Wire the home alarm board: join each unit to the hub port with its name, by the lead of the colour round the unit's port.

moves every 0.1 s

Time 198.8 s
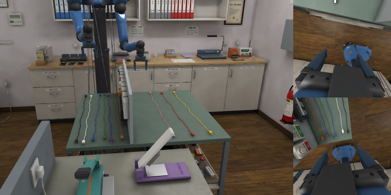C522 R388614753500600500401500489094e359579823 L490654816500600500401500489094e449609883

R500500500500500500484 L500500500500500500488
R497498502495500498500 L497496499498500500500
R493495505487500496469 L493489497496500500475
R484490512482500495500 L486479495493500499500
R474484521480500496460 L478468493489500498482
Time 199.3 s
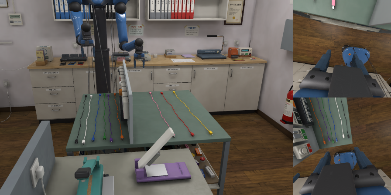C522 R383611756505598479401503489070e355589832 L486647814501600492401500489063e447609886

R465480529480500498470 L471458490485500498500
R458476534481500499469 L466450487482500498488
R455474537482501500500 L464446485480500498500
R455475538484501500493 L464446485480500498488
R457476536483501500500 L464446485480500498500
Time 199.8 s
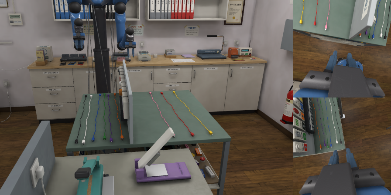C522 R361597776507584447401501489027e342605857 L466619807505590458401501489032e441610894

R461477532481501499500 L464445484480500498495
R469479518483500498500 L465446481481500498500
R479483499486500498500 L468449475482501498500
R488490490491500499500 L473457472485501499500
L479466472488500499500
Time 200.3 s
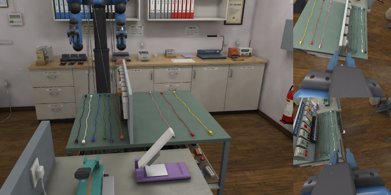C522 R348588781509568427401501489027e335609874 L449592795508572431401500489027e441610890

R500500497 L487478480492500499500
L495491492
hold
R500499502
hold
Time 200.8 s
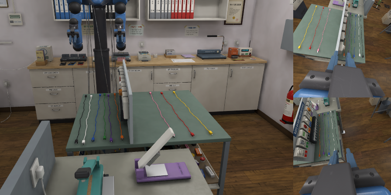C522 R348588781509568427401500489027e335609874 L447588792508568428401500489027e440609885

hold
hold
R500501498
hold
L500500500
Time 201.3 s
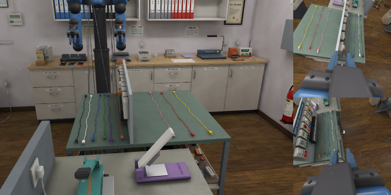C522 R348589780509568427401500489027e335609874 L447588791508568428401500489027e440609886

hold
hold
hold
B501497503
B502492507
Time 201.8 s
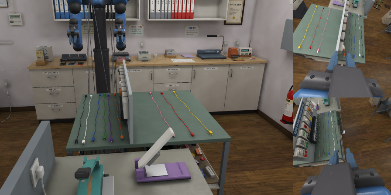C522 R349588780509568427401500488027e334609874 L447588792509568428401500488027e440609886

B503485511
B504480516
B505475520
B506470524
B507465528
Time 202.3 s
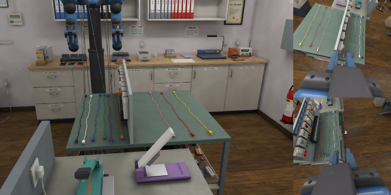C522 R345588773514568428402500481027e326609867 L443588792514568428402500481027e430609885

B509460533
B510456536
B511452539
B512449542
R499500499 B513445545
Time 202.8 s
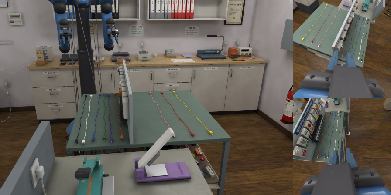C522 R342588759525568431406500466027e309609850 L435588793525568431406500467027e409609883

B514442548
B514439550
B515437552
B516436553
B516434554
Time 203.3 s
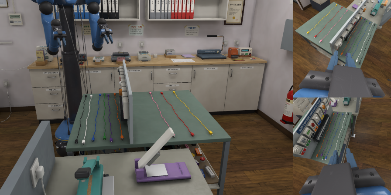C522 R340588740538568437414500448027e290609822 L425588791538568438414500448027e382609875

B516434554
L500500499 B516433555
B517433556
B516433555
B516434554
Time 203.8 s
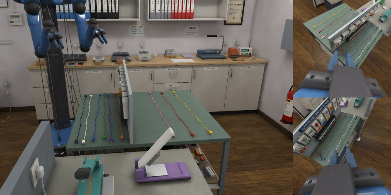C522 R342588719550568447427500431027e276609789 L414588787550568447427500431027e355609860

B516435553
B515437552
B514439551
B514442548
B513445545
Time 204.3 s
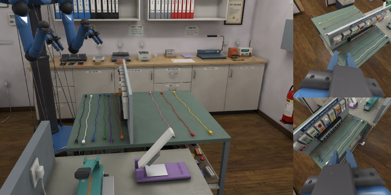C522 R348588701560568458442500418027e270609757 L405588782560568458442500419027e333609842

B512448543
B511451540
B510456536
B509460532
B508465529
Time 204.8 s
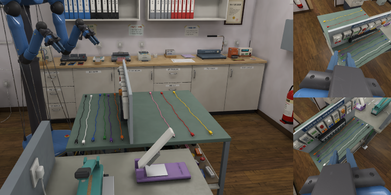C522 R355589689565568467454501411027e269609732 L400588777565568467454501411027e319609825

L501500502499500500500 B506470525
B505475521
B504480517
B503485512
B501490507
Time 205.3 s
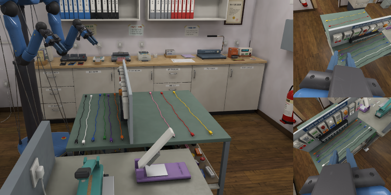C522 R358589684567568471460500408027e271609719 L398588774567568471460500408027e313609816

B500496503
hold
hold
hold
hold
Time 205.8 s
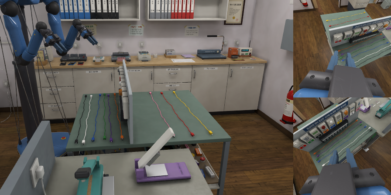C522 R359588684567568471461500408027e270609718 L398588775567568471460500408027e313609816

hold
hold
hold
hold
hold
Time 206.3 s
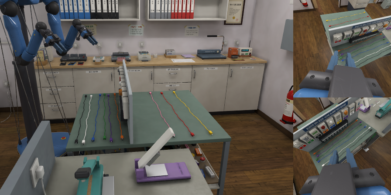C522 R358589684567568471461500408027e270609718 L398588775567568471460500408027e312609816

hold
B501497502
B504491505
B507483510
B510476514
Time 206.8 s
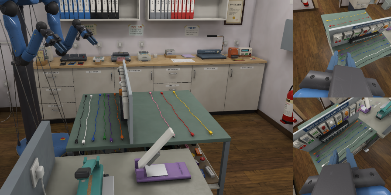C522 R360588682568568473463500407027e271609715 L398588773568568472462499407027e312609813

B513469518
B517463521
B519458525
B521453528
B523449530
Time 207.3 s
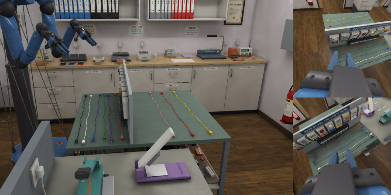C522 R370588665570568479471500404027e278609692 L399588760570568479471500404027e309609794

B525446532
B526442535
B528439537
B529438538
B529437538
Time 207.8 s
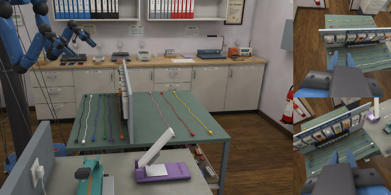C522 R387588645572568489485500401027e292609660 L402588743572568489485500401027e309609764

B529437537
B529437537
B528439537
B527441536
B525444533
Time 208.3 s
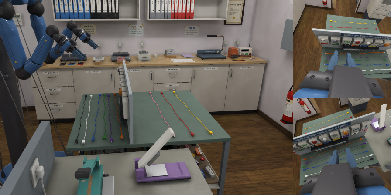C522 R407589626573568500499500400027e311609627 L408588725573568499499500400027e313609733

B523448531
B522452529
B520457526
B517462523
B513468519
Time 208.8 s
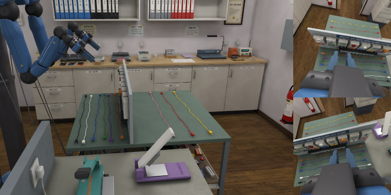C522 R424589615573568507509501400027e328609605 L415588714573568507509500400027e319609711

B511474515
B508481511
B505488507
hold
hold
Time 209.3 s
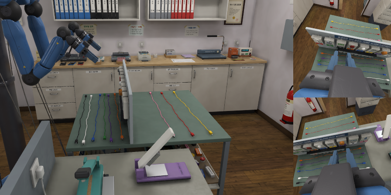C522 R428589612572568509512501401027e335609598 L417588710573568509512500401027e322609703

hold
hold
hold
hold
hold
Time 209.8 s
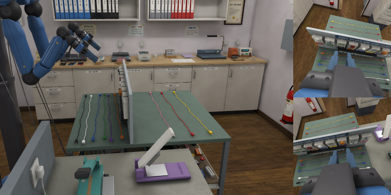C522 R428589613573568509512500401027e334609598 L416588711573568509512500401027e322609704

R500503500 L500502500
R499507501e500508500 L499507501e500508500
R499512501e502515500 L499513501e501515500
R500518501e501519500 L500518501e501519500
R501523500e497520499 L501523500e497520500
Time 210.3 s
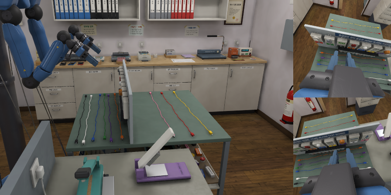C522 R428596613573568509512500401027e334615598 L416595711573568508512500401027e321615703

R500526499e495521499 L500526499e494521500
R500523499e497521499 L500523499e497521500
R499519500e500520500 L500519500e501520500
R499518500e501520500 L500519500e501520500
R500520500e500520500 L499520500e500520500
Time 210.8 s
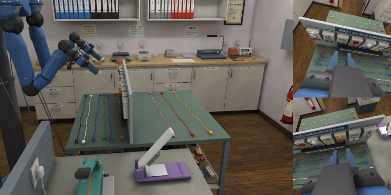C522 R428608612573568509512500401027e333626598 L416608711573568509512500401027e320626703

R501519500e501520500 L500519500e501520500
R500519500e501520500 L500519500e501520500
R500520500e500520500 L500520500e500520500
R500520500e500520500 L500520500e500520500
R500519500e500520500 L500519500e501520500
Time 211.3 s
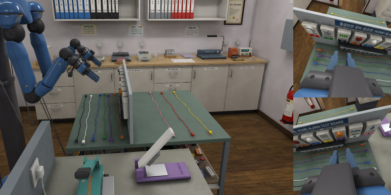C522 R428619612573568509512500401027e333637598 L416619711573568509512500401027e320637703

R499518500e501520500 L499518500e501520500
R500519500e501520500 L500518500e501520500
R500520500e500520500 L500520500e500520500
R500520500e500520500 L500520500e500520500
R500518500e501520500 L500519500e501520500
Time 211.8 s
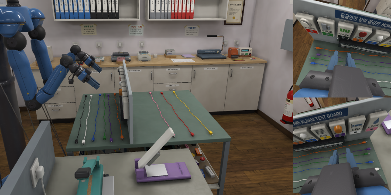C522 R428630612573568509512500401027e333649598 L416630711573568509512500401027e320649703

R500515500e505519501 L500515500e505519500
R499510500e506515501 L500509500e506515500
L500503500
R500500500
L499500500
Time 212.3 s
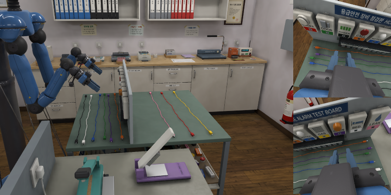C522 R428634612573568509512500401027e335655598 L416633711573568509512500401027e322655704

hold
hold
R502502495500503500503 L500502505500496500500
R504504489500508500505 L500504510500492500500
R506507480500514500500 L500506517500486500500
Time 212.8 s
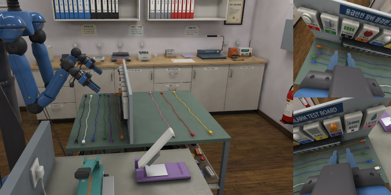C522 R429635609573568503504500400027e334655598 L416635714572568515520500402027e322655703

R507511472500519500507 L500508525500481500503
R509514464500524500500 L499510531500475500500
R510515459500527500500 L499511535500471500500
R511515456499529500500 L499511537500470500500
R511516457499529500503 L498512537500470500500
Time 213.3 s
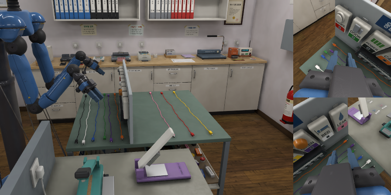C522 R434643588566568469457500410037e335655598 L416640732556568547565499424030e324654703

R511518460500528500500 L497512537501470500500
R511520463500526500500 L497511536501470501500
R514527471499521500500 L497511534500470500500
R518536480499515500500 L497513533500471500500
R521545490500509500500 L500518530500475500500
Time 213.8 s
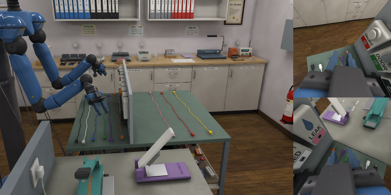C522 R442659572549568445426500433037e341653598 L415648751521568570596500471030e334652705

R523550498500505500500 L506524525500479500500
R520549503500503500500 L513534518500485500500
R516543504500502500500 L518542512500491500500
R511531503501502500500 L521548507500496500500
R505520502501502500500 L522550503
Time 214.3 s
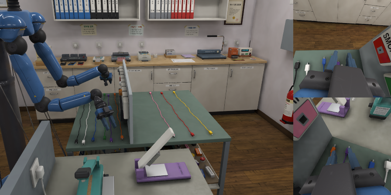C522 R451681572545568442421500438037e346652598 L424670760505568573600500492030e343649707

R502510501 L517543500
L511533499
L506518499
hold
hold
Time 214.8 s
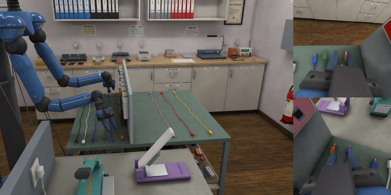C522 R451682572545568442421500438037e346652598 L428681760506568573600500491030e345648707

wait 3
R499499501
hold
hold
R499500500
hold
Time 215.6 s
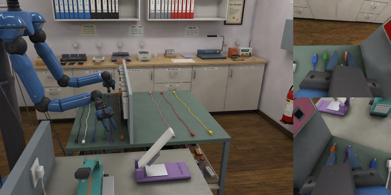C522 R451682573545568443421500438037e346652598 L428681759507568573600500491030e345648707

hold
R506502500 L504504501
R512504500500501500500 L509509502500499500500
R521507501 L513514502
R527511501500501500500 L515518502
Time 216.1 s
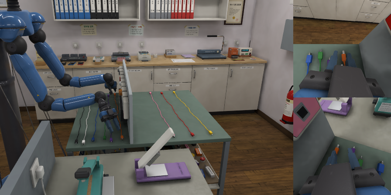C522 R458685573544568442421500439037e351651599 L432686760506568573600500492030e349646708

R526512501 L511519501
R520513501500501500500 L506517501
R511514501 L501513500
R504513501 L500508500
R501510500500500499500 L500504500
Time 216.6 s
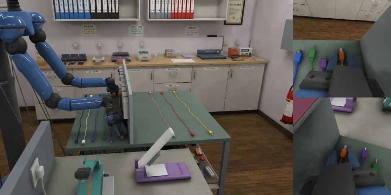C522 R466692573543568441420500440037e361647600 L435694761506568573600500492030e352644708

R500507500
R499504500
hold
hold
R500500500500500500463 L499500499500500500470
hold
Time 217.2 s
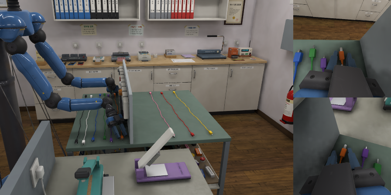C522 R466694573544568441420500440037e361647600 L434694760506568573600500492030e352644708

hold
L500500500
hold
hold
hold
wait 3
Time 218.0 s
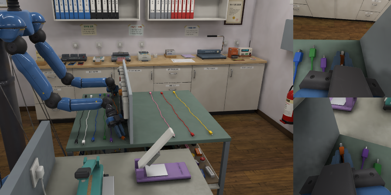C522 R466694573544568441420500440015e361647600 L435694760506568573600500492015e352644708

R498496500 L498496500
R495491499500501500500 L496491500500499500500
R487484498500506500500 L489483499500497500500
R478478497500511500500 L480475498500495500500
R467473495500517500500 L469469496500492500500
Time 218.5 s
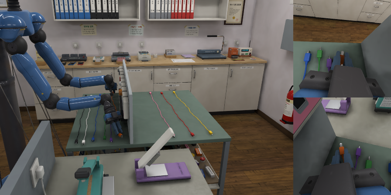C522 R460687572539568438415500447015e358648600 L430687760503568573600500496015e348646708

R457470493500522500500 L459466495500490500500
R450471493500524500500 L451470494501490501500
R444476492500523501500 L445476494501491501500
R440482492500517501500 L440485493
R437487492499511501500 L437492492500497500500
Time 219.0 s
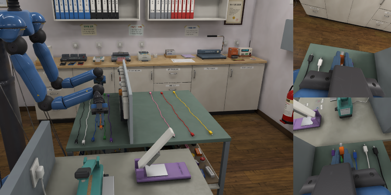C522 R432674569513569429401501483015e348652600 L403673757493568573599500510015e330653705

R435492491499506500500 L436495492
R435496492 L435496492
R434497492 L435498492
R435497491 L437498493
R436498491 L444496493501501501500
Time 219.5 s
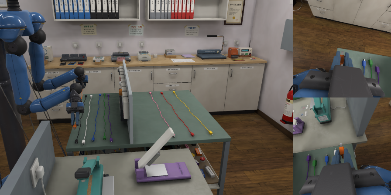C522 R397671565510568428401501488015e316655595 L367671752492569572599499511015e296655702

R439497493500500501500 L454494492501504501500
R454494497500495501500 L474491491500510501500
R473490502499490501500 L496486490500515500500
R497485509499484500500 L519482490500521500500
R518481516500478500500 L538479489500526500500
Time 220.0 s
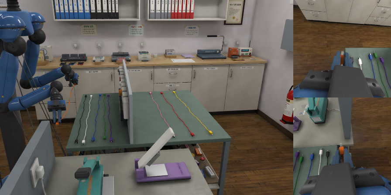C522 R377666565520568429404500473015e292650588 L358664747509568573599500488015e278650702

R535479522500473500500 L551478488499528499500
R546477528501471500500 L559478488498528499500
R552478537504471499500 L560481488495527497500
R554481547507472498500 L558483487491527495500
R547483558510474497500 L549485487488526494500
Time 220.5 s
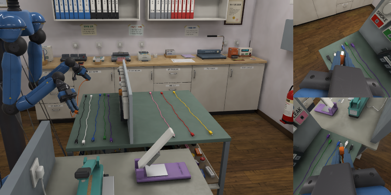C522 R402654583553571453430504428015e305654591 L389653740546572553580493440015e295654701

R538485566514475497500 L538487487486524494500
R528487569516475498500 L528488484484524493500
R518488570518475498500 L520488481483523493500
R509488567519476497500 L510488476483521492500
R502488562520478497500 L504489472481518492500
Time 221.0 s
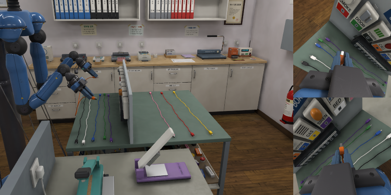C522 R416647620568573503470531410015e320655595 L403646730568573505545464418015e307655702

R495490555523483497500 L510491474478514491500
R491493550525488497500 L519493480476510491500
R498495550528492497500 L522495484474506491500
R507496551530495498500 L522496485473503490500
R511497551531497499500 L522496486472502490500
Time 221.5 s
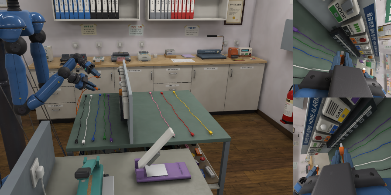C522 R416643649567555549492572431015e316655593 L412643719577552463522424439015e310655704

R511496549531497498500 L521495486472502491500
R511495548531497498500 L521494487472502491500
R511496547530498499500 L520494488473502491500
R512502544528498499500 L517494490476502491500
R512509538525498499500 L514495492480502493500
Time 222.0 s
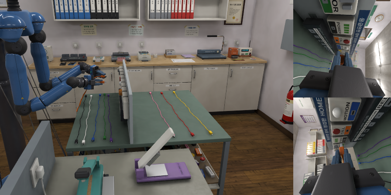C522 R423641675566517574499598478015e319655594 L423640712581514443506401484015e311655704

R512520527519499499500 L510497495486501495500
R511530517512499500500 L506498497492500497500
R510534510507500500500 L503499498495500498500
R508533504
R507532501
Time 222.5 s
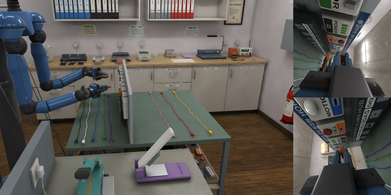C522 R429655685565500576500600500015e324655597 L427639710581500441500400500015e312655705

R507531500
R509535501
R512542502
R514540502
R514533501500500500500
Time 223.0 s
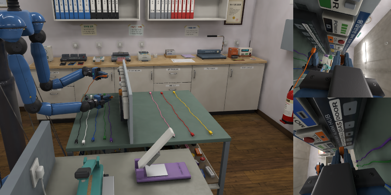C522 R435675685565500576500600500015e331655601 L427639710581500441500400500015e312655705

R512523501
R508513501
R504506501
hold
hold
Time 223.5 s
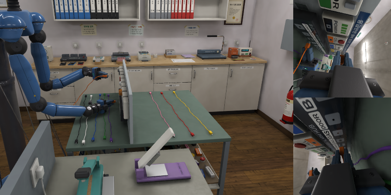C522 R439683686565500576500600500015e336654604 L427639710581500441500400500015e312655705

hold
hold
hold
hold
hold
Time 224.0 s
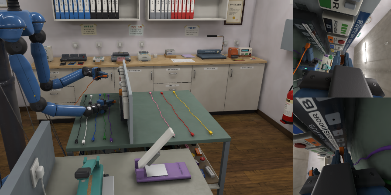C522 R439682686565500576500600500015e336654604 L427639710581500441500400500015e312655705

hold
hold
R505500500
R511499501501500500500
R514499502
R514500502
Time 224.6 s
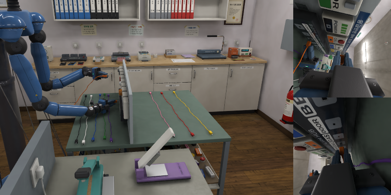C522 R443682686565499576500600501015e340653606 L427639710581500441500400500015e312655705

R514500502
R514500501
R514499501
hold
R512500501 L503501500
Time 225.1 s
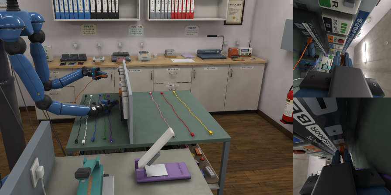C522 R446682687563499577500600501015e344652607 L426639710581500441500400500015e312655705

R513500501
R515500501
hold
R516500502
hold
hold
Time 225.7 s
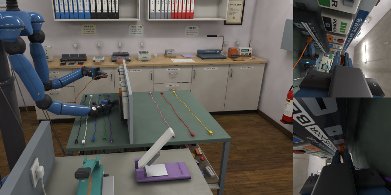C522 R446682687563499578501600501015e345652608 L425638710581500441500400500015e312655705

R508500500
R501500499
R499500499
R500500499500502501513
hold
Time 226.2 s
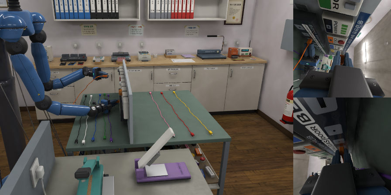C522 R446682687564499577500600501015e343652607 L427639710581500441500400500015e312655705

hold
hold
hold
hold
R498499500
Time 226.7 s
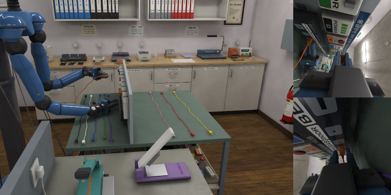C522 R446682686565500576500600501028e342652607 L427639710581500441500400500015e312655705

R496499498
R494500496
R491500492
R487498489
R482491487
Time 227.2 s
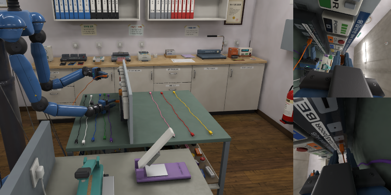C522 R442682683565500576499600501028e337654604 L427639710581500441500400500015e312655705

R479481487
R478468490
R478457493
R479449496
R481446497
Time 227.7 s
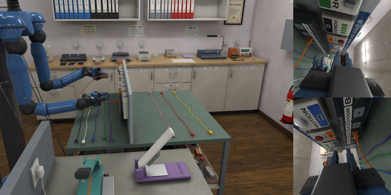C522 R430663678565500576500600500028e322655596 L427639710581500441500400500015e312655705

R483449497498499499500
R486454496495499499500
R489464492490500499500
R491476488484501498500
R495489484479501497500
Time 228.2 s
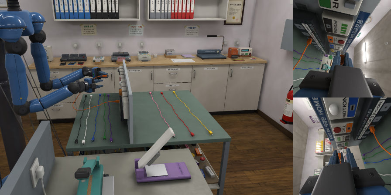C522 R422641675565511575502599485028e316655593 L427639710581500441500400500015e312655705

R498499481474500496500
R498503479471500496500
R498504478471501496500
R498505477471501496500
R498504477471501496500
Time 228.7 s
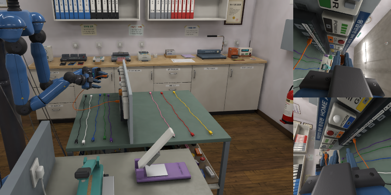C522 R421642663568543560508577437028e319655594 L427639710581500441500400500015e312655705

R498503477470501496500 L501501495
R499503477470500496500 L502503488
R499502477471500496500 L505507477
R498502476471501497500 L508510467
R498501477473501497500 L513515464
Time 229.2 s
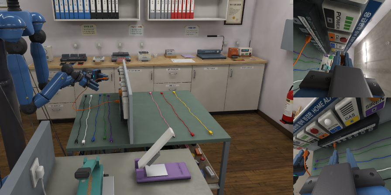C522 R420644650572563528511530405028e325655598 L429642701581500441500400500015e310655703

R499501480476501497500 L518520467500501501500
R499501486482501498500 L523523477
R500500491488500498500 L526524490
R500500495493500499500 L524521498
L519517501
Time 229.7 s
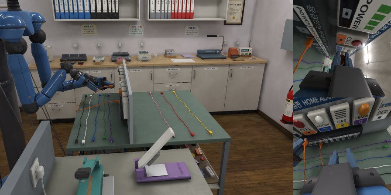C522 R419644642575566508510500401028e326655599 L441654690580500440501400500015e317655705

L512511501
L505504501
hold
hold
hold
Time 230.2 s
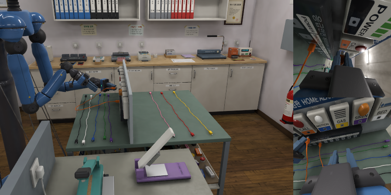C522 R419644642575566507510500401028e326655599 L444657691580501440501400500015e320655706

hold
L503498500
L508496501500499499500
L511496502
L510498502
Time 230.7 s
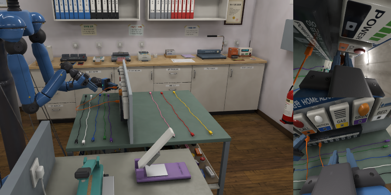C522 R419644642575566508510500401028e326655599 L448655691581500441500400500015e322654706

L508500501
L506500501
L504500501
L504500501
L505499500
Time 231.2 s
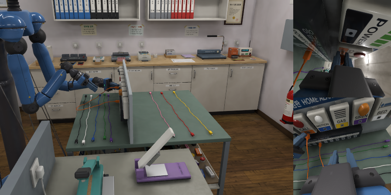C522 R419644642575566508510500401028e326655599 L451655691581500441500400500015e326654707

L505499500
L506500501
L506500502
L505499502
L507499502
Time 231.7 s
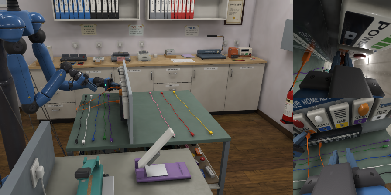C522 R418644642575566508510500401028e326655599 L452655691580500440500400500015e328653707

hold
hold
hold
L503499502
L499499501
hold
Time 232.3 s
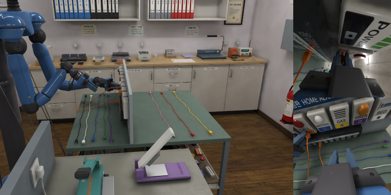C522 R419644642575566508510500401028e326655599 L452655691580500440500400500015e327654707

L499499501500500499510
L499499501500500499508
hold
hold
hold
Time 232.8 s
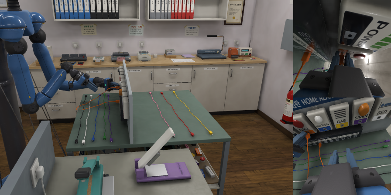C522 R419644642575566508510500401028e326655599 L452655691580500440499400500023e327654707

hold
hold
L497501499
L495501499
L496500499
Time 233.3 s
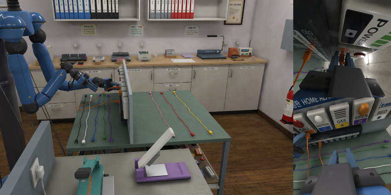C522 R419644642575566508510500401028e326655599 L451656691580500441499400500023e326654707

hold
L500499500
L500499500500500500477
hold
hold
hold
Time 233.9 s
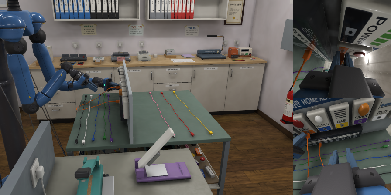C522 R419644642575566508510500401028e326655599 L450655691580500441499400500016e325654707

hold
hold
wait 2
L502500501
L504500501
L507500501
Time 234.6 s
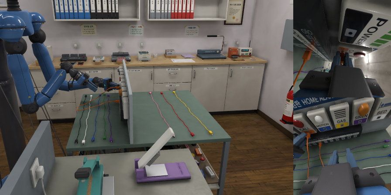C522 R419644642575566508510500401028e326655599 L451655691580499440499400500015e326654707

L508500501
L508500501
L509500502
L510500502
L510500502
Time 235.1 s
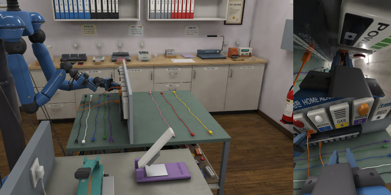C522 R418644642575566508510500401028e326655599 L452655691580500439500400500015e328653708

L510500502
L511500502
L513500502
hold
L514500502
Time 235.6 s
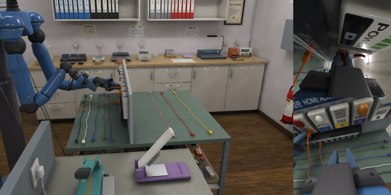C522 R418643642575566508510500401028e326655599 L452655691579500439500400500015e329653708

hold
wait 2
L505500501
L498500500
L496500499
L497499499500499500512
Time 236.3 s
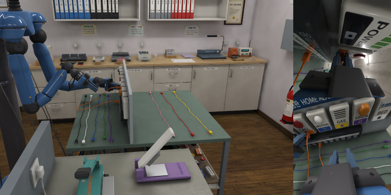C522 R420644642574566507510500401028e327655599 L452655691581499441499400500015e327654707

hold
hold
L498500500
hold
L498500502
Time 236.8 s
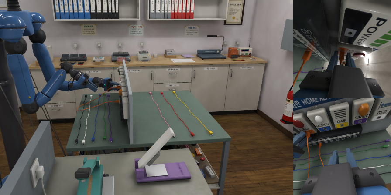C522 R419644642575566508510500401028e326655599 L451655691581500441499400500027e326654707

R500500499 L494500503
R501502494500503500500 L488500505
R502504487500508500500 L483498507
R503508476500514500500 L477493507
R505513466500520500500 L472487506
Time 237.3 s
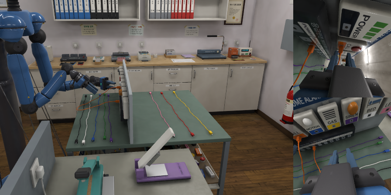C522 R420647634575566496494500400028e325655598 L442653695581500441500400500027e319655706

R506516458500525500500 L468479502501501500500
R506518452500528501500 L467473500503500500500
R506519450501530501500 L470474498508500501500
R505518450501530500500 L476479497513500502500
R505518450500530500500 L484487498519500502500
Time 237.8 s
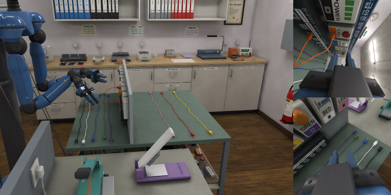C522 R423657608561567459444501417028e325655598 L426641695581511442502401484027e306655702

R505519451500530501500 L490496499524500503500
R504519452500530501500 L493502501527500503500
R503519452500530501500 L495504502528500503500
R503519453500530500500 L495504502529500504500
R503520455500529500500 L494504502529500504500
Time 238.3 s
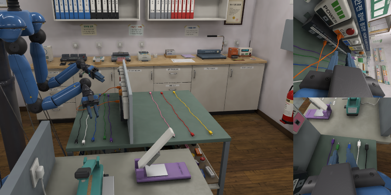C522 R425668581529568432408501461028e334655600 L422642695579543457507423436027e308655703

R502522461500525501500 L494504503529500503500
R502524469501520501500 L494503503529500503500
R501524480501514500500 L494502503529500504500
R500521489500508500500 L494502504529500504500
R500512495 L493502506528498504500
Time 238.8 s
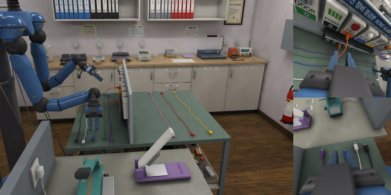C522 R425680568507568427401499489028e343653599 L419644697576564488510469405027e311655703

R500503499 L493503509526496504500
L494505515521492503500
L494508521515487503500
L493513528509480503500
L492516534504475501500
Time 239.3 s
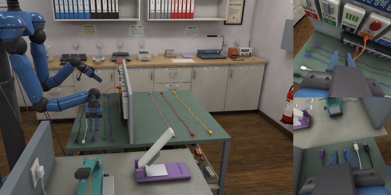C522 R425681568508568427401500489028e343653599 L415649709569567526536499407027e310655703

L492517538502472500500
L491517539501471500500
L491518538500471500500
L491518538500470501500
L490518538500470501500
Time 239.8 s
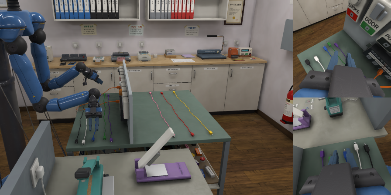C522 R425681568508568427401500489028e343653599 L411659730545567560580500440027e312655703

L490518537500471500500
L490518536500471500500
L489518535500471500500
L489519533500472500500
L490521530500474500500
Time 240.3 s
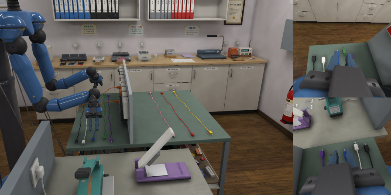C522 R425681568508568427401500489028e343653599 L405669750507567574600500490027e323654703

L492522524500479500500
L494522517500485500500
L496519509500492500500
L498514504500497500500
L499507501500499500500
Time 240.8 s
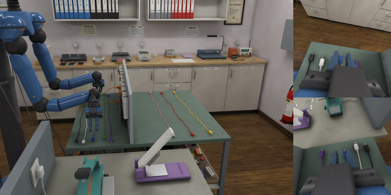C522 R425681568508568427401500489028e343653599 L403680756492567574599501511027e329653705

L500502500
hold
hold
R498505499500501500500 L500506500
R497512498500502500500 L500512500499500500500
R496519497500503499500 L500519500
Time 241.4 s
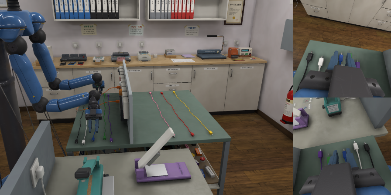C522 R425684568507568427400500491028e342653599 L403684756492567574599500511027e329653705

R496522497 L500523500498500499500
R497520498500501500500 L500522500
R498516500 L500517500
R500511500 L500511500
R500506500 L500507500
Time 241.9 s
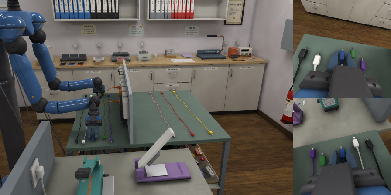C522 R424693567505568427400500493028e341653599 L403693756492568573599500511027e328653705

R500502500
hold
hold
R500500500500500500472 L500500500500500500473
hold
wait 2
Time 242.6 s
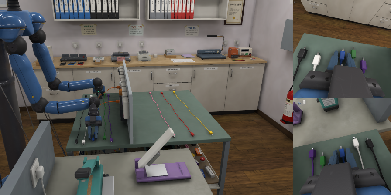C522 R423694567505568427400500493020e341653599 L403694756492568573599500511021e328653705

hold
hold
hold
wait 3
R499496500 L499496500
R497490500 L497490499
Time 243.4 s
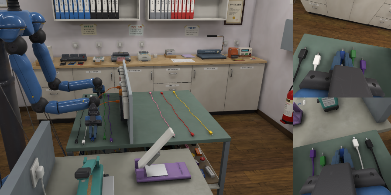C522 R423693567506568427400500493015e341653599 L403693756492568572599500511015e328654705

R494480499 L493480499
R489471498500499500500 L488470498
R479465497500498500500 L479464497
R470464496 L470464496
R460470495499499500500 L458471495501499501500
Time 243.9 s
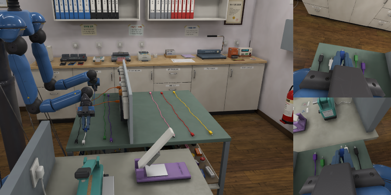C522 R413676566508569428401501490015e333655598 L392676755493569572599500510015e320655704

R451478494499499500500 L449479494
R442487492 L442487493
R438493492500500501500 L438493492
R442495493500498501500 L442495492500501500500
R451494496499496500500 L451494492500503500500
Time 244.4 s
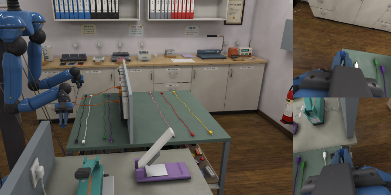C522 R382670563510569428401500486015e304654593 L360670751494569573600500509015e291654701

R470491501499492500500 L470491491500508500500
R491487507500486501500 L492487491500514501500
R514483514500479501500 L517483490500521501500
R532480520500474500500 L535480489500526500500
R546478525501473499500 L546478488501528501500
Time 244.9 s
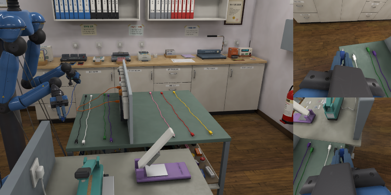C522 R386661570535569436412500452015e293650588 L365661745519568570596501473015e279650702

R553478529503472499500 L549478486501528502500
R554481534506472499500 L547479484502527505500
R551483536509473498500 L541481482504526508500
R544485538512475497500 L533484479506525511500
R535487539515476497500 L528486478508524514500
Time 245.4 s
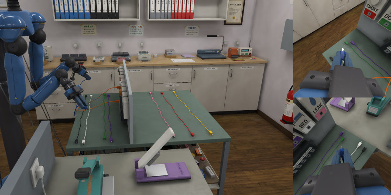C522 R413651589562574472446514417015e311655594 L388651735541569560570517431015e295654704

R527487538517476497500 L528487477510523515500
R519487537518476497500 L530487478510522515500
R510489537519478497500 L529489479513520514500
R501491536521481497500 L527491481516518513500
R495492535523486497500 L525492484519515510500
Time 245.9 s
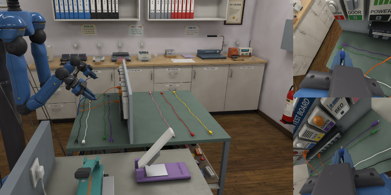C522 R420645609568569525484547413015e319655596 L403645723546565561532552421015e314655702

R493493534526490498500 L523493487523512508500
R500494532528494498500 L521495488526510506500
R509496530529497498500 L521495488527509505500
R514496529530498498500 L522495488527509504500
R515496528530498498500 L522495487527509504500
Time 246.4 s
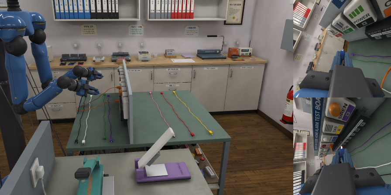C522 R423642626567542561494585448015e314655597 L416642716553535577512587452015e318655699

R515496527530498498500 L522495486527509505500
R514497527530498498500 L521495486527509505500
R513503524527498498500 L518496488524508504500
R513513520522498499500 L515496489520507503500
R514527514516499500500 L512497492514505502500
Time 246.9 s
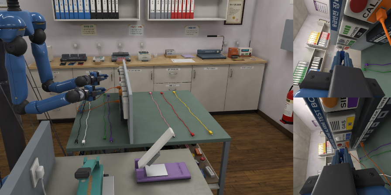C522 R432644639565506576500600493015e314655596 L426639709563504577501600494015e319655698

R514540509510499500500 L508498495509503502500
R514551506505500500500 L503499498504502501500
R514556503 L500500499501501500500
R514553502500500500500
R515547501
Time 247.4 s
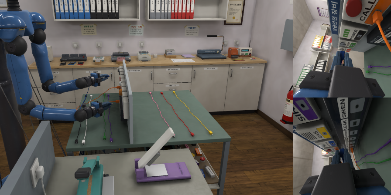C522 R440672642565499576500600501015e322655596 L427639708565500576500600500015e319655698

R514537501
R512526502
R508515502
R505508501
hold
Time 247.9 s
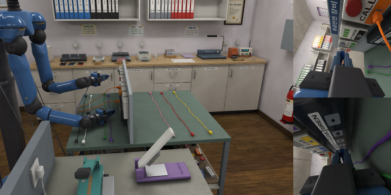C522 R445683642565500576500600500015e332655596 L427639708565500576500600500015e319655698

hold
R500500500
R500500500
R501499500
R505498500
R511498501
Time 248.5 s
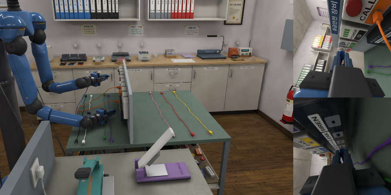C522 R447682642565500576500600500015e333655596 L427639708565500576500600500015e319655698

R514499501
R514500502
R513499502
R512500501
R512500501
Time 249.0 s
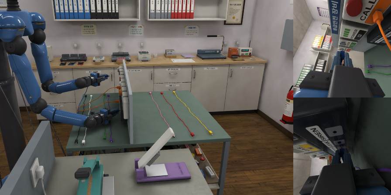C522 R452682643563500577500600500015e340654596 L426639708565500576500600500015e319655698

R512500501
R511500501 L503501501
R511500501
R512499501
R514499501
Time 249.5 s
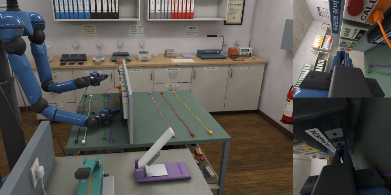C522 R453682643563500578500600500015e342653596 L426638708565500576501600500015e319655698

hold
R515499501
hold
hold
R507499500
R500499499
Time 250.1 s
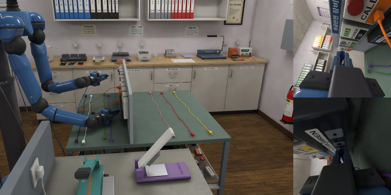C522 R453682643563500578500600500015e342653596 L426639708565500576500600500015e319655698

R499499499
R499499500500501500512
hold
hold
R500499499
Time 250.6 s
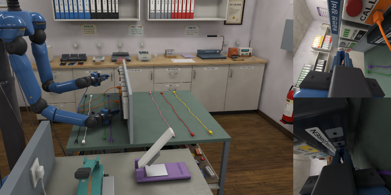C522 R453682643564500576500600500019e340654596 L427639708565500576500600500015e319655698

L500500500
hold
R499500500
R497500498
R494500496
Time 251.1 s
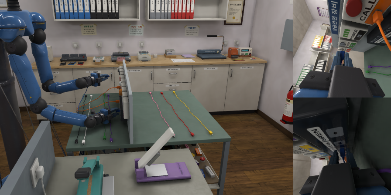C522 R452682643565500576500600500027e339654596 L427639708565500576500600500015e319655698

R490500492
R487498489
R483490487
R479481488
R477469490
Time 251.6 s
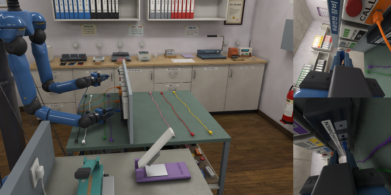C522 R444678637565501576500600500027e329655596 L427639708565500576500600500015e319655698

R478457493
R479447496
R480442497
R482445495498500499500
R485452492494500498500
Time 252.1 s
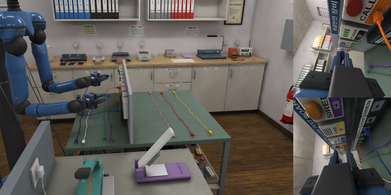C522 R432651634565502576500600498027e315655597 L427639708565500576500600500015e319655698

R489465487488500497500
R492479481482500497500
R496491475477500497500
R498500472473500496500 L500500499
R499504470471500496500 L501500492
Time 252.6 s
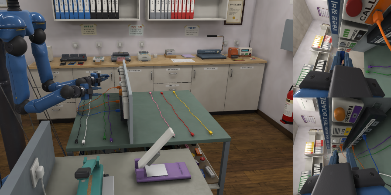C522 R428640622566526571505592462027e317655597 L427639708565500576500600500015e319655698

R498505469471500496500 L503501483
R498504469471500496500 L505503470
R499504468471501496500 L506505459
R499503467471501496500 L508506447
R498503467471500496500 L510507441
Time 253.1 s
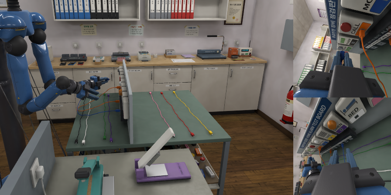C522 R427643605570555547510557418027e323655596 L430641689565500576500600500015e327653690

R498502467471500496500 L512509442
R499501468471501496500 L515512450
R499501472474501496500 L519515463
R499501476478500497500 L523519477
R499500483484500498500 L525521490
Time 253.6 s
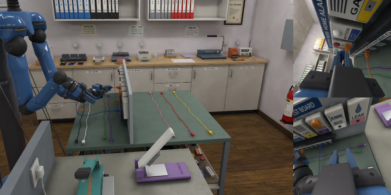C522 R426644588574566515512509401027e323655596 L439649665565499576501600500015e342644673

R499499489490501499500 L523520499
L517515502
R500500499499500500500 L511509502
L505505501
L501501500500500501500
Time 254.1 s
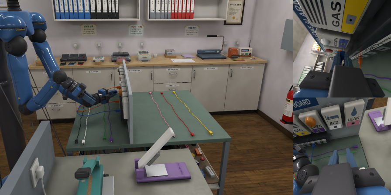C522 R426643585574566508511500401027e323655596 L447656665565500576500600500015e349639670

hold
hold
L501500500
L506498501
L510496501500500499500
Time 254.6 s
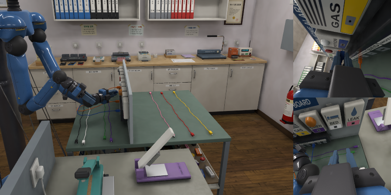C522 R426643585574566508511500401027e323655596 L448656665565500576499600500015e350639670

L510497501
L510499501
L508500501
L506498501
L506498501
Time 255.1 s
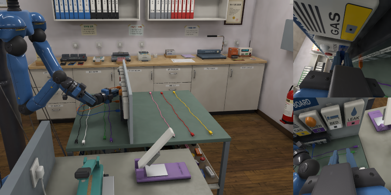C522 R425643585574566508511500401027e323656596 L452655665564500577500600500015e353636668

L507498501
L508498501
L509498501
L510498501
L510498501
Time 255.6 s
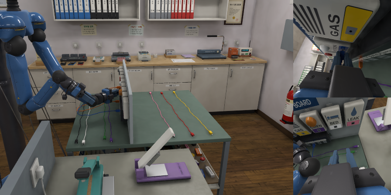C522 R425643585574566508511500401027e323655596 L453655665563500577500600500015e355634667

L511498501
hold
hold
L508498501
hold
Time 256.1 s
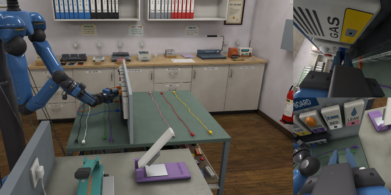C522 R425643585574566508511500401027e323655596 L454655665564500577500600500015e356634667

hold
L502498500
L498498500
L497498500
L497498500500500499512
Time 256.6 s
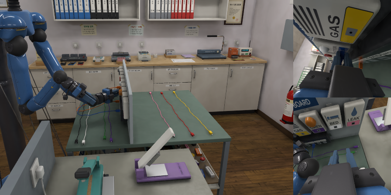C522 R426644585574567508511500401027e323655596 L454655665565500576500600500015e354636668

hold
hold
hold
L499501499
L498501498
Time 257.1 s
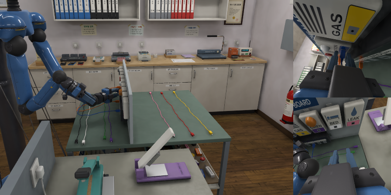C522 R426643585574566508511500401027e323655596 L453655665565500576500600500027e354636668

L495500495
L490499492
L485497489
L479492488
L475486490
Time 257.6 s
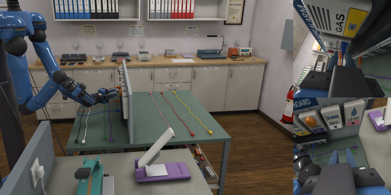C522 R426644585574566508511500401027e323655596 L446653660565500576500600500027e349638668

L478478500499499500500
L484472509496499500500
R501500499500503500500 L487473511491499499500
R503501497500508500500 L489479508486499497500
R505502493500514500500 L491489503480499496500
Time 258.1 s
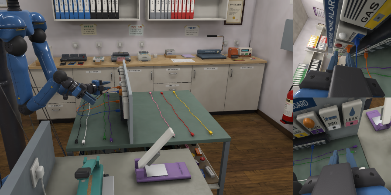C522 R426644584575566504506500400027e322655596 L437641663564510576502599486027e341644673

R506503490500520500500 L493498499475500496500
R508503487500525500500 L493502495472501496500
R508503486500528500500 L491503493471501496500
R508503486500530500500 L489504491471501496500
R508503486500530501500 L488504488471501496500
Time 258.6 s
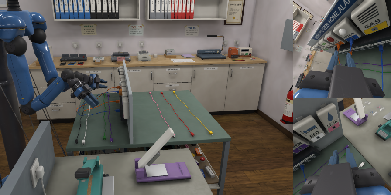C522 R430646577568567470459500409027e327655596 L432641660567542561508578438027e338646675

R507503486500530501500 L487504486470501496500
R506504486500530500500 L487503486470501496500
R506504487500530500500 L486502485471500496500
R505503488501530501500 L487502487471499496500
R505504488501529501500 L491502495473497496500
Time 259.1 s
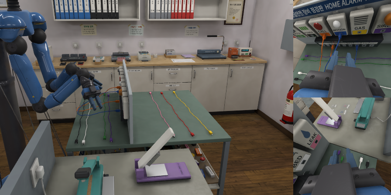C522 R434648570540568438416500446027e344653599 L424643653571564530511531406027e333649681

R507507490500528500500 L494502505476495496500
R510515493500524500500 L496502521482489497500
R513524495500518501500 L496502536487483497500
R517537497500512501500 L496502551493478498500
R521546500500506500500 L494503562498473499500
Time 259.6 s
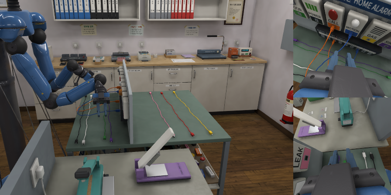C522 R440659566511568427401499484027e359647600 L422644667569567527537500407027e329652689

R520548502501502499500 L494503566500470500500
R517544503 L493504568501470500500
R511534503 L493503568501470500500
R507521502 L492503567501470501500
R503510501 L492503567501469501500
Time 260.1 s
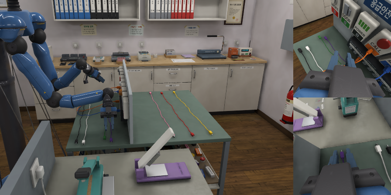C522 R448680567510568427401500486027e363646601 L419646704544567559581499441027e332652694

L491503566501470500500
L491502565501471499500
R500500500 L492503564502472498500
L495507560502474498500
L497513553501476499500
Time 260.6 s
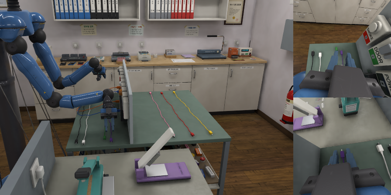C522 R448681567511568428401500485027e363646600 L415649740509566575600497491027e340650701

L502524541500480501500
L508535528499485503500
L512545516499491503500
L514550507499497501500
L513546502
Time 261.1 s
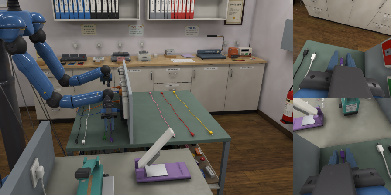C522 R449681567511568428401500485027e363646600 L419670754488567573599500516027e348647705

L509536500
L505520499
L502506499
hold
L500500500
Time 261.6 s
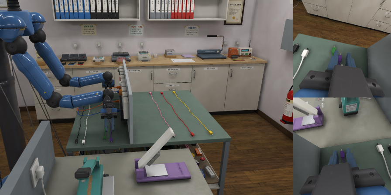C522 R448681567511568428401500485027e363646601 L422680754489567573599500515027e349646705

R500500500 L500501500500500500500
R501505499 L499506500500499500500
R502511497 L499512500499498500500
R503518496500501500500 L499519500499497500500
R503521496 L499523500499497500500
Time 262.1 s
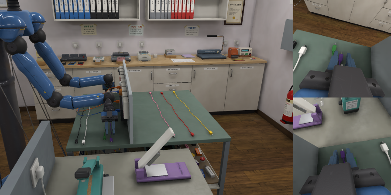C522 R450687566510568428401500486027e364645600 L421686754486568572598500519027e349646706

R502520497500501500500 L499522500499498500500
R501516499 L500517500
R500510500500500500500 L500511500
R499506500 L500507500
hold
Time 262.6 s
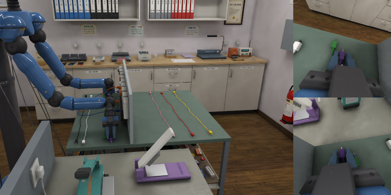C522 R450694565509568427401500487027e365644600 L421694754485568572598500520027e351645706

hold
R500500500500500500473 L500500500500500500473
hold
hold
hold
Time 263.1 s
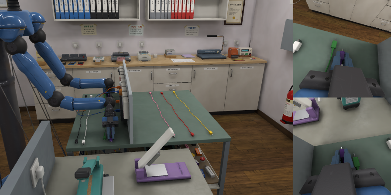C522 R450694565509568427401500487015e365644600 L421694754485568572598500520015e351645706

hold
hold
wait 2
R498495500 L498496500
R496490500 L496490500
R491481499 L493479499500502500500
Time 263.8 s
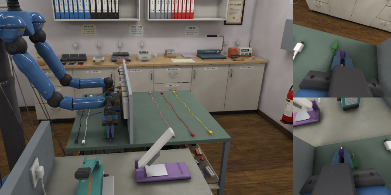C522 R449691565509568427401500487015e364645600 L420691754486568572598500519015e349646706

R484472498 L489469498500503500500
R474466496500501500500 L479464497500504500500
R465465495 L469464496501504500500
R456471494 L458471495501503500500
R448478493499502500500 L449480494501502501500
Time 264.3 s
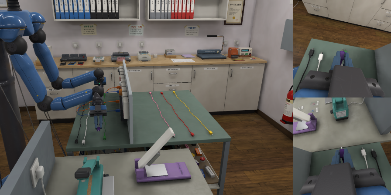C522 R431674563510569428401500487015e350651599 L404673752492569572599499512015e334652705

R442487492 L441489493501501501500
R438494492 L436495493
R436497491 L435497493
R435497491 L435498492
R436498491 L437498492500500501500
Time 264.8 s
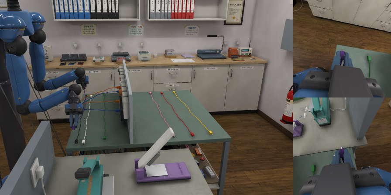C522 R396671559509568428401501488015e319655596 L370671747492568573599500511015e302655703

R439498492499500501500 L443496492500502501500
R450495495499496501500 L461492492500506500500
R465492500500492501500 L482489492500512500500
R487488507500487500500 L508485491500519501500
R508484513500481500500 L529480489500524500500
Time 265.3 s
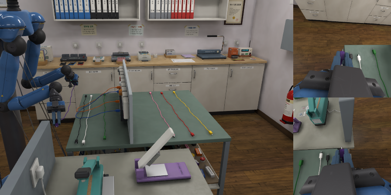C522 R378666560520568430404500472015e291650592 L359664743509568572599500487015e279650704

R528480519500476500500 L542478487500527500500
R542477524500473500500 L549478484500528500500
R549478529500471500500 L550480477500526500500
R551480535500470500500 L547483469500525499500
R548481542500470500500 L541487460500522499500
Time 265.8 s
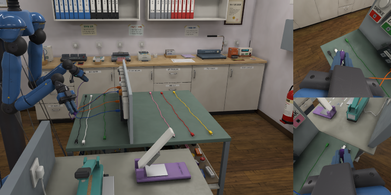C522 R402654576553568449431499427015e301653592 L385653729543568559581500442015e290653706

R542483547500471500500 L537490452500520500500
R533487551501471500500 L537492448500519500500
R526489553501470500500 L539493446500518500500
R520489552501470499500 L539494445499518500500
R515491550501471500500 L539494444499519500500
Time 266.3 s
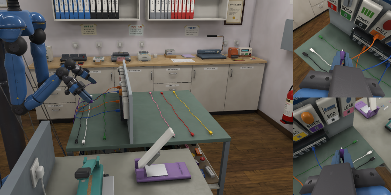C522 R418647603572568485480499402015e314655593 L406649700561568541556500417015e309655703

R511497543500474500500 L540493444499519500500
R510506535500479500500 L540493444499518500500
R518520527501485500500 L539494444500518500500
R529532520501490500500 L538494445500518500500
R535542512501495500500 L534494451499516500500
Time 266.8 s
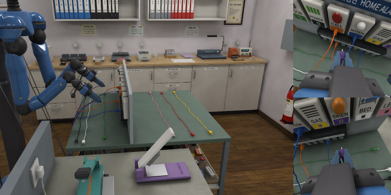C522 R429656619573568508511499401015e319655595 L427645669571568519525501403015e328653692

R536548506 L529495459499513500500
R533546503 L520497471499510500500
R529541503 L513498482499506500500
R522533502 L506499492500503500500
R516524501 L501500498
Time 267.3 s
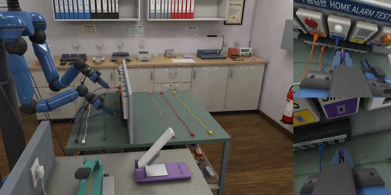C522 R445678621573568509512500401015e326655597 L435644657573568509511501401015e336650686

R510516500
R506508500
R502504500
hold
hold
hold
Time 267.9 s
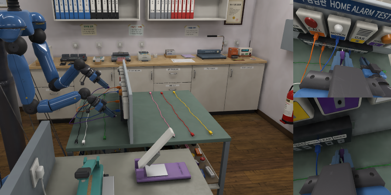C522 R448681621573568508511500401015e328655598 L435644657573568509511500401015e336650686

R503499500
R509500500500499501500
R513500501
R514500501
R513500501
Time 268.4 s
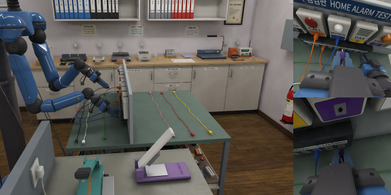C522 R453682622572569509512500401015e333655599 L435644657573568509511500401015e336650686

R512499502
R512498502
R511499501
R511499501500500498500
R512499501
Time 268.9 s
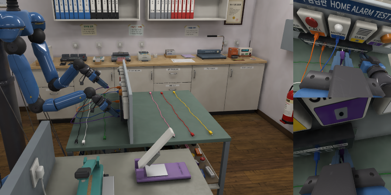C522 R455681622571570509512500401015e337654599 L434643657573568509511500401015e336650686

R513499501
R513499501
R511499501
R513499502
hold
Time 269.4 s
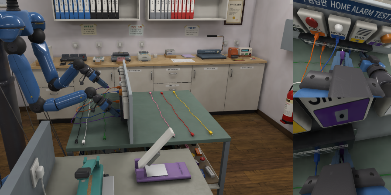C522 R456682622571570509512500401015e338654600 L434643657573568509511500401015e336650686

hold
hold
R506499500
R500499500
R499499500
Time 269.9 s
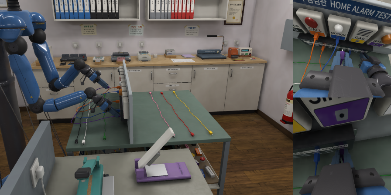C522 R456682622572569509512500401015e337654599 L435644658573568509512500401015e336650686

R499499500500500499512
hold
hold
hold
hold
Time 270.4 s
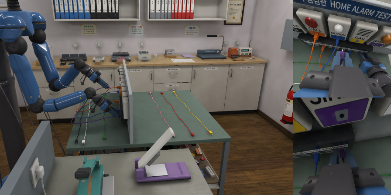C522 R455681622572569509512500401027e336654599 L435644657573568509511500401015e336650686

hold
R499499500
R497497500
R493494499
R487486498
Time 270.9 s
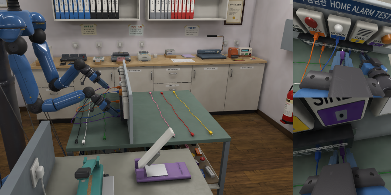C522 R453679622572569509512500401027e335655599 L435644657573568509511500401015e336650686

R480477498
R472468497
R466460496
R462455495
R462453493 L500500499
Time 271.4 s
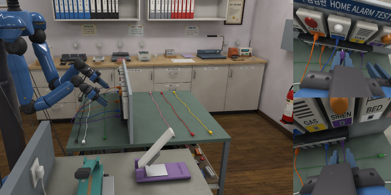C522 R436659620572569509512500401027e325655597 L435644657573568509511500401015e336650686

R466457486 L501501492
R473464478500500500500 L503502483
R483475465500500499500 L505504470
R492484453 L507505457499500500500
R500492443 L509507446
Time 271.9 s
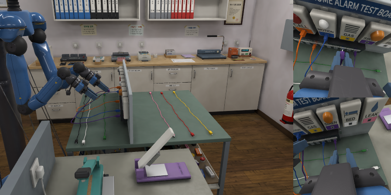C522 R425644602573568509513500401027e321655596 L437646642573568509512500401015e339647680

R505498439500500499500 L511508441
R507500443 L515510447500500500500
R505500451500501499500 L520511458
R503500466 L523512473
R502499479 L523512486499500500500
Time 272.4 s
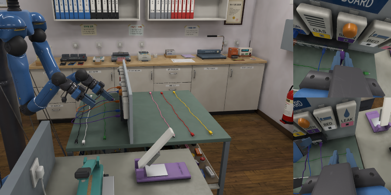C522 R427644576574567509512500401027e326655594 L447652618572568509512500401015e348638666

R501499490 L521510496
L517507501
L510504502
hold
hold
hold
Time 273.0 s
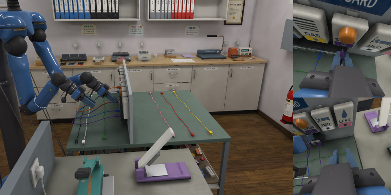C522 R427644574574567509512500401027e327655594 L453655618572568509512499401015e352635664

L500500501
L505499501
L511497501
L512497501
L509499501
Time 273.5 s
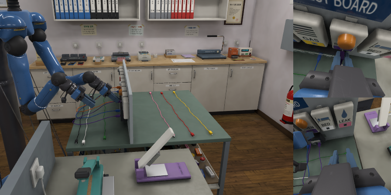C522 R427644574574567509512500401027e327655594 L457654618572568509512500401015e355633664

L507500501
L506499501
L507499502
L509499502
L509499502
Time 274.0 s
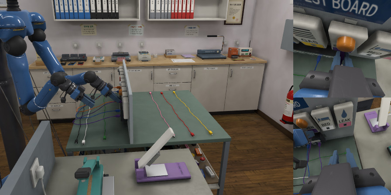C522 R426643574574567509512500401027e327655594 L458654618571569509512500401015e357631663

L510499502
L512499502
hold
R503501500500500500500 L512500502
L510499502
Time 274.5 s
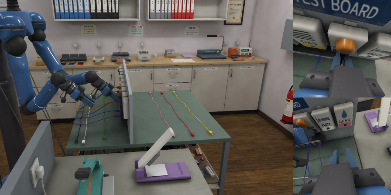C522 R427643574574566509512500401027e327655594 L459654619571570509512500401015e358630663

hold
hold
hold
L504499501
L499499501
L498499500
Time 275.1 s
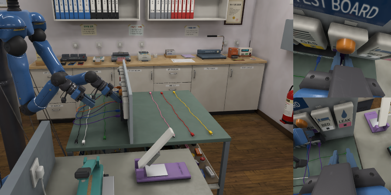C522 R427644574574567509512500401027e327655594 L459654619572569508512500401015e357631663

L499499501501500499512
L499499501
hold
hold
hold
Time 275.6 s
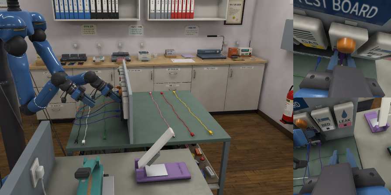C522 R427643574574567509512500401027e327655594 L459654619572568509512500401027e356631664

L497497499
L492493499
R498500499500503500500 L484489498
R496500498500508500500 L475486499
R494501496500514500500 L469484505
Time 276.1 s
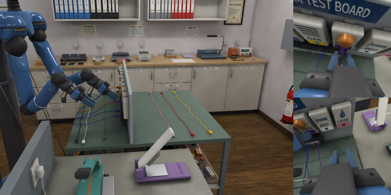C522 R427644574574567505506500400027e326655594 L452650618573568509512500401027e353634664

R491502494500519500500 L467484515500499500500
R488503493500524500500 L468487529500495500500
R486503492500528500500 L468492541500490500500
R486503491500529501500 L468498550500483500500
R485504491500529501500 L466501555501478500500
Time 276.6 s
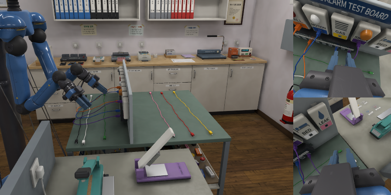C522 R420645570568567471461500408027e318655597 L434644636571568519526499403027e342644672

R484504491501530500500 L463502555501476500500
R484504491501530500500 L462503554501476500500
R483503492500530501500 L464502556501477499500
R483503493500530501500 L467502560500479497500
R482504493500530501500 L470502563500481496500
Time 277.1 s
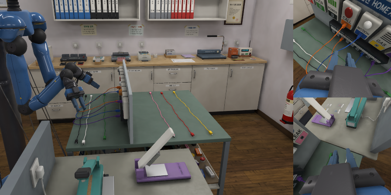C522 R411648565542568440417501444027e323655596 L415645666559567546563498422027e331651684

R482506494500529500500 L472502564501482495500
R485513495500524500500 L472502563501482494500
R488523496500519500500 L471501563501482494500
R492537497500513500500 L471501563502482495500
R494547499501508501500 L470502563502481496500
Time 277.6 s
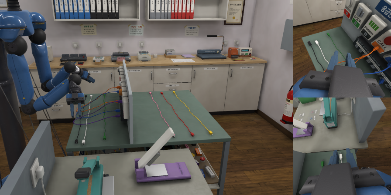C522 R404659563514568428402501482027e325655596 L400646701547561564584491447027e316655699

R497549499501504501500 L470502563501480498500
R499545500 L470502563501478500500
R500534501 L469503562500477501500
R500522501 L469504560500477501500
R500510500 L472510554499479502500
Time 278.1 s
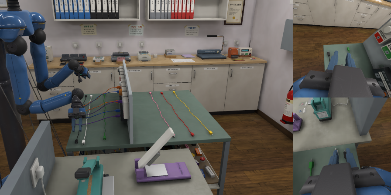C522 R403680563510568428401500486027e319655596 L384648735519560577598491484027e307655703

R500503500 L475520545498481503500
L481533532496482505500
L487545519494485506500
L494550509496491505500
L498549502498496503500
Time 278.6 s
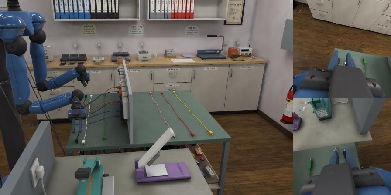C522 R403681563510568428401500486027e319655595 L375667751491566574599499513027e305655703

L499539500
L499526500
L500512500
L500504499
hold
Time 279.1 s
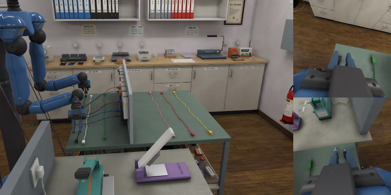C522 R403681563510568428401500486027e319655595 L375680751489567574599500514027e302655703

L500499500
L500500500
R498505499500501500500 L499505500500498499500
R497512498500502500500 L498512499499497499500
R496518497500502500500 L498519499499497500500
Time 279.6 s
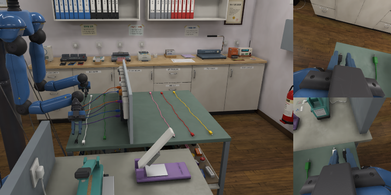C522 R402684562509568428401500488027e318655595 L374684750488567573599500517027e302655703

R496522497500502500500 L498523499499496500500
R497520498500502500500 L499521499
R498516500 L500516499
R499511500 L500511499
R500507500 L500507500
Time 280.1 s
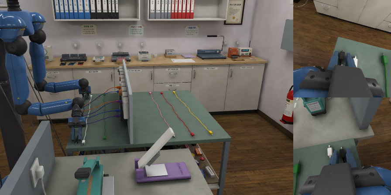C522 R401693561507568427401500490027e317655595 L374693750486568572598500520027e303655703

hold
L500500500
R500499500500500500473 L500499500499500500473
hold
L500500500
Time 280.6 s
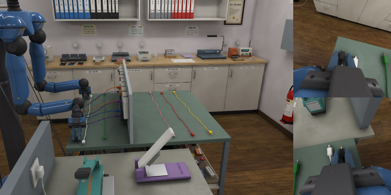C522 R401693561507568427401500490016e317655595 L374693750486568571598500520027e303655703

hold
hold
hold
hold
hold
R498497500 L498496500
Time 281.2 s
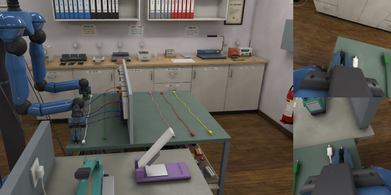C522 R401693561507568427401500490015e317655595 L374693750486568571598500520015e303655703

R495493500 L495492499
R487489498 L486488498501502500500
R477486496500499500500 L476485497501503500500
R464485495 L465483496500504500500
R455484494499498499500 L458482494500506500500
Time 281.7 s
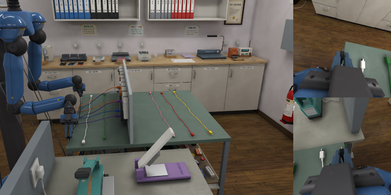C522 R388687560509569428401500488015e307654594 L362686748490568572599500514015e291654702

R458482496499495500500 L467479493500510500500
R468480500500492500500 L484474492500514500500
R489474506500486500500 L508467490501520500500
R510467513499481500500 L529461490501524500500
R527462519499476501500 L542458489500527500500
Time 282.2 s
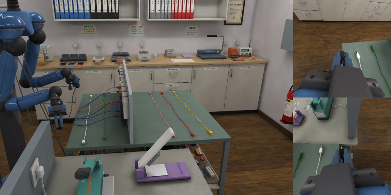C522 R381672564527568432407500463015e288649590 L363668743516568571598499478015e276649704

R539459524500473500500 L548458486500529500500
R544461530500473500500 L555463481500530500500
R543466537500474500500 L561470476500530500500
R537474545500477500500 L558477470500530500500
R528482551500479500500 L549483466500530500500
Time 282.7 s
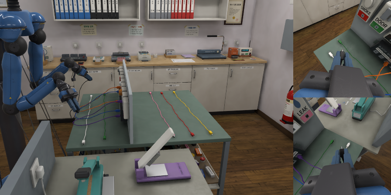C522 R403654584555568452435500424015e303653590 L393651729552568551570500429015e294654704

R521488556500481500500 L540487463500530500500
R517491558501483500500 L533489462500530499500
R518493561501483500500 L525492464499529500500
R520495563501483500500 L520497468499527500500
R522495563500483500500 L522508475499522500500
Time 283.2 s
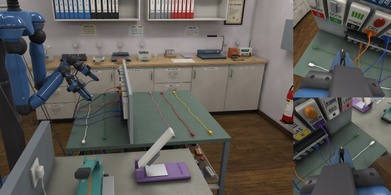C522 R414649617568568473463500407015e319655594 L408647710571568518525500403015e303655703

R523495563500484500500 L528521483500516500500
R522494564501484500500 L533534492500509500500
R521494563501483500500 L536544499499504500500
R521495563501483500500 L535548503
R521495561500484500500 L532547505500500500500
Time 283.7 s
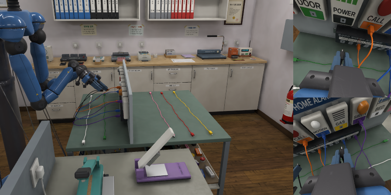C522 R426645652573568496494500400015e335654608 L427667708573568508512500401015e309655703

R518495555500485500500 L528541505
R515496546501487500500 L522533504
R511497533501491500500 L515523502
R507499520500495500500 L509515501
R503500509 L504507501
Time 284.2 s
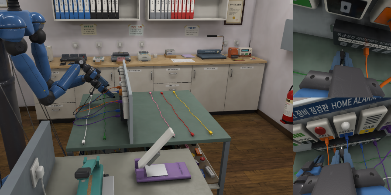C522 R433644671573568508512500401015e344650619 L437681709573568509512500401015e316655703

R501500502501499500500
hold
hold
hold
hold
L503500500
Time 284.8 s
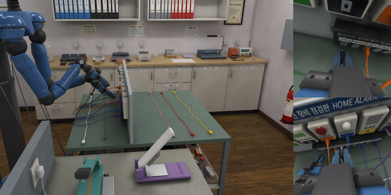C522 R433644671573568509512501401015e344650619 L437681709573568509512500401015e316655703

L508501500500501501500
L512501500
L512500501
L511500501
L511500501
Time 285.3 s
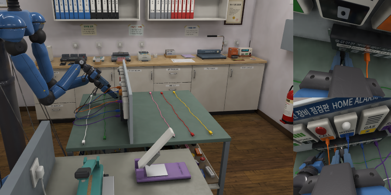C522 R433644671573568509512501401015e344650619 L443682709572569508511500401015e322655703

L509499501
L509499502
L508500501
L509500501
L510500502
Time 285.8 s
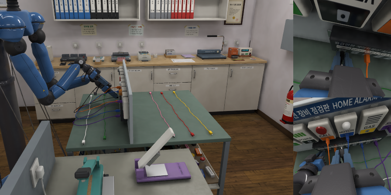C522 R432643671573568509512501401015e344650619 L444681709571570508512500401015e324654703

L511500502
L510500501
L510500501
hold
hold
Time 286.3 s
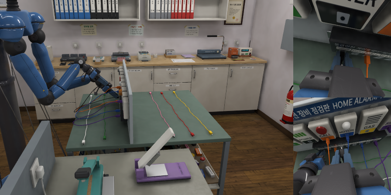C522 R432643671573568509512500401015e344650619 L445681710571570508511500401015e325654703

hold
L504500500
L499500500
L498500499
L498500499500500499512
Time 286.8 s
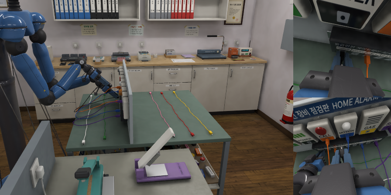C522 R434644671573568509512500401015e345650619 L445681710572569508511500401015e324654703

hold
hold
hold
L500499500
L498497500
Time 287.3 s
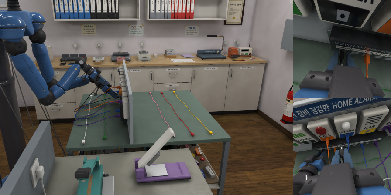C522 R433644671573568509512501401015e344650619 L444681709572568508512500401027e323654703

L494493499
L486486498
L479478498
L472468497
L467460495
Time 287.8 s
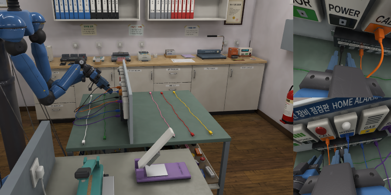C522 R433644671573568509512501401015e344650619 L433669708573568508512500401027e316655703

L463455495
R499500501 L461453497
R499501508 L464457504
R498502517 L468464514
R497503530 L475475530500500500500
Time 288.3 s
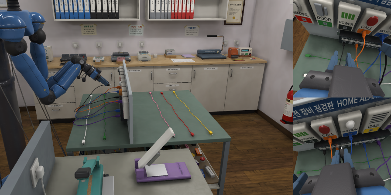C522 R432644676573568509512501401015e345649621 L414647712573568508511500401027e309655703

R496505543 L481485544
R494507554499500501500 L486493555501500499500
R495509559 L489498560
R502510554 L491500557
R509511544 L492500548500499499500
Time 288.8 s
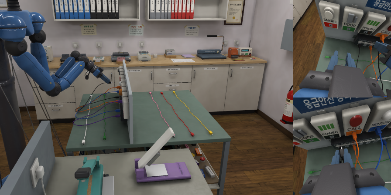C522 R432649705572569508511499401015e349641637 L407644742574567508511500401027e311655704

R516512531 L494499533
R519511520501500500500 L497499520
R519509510 L499499510
R516507503
R509504500
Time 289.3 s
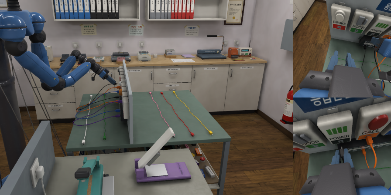C522 R441654713572569508511500401015e355634644 L406644750574567509512500401027e314655707

hold
hold
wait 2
R503499500
R509498501
R513498502
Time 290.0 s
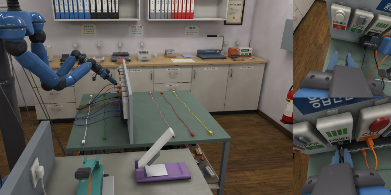C522 R443654713572569508511500401015e356633645 L406644750574567509512500401027e314655707

R513499502
R512499501
R511499501
R512499501
R511500501
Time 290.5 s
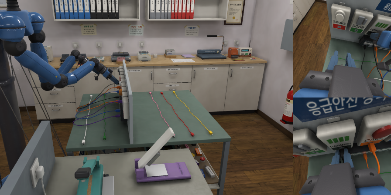C522 R447654714571570508512500401015e359630647 L405643749574567509512500401027e314655707

R512500501
R513500501
R511500501
R512499501
R513500501
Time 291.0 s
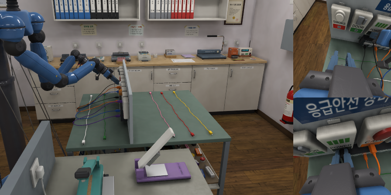C522 R448654714571570508512500401015e360629647 L405643749574566509512500401027e314655707

R514500501
R515500501
hold
hold
R507499500
R501499500
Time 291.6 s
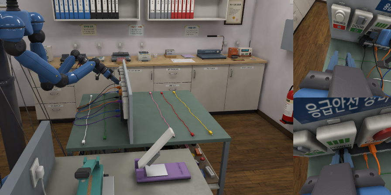C522 R448654714571570508512500401015e360630647 L406643749574566509512500401027e314655707

R500499499
R500499499500500498512
hold
hold
hold
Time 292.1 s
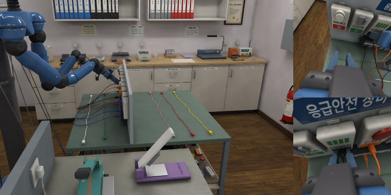C522 R448654714573568508511500401027e359631646 L406644749574567509512500401027e314655707

R499500500
R497497500
R493494499 L499500500
R484489498 L498500500500497500500
R475485495 L497501500500492500500
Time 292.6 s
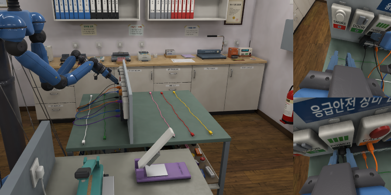C522 R445651713573568508512500401027e357632646 L406644750574567510514500401027e313655706

R473484487 L495501500500486500500
R474485477500501500500 L493501501500480500500
R478488464500505500500 L492502501500475500500
R481493453500510500500 L490503501500472500500
R482498445500517500500 L489503501500471501500
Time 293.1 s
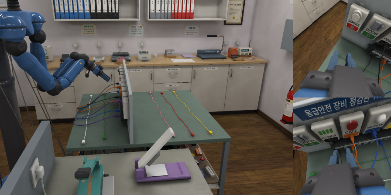C522 R431644698573568503505500400027e349641637 L402645750564567538551500414027e307655702

R482501440499522500500 L488504502499470501500
R484502438499523500500 L488504502499470500500
R487502436499523500500 L487503501500470500500
R491503432499522500500 L487503500500470501500
R495503430500522499500 L486503499500470501500
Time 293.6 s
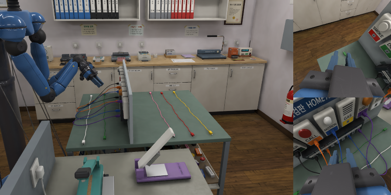C522 R423645664569568474465500406027e343648625 L395647751533568566590500455027e313655703

R496502430500521498500 L487503499500470500500
R496502430500519497500 L487505498500472499500
R496502430500518496500 L489511498502477497500
R495501430500518496500 L491520498502482497500
R494501431499519497500 L492534499500485500500
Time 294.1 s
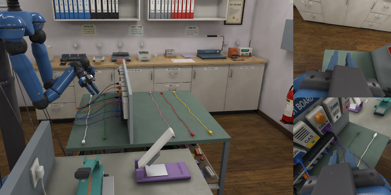C522 R420646626559565452435504424027e336653609 L389653750501566575600497502027e320655703

R495501431499520497500 L494545499497488502500
R495502431499520498500 L497550499497493503500
R494502431499521500500 L499548499498497502500
R493502431500522500500 L499537499
R493503432500522501500 L500524500
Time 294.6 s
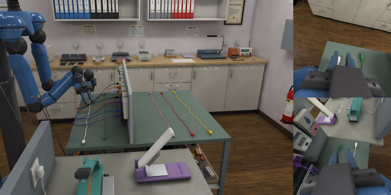C522 R416647589538563433411505454027e333655601 L387677749489568572599501515027e316655703

R493508438500521502500 L500512500
R493516446500519502500
R494528459501516503500 L500500500
R496540472502512503500
R498548486501506502500
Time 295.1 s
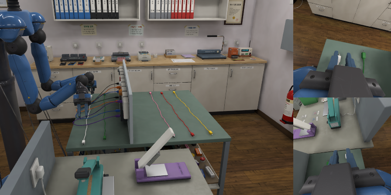C522 R413660563512566426401501484027e334655597 L387681749489568572599500514027e315655703

R499551495500502501500
R499543499
R499532500
R500517501
R500505500
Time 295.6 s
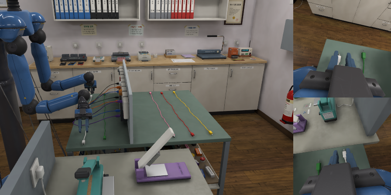C522 R412680562510566426401500486027e328655597 L387681749490569572599500514027e315655703

R500500500
hold
R500501500 L500501500
R499506498501501500500 L499506499
R498512497 L497511497
R498518495502500500500 L496517497
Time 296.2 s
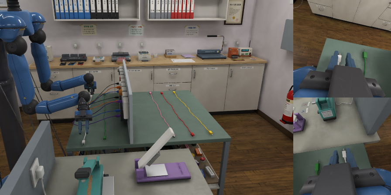C522 R412683561510567426401500487027e328655596 L387683749489568572599500514027e314655703

R498522495 L496522497
R499521497501500500500 L497521498
R500517499 L499516499
R500512500 L500510499
R500507500 L500506500
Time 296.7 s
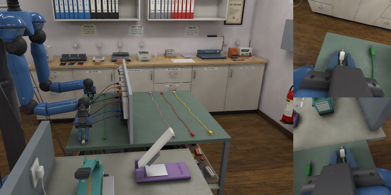C522 R412693560510568428401500487027e326655596 L385693748489568572599500514027e312655703

R500503500 L500503500
hold
hold
R500500500500500500473 L500500500500500500473
hold
hold
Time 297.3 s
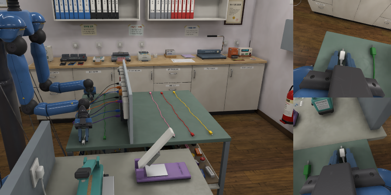C522 R412694559510568428401500487026e326655596 L386694748490568572599500514027e312655703

hold
hold
hold
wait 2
R498496500 L498496500
R494492500 L495492499
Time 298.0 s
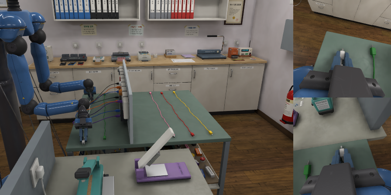C522 R411693559510568428401500487015e326655596 L385693748490569572599500514015e311655703

R485489498 L486489498
R474487496500501500500 L476487497501501500500
R460487495 L462487495501502500500
R449488494 L451487494
R444489493 L448487493500502500500
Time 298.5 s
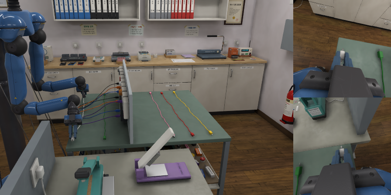C522 R394687558510569428401500487015e309655595 L369687746491568573599500512015e294654703

R446488494499499501500 L453486492500505500500
R461483499499494501500 L471481492500509500500
R482476505500488500500 L493474492500514500500
R506468513500482500500 L517466491500520500500
R526462519500476501500 L534460489500525500500
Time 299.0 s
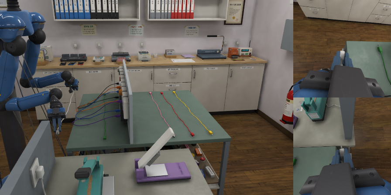C522 R379675560522568431405500470015e288649592 L359674741509569572599499489015e276649706

R537459522499473501500 L543459487500528500500
R541458523499471501500 L547460483499528499500
R545462522497472504500 L557466475496527497500
R546468521494473506500 L564472466492527496500
R538477517491474509500 L561479458489526495500
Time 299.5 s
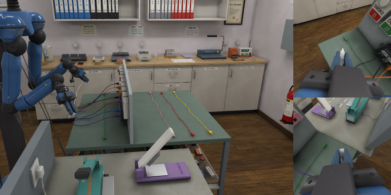C522 R401654572550568447433492426015e303654593 L387654729545571554581493441015e293654705

R528482514489475511500 L552485452486525494500
R522485512488476512500 L540487449484524493500
R520486511487477512500 L530488449483524493500
R521488510484480511500 L521489451482522493500
R524490509481482509500 L515491453481519492500
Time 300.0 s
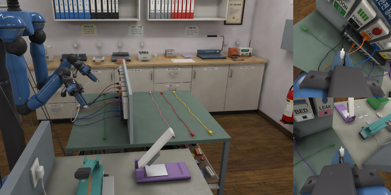C522 R415645578557568454475461411015e320655596 L408646701568573506545465418015e308655703

R524492508478485506500 L509493455478514491500
R522494506476487502500 L504494458475510491500
R519494505474489500500 L509495460473506491500
R518494505472491498500 L517496461472503491500
R519495506472491497500 L522497462471503491500
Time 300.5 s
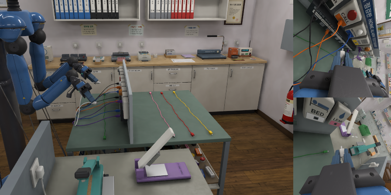C522 R427642581565546440496423437015e323655596 L414642678577552464522425438015e302655703

R520496506472491498500 L523498464471503491500
R520495506472491498500 L522497464471502491500
R519495507472491497500 L521498465472502491500
R516495507475491498500 L520504469475502492500
R513496507479493498500 L519513475478502494500
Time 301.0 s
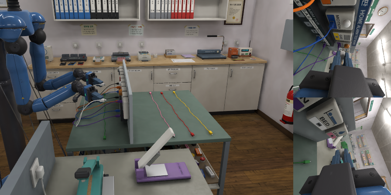C522 R438639585577511437501401484015e321655595 L426640659581514443505402482015e303655704

R510497504485495498500 L518527483483501496500
R507499503491497499500 L517542491489500497500
R503499501496498500500 L516553497
L514558501
R499499500500500500500 L514555502
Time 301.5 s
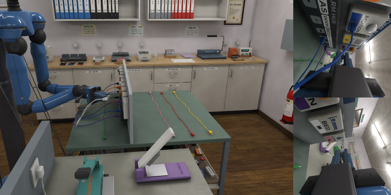C522 R441639586581500441500400500015e320655595 L436663654580499440499400500015e310655703

L514548502
R500500500 L514537503
L512526502
L509515501
L505508500
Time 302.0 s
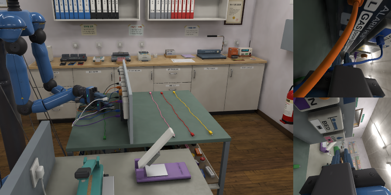C522 R441639586580500441500400500015e320655595 L443681654580500441500400500015e321655701

L502503500
hold
hold
hold
L503500501499500500500
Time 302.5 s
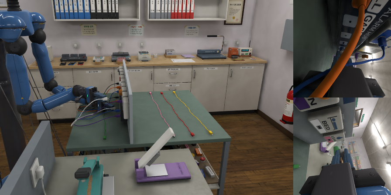C522 R441639586580500441500400500015e320655595 L443682654580500441500400500015e322655701

L508500503
L511500503
L511500503
L511500502
L511499501
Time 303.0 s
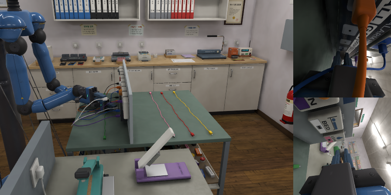C522 R441639586580500441500400500015e320655595 L449682656580500441500400500015e327654700

L508500501
L507500502
L508500502
L509500502
L510499502
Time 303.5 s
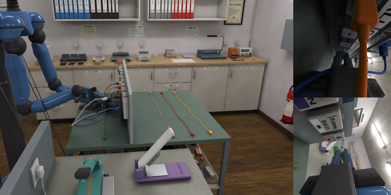C522 R440638586580500441499400500015e320655595 L450682656580499439500400500015e330653700

L511499502
L511500502
L510500501
hold
L510499502
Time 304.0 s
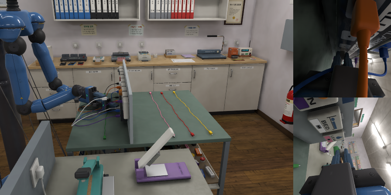C522 R440638586580499441499400500015e320655595 L451682656579500439500400500015e332653700

hold
hold
hold
L503499501
L497499500
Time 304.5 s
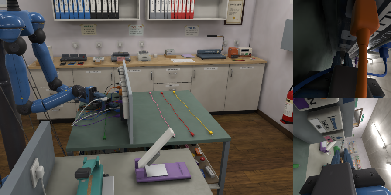C522 R441638586580500441500400500015e320655595 L451682656580500440500400500015e331653700

L496499500
L496499500500500500512
hold
hold
hold
hold
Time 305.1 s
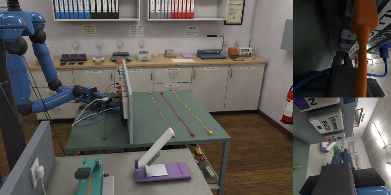C522 R441639586580500441500400500015e320655595 L451682656581500441500400500015e330653700

hold
hold
hold
hold
hold
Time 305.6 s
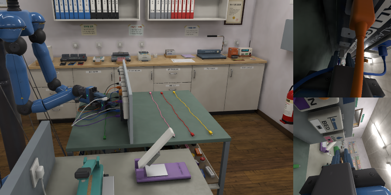C522 R441638586580500441500400500015e320655595 L450682656580500440500400500027e329653700

hold
L498500501
L494500503
L488499505
L483497507
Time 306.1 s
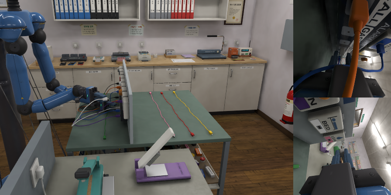C522 R441639586580500441500400500015e320655595 L446682658580500440500400500027e326654701

L479491508
L477482507
L476469504
L477457501
L478447498
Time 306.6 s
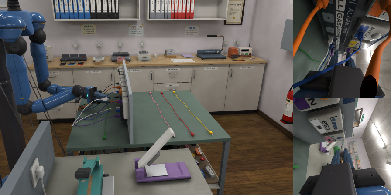C522 R441639586580500441500400500015e320655595 L434666660580500440500400500027e309655703

L479442498
L482444499502500500500
L485452500506500501500
L487465503512500501500
L489479506518500502500
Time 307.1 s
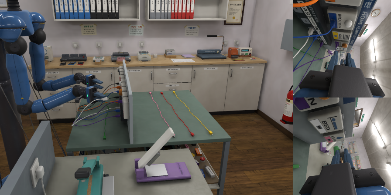C522 R441639586580500441500400500015e320655595 L424641661580510441502401486027e300655704

L492492510523500503500
L494500513527500503500
L494504514529500503500
L493505514530500503500
L493504514530500504500
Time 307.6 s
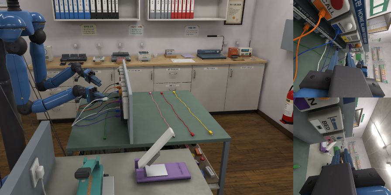C522 R441639586580500441500400500015e320655595 L421642668579542456507422438027e304655704

L493504514529499504500
L493504515529499503500
L493503516529500503500
L493502516529500504500
R501500501 L493501516529499504500
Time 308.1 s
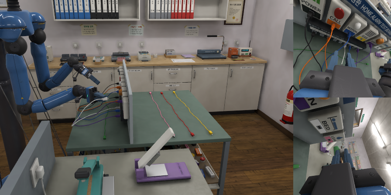C522 R441639586580500441500400500015e320655595 L417643677576564487511468406027e311655702

R505503504 L494501514526499503500
R509505508 L495500512522500503500
R512507512 L497500509516500502500
R514509514500500501500 L498500506510500501500
R513508513 L499500503505500501500
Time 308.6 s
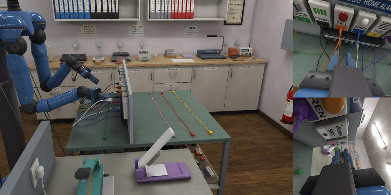C522 R447642592580500440500400500015e326655597 L415644682574567508511499401027e314655701

R510506510
R506503506
hold
hold
R499500500
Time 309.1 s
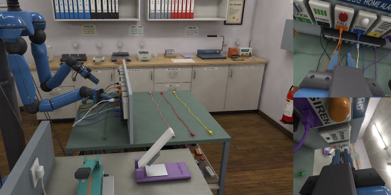C522 R449644594580500441500400500015e329655599 L415643682574567508511500401027e315655701

hold
R500501500
R502505500
R504510500
R506516501
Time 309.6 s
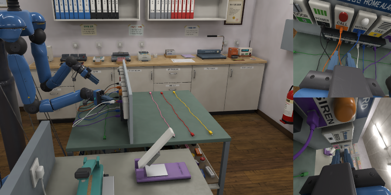C522 R450647594580500440500400500015e329655599 L415643682574567508511500401027e315655701

R509520501
R511519501
R511515501
R509510501
R507505501
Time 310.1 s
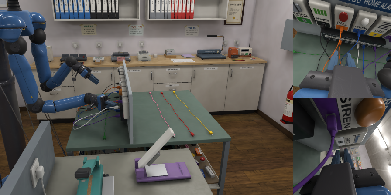C522 R456655595580500440500400500015e334655601 L415643682574567508511500401027e315655701

hold
hold
hold
R503500501
R509500501500501499500
R512499502
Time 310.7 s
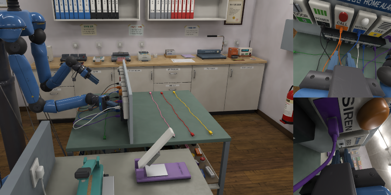C522 R458655595580500440500400500015e337654602 L415643682574567508511500401027e315655701

R513500502500500500500
R512500501
R511500501
R511500501
R512500501
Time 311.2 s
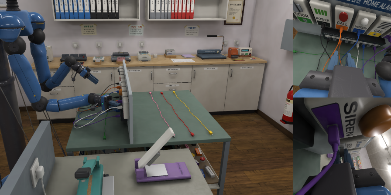C522 R461655595580500439500400500015e340653603 L414643682574567508511500401027e315655701

R512500501
R513500501
R512500501
R511500501
R512500501
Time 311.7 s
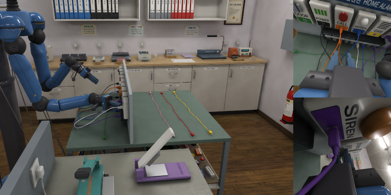C522 R462655595580500440500400500015e341653603 L414643682574567508511500401027e315655701

hold
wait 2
R505500500
R499500500
R498500500
R498500500500500500512
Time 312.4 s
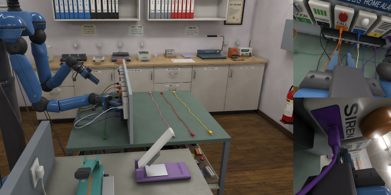C522 R462655595580500440499400500015e340654603 L415644682574567508512500401027e315655701

hold
R499500501
hold
hold
hold
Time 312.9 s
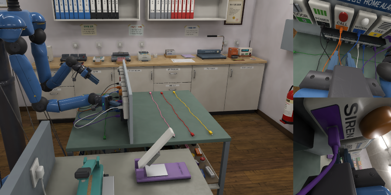C522 R462655595580500441500400500015e340653603 L415643682574567508511500401027e315655701

hold
hold
hold
R497500501
R494500503 L500500501500499500500
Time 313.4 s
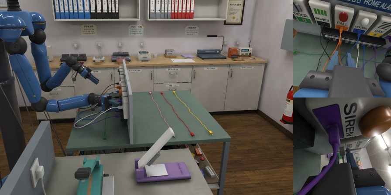C522 R461655596580500440500400500027e339654602 L415643682574567508512500401027e315655701

R488499506 L500500506500496500500
R482498507 L500501514500492500500
R476493506 L500502525500486500500
R471486506 L500502535500481500500
R467477503501500500500 L500503544500476500500
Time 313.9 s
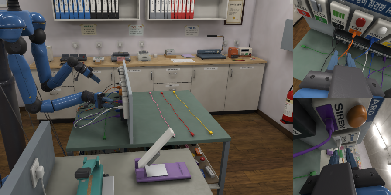C522 R448651600580500441500400500027e331655600 L415644695569567526536499407027e316655701

R467471500503500500500 L500503551500471500500
R471473498509500501500 L500503552500470500500
R478479497514501502500 L499503552500470501500
R486488499520501502500 L499503552500470501500
R491497500526500503500 L499504552500469500500
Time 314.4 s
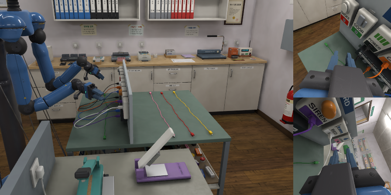C522 R436640599580518443503404473027e322655596 L415647724544568559580499441027e324654700

R494502501528500503500 L498504551500469500500
R495504502529500503500 L497503550500470501500
R495504502530500504500 L497503549500470501500
R495504502530500504500 L497504548500471500500
R495504504529500503500 L498511542500474500500
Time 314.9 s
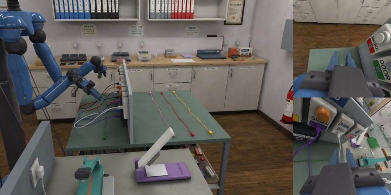C522 R433643600578550463508434426027e324655597 L414649751505568573600500493027e340650704

R495503504529500503500 L498520534500478500500
R495502504530500504500 L499532524500484500500
R495501504530500504500 L500543515500490500500
R495501503527502503500 L500549507
R496502500524504502500 L501548501
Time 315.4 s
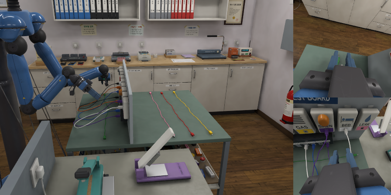C522 R430644602575566494508482402027e325655596 L414671761489568572599500515027e344649708

R499502495519510501500 L501538499
R501502490514516500500 L500526499
R504503484507522500500 L500513500
R505503480502527500500
R505503479500530500500
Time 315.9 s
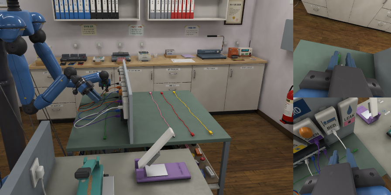C522 R431645594570568477469500405027e328655597 L414681760489568572599500514027e341649707

R505503478500530500500
R504503478500530500500
R503503478500530500500
R502503479500530500500
R502503479500530500500
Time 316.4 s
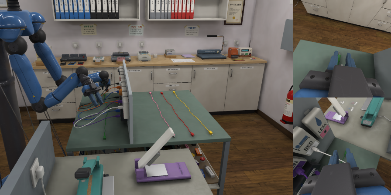C522 R433647582546568443422500437027e341653600 L414681760490568572599500514027e341649707

R502503480500529500500
R502504481500529500500
R503511484500526500500
R505520487500521500500
R507533491500515501500
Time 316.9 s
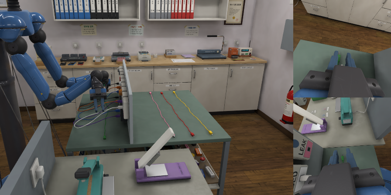C522 R435654573514568428402500480027e355649602 L414681761490568572599500514027e341649707

R509543495500509500500
R509548499
R508547501
R505538502
R503526501
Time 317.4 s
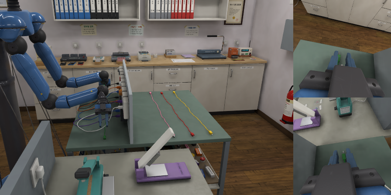C522 R439678572510567427401500486027e355649602 L414680761490568572599500514027e341649707

R501513501
hold
R500500500
hold
R500501500 L500501500500499500500
R500506500500501500500 L498506499
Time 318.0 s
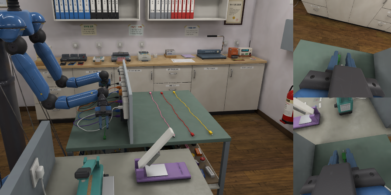C522 R440680572511568427401500485027e355649602 L414681761489568572599500515027e342649707

R500512500 L496511499500498500500
R500518500501502501500 L495518499500497500500
R499523500 L495522500
R500521500 L496521500500499500500
R500517500 L498516500500499500500
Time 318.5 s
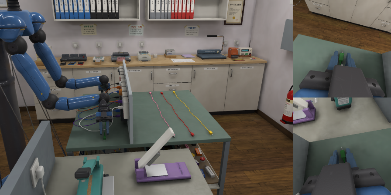C522 R440690572508568427401499488027e356649602 L412690760487568572598500518027e340650707

R500511501 L500511500
R500507500 L500506500
L500503499
hold
hold
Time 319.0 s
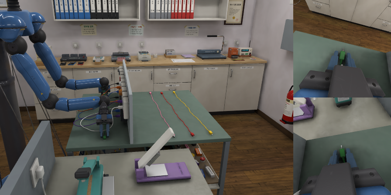C522 R440694572509568427401499488027e356649602 L412694760486568572598500519027e341650707

R499500500500500500473 L500499500500500500473
hold
hold
hold
hold
hold
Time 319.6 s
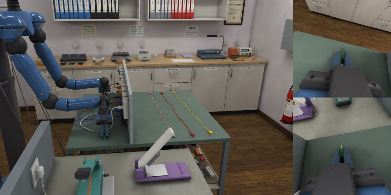C522 R440694573509568427401499488015e356649602 L412694760486568572598500519015e341650707

hold
hold
R499496500 L498496500
R495492500 L495493499
R485489498 L486490498500501500500
R474488496500501500500 L474488497500502500500
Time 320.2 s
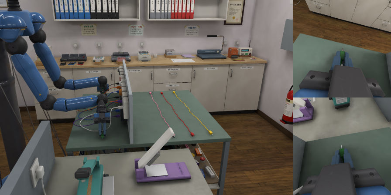C522 R435690572509568428401499488015e353650601 L408690760487569572598500518015e337651707

R460488494 L460488496501502500500
R449490493 L449489494501503500500
R441493492 L441492493500503500500
R436495491500501500500 L436494493500503500500
R435496491 L435495493
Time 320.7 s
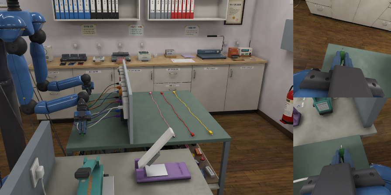C522 R405686568509569428401500488015e325655597 L377686756492569572599499512015e307655703

R436495491499501500500 L437495493501501501500
R439494492499500500500 L447492493501503501500
R445492494499498500500 L460486492500506500500
R462486498499493500500 L482478491500512500500
R482478503500488501500 L504470490501518500500
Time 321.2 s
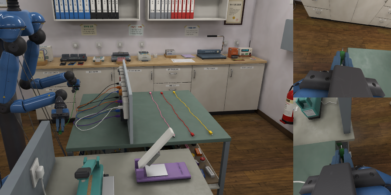C522 R377680566514568428402500481015e294651589 L356677752503568573600499497015e278650699

R507469511500481501500 L526463489500523501500
R526462518500476500500 L542459488500527501500
R537459523500473500500 L550460488500529500500
R540459528500472500500 L551464488500530500500
R539464537499473500500 L552472489500530499500
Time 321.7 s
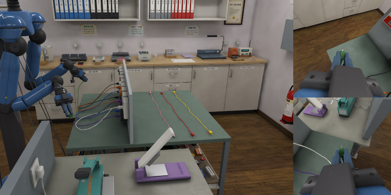C522 R393659579545569443422500438015e297651587 L380656745539568562585500447015e285652700

R537472547500474500500 L553480489500530499500
R528480555500476500500 L554487490500530500500
R518486561500477499500 L555492491500530500500
R512491563500478500500 L555495491500531500500
R509492564501479500500 L554496490500530500500
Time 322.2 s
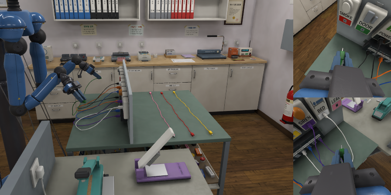C522 R406650610566568468456499410015e313655590 L410650739566568531542501409015e306655702

R510493565501479500500 L552498491499526500500
R513493567500479500500 L550501494499522500500
R514493568500479500500 L545506497500516500500
R513494566501479501500 L539510500500509500500
R515499561501481501500 L529510501499504500500
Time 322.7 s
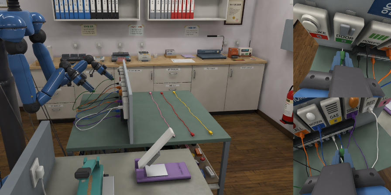C522 R413646647573568495494499400015e327655601 L435652737573568509512500401015e326654709

R518507552501484500500 L520509502
R523520540501488500500 L510506501
R529532527500492500500 L502503500500500500500
R533542515500496500500
R536549507 L500500500
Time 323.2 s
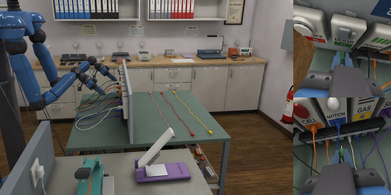C522 R428661664573568507511499401015e334654608 L439654737573568508511500401015e330653710

R535549504
R531544502
R524535501
R518526500
R511518499
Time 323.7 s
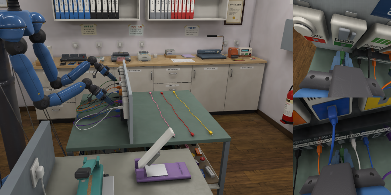C522 R443680665573568508511499401015e339653610 L439654737573568508511500401015e330653710

R506510499
hold
R500502499
hold
hold
R501499500
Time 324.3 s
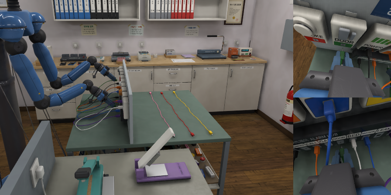C522 R444682665573568507511500401015e340653610 L439654737573568508511500401015e330653710

R506499501
R511500502501500500500
R513500502
R513500502
R511499501
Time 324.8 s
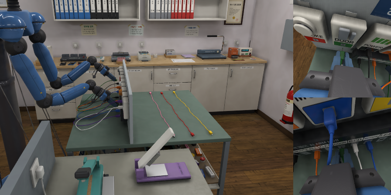C522 R448682666572569508511500401015e343651612 L439654737573568508511500401015e330653710

R509499501
R510499501
R511499501
R512500501
R513500501
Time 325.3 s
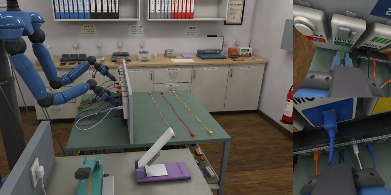C522 R449681666571570508511500401015e345651613 L438654737573568508511500401015e330653710

R512500501
R511499501
R513499501
hold
R514499501 L503502500
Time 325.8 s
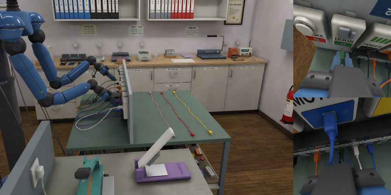C522 R450681666571570508511500401015e346651614 L438654737573568508511500401015e330653710

hold
hold
R506499500
R500499500
R498499500
R499499500500500499512
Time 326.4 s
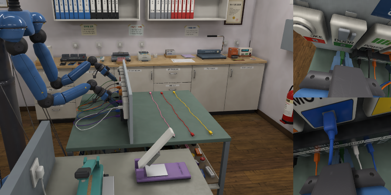C522 R450682666572569508511500401015e344651613 L440655737573568508511500401015e330653710

hold
hold
hold
hold
hold
R499500500
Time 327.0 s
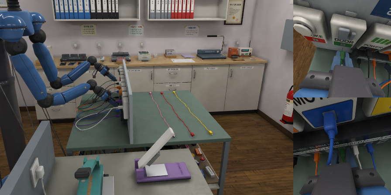C522 R450681666572569508511500401027e344651613 L439654737573568508511500401015e330653710

R497497499
R493493499
R487486499
R480478498
R473469496
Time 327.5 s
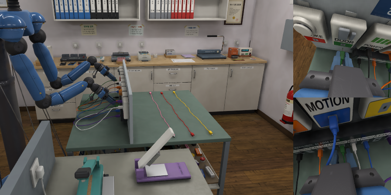C522 R444675665572569508511500401027e341652611 L439654737573568508511500401015e330653710

R467461496
R463456495
R462453496
R465457496
R470464496
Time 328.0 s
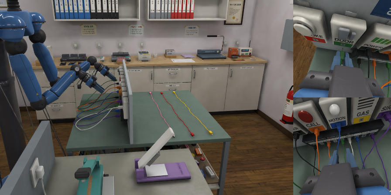C522 R424652663573568508511501401027e335654609 L439654737573568508511500401015e330653710

R479474497
R487483499
R494492500
hold
hold
L501499500
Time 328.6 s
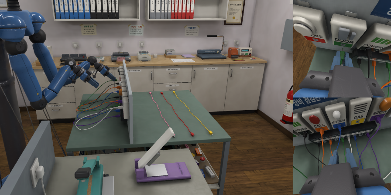C522 R418644662572569508511500401027e334653610 L439654737573568508511500401015e330653710

R500499500 L506500502
L510500503500501500500
L510500502
L509500501
L508499501
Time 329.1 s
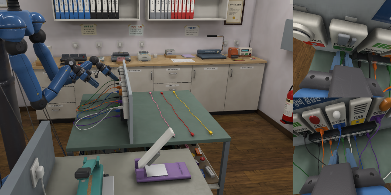C522 R418644662572568508511500401027e334653610 L443654738573568508511500401015e333652711

L508499501
L508500502
L507500501
L508500501
L509500502
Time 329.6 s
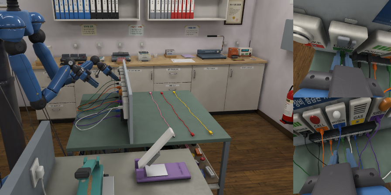C522 R417644662573568508511500401027e334653610 L444654738572569507511500401015e335651712

L510500502
L511500502
hold
L511500502
hold
hold
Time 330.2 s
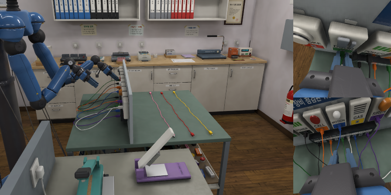C522 R417643662573568508511500401027e334653610 L444654738571570507510500401015e336651712

L512500502
L513500502
L512500502
L512500502
hold
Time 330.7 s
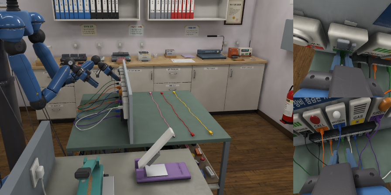C522 R417643662573568508511500401027e334653610 L445654738571570507511500401015e337651712

L513500502
L514500502
L515500502
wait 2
L516500503
hold
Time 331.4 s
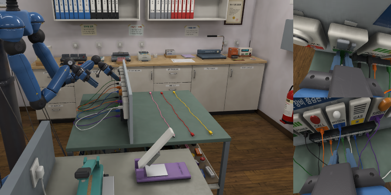C522 R417643662573568508511500401027e334653610 L445654738571570507511500401015e337650712

L516500503501500497500
hold
hold
L506500501
L498500500
L497499499
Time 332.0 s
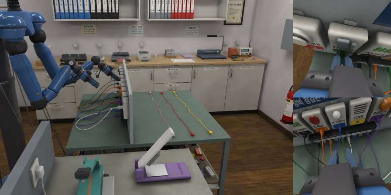C522 R419644662572569508511500401027e334653610 L445655738572569508511500401015e336651711

L498499499500500499512
hold
hold
hold
L499500500
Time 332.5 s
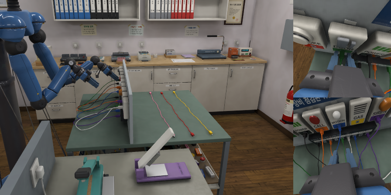C522 R418644662572568508511500401027e334653610 L445654738573568508511500401027e335651711

L497498500
R500500498 L493494499
R500500492500502500500 L485489498
R500500483500505500500 L476486497
R499500468500510500500 L466484496500498500500
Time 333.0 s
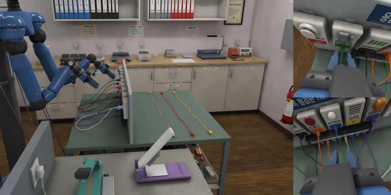C522 R418644657573569504505500400027e334654609 L436649737573568508511500401027e331652711

R499500455500514500500 L459484495500496500500
R500500443500517500500 L456487495500491500500
R499500435500519500500 L457491496501485500500
R499500432499521500500 L461495497501479499500
R499501432499521500500 L465498498501474499500
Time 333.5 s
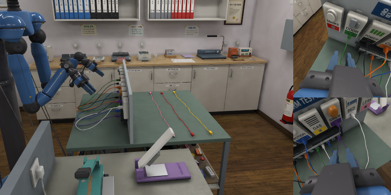C522 R417644623570569479471500404027e328655600 L413644735568567528538500407027e315655705

R499501432500521500500 L467500498500471499500
R498500433500520500500 L468500498500472499500
R498500440499519500500 L471500498501475500500
R498500450499516500500 L475500498501478500500
R499500464499511500500 L482500499500484500500
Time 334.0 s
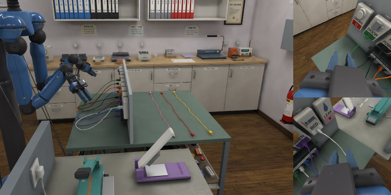C522 R416645591559569458441500419027e323655596 L397644734549566557576500435027e307655703

R500500478499507500500 L489500500500490500500
R500500490499504500500 L495500500
R500500497
L500500500500500500500
hold
B500501500
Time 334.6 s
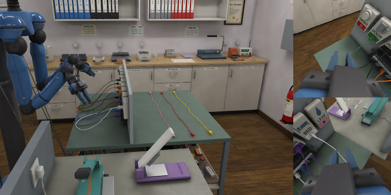C522 R416645587557568454437500422027e323655596 L395644734546566560580500439027e307655703

B499501499
B498502497
B496504495
B494506492
B493507490
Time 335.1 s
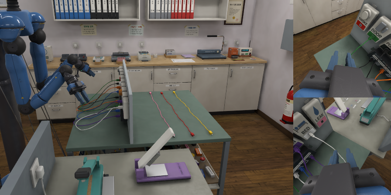C522 R412645587556568453436499423027e321655597 L395644734547566559578500438027e306655704

B492508488
B490510486
B488512483
B487513481
B486514479
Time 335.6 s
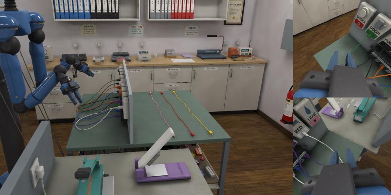C522 R402645585553568450431500427027e311655601 L393644733550566556574500433027e303655709

B485516478
B483518475
B482519473
B480521471
B479522469
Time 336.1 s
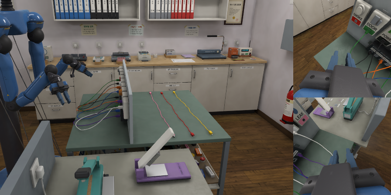C522 R384645584547568445424500435027e296655609 L391644732556566550567500426027e298655717

B478523467
B477524465
B475526464
B474528462
B474529460
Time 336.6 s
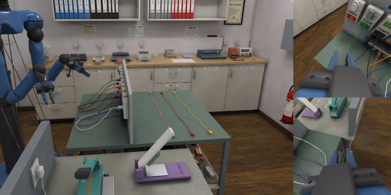C522 R359645585539568438416500446027e277655622 L387644731562566542556500417027e293655729

B473530458
B471531457
B470532455
B469533454
B468534453
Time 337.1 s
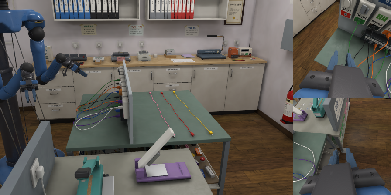C522 R330645592528568433408500461027e255655642 L382644730569566531541500409027e290655744

B468535451
B467536450
B466537448
B465538447
B465539446
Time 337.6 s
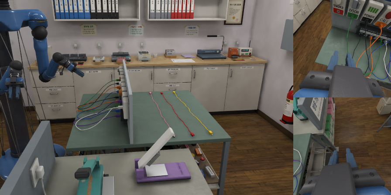C522 R298645605514568428402500481027e235655669 L377644731573566517522500402027e289655762

B464540446
B463540445
B463541444
B463541443
B462542442
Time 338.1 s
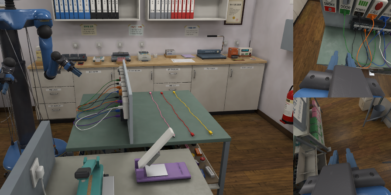C522 R267645627498568427400500502027e219655702 L371644733575566500500500400027e292655782

B461542441
B461542441
B461543441
B461544441
B461544440
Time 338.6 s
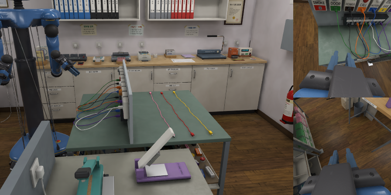C522 R240645657482568429403500525027e211655741 L365644736573566483477500403027e300655802

B461543440
B461544439
B461544440
B460544440
B460543440
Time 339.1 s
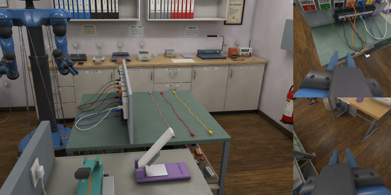C522 R220645693466568436412500547027e212655781 L361644740567566467455500411027e312655820

B461543440
B461543440
B461543441
B462543441
B462542442
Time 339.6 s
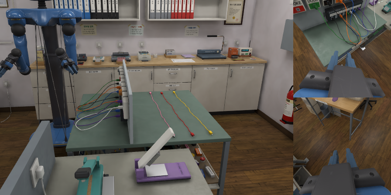C522 R210645731452568445425500566027e221655819 L357644745558566452436500423027e328655834

B462541443
B462541444
B463541444
B464540444
B465539446
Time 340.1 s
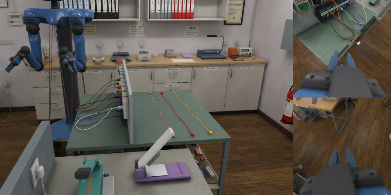C522 R208645769441568457441500581027e239655853 L355644751546566440421500439027e346655844

B465538447
B466537448
B467536449
B467536451
B467535452
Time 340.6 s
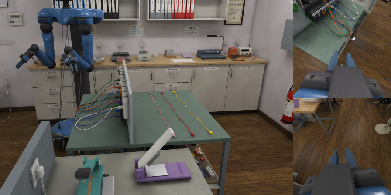C522 R214645803434568469458500591027e260655879 L354644756534566433410500456027e364655849

B469534453
B470532454
B471531456
B471530458
B473529460
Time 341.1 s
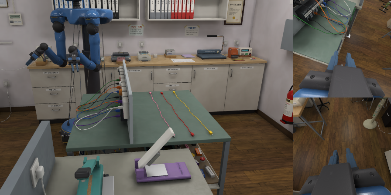C522 R224645831430568481474500596027e283655899 L354644761522566428404500471027e380655851

B474528461
B475527462
B476525464
B477524467
B479522469
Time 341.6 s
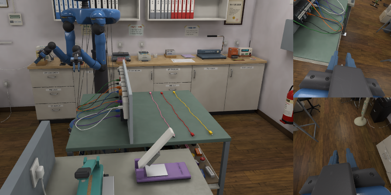C522 R236645852428568491487500599027e304655911 L355644765511566426401500485027e393655850

B480521470
B481520472
B482518474
B484516476
B486515478
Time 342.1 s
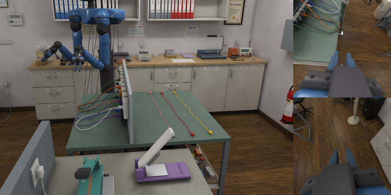C522 R246645867427568499498500600027e321655919 L356644767504566425400500495027e403655848

B487514481
B488512483
B489511485
B491509487
B492508489
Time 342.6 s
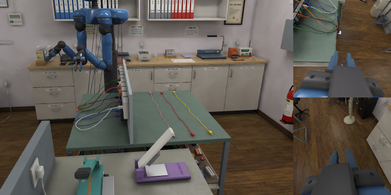C522 R253645874427568503504500600027e331655922 L357644769499566425400500501027e409655847

B494506491
B496505493
B497503496
hold
hold
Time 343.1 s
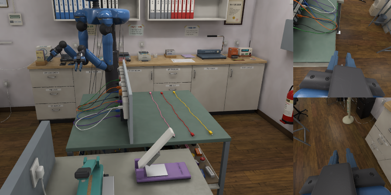C522 R255645877427568504505499600027e335655923 L357644769498566425400500503027e411655846

hold
hold
hold
hold
hold
B498501499
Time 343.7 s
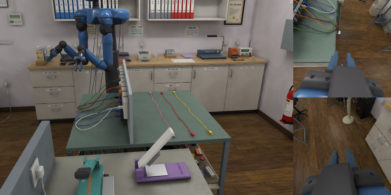C522 R255645877427568504505499600027e335655923 L357644769498566425400500503027e411655846

B495502498
B491503496
B488504494
B485505493
B482507492
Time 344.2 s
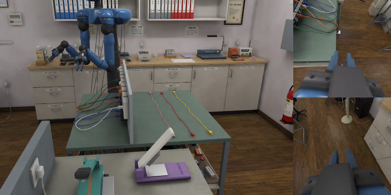C522 R259645881427568506507499600027e341655926 L359644772497566425400500505027e415655848

B479508491
B476509489
B473509487
B470511486
B467512485
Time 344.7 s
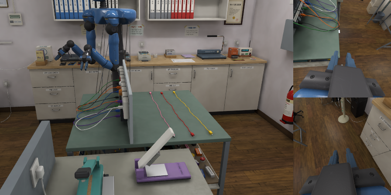C522 R272645892428568509512499599027e356655934 L367644779493566425400500509027e427655852

B464513484
B462514482
B459516481
B457516480
B454517479
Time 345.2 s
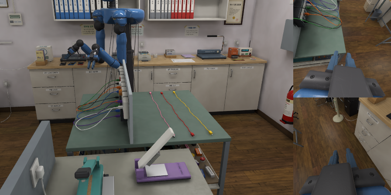C522 R294645909428568514518499598027e380655944 L381644789488566426401500516027e445655858

B452518478
B450519477
B448520475
B445521474
B443522474
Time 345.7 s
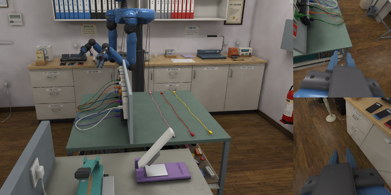C522 R324645928430568520527500596027e413655955 L399644800481566427403500525027e469655863

B442522473
B440523472
B439523472
B437524471
B436525470
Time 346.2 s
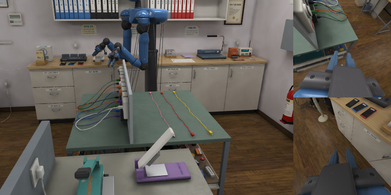C522 R361645947433568528538500593027e453655964 L423644812473566430407500535027e499655867

B435525470
B434525470
B433526469
B432526468
B432526468
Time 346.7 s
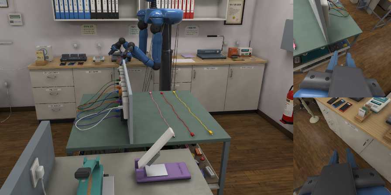C522 R405645963436568536549500587027e498655969 L450644822465566433411500546027e532655867

B432526468
B431527468
B431527468
B431527468
B431527468
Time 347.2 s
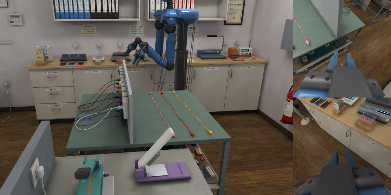C522 R452645974441568543559500581027e545655969 L478644828457566438418500557027e566655863

B431526468
B431526468
B432526469
B433526469
B434526469
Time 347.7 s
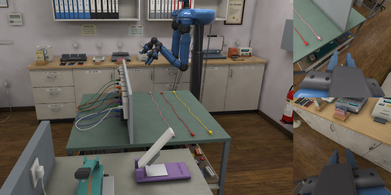C522 R499645979447568550568500573027e591655963 L508644831450566444426500567027e599655855

B435525470
B436524470
B437524471
B439524471
B440523472
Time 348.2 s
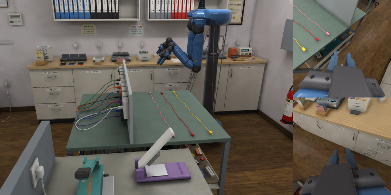C522 R544645979453568556576500565027e632655952 L535644831444566450434500575027e628655844

B442522473
B443521474
B445521475
B447520476
B450519476
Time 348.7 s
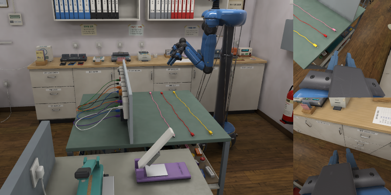C522 R582645974459568560582500557027e668655938 L559644828439566456442500581027e653655831

B452518477
B455517479
B457516480
B459515481
B461514482
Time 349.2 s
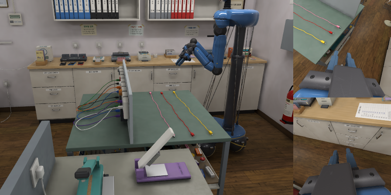C522 R613645967464568564587500550027e695655925 L577644824436566461448500586027e671655820

B464513484
B467512485
B470511486
B473510487
B476509489
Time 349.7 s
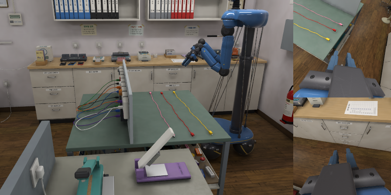C522 R634645961468568566590500544027e714655914 L591644820433566465453500589027e684655810

B479508491
B482507492
B485505493
B488504494
B492503496
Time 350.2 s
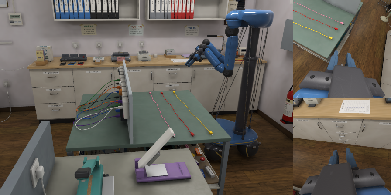C522 R645645957470568567591500542027e724655908 L598644817432566467456500590027e691655805

B495502498
hold
hold
hold
hold
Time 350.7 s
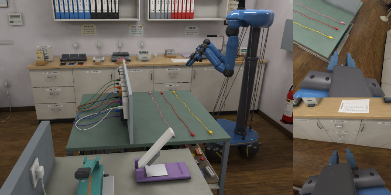C522 R646645957470568567591499541027e725655907 L598644817432566467456500590027e691655804

hold
hold
B500501501
B500505502
B501511505
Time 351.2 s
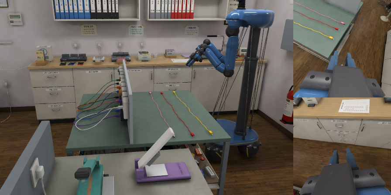C522 R646645956470568566591500542027e724655906 L598644816432566467456500590027e691655803

B501518508
B502525511
B502530514
B502535517
B502540519
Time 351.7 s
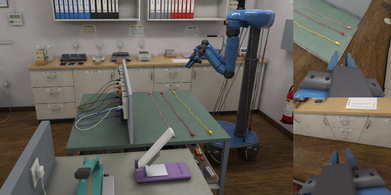C522 R635645939467568565589500546027e716655893 L594644797434566464452500588027e688655789

B502545520
B502549522
B502553525
B502557526
B502559527
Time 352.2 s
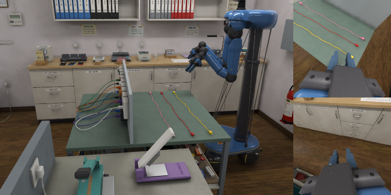C522 R618645904461568562584500554027e702655866 L589644759438566458444500583027e683655759

B503561528
B503563530
B502564530
B502564530
B503564529
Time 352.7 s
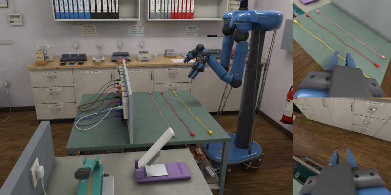C522 R600645859454568557578499563027e688655830 L588644711443566451435500576027e682655722

B503563529
B502561529
B502559528
B503557526
B503553524
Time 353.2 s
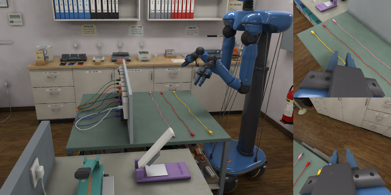C522 R588645813448568552570499571027e678655794 L592644665448566445427500569027e684655686

B502550523
B502546521
B502541519
B502535517
B501530514
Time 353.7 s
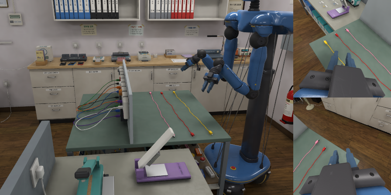C522 R582645779445568548565499576027e674655768 L598644632453566442422500563027e688655661

B501524511
B501518509
B501512506
B501506503
hold
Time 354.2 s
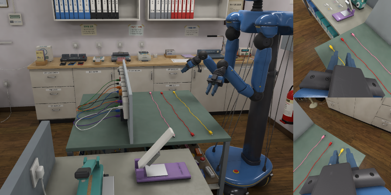C522 R581645767443568546562499578027e673655758 L601644620455566440420500561027e690655651

hold
hold
hold
hold
hold
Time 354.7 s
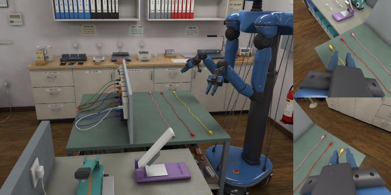C522 R580645767443568546562500578027e673655758 L601644621455566440420500560027e690655652

hold
hold
R499501501 L499500500
R494504500500503500500 L496504495500497500500
R487509500500506500500 L492510489500493500500
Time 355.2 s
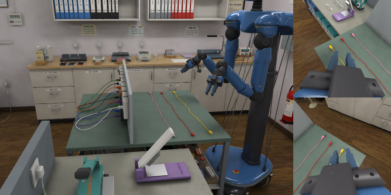C522 R579646767444568547564500577027e672655758 L600645620456566439419500559027e689655652

R477518501500511500500 L485518480501489500500
R467526502500515500500 L479524471501484500500
R458533501500519500500 L473530465501480500500
R454537501500522500500 L470535461501477500500
R454536501500521500500 L470535461501477500500
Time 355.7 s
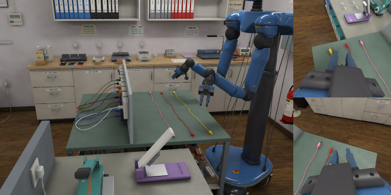C522 R560661768461568562584499554027e653653753 L588659603477567429405500530027e673654651

R457534501500520500500 L472533463500478500500
R461531500500519501500 L474531465501479500500
R464529500499517501500 L475530467501480500500
R471523500499514501500 L477526471501482500500
R479516500499510500500 L481521477501485500500
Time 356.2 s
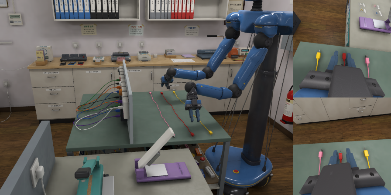C522 R540678769484568572598500522027e626641747 L573676585507568427400500491027e647646643

R488509500499505500500 L489513486500491500500
L496505494500497501500
hold
L501498501
L501499501500500500500
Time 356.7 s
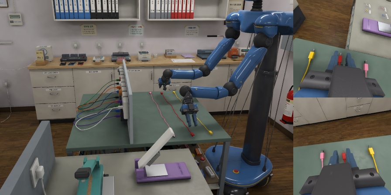C522 R537680769487568572598500517027e622638746 L571680581512568428401500483027e641642641

hold
hold
R499501500
hold
hold
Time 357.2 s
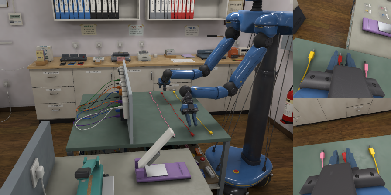C522 R536680769487568572598500517027e621637746 L570680581513568428402500483027e641642641

hold
R500501500 L500501500
R500506500500501500500 L500506500500499500500
R501512500500502500500 L500512501500498500500
R501518500500503500500 L500519501500497500500
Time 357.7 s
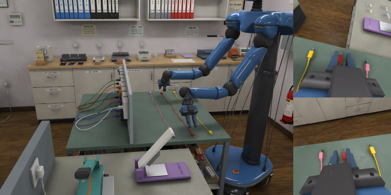C522 R536683769489568572599500516027e621637746 L570683581514568428402500481027e640642641

R501522500500504500500 L501523501500496500500
R500521500 L501521501
R500517500 L500517501
R500510500 L500511500
R501506500 L501506500
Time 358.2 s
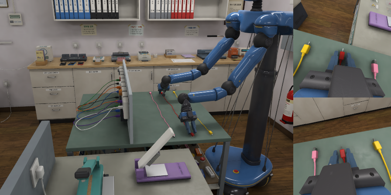C522 R537693769491568573599500512027e617634745 L571693581517568429403500478027e638640641

hold
R500501500 L500501500
R500500500500500500473 L500500500500500500473
hold
hold
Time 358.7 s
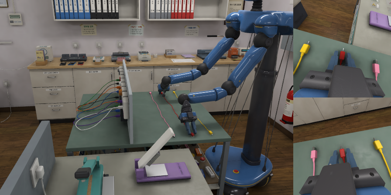C522 R537694769491568572599500512027e617634745 L571694581516568429403500478025e638640641

hold
hold
hold
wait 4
R501499501
hold
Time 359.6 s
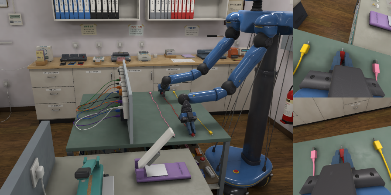C522 R537694769491568572599500512015e618634745 L571694581516568429403500478015e638640641

hold
hold
R500494500 L500494501
R501488500 L500487502
R506479500500497500500 L504479505500503500500
R512471500500494500500 L508472509500506500500
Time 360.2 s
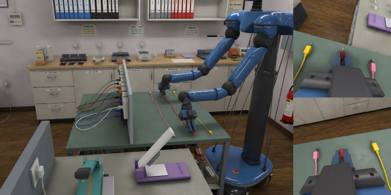C522 R538689769490569572599500514015e621637746 L571688582515568428402500480015e640642641

R520467500501491500500 L513467516500510500500
R526464500501488500500 L517465521500514500500
R532464500501485500500 L520466525500517500500
R536465500501483500500 L522467528500518500500
R538466500500482500500 L524467531499520499500
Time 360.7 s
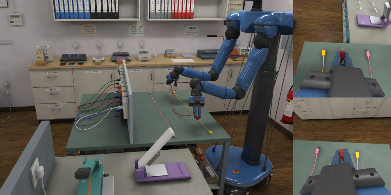C522 R552670769472568567592500539015e644650750 L580670594494569428400499507015e660651648

R542463499500480500500 L527464535499523499500
R545460498501478500500 L528461538500524500500
R545461498501478500500 L528461538500524500500
R540465498501481500500 L527465536500522500500
R531472498500485500500 L522472530500519500500
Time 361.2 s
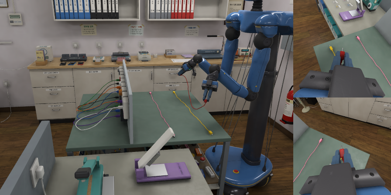C522 R576649767448568551570500571015e668655757 L596650614464568436413499549015e682655652

R522481499500489500500 L515479522500514499500
R511491499 L507489511500507499500
R502497499500498500500
R499500500 L499501500
hold
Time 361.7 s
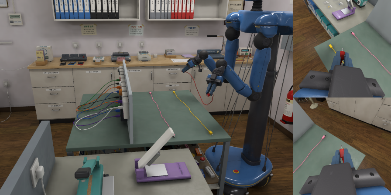C522 R582644767442568545562501578015e674655759 L600644620456568442420500560015e686655652

hold
hold
hold
hold
hold
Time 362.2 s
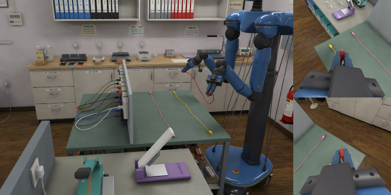C522 R582644767442568545562501578015e674655759 L600644620456568442420500560015e686655652

hold
hold
hold
hold
hold
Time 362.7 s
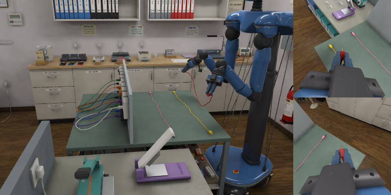C522 R582644767442568545562501578015e674655759 L600644620456568442420500560015e686655652

B499498502
B497496505
B496495507
B495493509
B493491511
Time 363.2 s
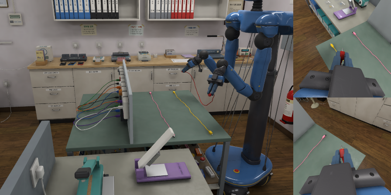C522 R582644767441568544561501579015e674655760 L603644620458568441419500558015e689655654

B492489514
L500499501 B491488516
B490486519
B488484521
B487483523
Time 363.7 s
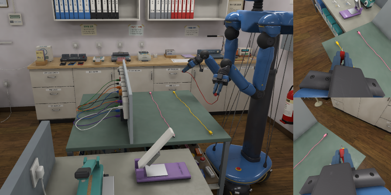C522 R582644767439568540555501583015e675655766 L613644622462569438415500553015e697655661

B486481525
B485479527
B484477529
B483476531
B482475533
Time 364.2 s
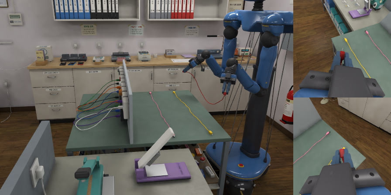C522 R583644767435568533546501589015e676655776 L629644626468568434410500543015e708655674

B481473535
B479471537
B478470539
B478469541
B477467542
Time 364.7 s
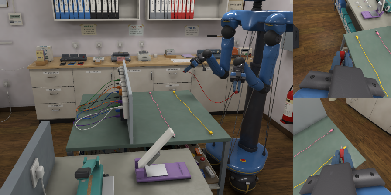C522 R585644767430568524533501595015e675655790 L651644635478568430405500530015e722655693

B476466544
B475465545
B475463547
B474462548
B473461550
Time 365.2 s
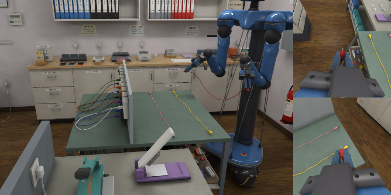C522 R587644767427568511515501599015e671655806 L675644649491568428401500512015e735655719

B473460551
B472459553
B471458553
B470457554
B470457556
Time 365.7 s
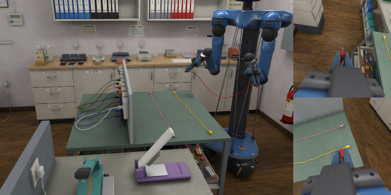C522 R588644768427568496495501600015e663655823 L699644670506569427400500492015e743655751

B470456557
B470455557
B470455558
B469454558
B468454559
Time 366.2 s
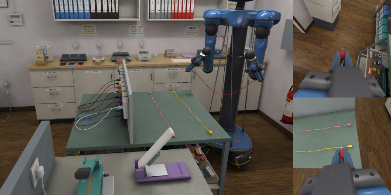C522 R590644769430568480473501596015e651655839 L720644699522568431405500470015e745655787

B468453559
B468453560
B468453560
B468453561
B468453560
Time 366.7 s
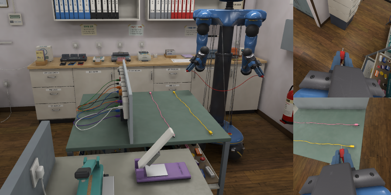C522 R592644771436568464451501587015e634655853 L734644732537568437414500449015e738655824

B468453560
B468452560
B468452560
B468453560
B469454560
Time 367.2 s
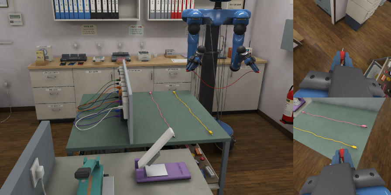C522 R592644773446568450432501574015e615655863 L740644769551568448428500430015e722655859

B469454559
B469454559
B469455558
B469455557
B470456556
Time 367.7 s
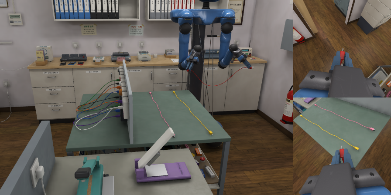C522 R593644775459568439418501557015e595655868 L738644804561568461446500416015e700655888

B470457555
B471458554
B471458554
B472459552
B473460551
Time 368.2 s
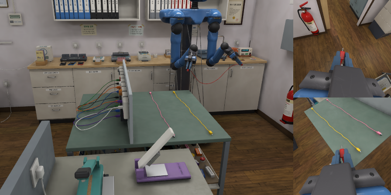C522 R593644777472568432408501538015e575655868 L729644836568568474465500406015e674655910

B474461550
B474463548
B474464546
B475465545
B476466544
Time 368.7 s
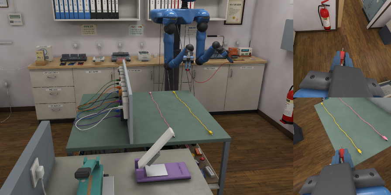C522 R592644779485568428402501520015e558655865 L715644861572568487482500402015e648655924

B477467542
B478469540
B479470539
B480472537
B481473535
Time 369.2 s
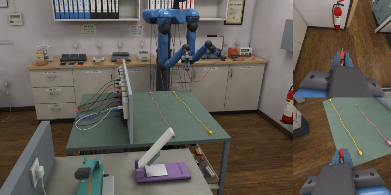C522 R592644780497568427400501505015e545655860 L700644881573568499498500400015e624655933

B482475533
B483476531
B484478529
B485480526
B486481524
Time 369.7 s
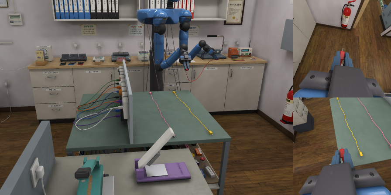C522 R591644781505568427400501493015e535655855 L687644894573568507510500400015e606655936

B487483523
B489484521
B490486518
B491488515
B492490513
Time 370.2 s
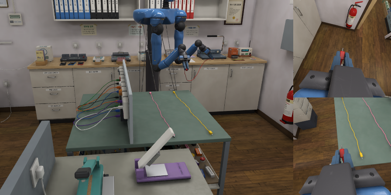C522 R591644782511568428401501486015e530655851 L678644901572568513517500401015e594655937

B494492511
B495493509
B496495507
B498497505
hold
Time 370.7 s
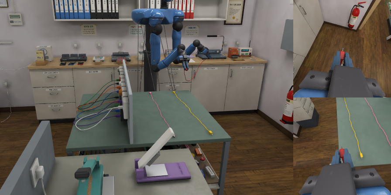C522 R591644782513568428402501483015e527655849 L674644904571568515520500402015e589655938

hold
hold
B499499501
B496498502
B493497504
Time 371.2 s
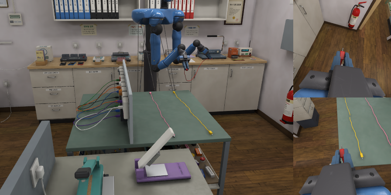C522 R591644782513568428402501482015e527655849 L674644905571569515521500402015e588655938

B490496505
B487495506
B483494508
B481493510
B478492511
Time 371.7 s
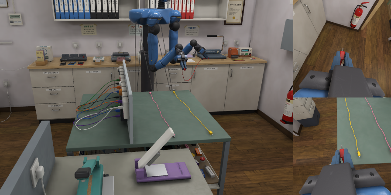C522 R586644786515568428402501480015e520655851 L666644910571569517523500403015e579655941

B475491513
B472489515
B470488516
B468487516
B465486518
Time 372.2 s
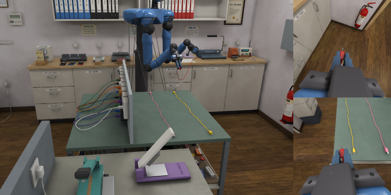C522 R576644792519568429403501474015e507655854 L649644921570568521529500404015e560655947

B462485520
B459484521
B457483522
B455482523
B452481525
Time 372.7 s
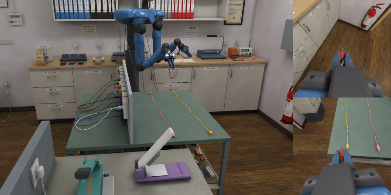C522 R561644800525568431406501466015e487655856 L623644935568569527537500407015e532655953

B450480526
B449479527
B447478528
B445477529
B443477529
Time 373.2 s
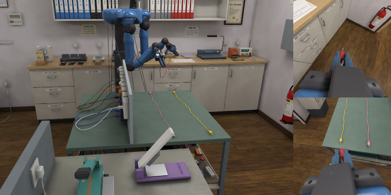C522 R542644809532568434410501456015e462655856 L588644949565569534546500411015e497655958

B441477530
B440476531
B439475532
B438474533
B436474533
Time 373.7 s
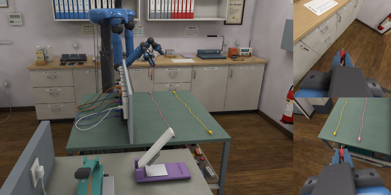C522 R518644817540568439416501446015e433655854 L547644961560569541557500418015e455655959

B435473533
B435473534
B434473535
B433473535
B433472535
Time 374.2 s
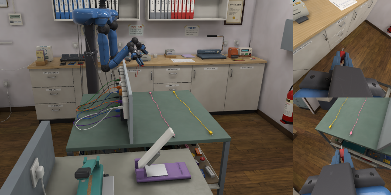C522 R490644821548568444424501435015e401655847 L500644968554569549567500426015e409655954

B433472535
B433472535
B432472535
B432472535
B432472535
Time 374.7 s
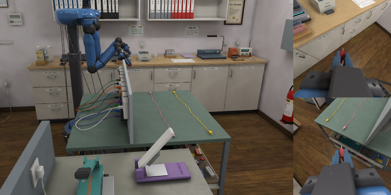C522 R462644822555568452433501425015e371655835 L452644969547568556577500436015e364655942

B433473535
B434473535
B435473534
B436473533
B436474533
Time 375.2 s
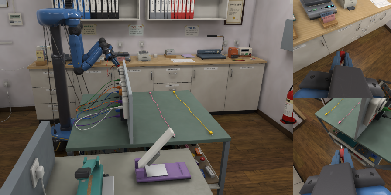C522 R435644819561568459444501417015e343655820 L405644964539568562584500446015e322655925

B437474533
B438475532
B439476531
B441476531
B443476530
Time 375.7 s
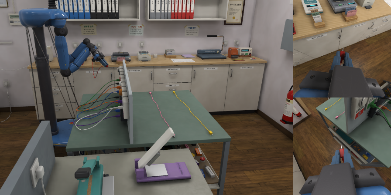C522 R410644813566568467455501411015e318655802 L363644953531568566590500457015e284655905

B444477529
B446478528
B448479527
B449480526
B451481525
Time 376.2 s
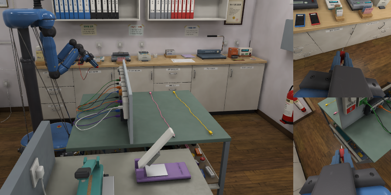C522 R389644805569568474465501406015e299655785 L327644939524568569595500467015e254655883

B454481525
B457482523
B459484521
B461485520
B463486519
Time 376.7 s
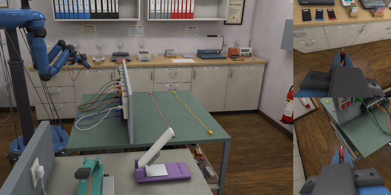C522 R373644797571568481473501404015e285655769 L300644926518568571597500476015e232655863

B466487518
B468488516
B471488515
B474490513
B477491512
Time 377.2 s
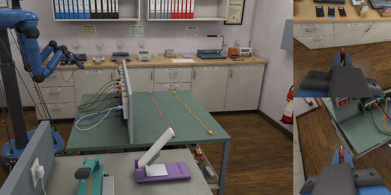C522 R362644791572568485479501402015e276655758 L281644914513568572598500482015e217655848

B480492510
B483493509
B486495508
B489496506
B492497504
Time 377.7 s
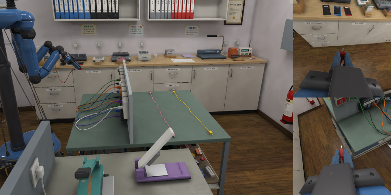C522 R356644788572568487482501402015e271655751 L271644908511568572599500485015e210655840

B495498502
hold
hold
hold
hold
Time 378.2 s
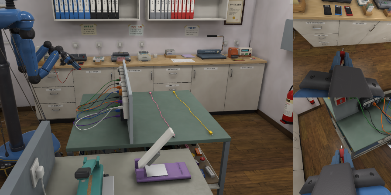C522 R356644787572568488482501402015e271655751 L270644908511568572599500485015e209655839

hold
hold
hold
B500499499
B502494496
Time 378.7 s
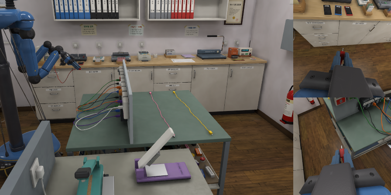C522 R356644787572568488482501402015e271655750 L270644907511568572599500485015e209655839

B503486492
B505477488
B506469484
B508462479
B509456475
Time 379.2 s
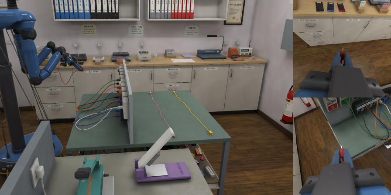C522 R366644771572568484477501403015e279655738 L287644895515569571598500480015e222655830

B510450472
B511446470
B512442468
B512437465
B512434463
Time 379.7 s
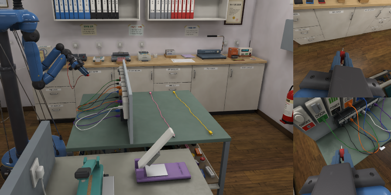C522 R386644731569568475466500406015e296655710 L322644865523569569595500468015e250655807

B513433462
B513432462
B513432462
B512433463
B512435464
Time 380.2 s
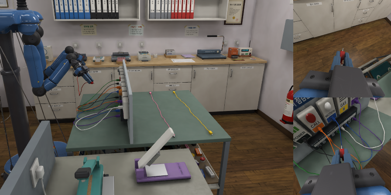C522 R404644680565568465452501412015e311655672 L360644821533568565589500455015e280655775

B512437465
B512442467
B511446469
B510452473
B509457476
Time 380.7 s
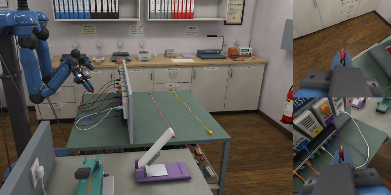C522 R412644635560568458442501419015e319655639 L387644781540568561583500444015e302655745

B507464479
B506471483
B505478488
B503486492
B501494496
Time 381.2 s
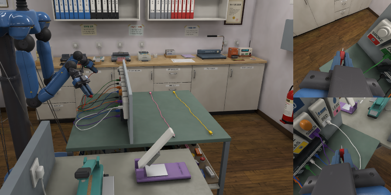C522 R414644614557568455437501422015e322655623 L397644761544568558580500440015e310655730

hold
hold
hold
hold
hold
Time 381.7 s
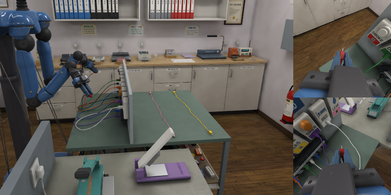C522 R414644615557568454437501422015e322655623 L397644761544569558579500439015e310655730

B500500500
hold
hold
hold
hold
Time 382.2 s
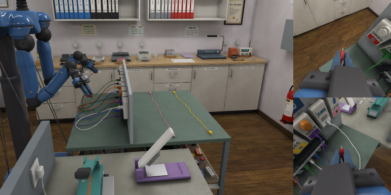C522 R414644614557568454437501422015e322655623 L397644761544568558579500439015e310655730

R500500507500498500500 L505498499500504500500
R499500518500495500500 L510496499500508500500
R498499533500490500500 L518494500500514500500
R498499546500486500500 L525492500500520500500
R497500557500483500500 L531489499500525499500
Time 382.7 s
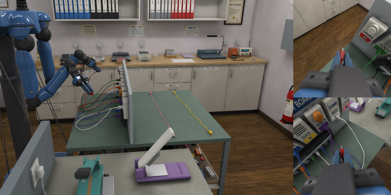C522 R413644628563568462448500414015e321655623 L405642761555569548565500424015e314655731

R497500565500481500500 L535488497500528499500
R497500569500479501500 L535488497500528500500
R497500570501479501500 L533489497500526500500
R496499570501479500500 L527491498500522499500
R496500569500479500500 L519492498500517499500
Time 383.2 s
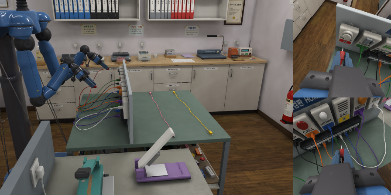C522 R412644665572568488483500401015e326655628 L423636759571568516522500402015e327653735

R498504564500481501500 L510495499500510500500
R503510558501483501500
R512520545501486500500
R520530532501490500500
R529540519
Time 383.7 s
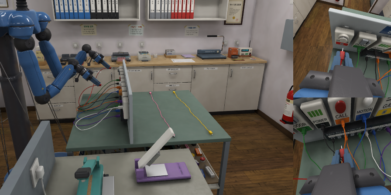C522 R416652693572569508511500401015e331654635 L425635759573568510513500401015e330653737

R535547510
R536548506
R533543504
R526535503
R520527502
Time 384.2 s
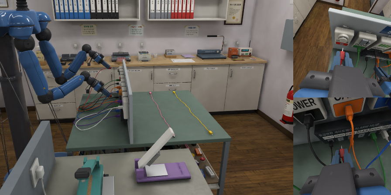C522 R434676697572569509512500401015e335653637 L425635759572568510513500401015e330653737

R514517501
R508510500
R504505499
hold
hold
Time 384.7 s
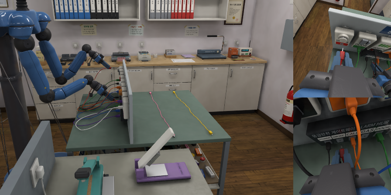C522 R438682697572569509512500401015e337653638 L425635759572568510513500401015e330653737

hold
hold
hold
R503499501
R508499503500500499500
R512499504
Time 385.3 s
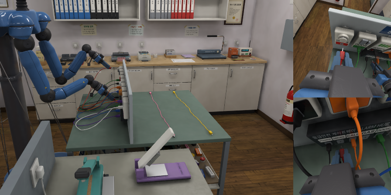C522 R440681698573568509512500401015e339652639 L425635759573568510513500401015e330653737

R513500503
R513500502
R514500502
R514499502
R512499502
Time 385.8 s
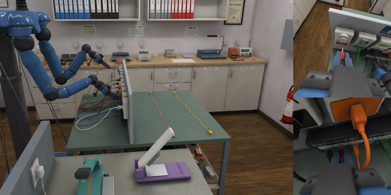C522 R445682699572569509512500401015e343651642 L425634759573568510513500401015e330653737

R512499502
R512499502
R513499502
R514499502
R512499502
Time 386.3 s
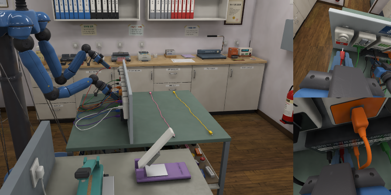C522 R446682699572569509512500401015e344650643 L425634759573568510513500401015e330653737

R512499502
R513499502
R514499502
R515499502
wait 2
R507499501
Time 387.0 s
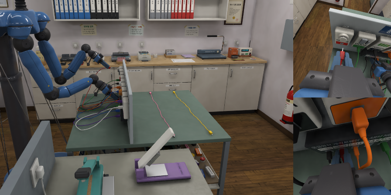C522 R446682699571570509512500401015e345650643 L424634759573568510513500401015e330653737

R500499500
R498499500
R499498500500500499512
hold
hold
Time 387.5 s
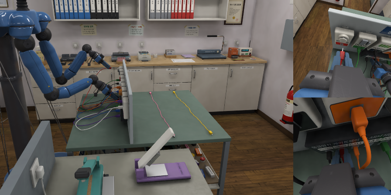C522 R446682699572569509512500401015e344651642 L426635759572568510513500401015e331653737

hold
R499499500
hold
R499500500
R496498500
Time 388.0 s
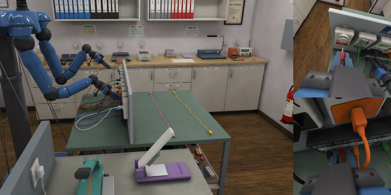C522 R446681699573568509512500401027e343651642 L425635759573568510513500401015e330653737

R493494499
R487486498
R481478497
R473469496
R467461496
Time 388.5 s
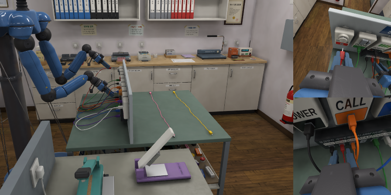C522 R437671698573568509512500401027e338652639 L425635759572568510513500401015e330653737

R463455496
R462453495
R465457495
R471464496
R479473498
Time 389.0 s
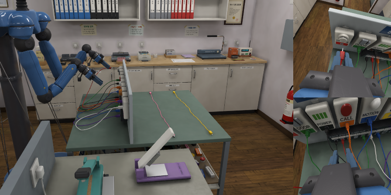C522 R418648695573568509512500401027e334653638 L425635759573568510513500401015e330653737

R487483499
R494492499
hold
R500499500
hold
L500500500
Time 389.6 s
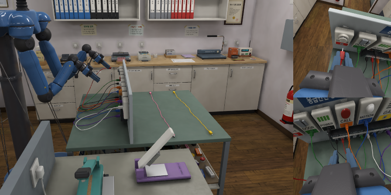C522 R414644695573568509512500401027e334653640 L425635759573568510513500401015e330653737

L502505500
L505511501
L508519502
L510525503500501500500
L511527503
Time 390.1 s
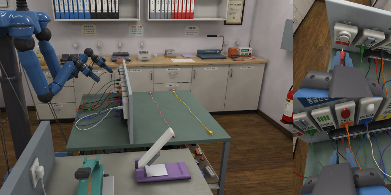C522 R414644695573568509512500401027e334653640 L429644760572568509512500401015e327653736

L512526503
L513523502
L513518502
L510511502
L507506501
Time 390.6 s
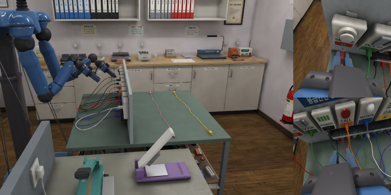C522 R414644695573568509512500401027e334653640 L436654761573568509512500401015e327654736

L504502500
hold
hold
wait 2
L505499501500501500500
L510499502
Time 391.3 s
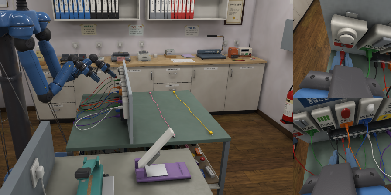C522 R414644695573568509512500401027e334653640 L437654761573568509511500401015e328653736

L511499502
L509500501
L507499501500500499500
L507500501
L506500501
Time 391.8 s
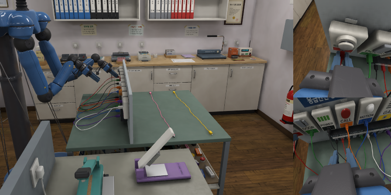C522 R414643695573568509512500401027e334653640 L441654762573568508511500401015e332652737

L507500501
L508500501
L509500502
L509500502
L508500501
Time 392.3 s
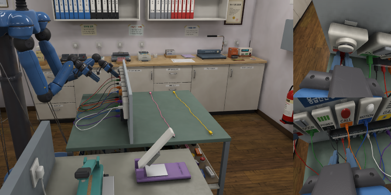C522 R414643695573568509512500401027e334653640 L443654762572569508511500401015e333652737

L509500501
L510500502
hold
hold
L503500501
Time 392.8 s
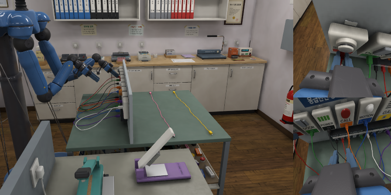C522 R413643695573568509512500401027e334653640 L443654762572569508511500401015e333652738

L498500500
L497500500500500499500
L497499499500500500512
hold
hold
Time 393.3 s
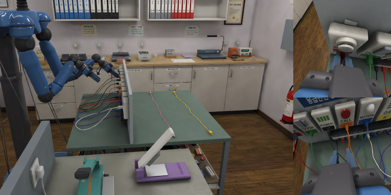C522 R415644695573568509512500401027e334653640 L443654762573568508511500401015e332652737

hold
hold
hold
hold
L498498500
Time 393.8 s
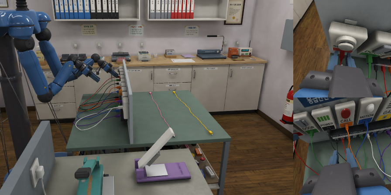C522 R414644695573568509512500401027e334653640 L442654762573568508511500401027e331652737

R500500499 L494495500
R500500492500503500500 L485490498
R501500482500506500500 L476486497
R501499467500509500500 L467483496500498500500
R502499454500513500500 L460484495500496500500
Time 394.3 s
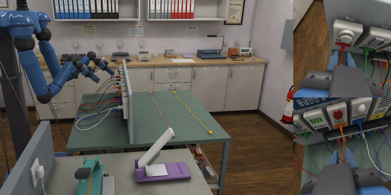C522 R415644687573568503504500400027e332654637 L431648761573568509512500401027e326654736

R503500442500517500500 L459487496500491500500
R503501434500519500500 L461491498500485500500
R503501431500520500500 L465495499500479500500
R503500431499520500500 L470498501500475500500
R502500431499520500500 L473499503500472500500
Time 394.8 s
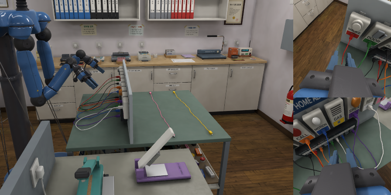C522 R416644651570568478470500405027e327655627 L411644760567568531542500409027e311655731

R502501432500521500500 L474500503501472500500
R502501436500520500500 L476501502501475500500
R501500442499517500500 L480500501500479500500
R501500454499514500500 L486500501500484500500
R501500467499510500500 L491500500500490500500
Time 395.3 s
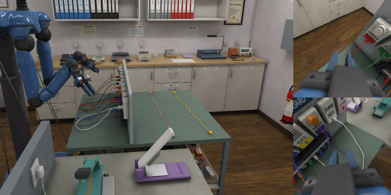C522 R416645619558569457440500420027e324655624 L399644761548567557577500436027e309655730

R501499483500505500500 L496500500
R500499495500502500500 L499500501500499500500
hold
hold
hold
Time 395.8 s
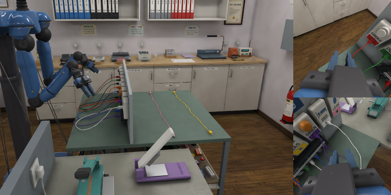C522 R416644614556569454436500423027e325655624 L398644761545567559579500439027e310655730

B499501499
B498502497
B496504494
B495506491
L499499500 B493508489
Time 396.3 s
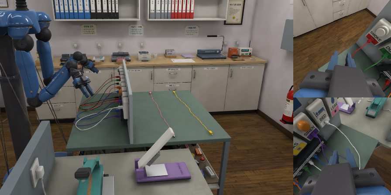C522 R414645614555569453435500424027e322655625 L398644761546567558578500437027e309655732

B492509487
B490511484
B489512482
B487514479
B486516477
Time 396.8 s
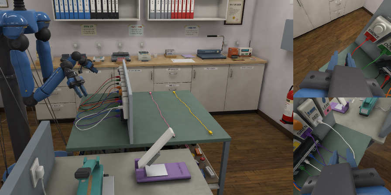C522 R403645612552569449430500428027e312655629 L397644760550567555574500433027e306655736

B485517475
B483519473
B482520470
B481522468
B480523467
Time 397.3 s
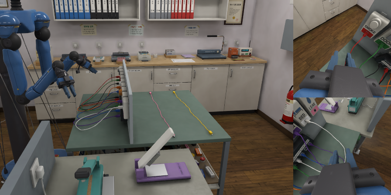C522 R385644610546569444423500436027e297655638 L395644758556567549566500425027e303655745

B478525464
B477526462
B476528460
B475529458
B474530456
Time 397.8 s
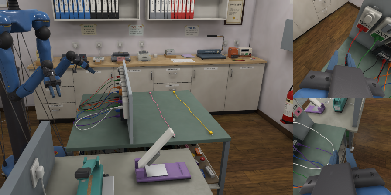C522 R360645612537569438414500449027e277655652 L392644756562567540554500416027e299655757

B473532455
B472533453
B471534451
B470535450
B469536449
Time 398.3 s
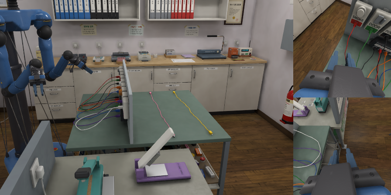C522 R331645618525569432406500465027e256655673 L389644754569567528538500407027e297655772

B468537447
B468538445
B467539444
B466540443
B466541442
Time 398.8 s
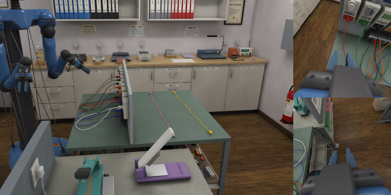C522 R298645632510569428401500486027e237655702 L384644753573567513517500401027e298655790

B466542441
B465542440
B464543440
B464543439
B463544438
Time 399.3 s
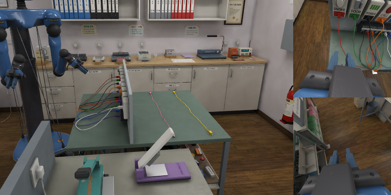C522 R268644655493569428400500509027e225655737 L379644753574567495494500400027e304655809

B463544437
B463544437
B463545437
B463545437
B463545436
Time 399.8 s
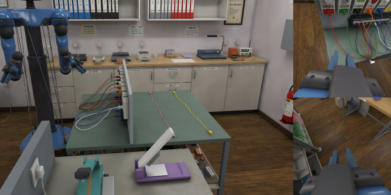C522 R242644686476569431406500533027e220655776 L374644754571567477470500405027e315655826

B463545436
B463545436
B463545437
B463545437
B463544437
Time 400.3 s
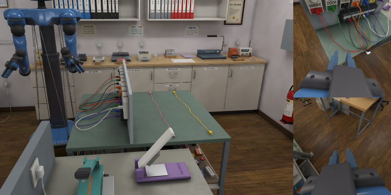C522 R225644723460569439417500555027e225655815 L369644756563567461447500415027e329655841

B463544437
B464543438
B464543439
B464543440
B465542440
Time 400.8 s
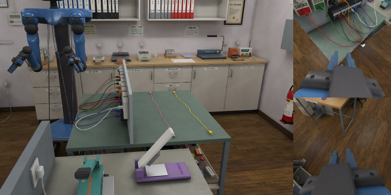C522 R217645761446569451432500574027e239655851 L365644760552567447429500430027e347655851

B466541441
B466541442
B466540443
B467539444
B468538446
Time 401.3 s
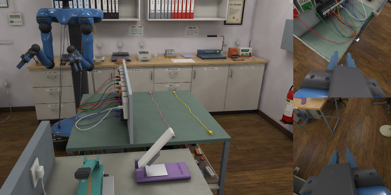C522 R218644798437569464450500587027e260655880 L362644763539567437415500448027e364655857

B468537447
B469536448
B470535450
B471534451
B472533453
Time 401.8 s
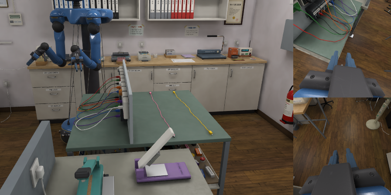C522 R226644830431569477469500595027e283655902 L360644767525567430406500466027e381655858

B473532455
B474530457
B475529458
B476528460
B477526462
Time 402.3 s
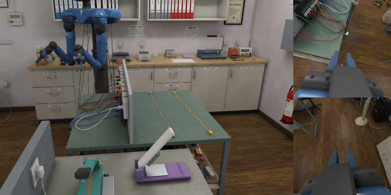C522 R238644855428569489485500599027e306655917 L359644771514567427402500482027e395655857

B478524464
B480523466
B481522468
B482520471
B483519473
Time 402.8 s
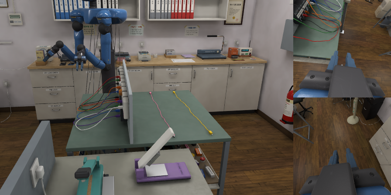C522 R249644872427569498498500600027e325655925 L359644774504567426400500494027e405655855

B485517475
B486516477
B487514480
B489512482
B491510484
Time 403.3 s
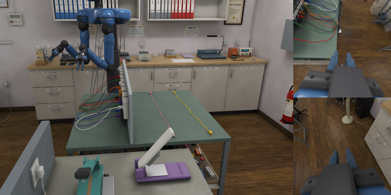C522 R258644883427568504506500600027e338655929 L359644775498567426400500503027e412655852

B492509487
B493508489
B495506492
B496504494
B498502497
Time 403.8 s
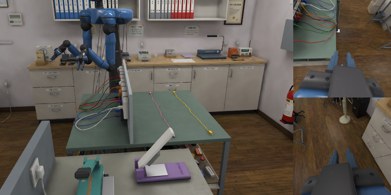C522 R262644888427568507510500600027e344655931 L359644776495567426400500507027e415655851

hold
hold
hold
hold
hold
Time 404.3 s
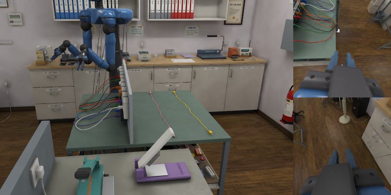C522 R262645888428569507510500599027e344655931 L359644776495567426400500507027e415655851

hold
B498501499
B495502497
B491503496
B488504495
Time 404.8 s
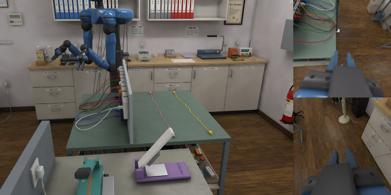C522 R264645889428569508511500599027e346655932 L360644777494567426400500508027e417655851

B485505493
B482507491
B479508490
B476509489
B473509487
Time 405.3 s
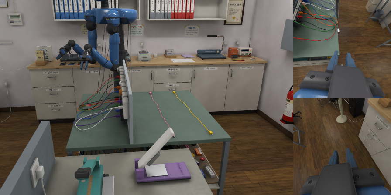C522 R274645898428569510514500599027e358655938 L366644782492567426401500511027e425655855

B470511486
B467512485
B464513483
B462514482
B460515481
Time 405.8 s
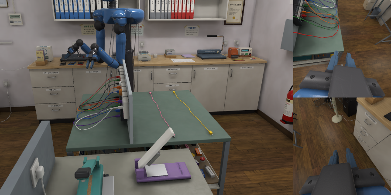C522 R293645912429569515520500598027e379655947 L378644791487567427401500517027e441655860

B457516479
B454517478
B452519477
B449519476
B447520475
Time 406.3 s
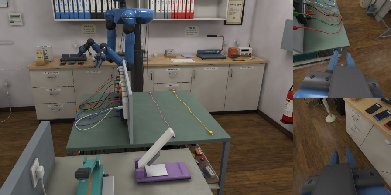C522 R320645930430569521529500596027e408655957 L394644802481567428403500526027e463655865

B445521474
B444522473
B442522472
B440523472
B439523471
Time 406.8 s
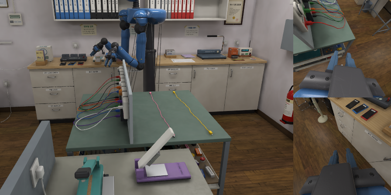C522 R355645948433569528539500592027e446655965 L416644813474567431407500536027e491655868

B437524470
B435525469
B434525469
B434525469
B433526468
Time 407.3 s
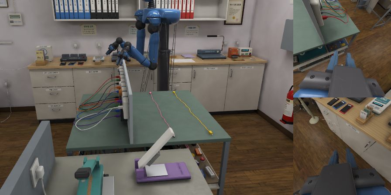C522 R398644964437569536549500587027e490655971 L441644823465567434411500546027e523655869

B432527467
B432527467
B431526467
B431526467
B430527467
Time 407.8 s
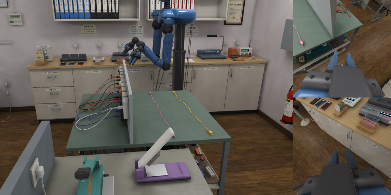C522 R445644976442569544560500580027e537655970 L470644830457567439418500557027e556655865

B430527467
B431527467
B431527467
B432527467
B432526468
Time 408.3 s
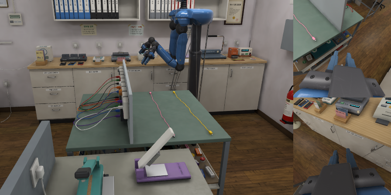C522 R493644981448569551570500572027e583655964 L499644833450567445426500567027e589655857

B432526468
B433525468
B435525468
B436525469
B436525470
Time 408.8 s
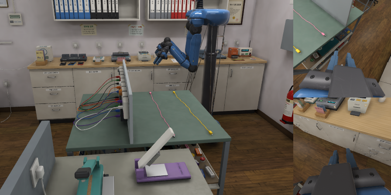C522 R539644981455569557578500562027e627655952 L527644833443567452435500576027e620655845

B438523471
B440523471
B441522472
B443522473
B445521474
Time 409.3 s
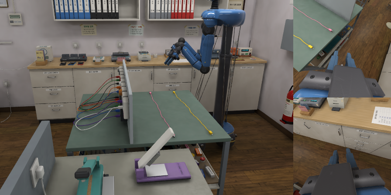C522 R581644975461569562584500553027e665655937 L553644830439567458444500583027e646655832

B447520475
B449519476
B451518477
B453518478
B456517479
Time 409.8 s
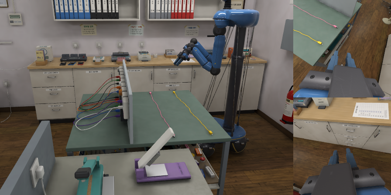C522 R615644967467569565589500545027e695655922 L574644825435567464452500588027e667655818

B458516480
B461514481
B464513483
B467512484
B469511485
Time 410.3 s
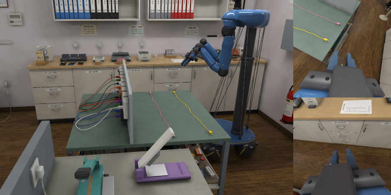C522 R640644959472568567592500539027e717655908 L589644820433567469458500591027e681655807

B472510487
B475509488
B478508490
B481507491
B484506492
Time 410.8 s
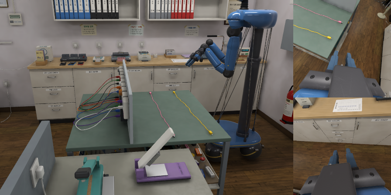C522 R656644953475568568594500535027e730655898 L598644816431567472462500593027e690655799

B487505494
B490503496
B494502497
hold
hold
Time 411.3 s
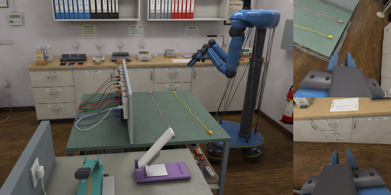C522 R661644950476568569594500533027e735655895 L602644815431567473464500593027e693655796

hold
B500502501
B501507503
B502514507
B503521510
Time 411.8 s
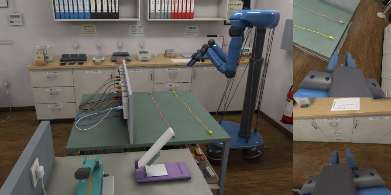C522 R659645948475569568594500534027e732655893 L600643812431567472463500593027e692655794

B504527513
B505533517
B506539520
B507544522
B507549524
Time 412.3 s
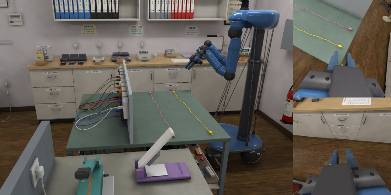C522 R640645926470569566591500541027e718655876 L592644786433567468456500590027e684655774

B507554527
B508558529
B509560531
B509563532
B509566533
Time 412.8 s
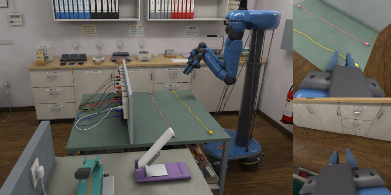C522 R614645886463569563586500551027e697655846 L581644742437567460446500584027e675655741

B509568534
B510569535
B510569535
B509568534
B509567534
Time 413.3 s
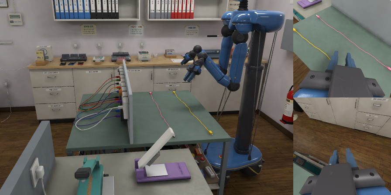C522 R589645836455569557579500562027e677655807 L576644689443567452436500577027e669655701

B509565533
B509562532
B508559530
B508556528
B508552526
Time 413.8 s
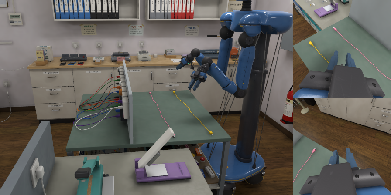C522 R573644789449569552571500571027e663655771 L577644641449567446427500568027e668655664

B507547524
B506542521
B506536519
B505530516
B504524512
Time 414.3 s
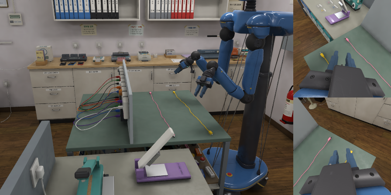C522 R565644757445568547565500576027e657655747 L581644610454567442422500562027e670655640

B503518509
B502511506
B501505502
hold
hold
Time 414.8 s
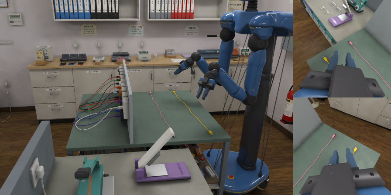C522 R564644750444568546563500577027e655655741 L583644603455567441421500561027e671655634

hold
hold
hold
hold
hold
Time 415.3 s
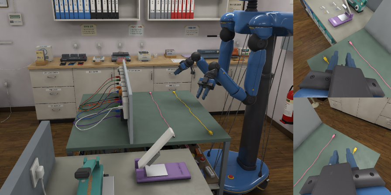C522 R564644750444569546563500577027e655655741 L583644603455567441421500561027e671655634

hold
R495504503500502500500 L495504497500497500500
R487508505500505500500 L488510493500494500500
R477515508500509500500 L479518488500489500500
R469521511500513500500 L470525483500485500500
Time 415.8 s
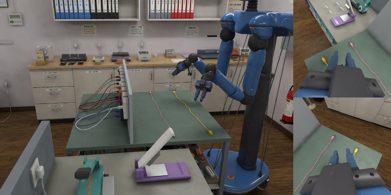C522 R558648752447569550569500572027e651655740 L578648600461567437415500553027e666655635

R460526513500516500500 L462531479500481500500
R455530516500518500500 L458535477501478500500
R454531516500518500500 L458536477501478500500
R456530515500517500500 L460535478501479500500
R458528514500517501500 L464532480500480500500
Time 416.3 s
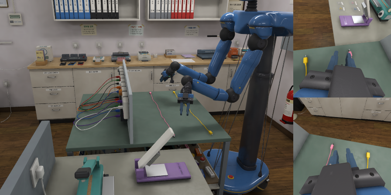C522 R534664761467569565589499546027e628650736 L555667588489568427401500516027e639650633

R460527514500517501500 L467528482500482500500
R462525513500515500500 L471524485501486500500
R466522511500513500500 L477519489501489501500
R473519509499511501500 L485513493501492501500
R481513506499508501500 L494505496
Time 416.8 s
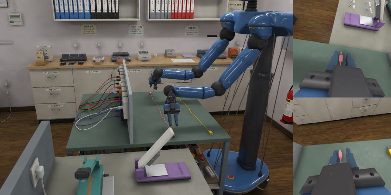C522 R515678768486568572598500519027e603636735 L541680581508568427401500489027e616637630

R488507503500505501500
R495502501 L501499501500500500500
R500500500499500500500
R500500500
R500500500500500500500
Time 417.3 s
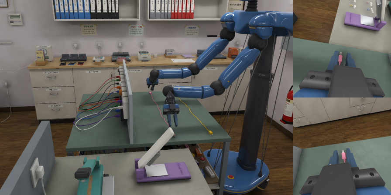C522 R512680769489568572599500515027e597632735 L541680581508568427401500489027e616636630

hold
R500502500 L500502500
R500507500 L501507500500499500500
R500514500500499500500 L501513500
R500520499500498500500 L501520501500498501500
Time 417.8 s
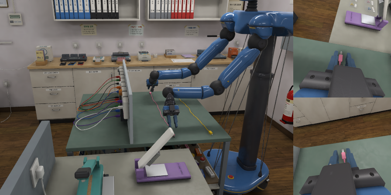C522 R512683769489568572599500515027e597631735 L541683581509568427401500488027e615636630

R500523499 L501523501
R500520500 L500520500500499500500
R501515500 L500515500
R501510500 L500510500
R500505500 L500506501
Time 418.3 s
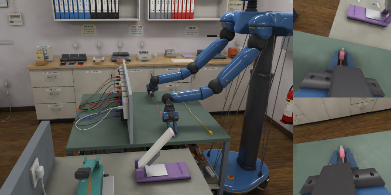C522 R512693769488568572599500516027e595629734 L541693581510568427401500486027e613634630

hold
L501500500
R500500500500500500473 L501500500500500500473
hold
hold
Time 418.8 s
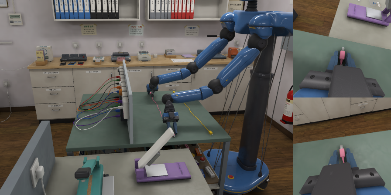C522 R512694769488568572599500516027e594629734 L541694581510568427401500486026e613634630

hold
hold
hold
hold
hold
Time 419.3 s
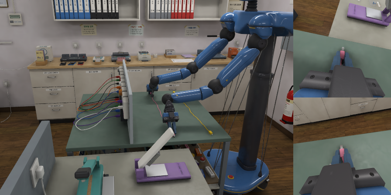C522 R512694769488568572599500516015e594629734 L541694581510568427401500486015e613634630

R501494500 L500494500
R502488500500499500500 L501487500500501500500
R505480498500497500500 L505479503500503500500
R511473497500496500500 L511472506500505500500
R519470495500493500500 L517468509500509500500
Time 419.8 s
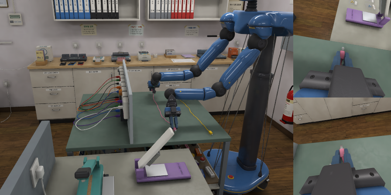C522 R515684768484568571598500522015e602635735 L544683583506569427400500492015e619639631

R525470493500491500500 L522467511500512500500
R530470491501489500500 L526467514499514500500
R536469490501487500500 L530466517499517500500
R540469489501485500500 L534465519499519499500
R544467487500483500500 L538463522500521499500
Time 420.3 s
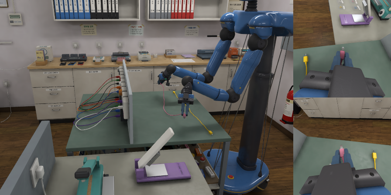C522 R534667762466568565589501546015e626649736 L560665592482568429403500524015e643651634

R548465485500482499500 L541461523500522500500
R549464484501482499500 L540461523499522500500
R547465485501482500500 L537464522499520500500
R542469486500484500500 L531471518500517500500
R536474488500487500500 L522478514500513499500
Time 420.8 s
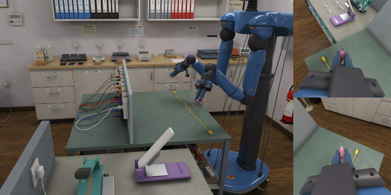C522 R559648753447568551569501572015e651655740 L581646603457568440418499558015e667655635

R525482491500490499500 L511488508500507499500
R515489495500493499500
R506495498
R501499499
hold
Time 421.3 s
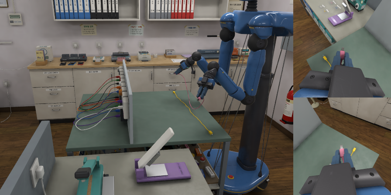C522 R565644751443569546563500578015e657655741 L582644604456568442421500561015e669655635

hold
hold
hold
hold
hold
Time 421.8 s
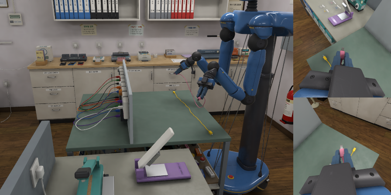C522 R565644751443568546563500578015e657655741 L582644604456568442421500561015e669655635

hold
hold
hold
B499499502
B497497504
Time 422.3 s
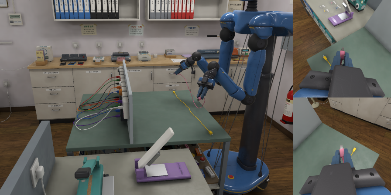C522 R565644751443568546563500578015e657655741 L582644604456568442420500560015e669655635

B496495506
B494494508
R501499501 B493493511
B492491513
B490489515
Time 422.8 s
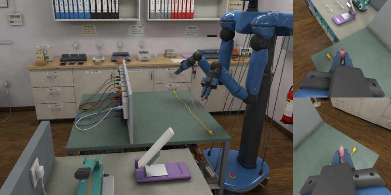C522 R566644750442568544560500580015e658655744 L589644604458568440418500557015e674655638

R500500500 B488487517
L501499501 B487486519
B487485521
B485483523
B483481526
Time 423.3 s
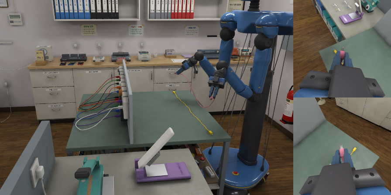C522 R568644750438568539553500585015e660655751 L603644607463568437414500550015e684655647

B482480528
B481479530
B480477531
B479475533
B477474535
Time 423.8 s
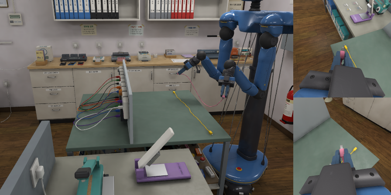C522 R571644750434568531542500591015e662655761 L623644611471568433408500540015e698655661

B476473537
B475472539
B475470541
B473469542
B472468543
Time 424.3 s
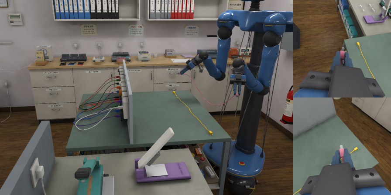C522 R574644750430568520528500596015e662655775 L648644621482568429403500525015e714655681

B471467545
B471466547
B470465548
B469463549
B468462550
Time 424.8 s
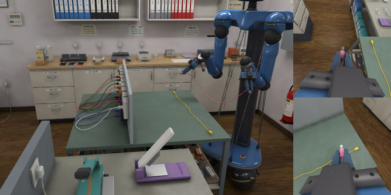C522 R579644750427568507509500600015e661655791 L674644638495569427400500507015e728655708

B467462552
B467461553
B466460554
B465459555
B465459556
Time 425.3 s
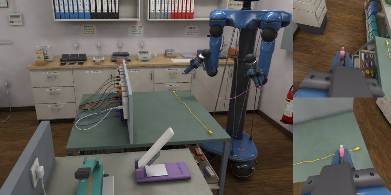C522 R583644752428568492489500599015e655655809 L700644662510568428401500486015e738655742

B465458556
B464457557
B463457558
B464457558
B463456559
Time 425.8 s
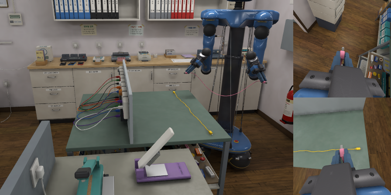C522 R588644755431568476467500594015e645655827 L722644693526568432407500464015e741655779

B463455560
B463456560
B463456559
B462455560
B462455560
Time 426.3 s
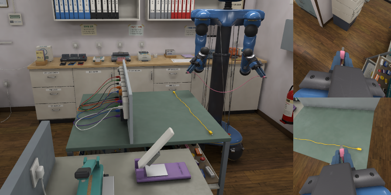C522 R591644759439568461446500584015e631655842 L736644730541568440418500443015e735655818

B462455560
B463455560
B463455560
B463456560
B463456559
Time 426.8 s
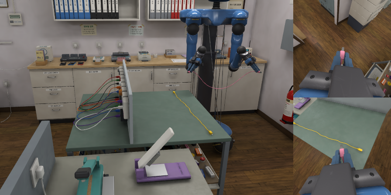C522 R594644764449568447428500569015e613655854 L742644769554568451433500426015e720655855

B463456559
B463457558
B464457558
B464458557
B465458556
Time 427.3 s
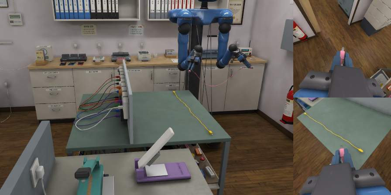C522 R595644769462568437414500552015e594655861 L738644807564568464451500413015e698655886

B465459555
B466459555
B466460554
B467461552
B468463551
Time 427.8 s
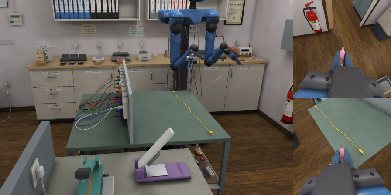C522 R595644774476568431405500533015e575655863 L728644840570568478470500405015e672655910

B468463550
B469464549
B470465548
B471466546
B471467544
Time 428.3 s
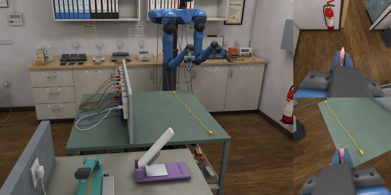C522 R595644778489568428401500515015e558655862 L713644868572568491488500401015e645655926

B472468543
B474470542
B475471540
B476472538
B477473536
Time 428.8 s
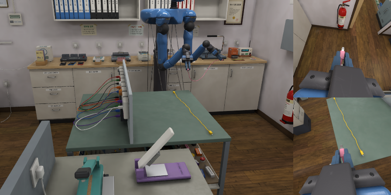C522 R594644782501568427400500499015e544655859 L696644889573568503504500400015e619655935

B478475534
B478476533
B480478531
B481479529
B483481527
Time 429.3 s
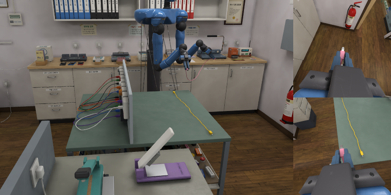C522 R593644784510568428401500487015e534655855 L681644903572568512516500401015e599655940

B484482525
B486484522
B486485520
B488487519
B489488517
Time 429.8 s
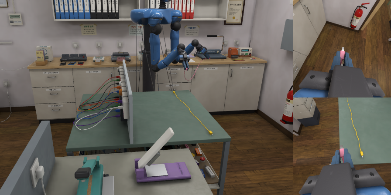C522 R592644786515568429402500479015e527655851 L670644911571568518524500403015e585655942

B491490514
B492491512
B494493510
B495494507
B496496505
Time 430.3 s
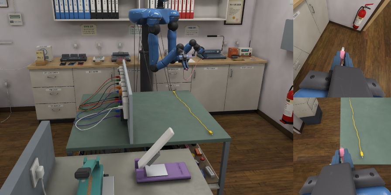C522 R591644786518568429403500475015e524655849 L665644915570568520528500404015e577655942

hold
B499500501
hold
hold
hold
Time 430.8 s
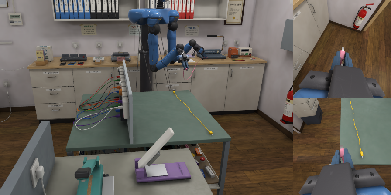C522 R591644787518568429403500475015e523655849 L665644915570568520528500404015e576655942

hold
hold
B498499501
B495498503
B491497504
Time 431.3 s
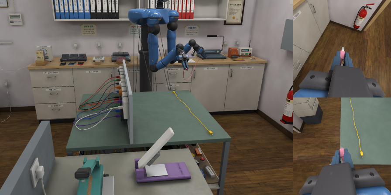C522 R591644787519569430403500474015e522655849 L663644916570569521529500404015e575655942

B488496506
B484495507
B481494509
B478493511
B476491512
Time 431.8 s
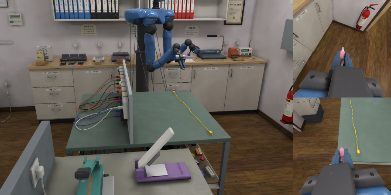C522 R584644791521568430404500471015e515655851 L652644923569568523532500405015e565655946

B472490513
B469489515
B466488517
B464487518
B461486519
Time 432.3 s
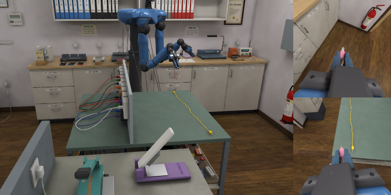C522 R572644798525568432406500465015e500655853 L632644933568568528538500407015e544655950

B458485521
B456485522
B453484523
B451482524
B448481525
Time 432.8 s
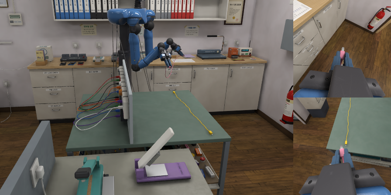C522 R554644806531568434410500457015e478655854 L602644946565569533546500411015e513655955

B446481526
B444480528
B443479529
B441478529
B439478530
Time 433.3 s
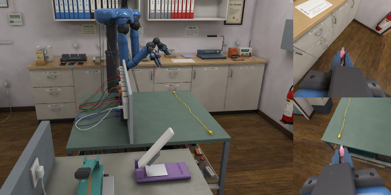C522 R532644814538568438415500447015e451655854 L563644959561568540555500417015e475655958

B437477531
B436476532
B434476532
B433476533
B433475533
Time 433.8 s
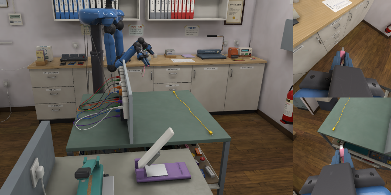C522 R504644820546568443422500437015e420655849 L518644967555568548565500424015e431655956

B432474534
B431474534
B430475534
B430475534
B430474535
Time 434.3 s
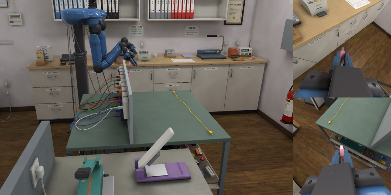C522 R475644822553568450431500427015e388655840 L469644970549568554575500433015e385655947

B430474535
B430474535
B430474535
B430474535
B431474534
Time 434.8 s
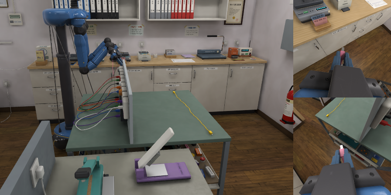C522 R446644821559568458442500419015e357655827 L420644967541568561583500444015e339655933

B432475533
B432475533
B433475533
B434476533
B435477532
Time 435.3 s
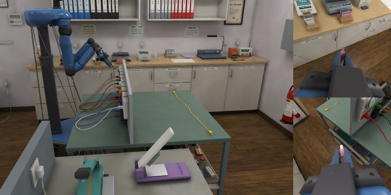C522 R418644816564568466453500412015e329655810 L373644957533568565589500455015e298655913

B437477531
B439477530
B441478530
B442479529
B444480528
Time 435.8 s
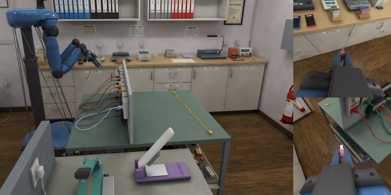C522 R394644808568568473463500407015e306655792 L334644943525568569594500466015e263655890

B445481526
B448481525
B450482525
B453483524
B455484522
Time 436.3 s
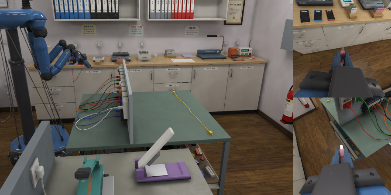C522 R375644800570568480472500404015e288655775 L301644928518568571597500475015e236655868

B457485521
B460486520
B463487518
B466488516
B469489515
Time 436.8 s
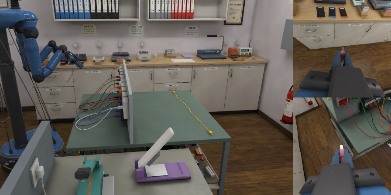C522 R361644792571568485479500402015e275655761 L278644915513568572598500482015e217655850

B472490514
B475491513
B477492511
B480494509
B484495508
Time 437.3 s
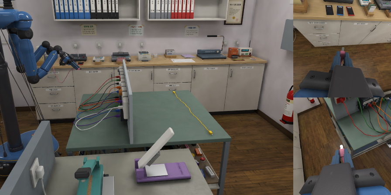C522 R352644787572568488483500401015e268655751 L265644906510568572599500486015e205655838

B488496507
B491497505
B494498503
hold
hold
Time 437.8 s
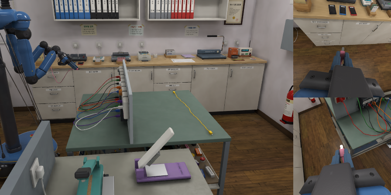C522 R350644786572568489485500401015e266655748 L261644904509568572599500488015e202655834

hold
hold
hold
hold
hold
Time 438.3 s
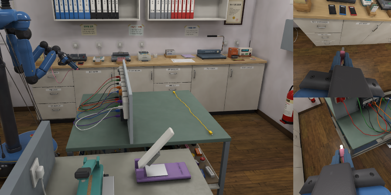C522 R350644786572568489485500401015e266655748 L261644904509568572599500488015e202655834

B500496498
B501490496
B502483493
B503478491
B504472488
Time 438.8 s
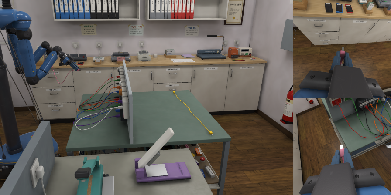C522 R356644777572568487482500402015e270655743 L270644898511568572599500485015e207655830

B505466485
B505461483
B505457481
B506453479
B507448477
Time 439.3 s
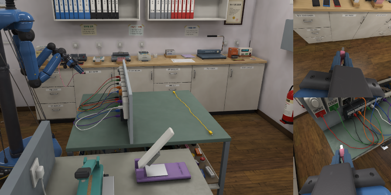C522 R372644750571568482475500403015e283655723 L295644876516568571598500478015e226655814

B507444476
B507440474
B507438473
B507436472
B507434471
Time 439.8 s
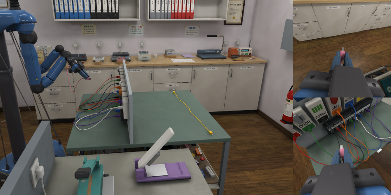C522 R392644708568569475465500406015e300655691 L328644842523568569595500468015e253655788

B508433471
B508432470
B508432470
B508432470
B508433471
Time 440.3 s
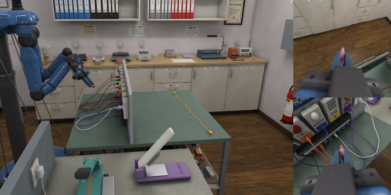C522 R408644660565569467455500411015e315655654 L360644800531568566590500457015e279655755

B508435472
B507437472
B507439473
B507442475
B507446476
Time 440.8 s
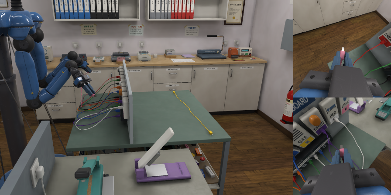C522 R418644615561569461446500416015e325655619 L385644759538568563586500448015e300655723

B506450478
B506454480
B505458482
B505464484
B504469486
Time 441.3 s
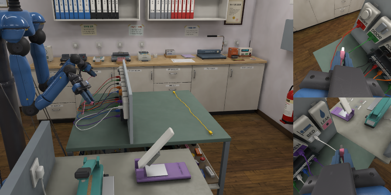C522 R422644584558569456440500420015e329655593 L399644730542568560582500442015e313655698

B503475489
B503480491
B502486494
B501492497
hold
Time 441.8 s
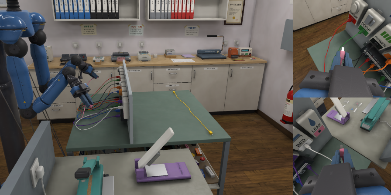C522 R423644573557569455438500422015e331655582 L404644719543568559580500440015e317655688

hold
hold
hold
hold
hold
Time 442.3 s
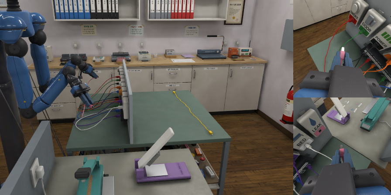C522 R423644574557568455438500422015e331655582 L403644720544568559580500440015e317655689

hold
hold
hold
hold
hold
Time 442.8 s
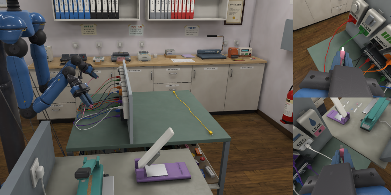C522 R423644574557568455438500422015e331655582 L403644720544568559580500440015e317655688

R502500499498497502500 L503500492498503499500
R503500498496494504500 L506500484495506498500
R506499498493490506500 L510500472492511497500
R509499497489486508500 L514500460488515496500
R511499496486483511500 L518500450485519495500
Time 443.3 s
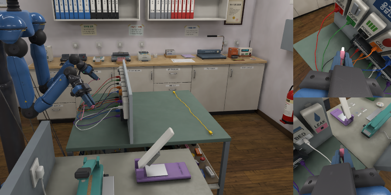C522 R426644572557569456454482413015e333655583 L409644705556573538567486427015e317655688

R512499495485481512500 L521500443483522494500
R513499495483481512500 L520500440481523493500
R512498494480482510500 L517499441480521492500
R511497495478485506500 L515498444478517491500
R510497495476488503500 L514497448476513491500
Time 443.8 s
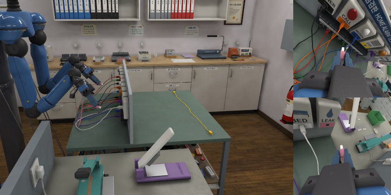C522 R433643569560562450489444418015e337655583 L418644674572568488534450420015e316655688

R509496494473490501500 L513496453474509490500
R509495494472490499500 L513496456473506490500
R509495495472491498500 L513495458472504490500
R509495496472491497500 L512495460471502490500
R509494497471491497500 L512495460470502490500
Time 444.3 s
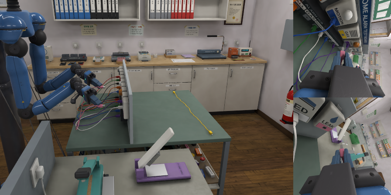C522 R438641566571530436499410457015e328655581 L425641650579538453515412455015e309655689

R508495497472491498500 L511495461471503490500
R508496498475491498500 L511499464473503491500
R507496498478493498500 L512506469476502492500
R505497499483495499500 L513518478482501494500
R503498499489496499500 L512530486488501496500
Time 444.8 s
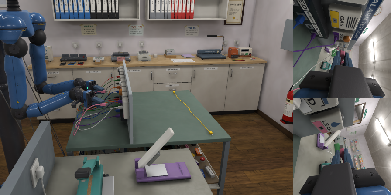C522 R442639565580502440501400497015e320655579 L432646633580504440501400496015e308655690

R502499500495498499500 L512541494493500498500
L513549500
R500499500500500500500 L512547502499500500500
L509540502
L505525501
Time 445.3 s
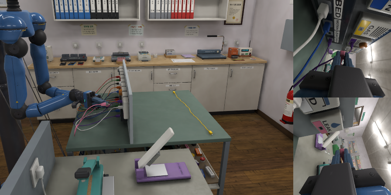C522 R442638565580500440500400500015e319655579 L438669633580500440500400501015e314655689

L502509500
hold
hold
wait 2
L500500499
hold
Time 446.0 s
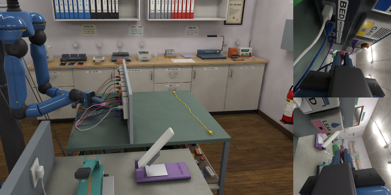C522 R442638565580500440500400500015e319655579 L438670633580500440500400500015e315655688

R500499499 L500500499
hold
R500500500
hold
L501501500
L507503501
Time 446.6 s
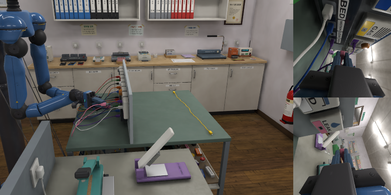C522 R442638565580500440500400500015e320655579 L438671632580500440500400500015e315655688

L515507502
L522511503
L523514503
L517518502501499500500
L510519501
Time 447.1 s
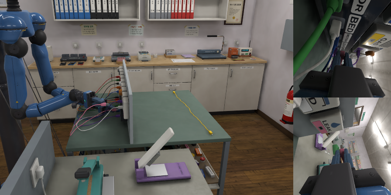C522 R442638565580500440500400500015e320655579 L448677633580500440500400500015e326655686

L504515501
L501510501
L500506500
hold
hold
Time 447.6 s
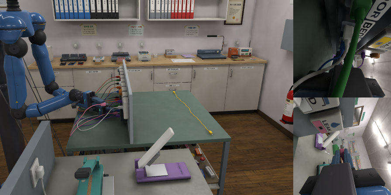C522 R442638565580500440500400500015e320655579 L449682634581500441500400499015e329654685

hold
hold
L501500501
L504501502499501500500
L508501502
L510500502
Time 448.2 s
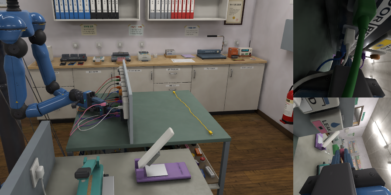C522 R442638565580500440500400500015e320655579 L451682634580500439500400500015e331654685

L510499502
L510499502
L510499502
L510499502500497500500
L510499501500496500500
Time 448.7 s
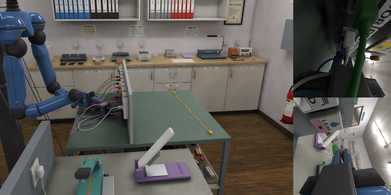C522 R441638565580500440500400500015e319655579 L452682634581500441500400501015e333654685

L511499502500496500500
L512499502500496500500
L513499502500496500500
hold
L512499502
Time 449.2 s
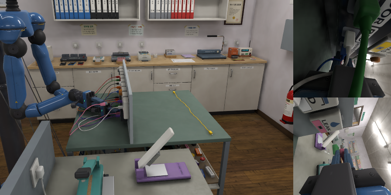C522 R441638565580500440500400500015e319655579 L453683634583499444500400501015e333654684

L513499503500498500500
L513499503
hold
L514499503
L515499503
hold
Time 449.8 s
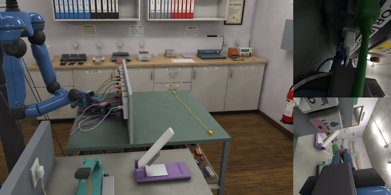C522 R441638565580500440499400500015e319655579 L453683634583499444500400501015e333653684

hold
hold
L506499502
L498499501
L497499501
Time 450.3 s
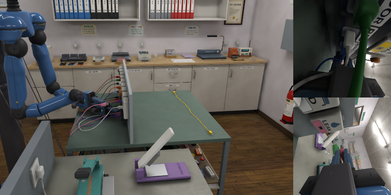C522 R443639565580500440500400500015e320655579 L453682634584500445500400501015e332654684

L497499501500500500512
hold
hold
hold
hold
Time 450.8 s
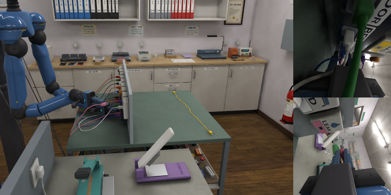C522 R442638565580500440500400500015e320655579 L452682634584500445500400500027e331654685

L498500501
L494500502
L488500504
L483498507
L479490507
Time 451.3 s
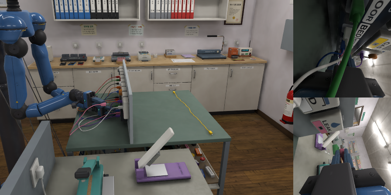C522 R442638565580500440500400500015e320655579 L447682636584500445500400500027e325655686

L476481506
L476468503
L477459501
L482460500
L487466499
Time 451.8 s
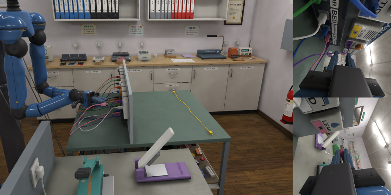C522 R442638565580500440500400500015e320655579 L435663638584500445500400500027e310655690

L490468498
L490468499500500500500
L489466500502500500500
L488462502505500500500
L487467507509500501500
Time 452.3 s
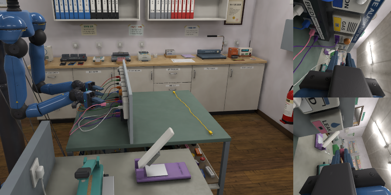C522 R442638565580500440500400500015e320655579 L429644638584503445500400494027e304655692

L488476513515501503500
L491488520521501503500
L492498525526500504500
L492504527529500504500
L492504529529500504500
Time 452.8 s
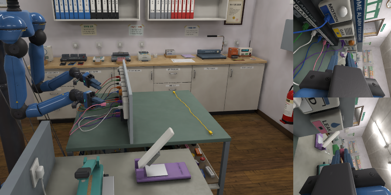C522 R442638565580500440500400500015e320655579 L423641651582532453506413451027e303655691

L492504529529501504500
L492504529530501505500
L492504529530501505500
L492503530530501504500
L494503530529500504500
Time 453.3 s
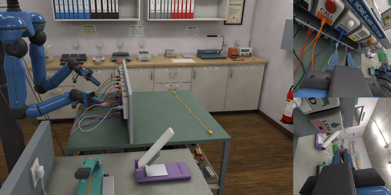C522 R442638565580500440500400500015e320655579 L419643668578558478510454412027e308655689

L497502529529500505500
R504501502 L498501527528501504500
R510505505 L498501524524501504500
R515508508 L498501518518500503500
R518509510 L498501512513500502500
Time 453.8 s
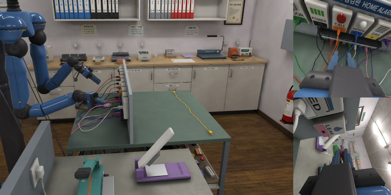C522 R447641567580500440500400500015e323655580 L418643681574567506511496401027e314655689

R518509510500500501500 L498500507507500501500
R515508508
R509505505 L500500500
R503502502 L500500499500500500500
hold
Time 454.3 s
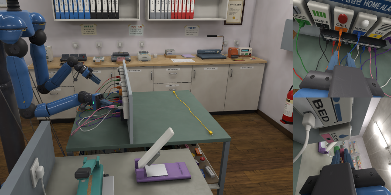C522 R453644570580501440501400500015e330655582 L417643682574567508511500401027e314655689

hold
hold
R501501500
R502507500
R504513501
R508520501
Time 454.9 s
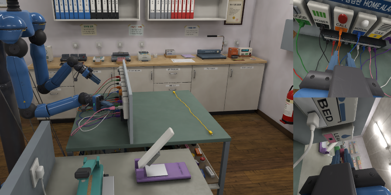C522 R454647571580501440501400500015e331655582 L417643682574567508511500401027e314655689

R511523501500500499500
R511518501
R509511501
R504505501
R501501500
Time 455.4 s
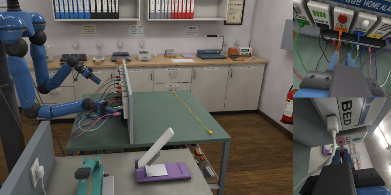C522 R458655571580500440500400500015e335655583 L417643682574567508511500401027e314655689

hold
hold
hold
R505500501
R511500502
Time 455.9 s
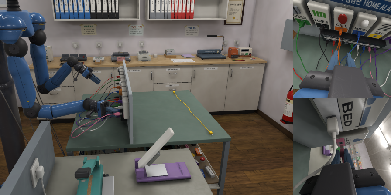C522 R460655571580500440500400500015e335655584 L417643682574567508511500401027e314655689

R514500502
R513499502
R511500502
R512500502500500500500
R512500501
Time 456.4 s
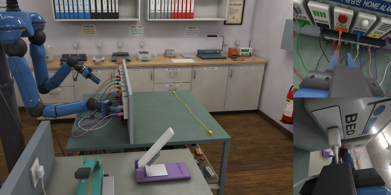C522 R465655572579500439500400500015e341655585 L417643682574567508511500401027e314655689

R510500501
R510500501
R512500501
R513500501
R514500501
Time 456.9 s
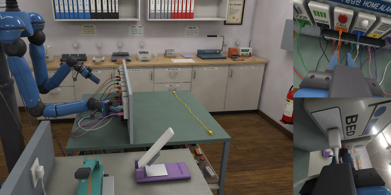C522 R465655572579500439500400500015e343654586 L416643682574566508511500401027e314655689

R515500501
hold
hold
R508500501
R501500500
R500500500
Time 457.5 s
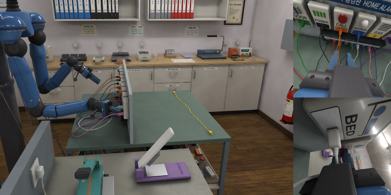C522 R465655572579500439500400500015e342655585 L417643682574567508511500401027e314655689

R500500501500499500512
R501500501
hold
hold
hold
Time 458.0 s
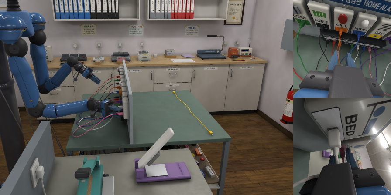C522 R465655572580500440500400500027e341655585 L417643682574567508511500401027e314655689

hold
hold
R497500501
R494500503 L500500501
R489499505 L498500506500497500500
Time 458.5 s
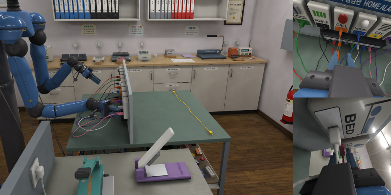C522 R463655573580500440500400500027e340655585 L417643682574567509512500401027e314655689

R484498507 L496500511500493500500
R477493507 L493500520500488500500
R471487506 L489501528500483501500
R468479503501500500500 L486501536500478501500
R467473501503500501500 L484501542500474501500
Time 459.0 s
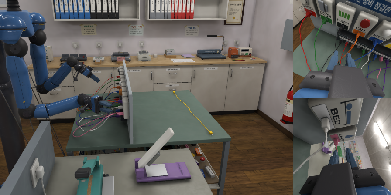C522 R448648576580501440500400499027e329655582 L412644697567568531542500409027e312655689

R471473499507500501500 L483501544500473501500
R477478497512500501500 L483501543500473501500
R484487498519500502500 L485501538500476501500
R491496500524500503500 L487501531500480501500
R494501501527500503500 L491501522500485500500
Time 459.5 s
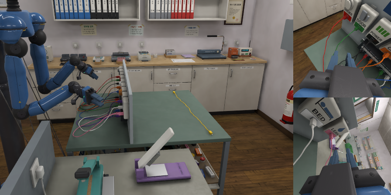C522 R438641575580524445504406466027e322655579 L404645718547569556576500436027e315655689

R495503502529500503500 L494500514500491500500
R495504502529500503500 L497500506500496500500
R495504502528500503500 L499500501
R495503503529500503500
R495503504529500503500
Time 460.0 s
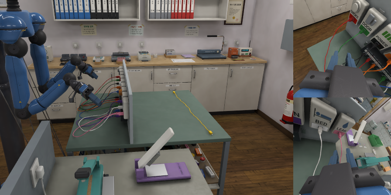C522 R435643577578553467508439421027e325655580 L403645720544568558580500440027e316655688

R495503504529500504500
R495502504529499504500
R496501504528500503500
R497501504526502502500
R498501502521507501500
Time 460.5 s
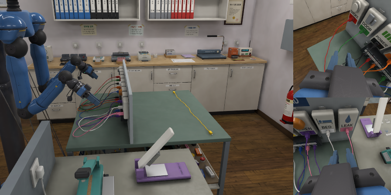C522 R433644579575566497507487401027e327655582 L403645720544568558580500440027e316655689

R498500499516513501500
R496500496510519500500
R494500495505524500500
R489500494502527500500
R484500493500528500500
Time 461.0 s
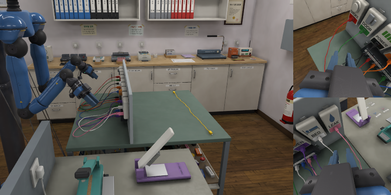C522 R429644576570567475466500406027e328655581 L403645720544568558580500440027e316655689

R481500493499526500500
R481500493500522500500
R485500494500515500500
R491500495500509500500
R495500498500505500500
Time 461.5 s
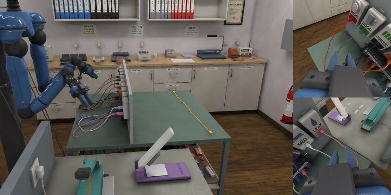C522 R421644573559567455439500421027e328655581 L403645720544568558580500440027e316655689

hold
R500500500
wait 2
B499500499
B498502497
B496504494
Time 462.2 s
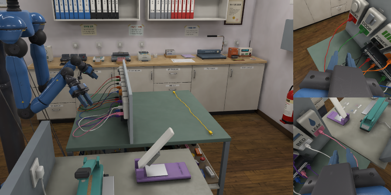C522 R421644573558567454438500422027e327655581 L403645720544568558580500440027e316655689

B494505492
B493506490
B491508488
B490510485
B488512483
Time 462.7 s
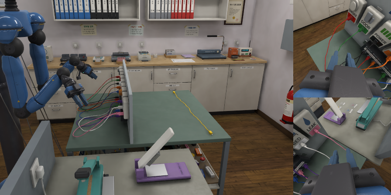C522 R413644571556567452435500424027e320655584 L402645719546568556577500436027e313655691

B487513481
B485514479
B484516477
B482517475
B481519472
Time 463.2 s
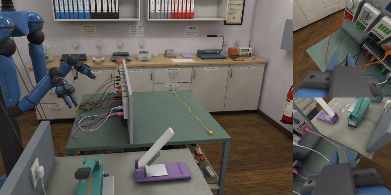C522 R398644570552567447429500430027e307655590 L400645717551568552571500430027e309655698

B479520470
B478521469
B477522467
B476524465
B474526463
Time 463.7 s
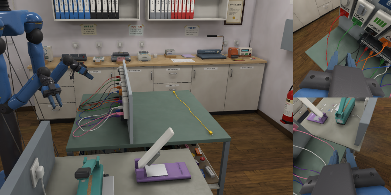C522 R376644569545567441420500440027e288655600 L396645715557568545562500422027e303655707

B473527461
B472528459
B471529457
B470530456
B469532455
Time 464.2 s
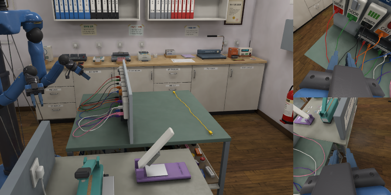C522 R348644572535567434412500453027e266655617 L391645714564568536549500413027e298655720

B468533453
B467533451
B466534450
B465536449
B464537448
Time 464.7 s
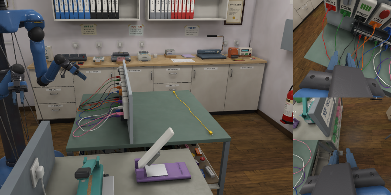C522 R316644582522567429404500471027e244655642 L384645713569568523531500405027e295655737

B464537447
B463538445
B462539444
B462539444
B461540443
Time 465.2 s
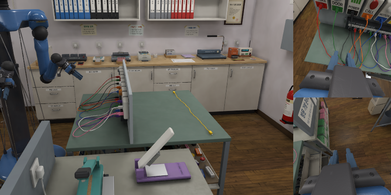C522 R282644600507567426400500492027e225655674 L377645713573568508511500401027e295655756

B461540442
B460541441
B460542440
B459542440
B459542440
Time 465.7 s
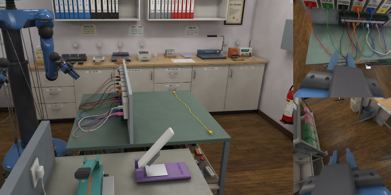C522 R252644627490567426401500514027e212655712 L370645715572568491488500401027e299655775

B459542439
B459543439
B459543439
B459543439
B459543438
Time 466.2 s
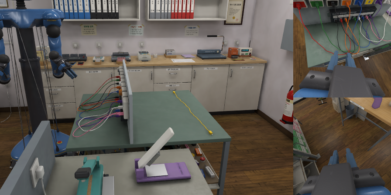C522 R227644661472567431407500537027e209655753 L363645719568568474465500406027e308655794

B459543439
B459543439
B459542439
B459542439
B459542440
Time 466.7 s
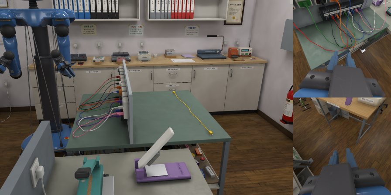C522 R211644700457567439419500558027e215655793 L357645724560568459444500417027e322655810

B460542441
B460541441
B460541441
B461540442
B462539443
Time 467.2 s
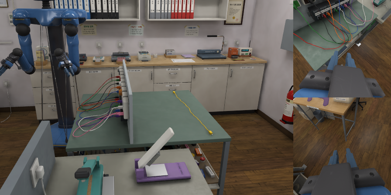C522 R205644740444567451434500575027e230655830 L353645731549568446426500432027e338655822

B462539444
B463538445
B463537446
B464536448
B465536449
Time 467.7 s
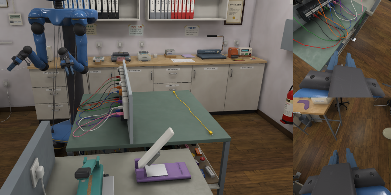C522 R208644777435567463451500587027e251655860 L351645737537568437414500449027e355655830

B466535449
B467534451
B467533453
B468532454
B470530455
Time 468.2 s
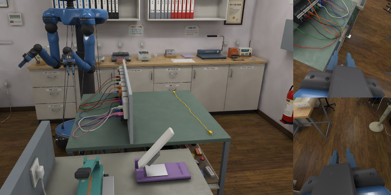C522 R217644809429567476468500595027e275655883 L350645743524568431406500466027e371655834

B471529457
B471528459
B473527461
B474526462
B475525464
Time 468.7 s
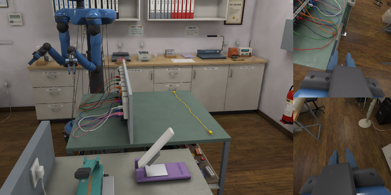C522 R229644835426567488484500599027e298655898 L349645749513568428402500482027e385655834

B476524466
B478522468
B479520470
B481519472
B482518474
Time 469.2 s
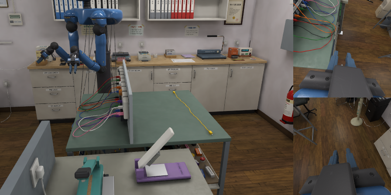C522 R241644853426567497496500600027e317655907 L350645753504568427400500494027e396655833

B483516476
B484514478
B486513480
B488512482
B490510485
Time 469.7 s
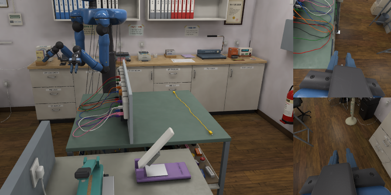C522 R250644864426567503504500600027e331655912 L351645755498568427400500502027e403655832

B491509487
B492507489
B494506491
B495504494
B497503496
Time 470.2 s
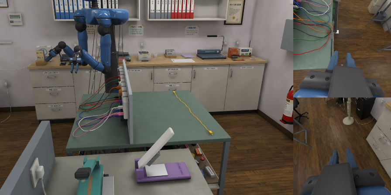C522 R255644869426567506508500600027e337655914 L351645757495568427400500506027e406655831

hold
hold
hold
hold
hold
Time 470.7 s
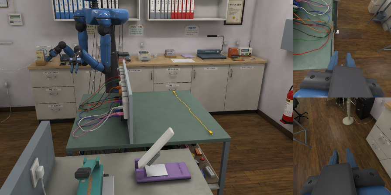C522 R255644869426567506509500600027e338655914 L351645756495569427400500506027e407655831

hold
hold
B498501499
B494501497
B490502495
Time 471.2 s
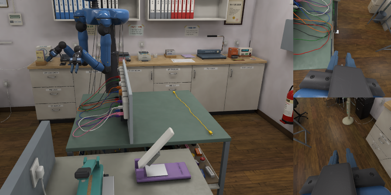C522 R256644870426567507509500600027e339655914 L351645757495569427400500507027e407655831

B487503493
B483504491
B480505490
B477505488
B474506487
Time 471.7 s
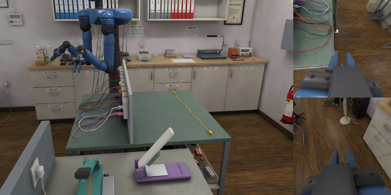C522 R265644880426567509512500599027e349655921 L356645763492569428401500510027e414655835

B471507485
B468508483
B465508481
B461509480
B458510479
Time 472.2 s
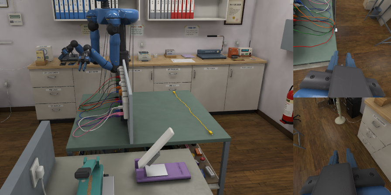C522 R282644896427567514519500598027e368655932 L365645774488569428401500517027e428655842

B456511477
B454512475
B451512474
B448513473
B446513472
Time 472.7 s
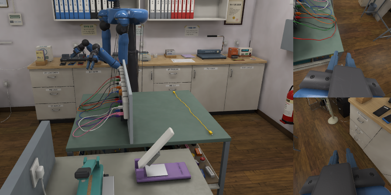C522 R308644918429567521529500596027e398655945 L378645788481569430404500526027e448655850

B444514471
B441515470
B439516468
B438516467
B437516467
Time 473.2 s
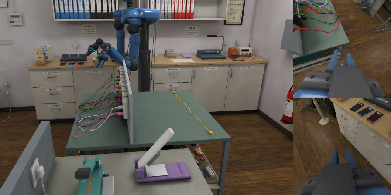C522 R343644942432567529540500592027e436655958 L398645804472568433407500538027e475655857

B435516466
B433517465
B432518464
B431518464
B430518463
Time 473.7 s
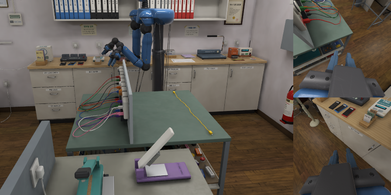C522 R387644963436567538552500585027e480655966 L422645820463568437413500550027e505655861

B429518463
B429518463
B428519462
B428519462
B427519462
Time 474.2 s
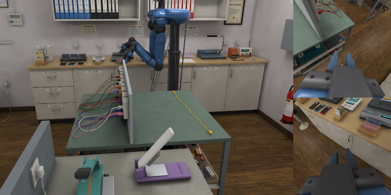C522 R436644979443567547564500577027e529655969 L450645832455568443422500562027e538655861

B427518462
B428519462
B428519462
B428518463
B429518463
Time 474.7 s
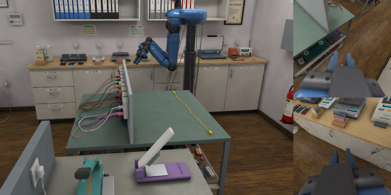C522 R487644988450567555574500567027e578655964 L479645841447568450432500573027e571655856

B431518463
B431518463
B432517465
B433517466
B435517466
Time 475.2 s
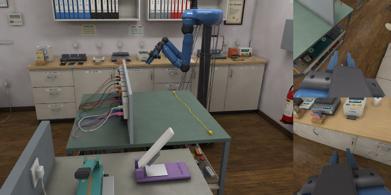C522 R536644989458567562583500556027e622655953 L508645844440568458442500582027e601655847

B436516466
B438516467
B440515469
B442515470
B444514471
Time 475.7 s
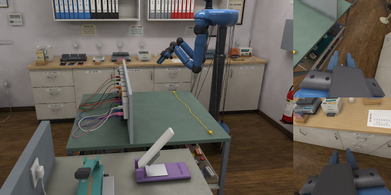C522 R580644985466567566589500545027e661655938 L534645844436568466453500588027e627655836

B446513471
B449512473
B451512474
B453512476
B456511477
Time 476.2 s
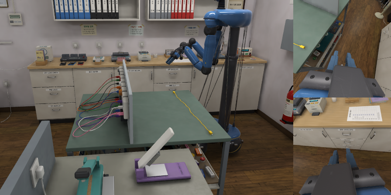C522 R616644977473567570593500536027e692655922 L556645842432568473462500593027e647655824

B459510479
B462509480
B465508482
B468507483
B471507485
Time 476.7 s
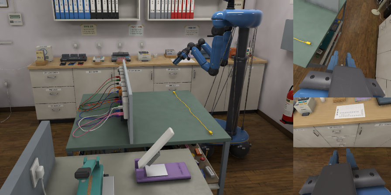C522 R641644969479567571596500528027e713655908 L571645838431568478470500595027e661655814

B474506486
B478506488
B481505490
B484504492
B487502494
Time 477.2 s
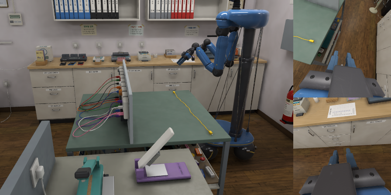C522 R656644963482567572597500524027e724655900 L580645836430568481474500596027e668655807

B491502495
B494501497
hold
hold
hold
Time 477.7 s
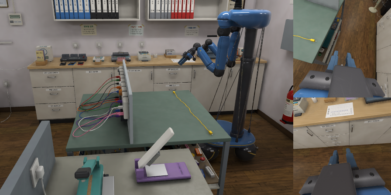C522 R659644962482567572597500523027e727655898 L582645835429568482475500597027e670655806

hold
hold
hold
hold
B499504503
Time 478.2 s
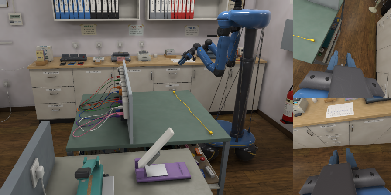C522 R659644962482567572597500523027e727655898 L582645835429568482475500597027e670655806

B498510507
B497515510
B496520513
B495525517
B494529520
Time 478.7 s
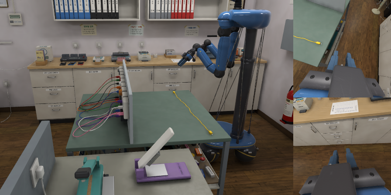C522 R651644951479567571596500528027e721655889 L579645821430568478470500596027e668655795

B493533522
B492537525
B490540528
B489543530
B489547532
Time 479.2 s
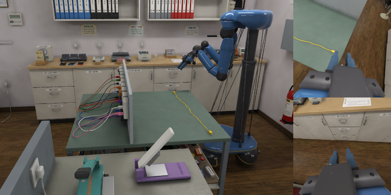C522 R634644923472567569593500537027e711655869 L576645787433569472461500592027e667655770

B489550534
B488552536
B488553537
B487554538
B487555538
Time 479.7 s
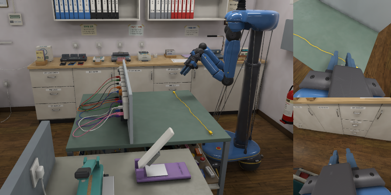C522 R615644882463567565587500550027e698655839 L576645739438569463449500586027e669655736

B487555538
B487555538
B487554538
B487553537
B488552535
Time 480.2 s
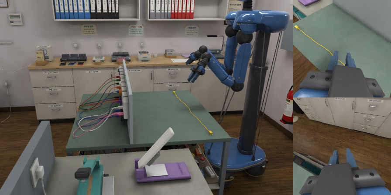C522 R602644837454567559579500562027e691655807 L585645690444569454437500577027e677655700

B489550534
B489547533
B490544531
B491540528
B492537525
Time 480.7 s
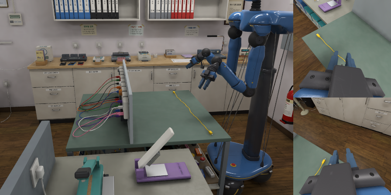C522 R596644797447567553570500571027e688655779 L597645649450569447428500569027e687655671

B492534523
B493530520
B495524517
B496520514
B497515511
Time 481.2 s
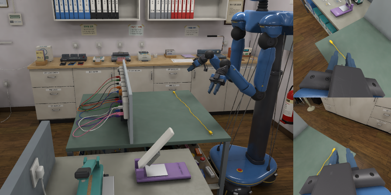C522 R595644773443567548565500576027e688655762 L607645626454569444423500563027e695655654

B498510507
B499505503
hold
hold
hold
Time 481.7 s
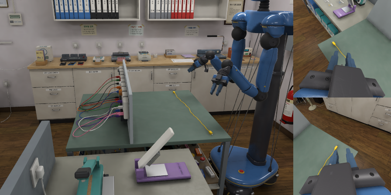C522 R595644770443567548564500577027e688655759 L609645623454569443422500562027e697655652

hold
hold
R500500499 L500501498
R495505501500503500500 L499504495500497500500
R489512502500507500500 L498510490500493500500
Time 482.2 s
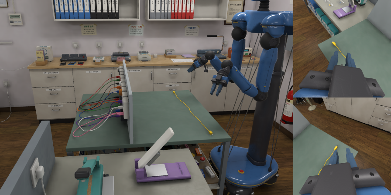C522 R594645770444567549565500576027e687655759 L609646621456569442421500561027e697655651

R480523503500513500500 L495518481500487500500
R473532504499518499500 L492525472500482500500
R466539505499522499500 L490533465500478500500
R462544505500525500500 L490538460500474500500
R462545504500525500500 L489540458500472500500
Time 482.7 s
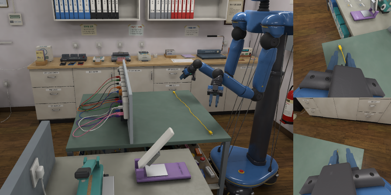C522 R578663773465567565588500547027e670654754 L604661605479569430404500528027e689655651

R465541504499524500500 L490539460499473500500
R471534503499520500500 L492534465499476500500
R479525502499514500500 L493528471500480500500
R489513501499507500500 L495520480500485501500
R497504500499502500500 L498512488500491501500
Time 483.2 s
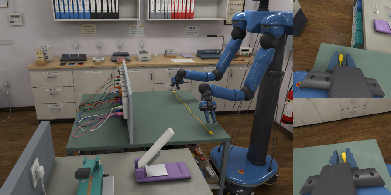C522 R564680774488568573599500517027e649647750 L599679588510568427401500487027e671651646

R501500500 L500505495500496500500
hold
L500499500
hold
hold
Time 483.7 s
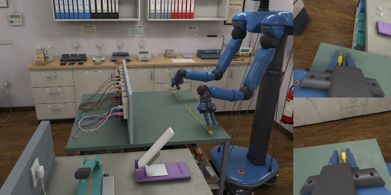C522 R565680774488568572599500517027e649647750 L599680586512568428401500483027e670651645

hold
hold
hold
L500500500
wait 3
R500505500 L501505500
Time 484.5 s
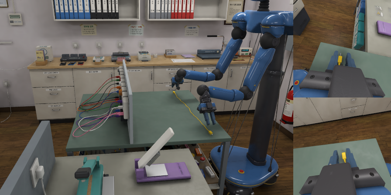C522 R565680774488568572599500517027e649647750 L599680586512568428401500483027e670651645

R501512500 L501512500500499500500
R501520500 L501520501500498500500
R500523500 L500523501
R500521501 L500521501
R500517500 L500516501
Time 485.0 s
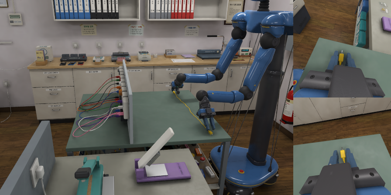C522 R565690774488568572599500517027e650647750 L599690586514568428402500481027e670651645

R500511500 L500511501
R500506500 L500507500
R500503500 L500503500
hold
hold
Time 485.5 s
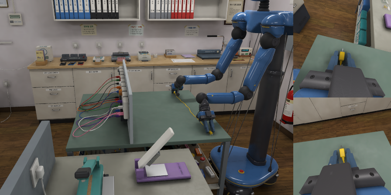C522 R565694774488568572599500517027e650647750 L599694587514568428402500482027e670651645

R501499500500500500473 L500499500501499500473
hold
R500500500 L501500500500500500500
hold
hold
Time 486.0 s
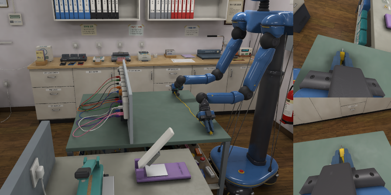C522 R565694774488568572599500517015e650647750 L600694587514568428402500481015e669651645

L500500500
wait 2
R500495500 L500495500
R501489500500499500500 L500488501
R504480499500497500500 L502479504500503500500
R508471499500495500500 L503471509500507500500
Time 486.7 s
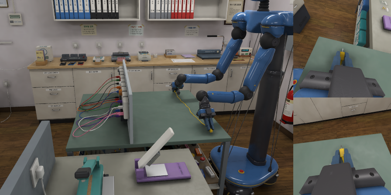C522 R565689774486568572598500519015e651648750 L600689587513569428401500483015e671651646

R516463499500491500500 L505463517500512500500
R522458499500486500500 L507457525499518500500
R529455498500482500500 L509454533499523500500
R533453496501479500500 L511454539500527500500
R535453496501477500500 L511454541500528500500
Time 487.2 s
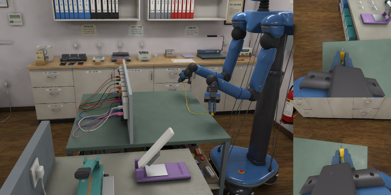C522 R578666772466569564588500547015e670654754 L604666603485568429402500520015e687655651

R535455496501477500500 L510455541500528500500
R531460496500480500500 L509460537500525500500
R526467496500483500500 L508467531500521500500
R518476497501488500500 L505477523500515500500
R511485498501493499500 L502485515500510500500
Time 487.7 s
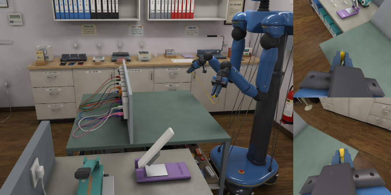C522 R594646770445568549567500574015e686655758 L609646621457568441419499559015e697655651

R504493499500496499500 L501494507
hold
L499500500
L500499500500501500500
hold
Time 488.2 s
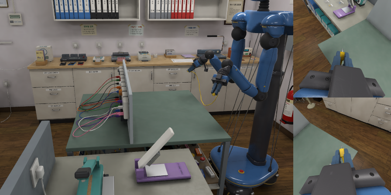C522 R595644770444568547564500577015e686655758 L609644623454568443422500562015e697655651

L500500500500500500500
hold
hold
hold
hold
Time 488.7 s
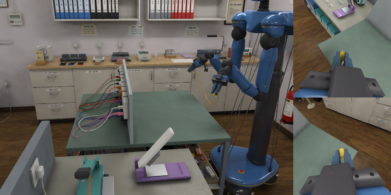C522 R595644770444568547564500576015e686655758 L609644623454568443422500562015e697655652

hold
hold
B500499501
B498498503
B497496505
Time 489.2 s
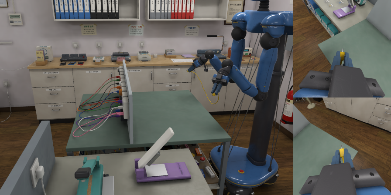C522 R595644770444568547564500577015e686655759 L609644623455568443422500562015e697655652

B495494508
B494492510
R501500501 B493490513
B492488515
B491487518
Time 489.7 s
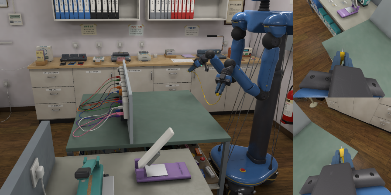C522 R595644770442568544561500579015e687655763 L616644623457568441419500559015e703655656

B489486520
B488484522
B487482524
B486480526
B484478529
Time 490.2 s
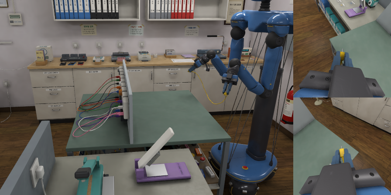C522 R596644769438568539554500584015e688655770 L630644625462568438414500551015e713655666

B483476531
B482475533
B481474535
B481472537
B480470539
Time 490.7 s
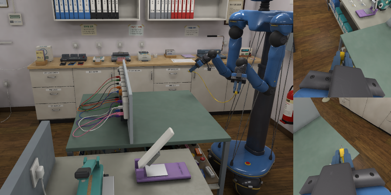C522 R597644769434568531542500591015e688655782 L649644631471568433408500540015e726655682

B478469541
B477468543
B477466545
B476465546
B475464547
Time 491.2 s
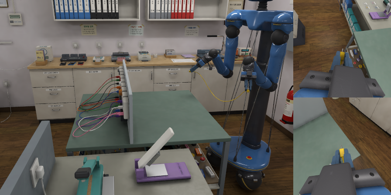C522 R598644769430568519526500597015e686655797 L673644641482568429403500524015e740655704

B474463549
B473461551
B473460552
B473459554
B472459555
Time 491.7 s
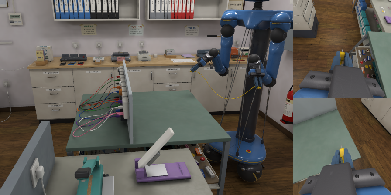C522 R599644768427568505507500600015e680655814 L698644658497568427400500504015e752655734

B471458556
B470457556
B470455557
B470455559
B470454560
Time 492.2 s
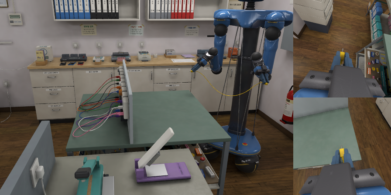C522 R601644769428568489484500599015e670655830 L722644683513568428402500482015e757655768

B469454560
B468454560
B468454561
B469453561
B469452562
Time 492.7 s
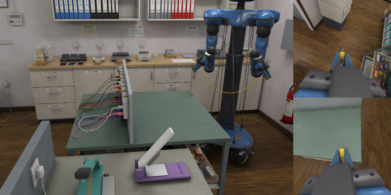C522 R603644769432568472462500592015e655655845 L740644714529568433409499460015e755655805

B468452562
B468453562
B468453562
B468453562
B468453562
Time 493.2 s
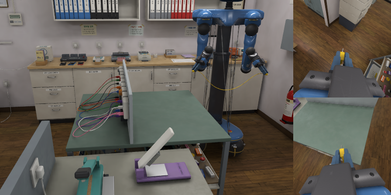C522 R604644770441568457441500581015e637655857 L751644750544568442421500439015e743655842

B469453562
B469453561
B469453560
B469454560
B469455560
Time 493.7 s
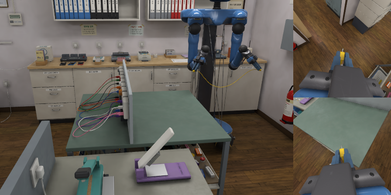C522 R605644771453568444424500564015e617655863 L752644786557568454437500422015e724655873

B469455559
B470456558
B471457556
B471457556
B471458555
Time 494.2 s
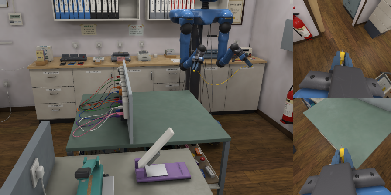C522 R606644773466568435411500546015e597655865 L747644820566568468456500410015e699655899

B472459553
B473460552
B474462551
B474463550
B475464548
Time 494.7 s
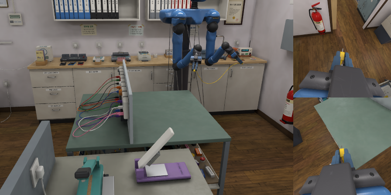C522 R607644774480568430404500527015e579655862 L735644848571568482475500403015e672655916

B476465546
B476466545
B477467543
B478469541
B479470539
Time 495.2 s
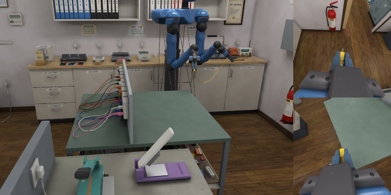C522 R607644776492568427401500510015e565655858 L720644870573568494492500400015e647655927

B480472537
B482474535
B483475534
B483476532
B484478529
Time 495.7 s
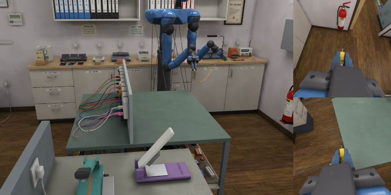C522 R607644777502568427400500497015e554655852 L707644886573568504506500400015e627655932

B485480526
B487482524
B488483523
B489485521
B490487518
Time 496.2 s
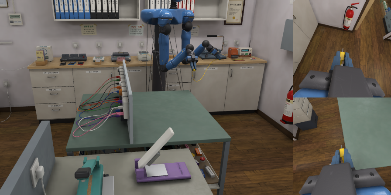C522 R607644777509568428401500487015e547655848 L696644895572568511515500401015e612655934

B492489515
B493490513
B494492511
B495494508
B497496505
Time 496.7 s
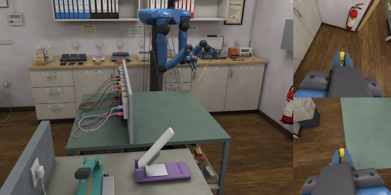C522 R607644778513568428401500483015e544655845 L690644900572568514520500402015e605655934

B498497503
hold
hold
hold
hold
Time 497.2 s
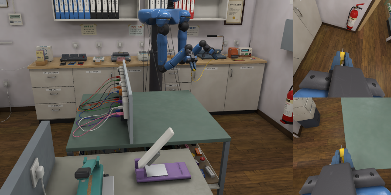C522 R607644778513568428402500482015e543655845 L690644900571568515520500402015e604655934

hold
hold
B499499501
B496498502
B493498503
B490497504
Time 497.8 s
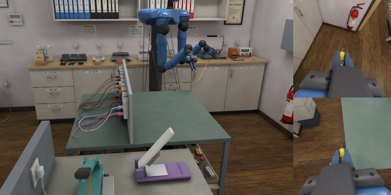C522 R606644778513568428402500482015e542655845 L688644901571568515521500402015e602655934

B487495506
B483494507
B480493508
B477492509
B474490511
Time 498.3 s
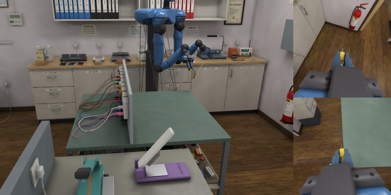C522 R599644782515568429402500479015e534655847 L678644907571568517524500403015e591655938

B471489513
B469488514
B466487515
B463486516
B460485517
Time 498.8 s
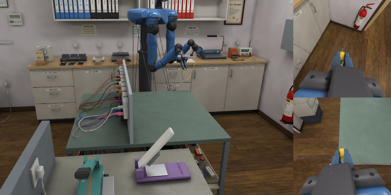C522 R587644789519568430404500474015e518655850 L659644918570568521529500404015e570655944

B458485518
B455484519
B453482520
B451481522
B449480523
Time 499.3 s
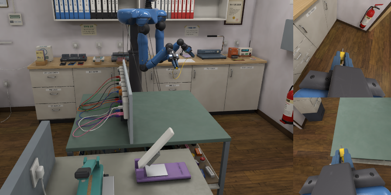C522 R569644797524568431406500466015e495655853 L631644932568568526536500407015e540655951

B446479523
B444479524
B442478525
B441477526
B439477526
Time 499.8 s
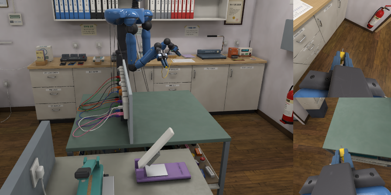C522 R546644806531568434409500457015e467655854 L594644945565568532545500411015e502655956

B438476527
B437476528
B436475528
B434475528
B433474529
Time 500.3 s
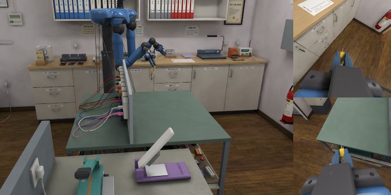C522 R519644812538568438415500448015e435655852 L552644956561568539554500416015e459655957

B432474530
B432473530
B432473529
B432473530
B431474530
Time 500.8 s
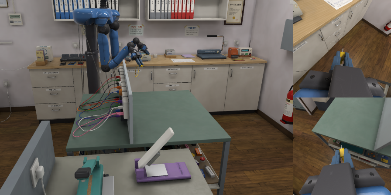C522 R489644816545568442421500438015e402655846 L505644963557568546563500423015e414655953

B431474530
B431473530
B431473530
B431473530
B432474529
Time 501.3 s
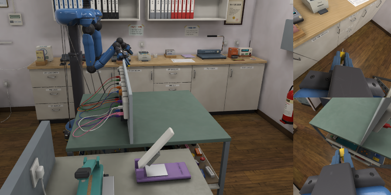C522 R459644817551568448429500430015e369655837 L458644965551568552572500431015e368655944

B433474529
B434475529
B435475529
B436475528
B437476527
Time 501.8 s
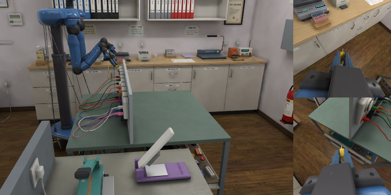C522 R430644814557568454437500422015e338655824 L413644961545568558579500439015e326655930

B438477526
B440477526
B442477525
B444478525
B446479524
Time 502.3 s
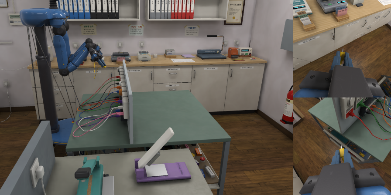C522 R405644809561568460445500416015e312655809 L373644953539568562585500447015e289655914

B448480523
B449481522
B452482521
B454483520
B457484518
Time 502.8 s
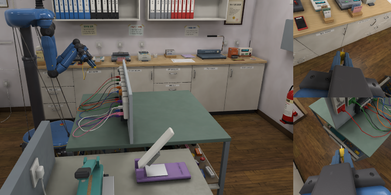C522 R384644802564568465452500412015e292655795 L340644944533568565589500455015e260655898

B459485517
B462486517
B465487516
B467488514
B470489512
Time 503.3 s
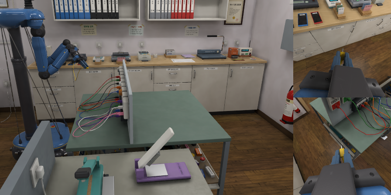C522 R369644797566568469458500409015e278655784 L316644935529568567592500460015e239655884

B473490511
B476491511
B479492509
B482494508
B486495506
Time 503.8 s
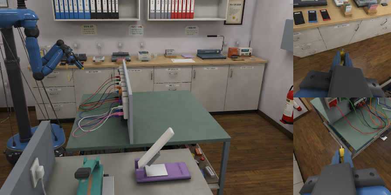C522 R360644792567568472461500408015e269655776 L302644929527568568593500464015e227655875

B489496505
B492497504
B495498502
hold
hold
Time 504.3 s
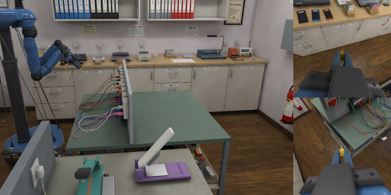C522 R357644791568568473463500407015e267655774 L298644927526568568594500465015e223655872

hold
hold
hold
hold
hold
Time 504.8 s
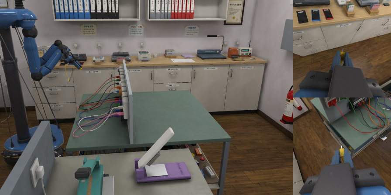C522 R357644791568568473463500407015e267655774 L298644927526568568594500465015e223655872

hold
B501497499
B501492498
B502486497
B502481496
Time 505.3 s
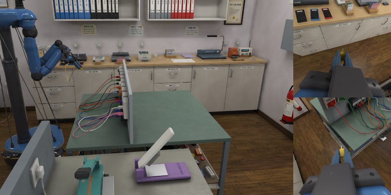C522 R358644789568568472462500408015e268655771 L300644924526569568593499464015e225655869

B503476494
B504471493
B505465492
B505461491
B505457490
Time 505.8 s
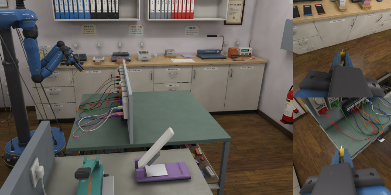C522 R367644770567568470459500409015e276655755 L312644907528569567592500462015e236655854

B505453489
B506448487
B507445487
B507442486
B507439486
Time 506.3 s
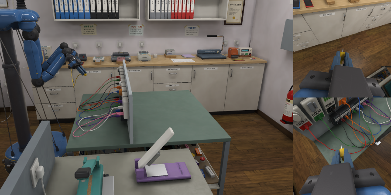C522 R379644737565568467455500411015e287655727 L331644877531568566590500457015e252655829

B507437485
B508436485
B508434484
B508432484
B507432484
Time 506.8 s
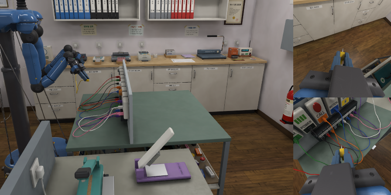C522 R392644696563568463450500414015e300655692 L353644839535568564588500452015e271655795

B508432483
B508432483
B508433484
B508434485
B508436485
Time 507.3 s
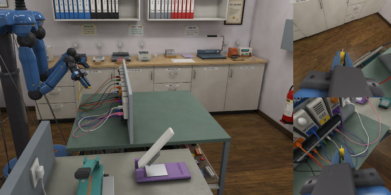C522 R403644653561568459444500417015e311655654 L373644798539568562585500447015e289655760

B507438485
B507440486
B507443486
B506447487
B506450488
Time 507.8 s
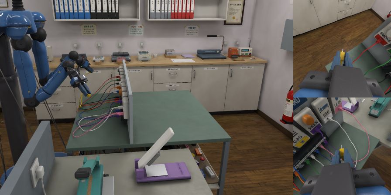C522 R411644615558568456440500420015e319655622 L388644761542568559581500442015e302655728

B506454489
B505458490
B504463491
B504468493
B504473494
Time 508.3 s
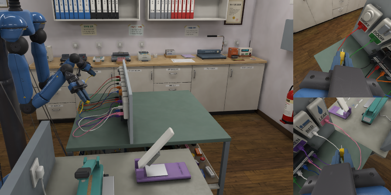C522 R415644589557569454437500422015e323655599 L397644736545568558579500439015e310655706

B503478495
B502483496
B501488497
B501494498
hold
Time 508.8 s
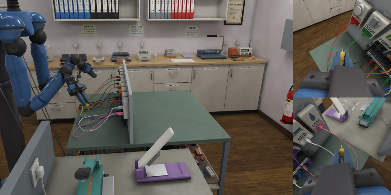C522 R416644579556569453436500423015e324655590 L401644726545568557578500438015e313655697

hold
hold
hold
hold
hold
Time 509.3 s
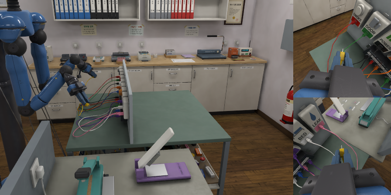C522 R416644579556568453436500423015e324655590 L401644727545568557578500438015e313655697

hold
hold
hold
R502500508500497500500 L502500492500503500500
R506500517500493500500 L504499481500508500500
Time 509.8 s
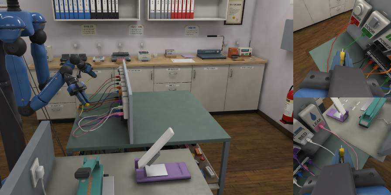C522 R416644581557568454437500422015e324655590 L401644725546568556577500437015e313655697

R511499531500487500500 L508499468500514500500
R515499544500482500500 L511499455500519500500
R519499556500478500500 L514499443500524500500
R521499563501475500500 L516500436499528500500
R522500566501473500500 L517501434499529500500
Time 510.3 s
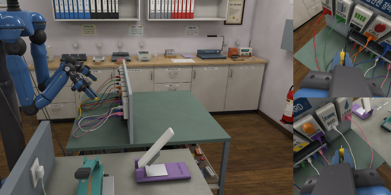C522 R425644606569568476468500405015e330655593 L407644699564568535548500412015e312655697

R521499566500473500500 L518504437500527500500
R518499560500476500500 L521513449500522500500
R515499551501480500500 L526524464499517500500
R511499536501485499500 L531535480499511500500
R507499523501490499500 L535543493499505500500
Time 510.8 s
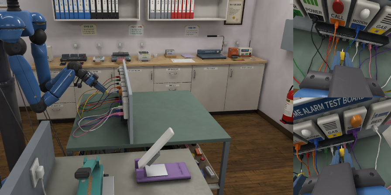C522 R435644635573568505507500400015e339654599 L420654675572569510513500401015e315655696

R503500511 L535547501
R501499503500499500500 L534546504
L530540505500500499500
L525533505
L518524504
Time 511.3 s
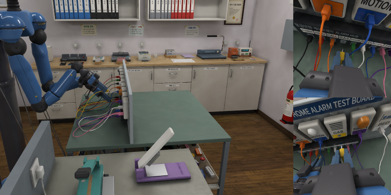C522 R436643638573568508512500401015e340653600 L437677675573568508512500401015e320655695

L512515503
L506507502
hold
L500500500
hold
hold
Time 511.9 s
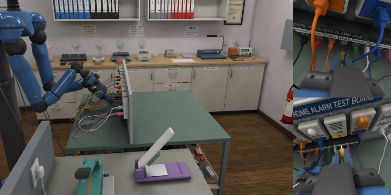C522 R436643638573568508511500401015e340653600 L440681676573568508512500401015e322655694

L505500500
L511500500
L512499501501500500500
L510500501
L511499501500500500500
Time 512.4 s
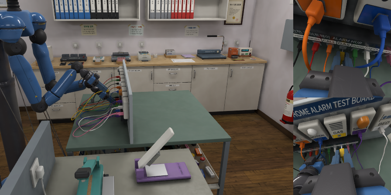C522 R436643638573568508511500401015e340653600 L446681676573568509512501401015e327654693

L511500502
L510499501
L508499501
L507499501
R501501500 L508499501
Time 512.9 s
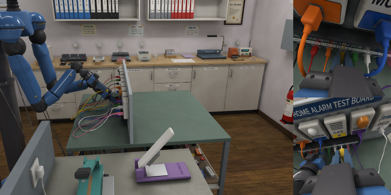C522 R435643638573568508511500401015e340653600 L448681677572569509512500401015e330654692

L509499501
L510499501
L511499501
hold
L510499501
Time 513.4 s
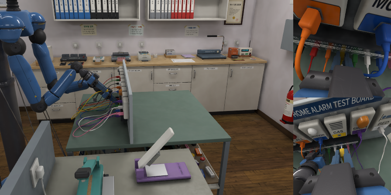C522 R435643638573568508511500401015e340653600 L449681677571569509512501401015e331653692

L509499501
L510499501
hold
hold
hold
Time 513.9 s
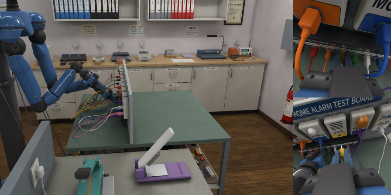C522 R435643638573568508511500401015e340653600 L449681677571569509512501401015e332653692

L503499500
L497499499
L496499499
L496499499500500500512
hold
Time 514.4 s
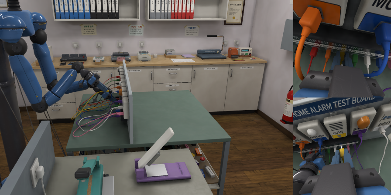C522 R436644638573568508511500401015e340653600 L449681677573568509512500401015e330654692

hold
hold
hold
hold
hold
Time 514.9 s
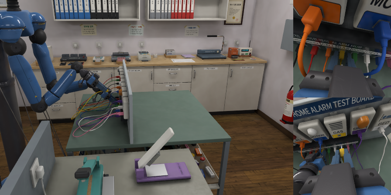C522 R435643638573568508511500401015e340653600 L448681677572568509512500401027e330654692

L498498500
L494494499
L488488498
L482480498
L476471497
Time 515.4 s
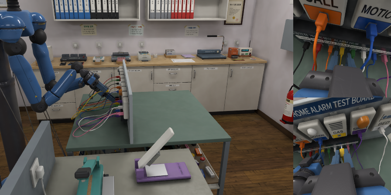C522 R436644638573568508511500401015e340653600 L442674676572568509512500401027e326654693

L470465496
L466459496
R500500500 L464456496
R503504501 L464457499500500500500
R506510503 L466462504500500499500
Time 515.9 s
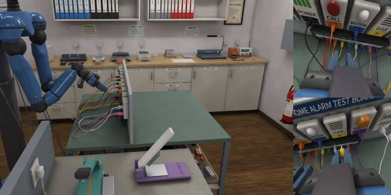C522 R436645638573568508511500401015e340653600 L423652675573568509511500401027e318655695

R513515505500500501500 L472470510
R520517506 L478479513
R524517506 L486488513500500499500
R523515505 L492495512
R518510503 L497498507
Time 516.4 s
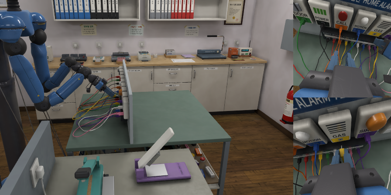C522 R448654641572569508511500401015e344652602 L414644681574567508511500401027e313655697

R511506501
R505502500
hold
hold
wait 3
R500500501
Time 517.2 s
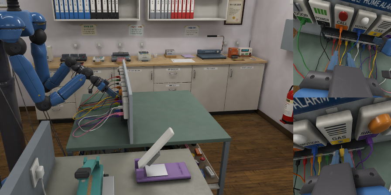C522 R450655641572569508511500401015e346652602 L414644681574567509512500401027e313655697

hold
hold
hold
R502499501
R508498501
R512498501500500499500
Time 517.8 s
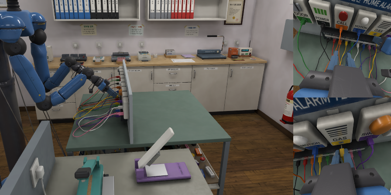C522 R451655642572569508511500401015e347651603 L414644681574567509512500401027e313655697

R513499502
R513499502
R512499501
R511499501
R511499501
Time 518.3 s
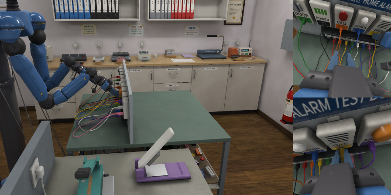C522 R455654642571569508512500401015e351650604 L413643681574567509512500401027e312655697

R511499501501500498500
R512499501
R513499501
R513499502
R513499502
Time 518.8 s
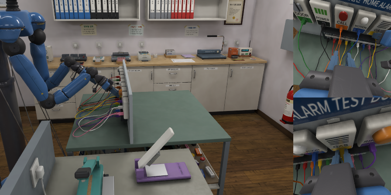C522 R457654642571570508512500401015e352650605 L413643681574567509512500401027e313655697

R511499502
R512499501
hold
hold
hold
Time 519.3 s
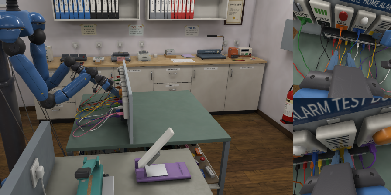C522 R457654642571570509512500401015e352650605 L413643681574567509512500401027e313655697

R505499501
R500499500
R498499500
R499499500500500499512
R499499500500500499500
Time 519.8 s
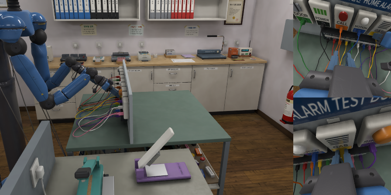C522 R457654642572568509512500401015e351650604 L414644681574567509512500401027e313655697

hold
hold
hold
R497497500
R493494499 L499500501500500500531
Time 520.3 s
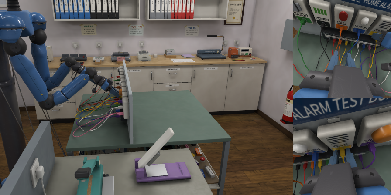C522 R455653642573568509512500401027e350650604 L414644681574567509512500401027e313655697

R486490498 L497499508
R477486497500500500517 L496497516500500500540
R467484493 L499494527500500501540
R460483489500500500540 L504493537500500501540
R456484481500500500540 L507493547500500501535
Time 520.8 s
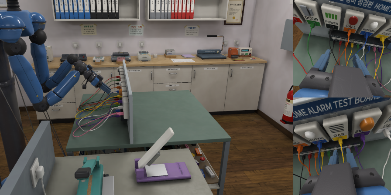C522 R439645638573568509512500401035e342653601 L414642696573568508511500401081e312655697

R456486472500500500540 L506492551
R460489463500500499540 L502493544
R468490458500500499537 L499495532
R487491465 L499498516
R505493475500501499500
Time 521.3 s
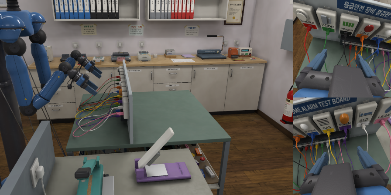C522 R423639620574566510512501401094e327655592 L415639713573568508511500401094e317655698

R511496484 L501500500
R509498489
R505499494 L500500501
R501499498
hold
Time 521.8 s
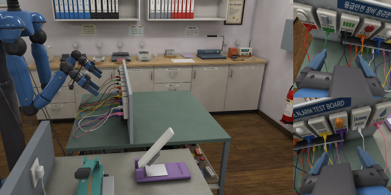C522 R427638616574566509511500401094e329655592 L415639713573568508511500401094e317655698

hold
hold
hold
hold
hold
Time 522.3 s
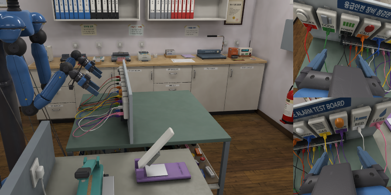C522 R427638616574566509511500401094e329655592 L415639713573568508511500401094e317655698

hold
hold
hold
hold
hold
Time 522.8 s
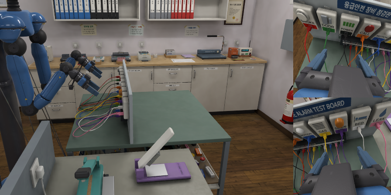C522 R426638616574566509511500401094e329655592 L415639713573568508511500401094e317655698

done
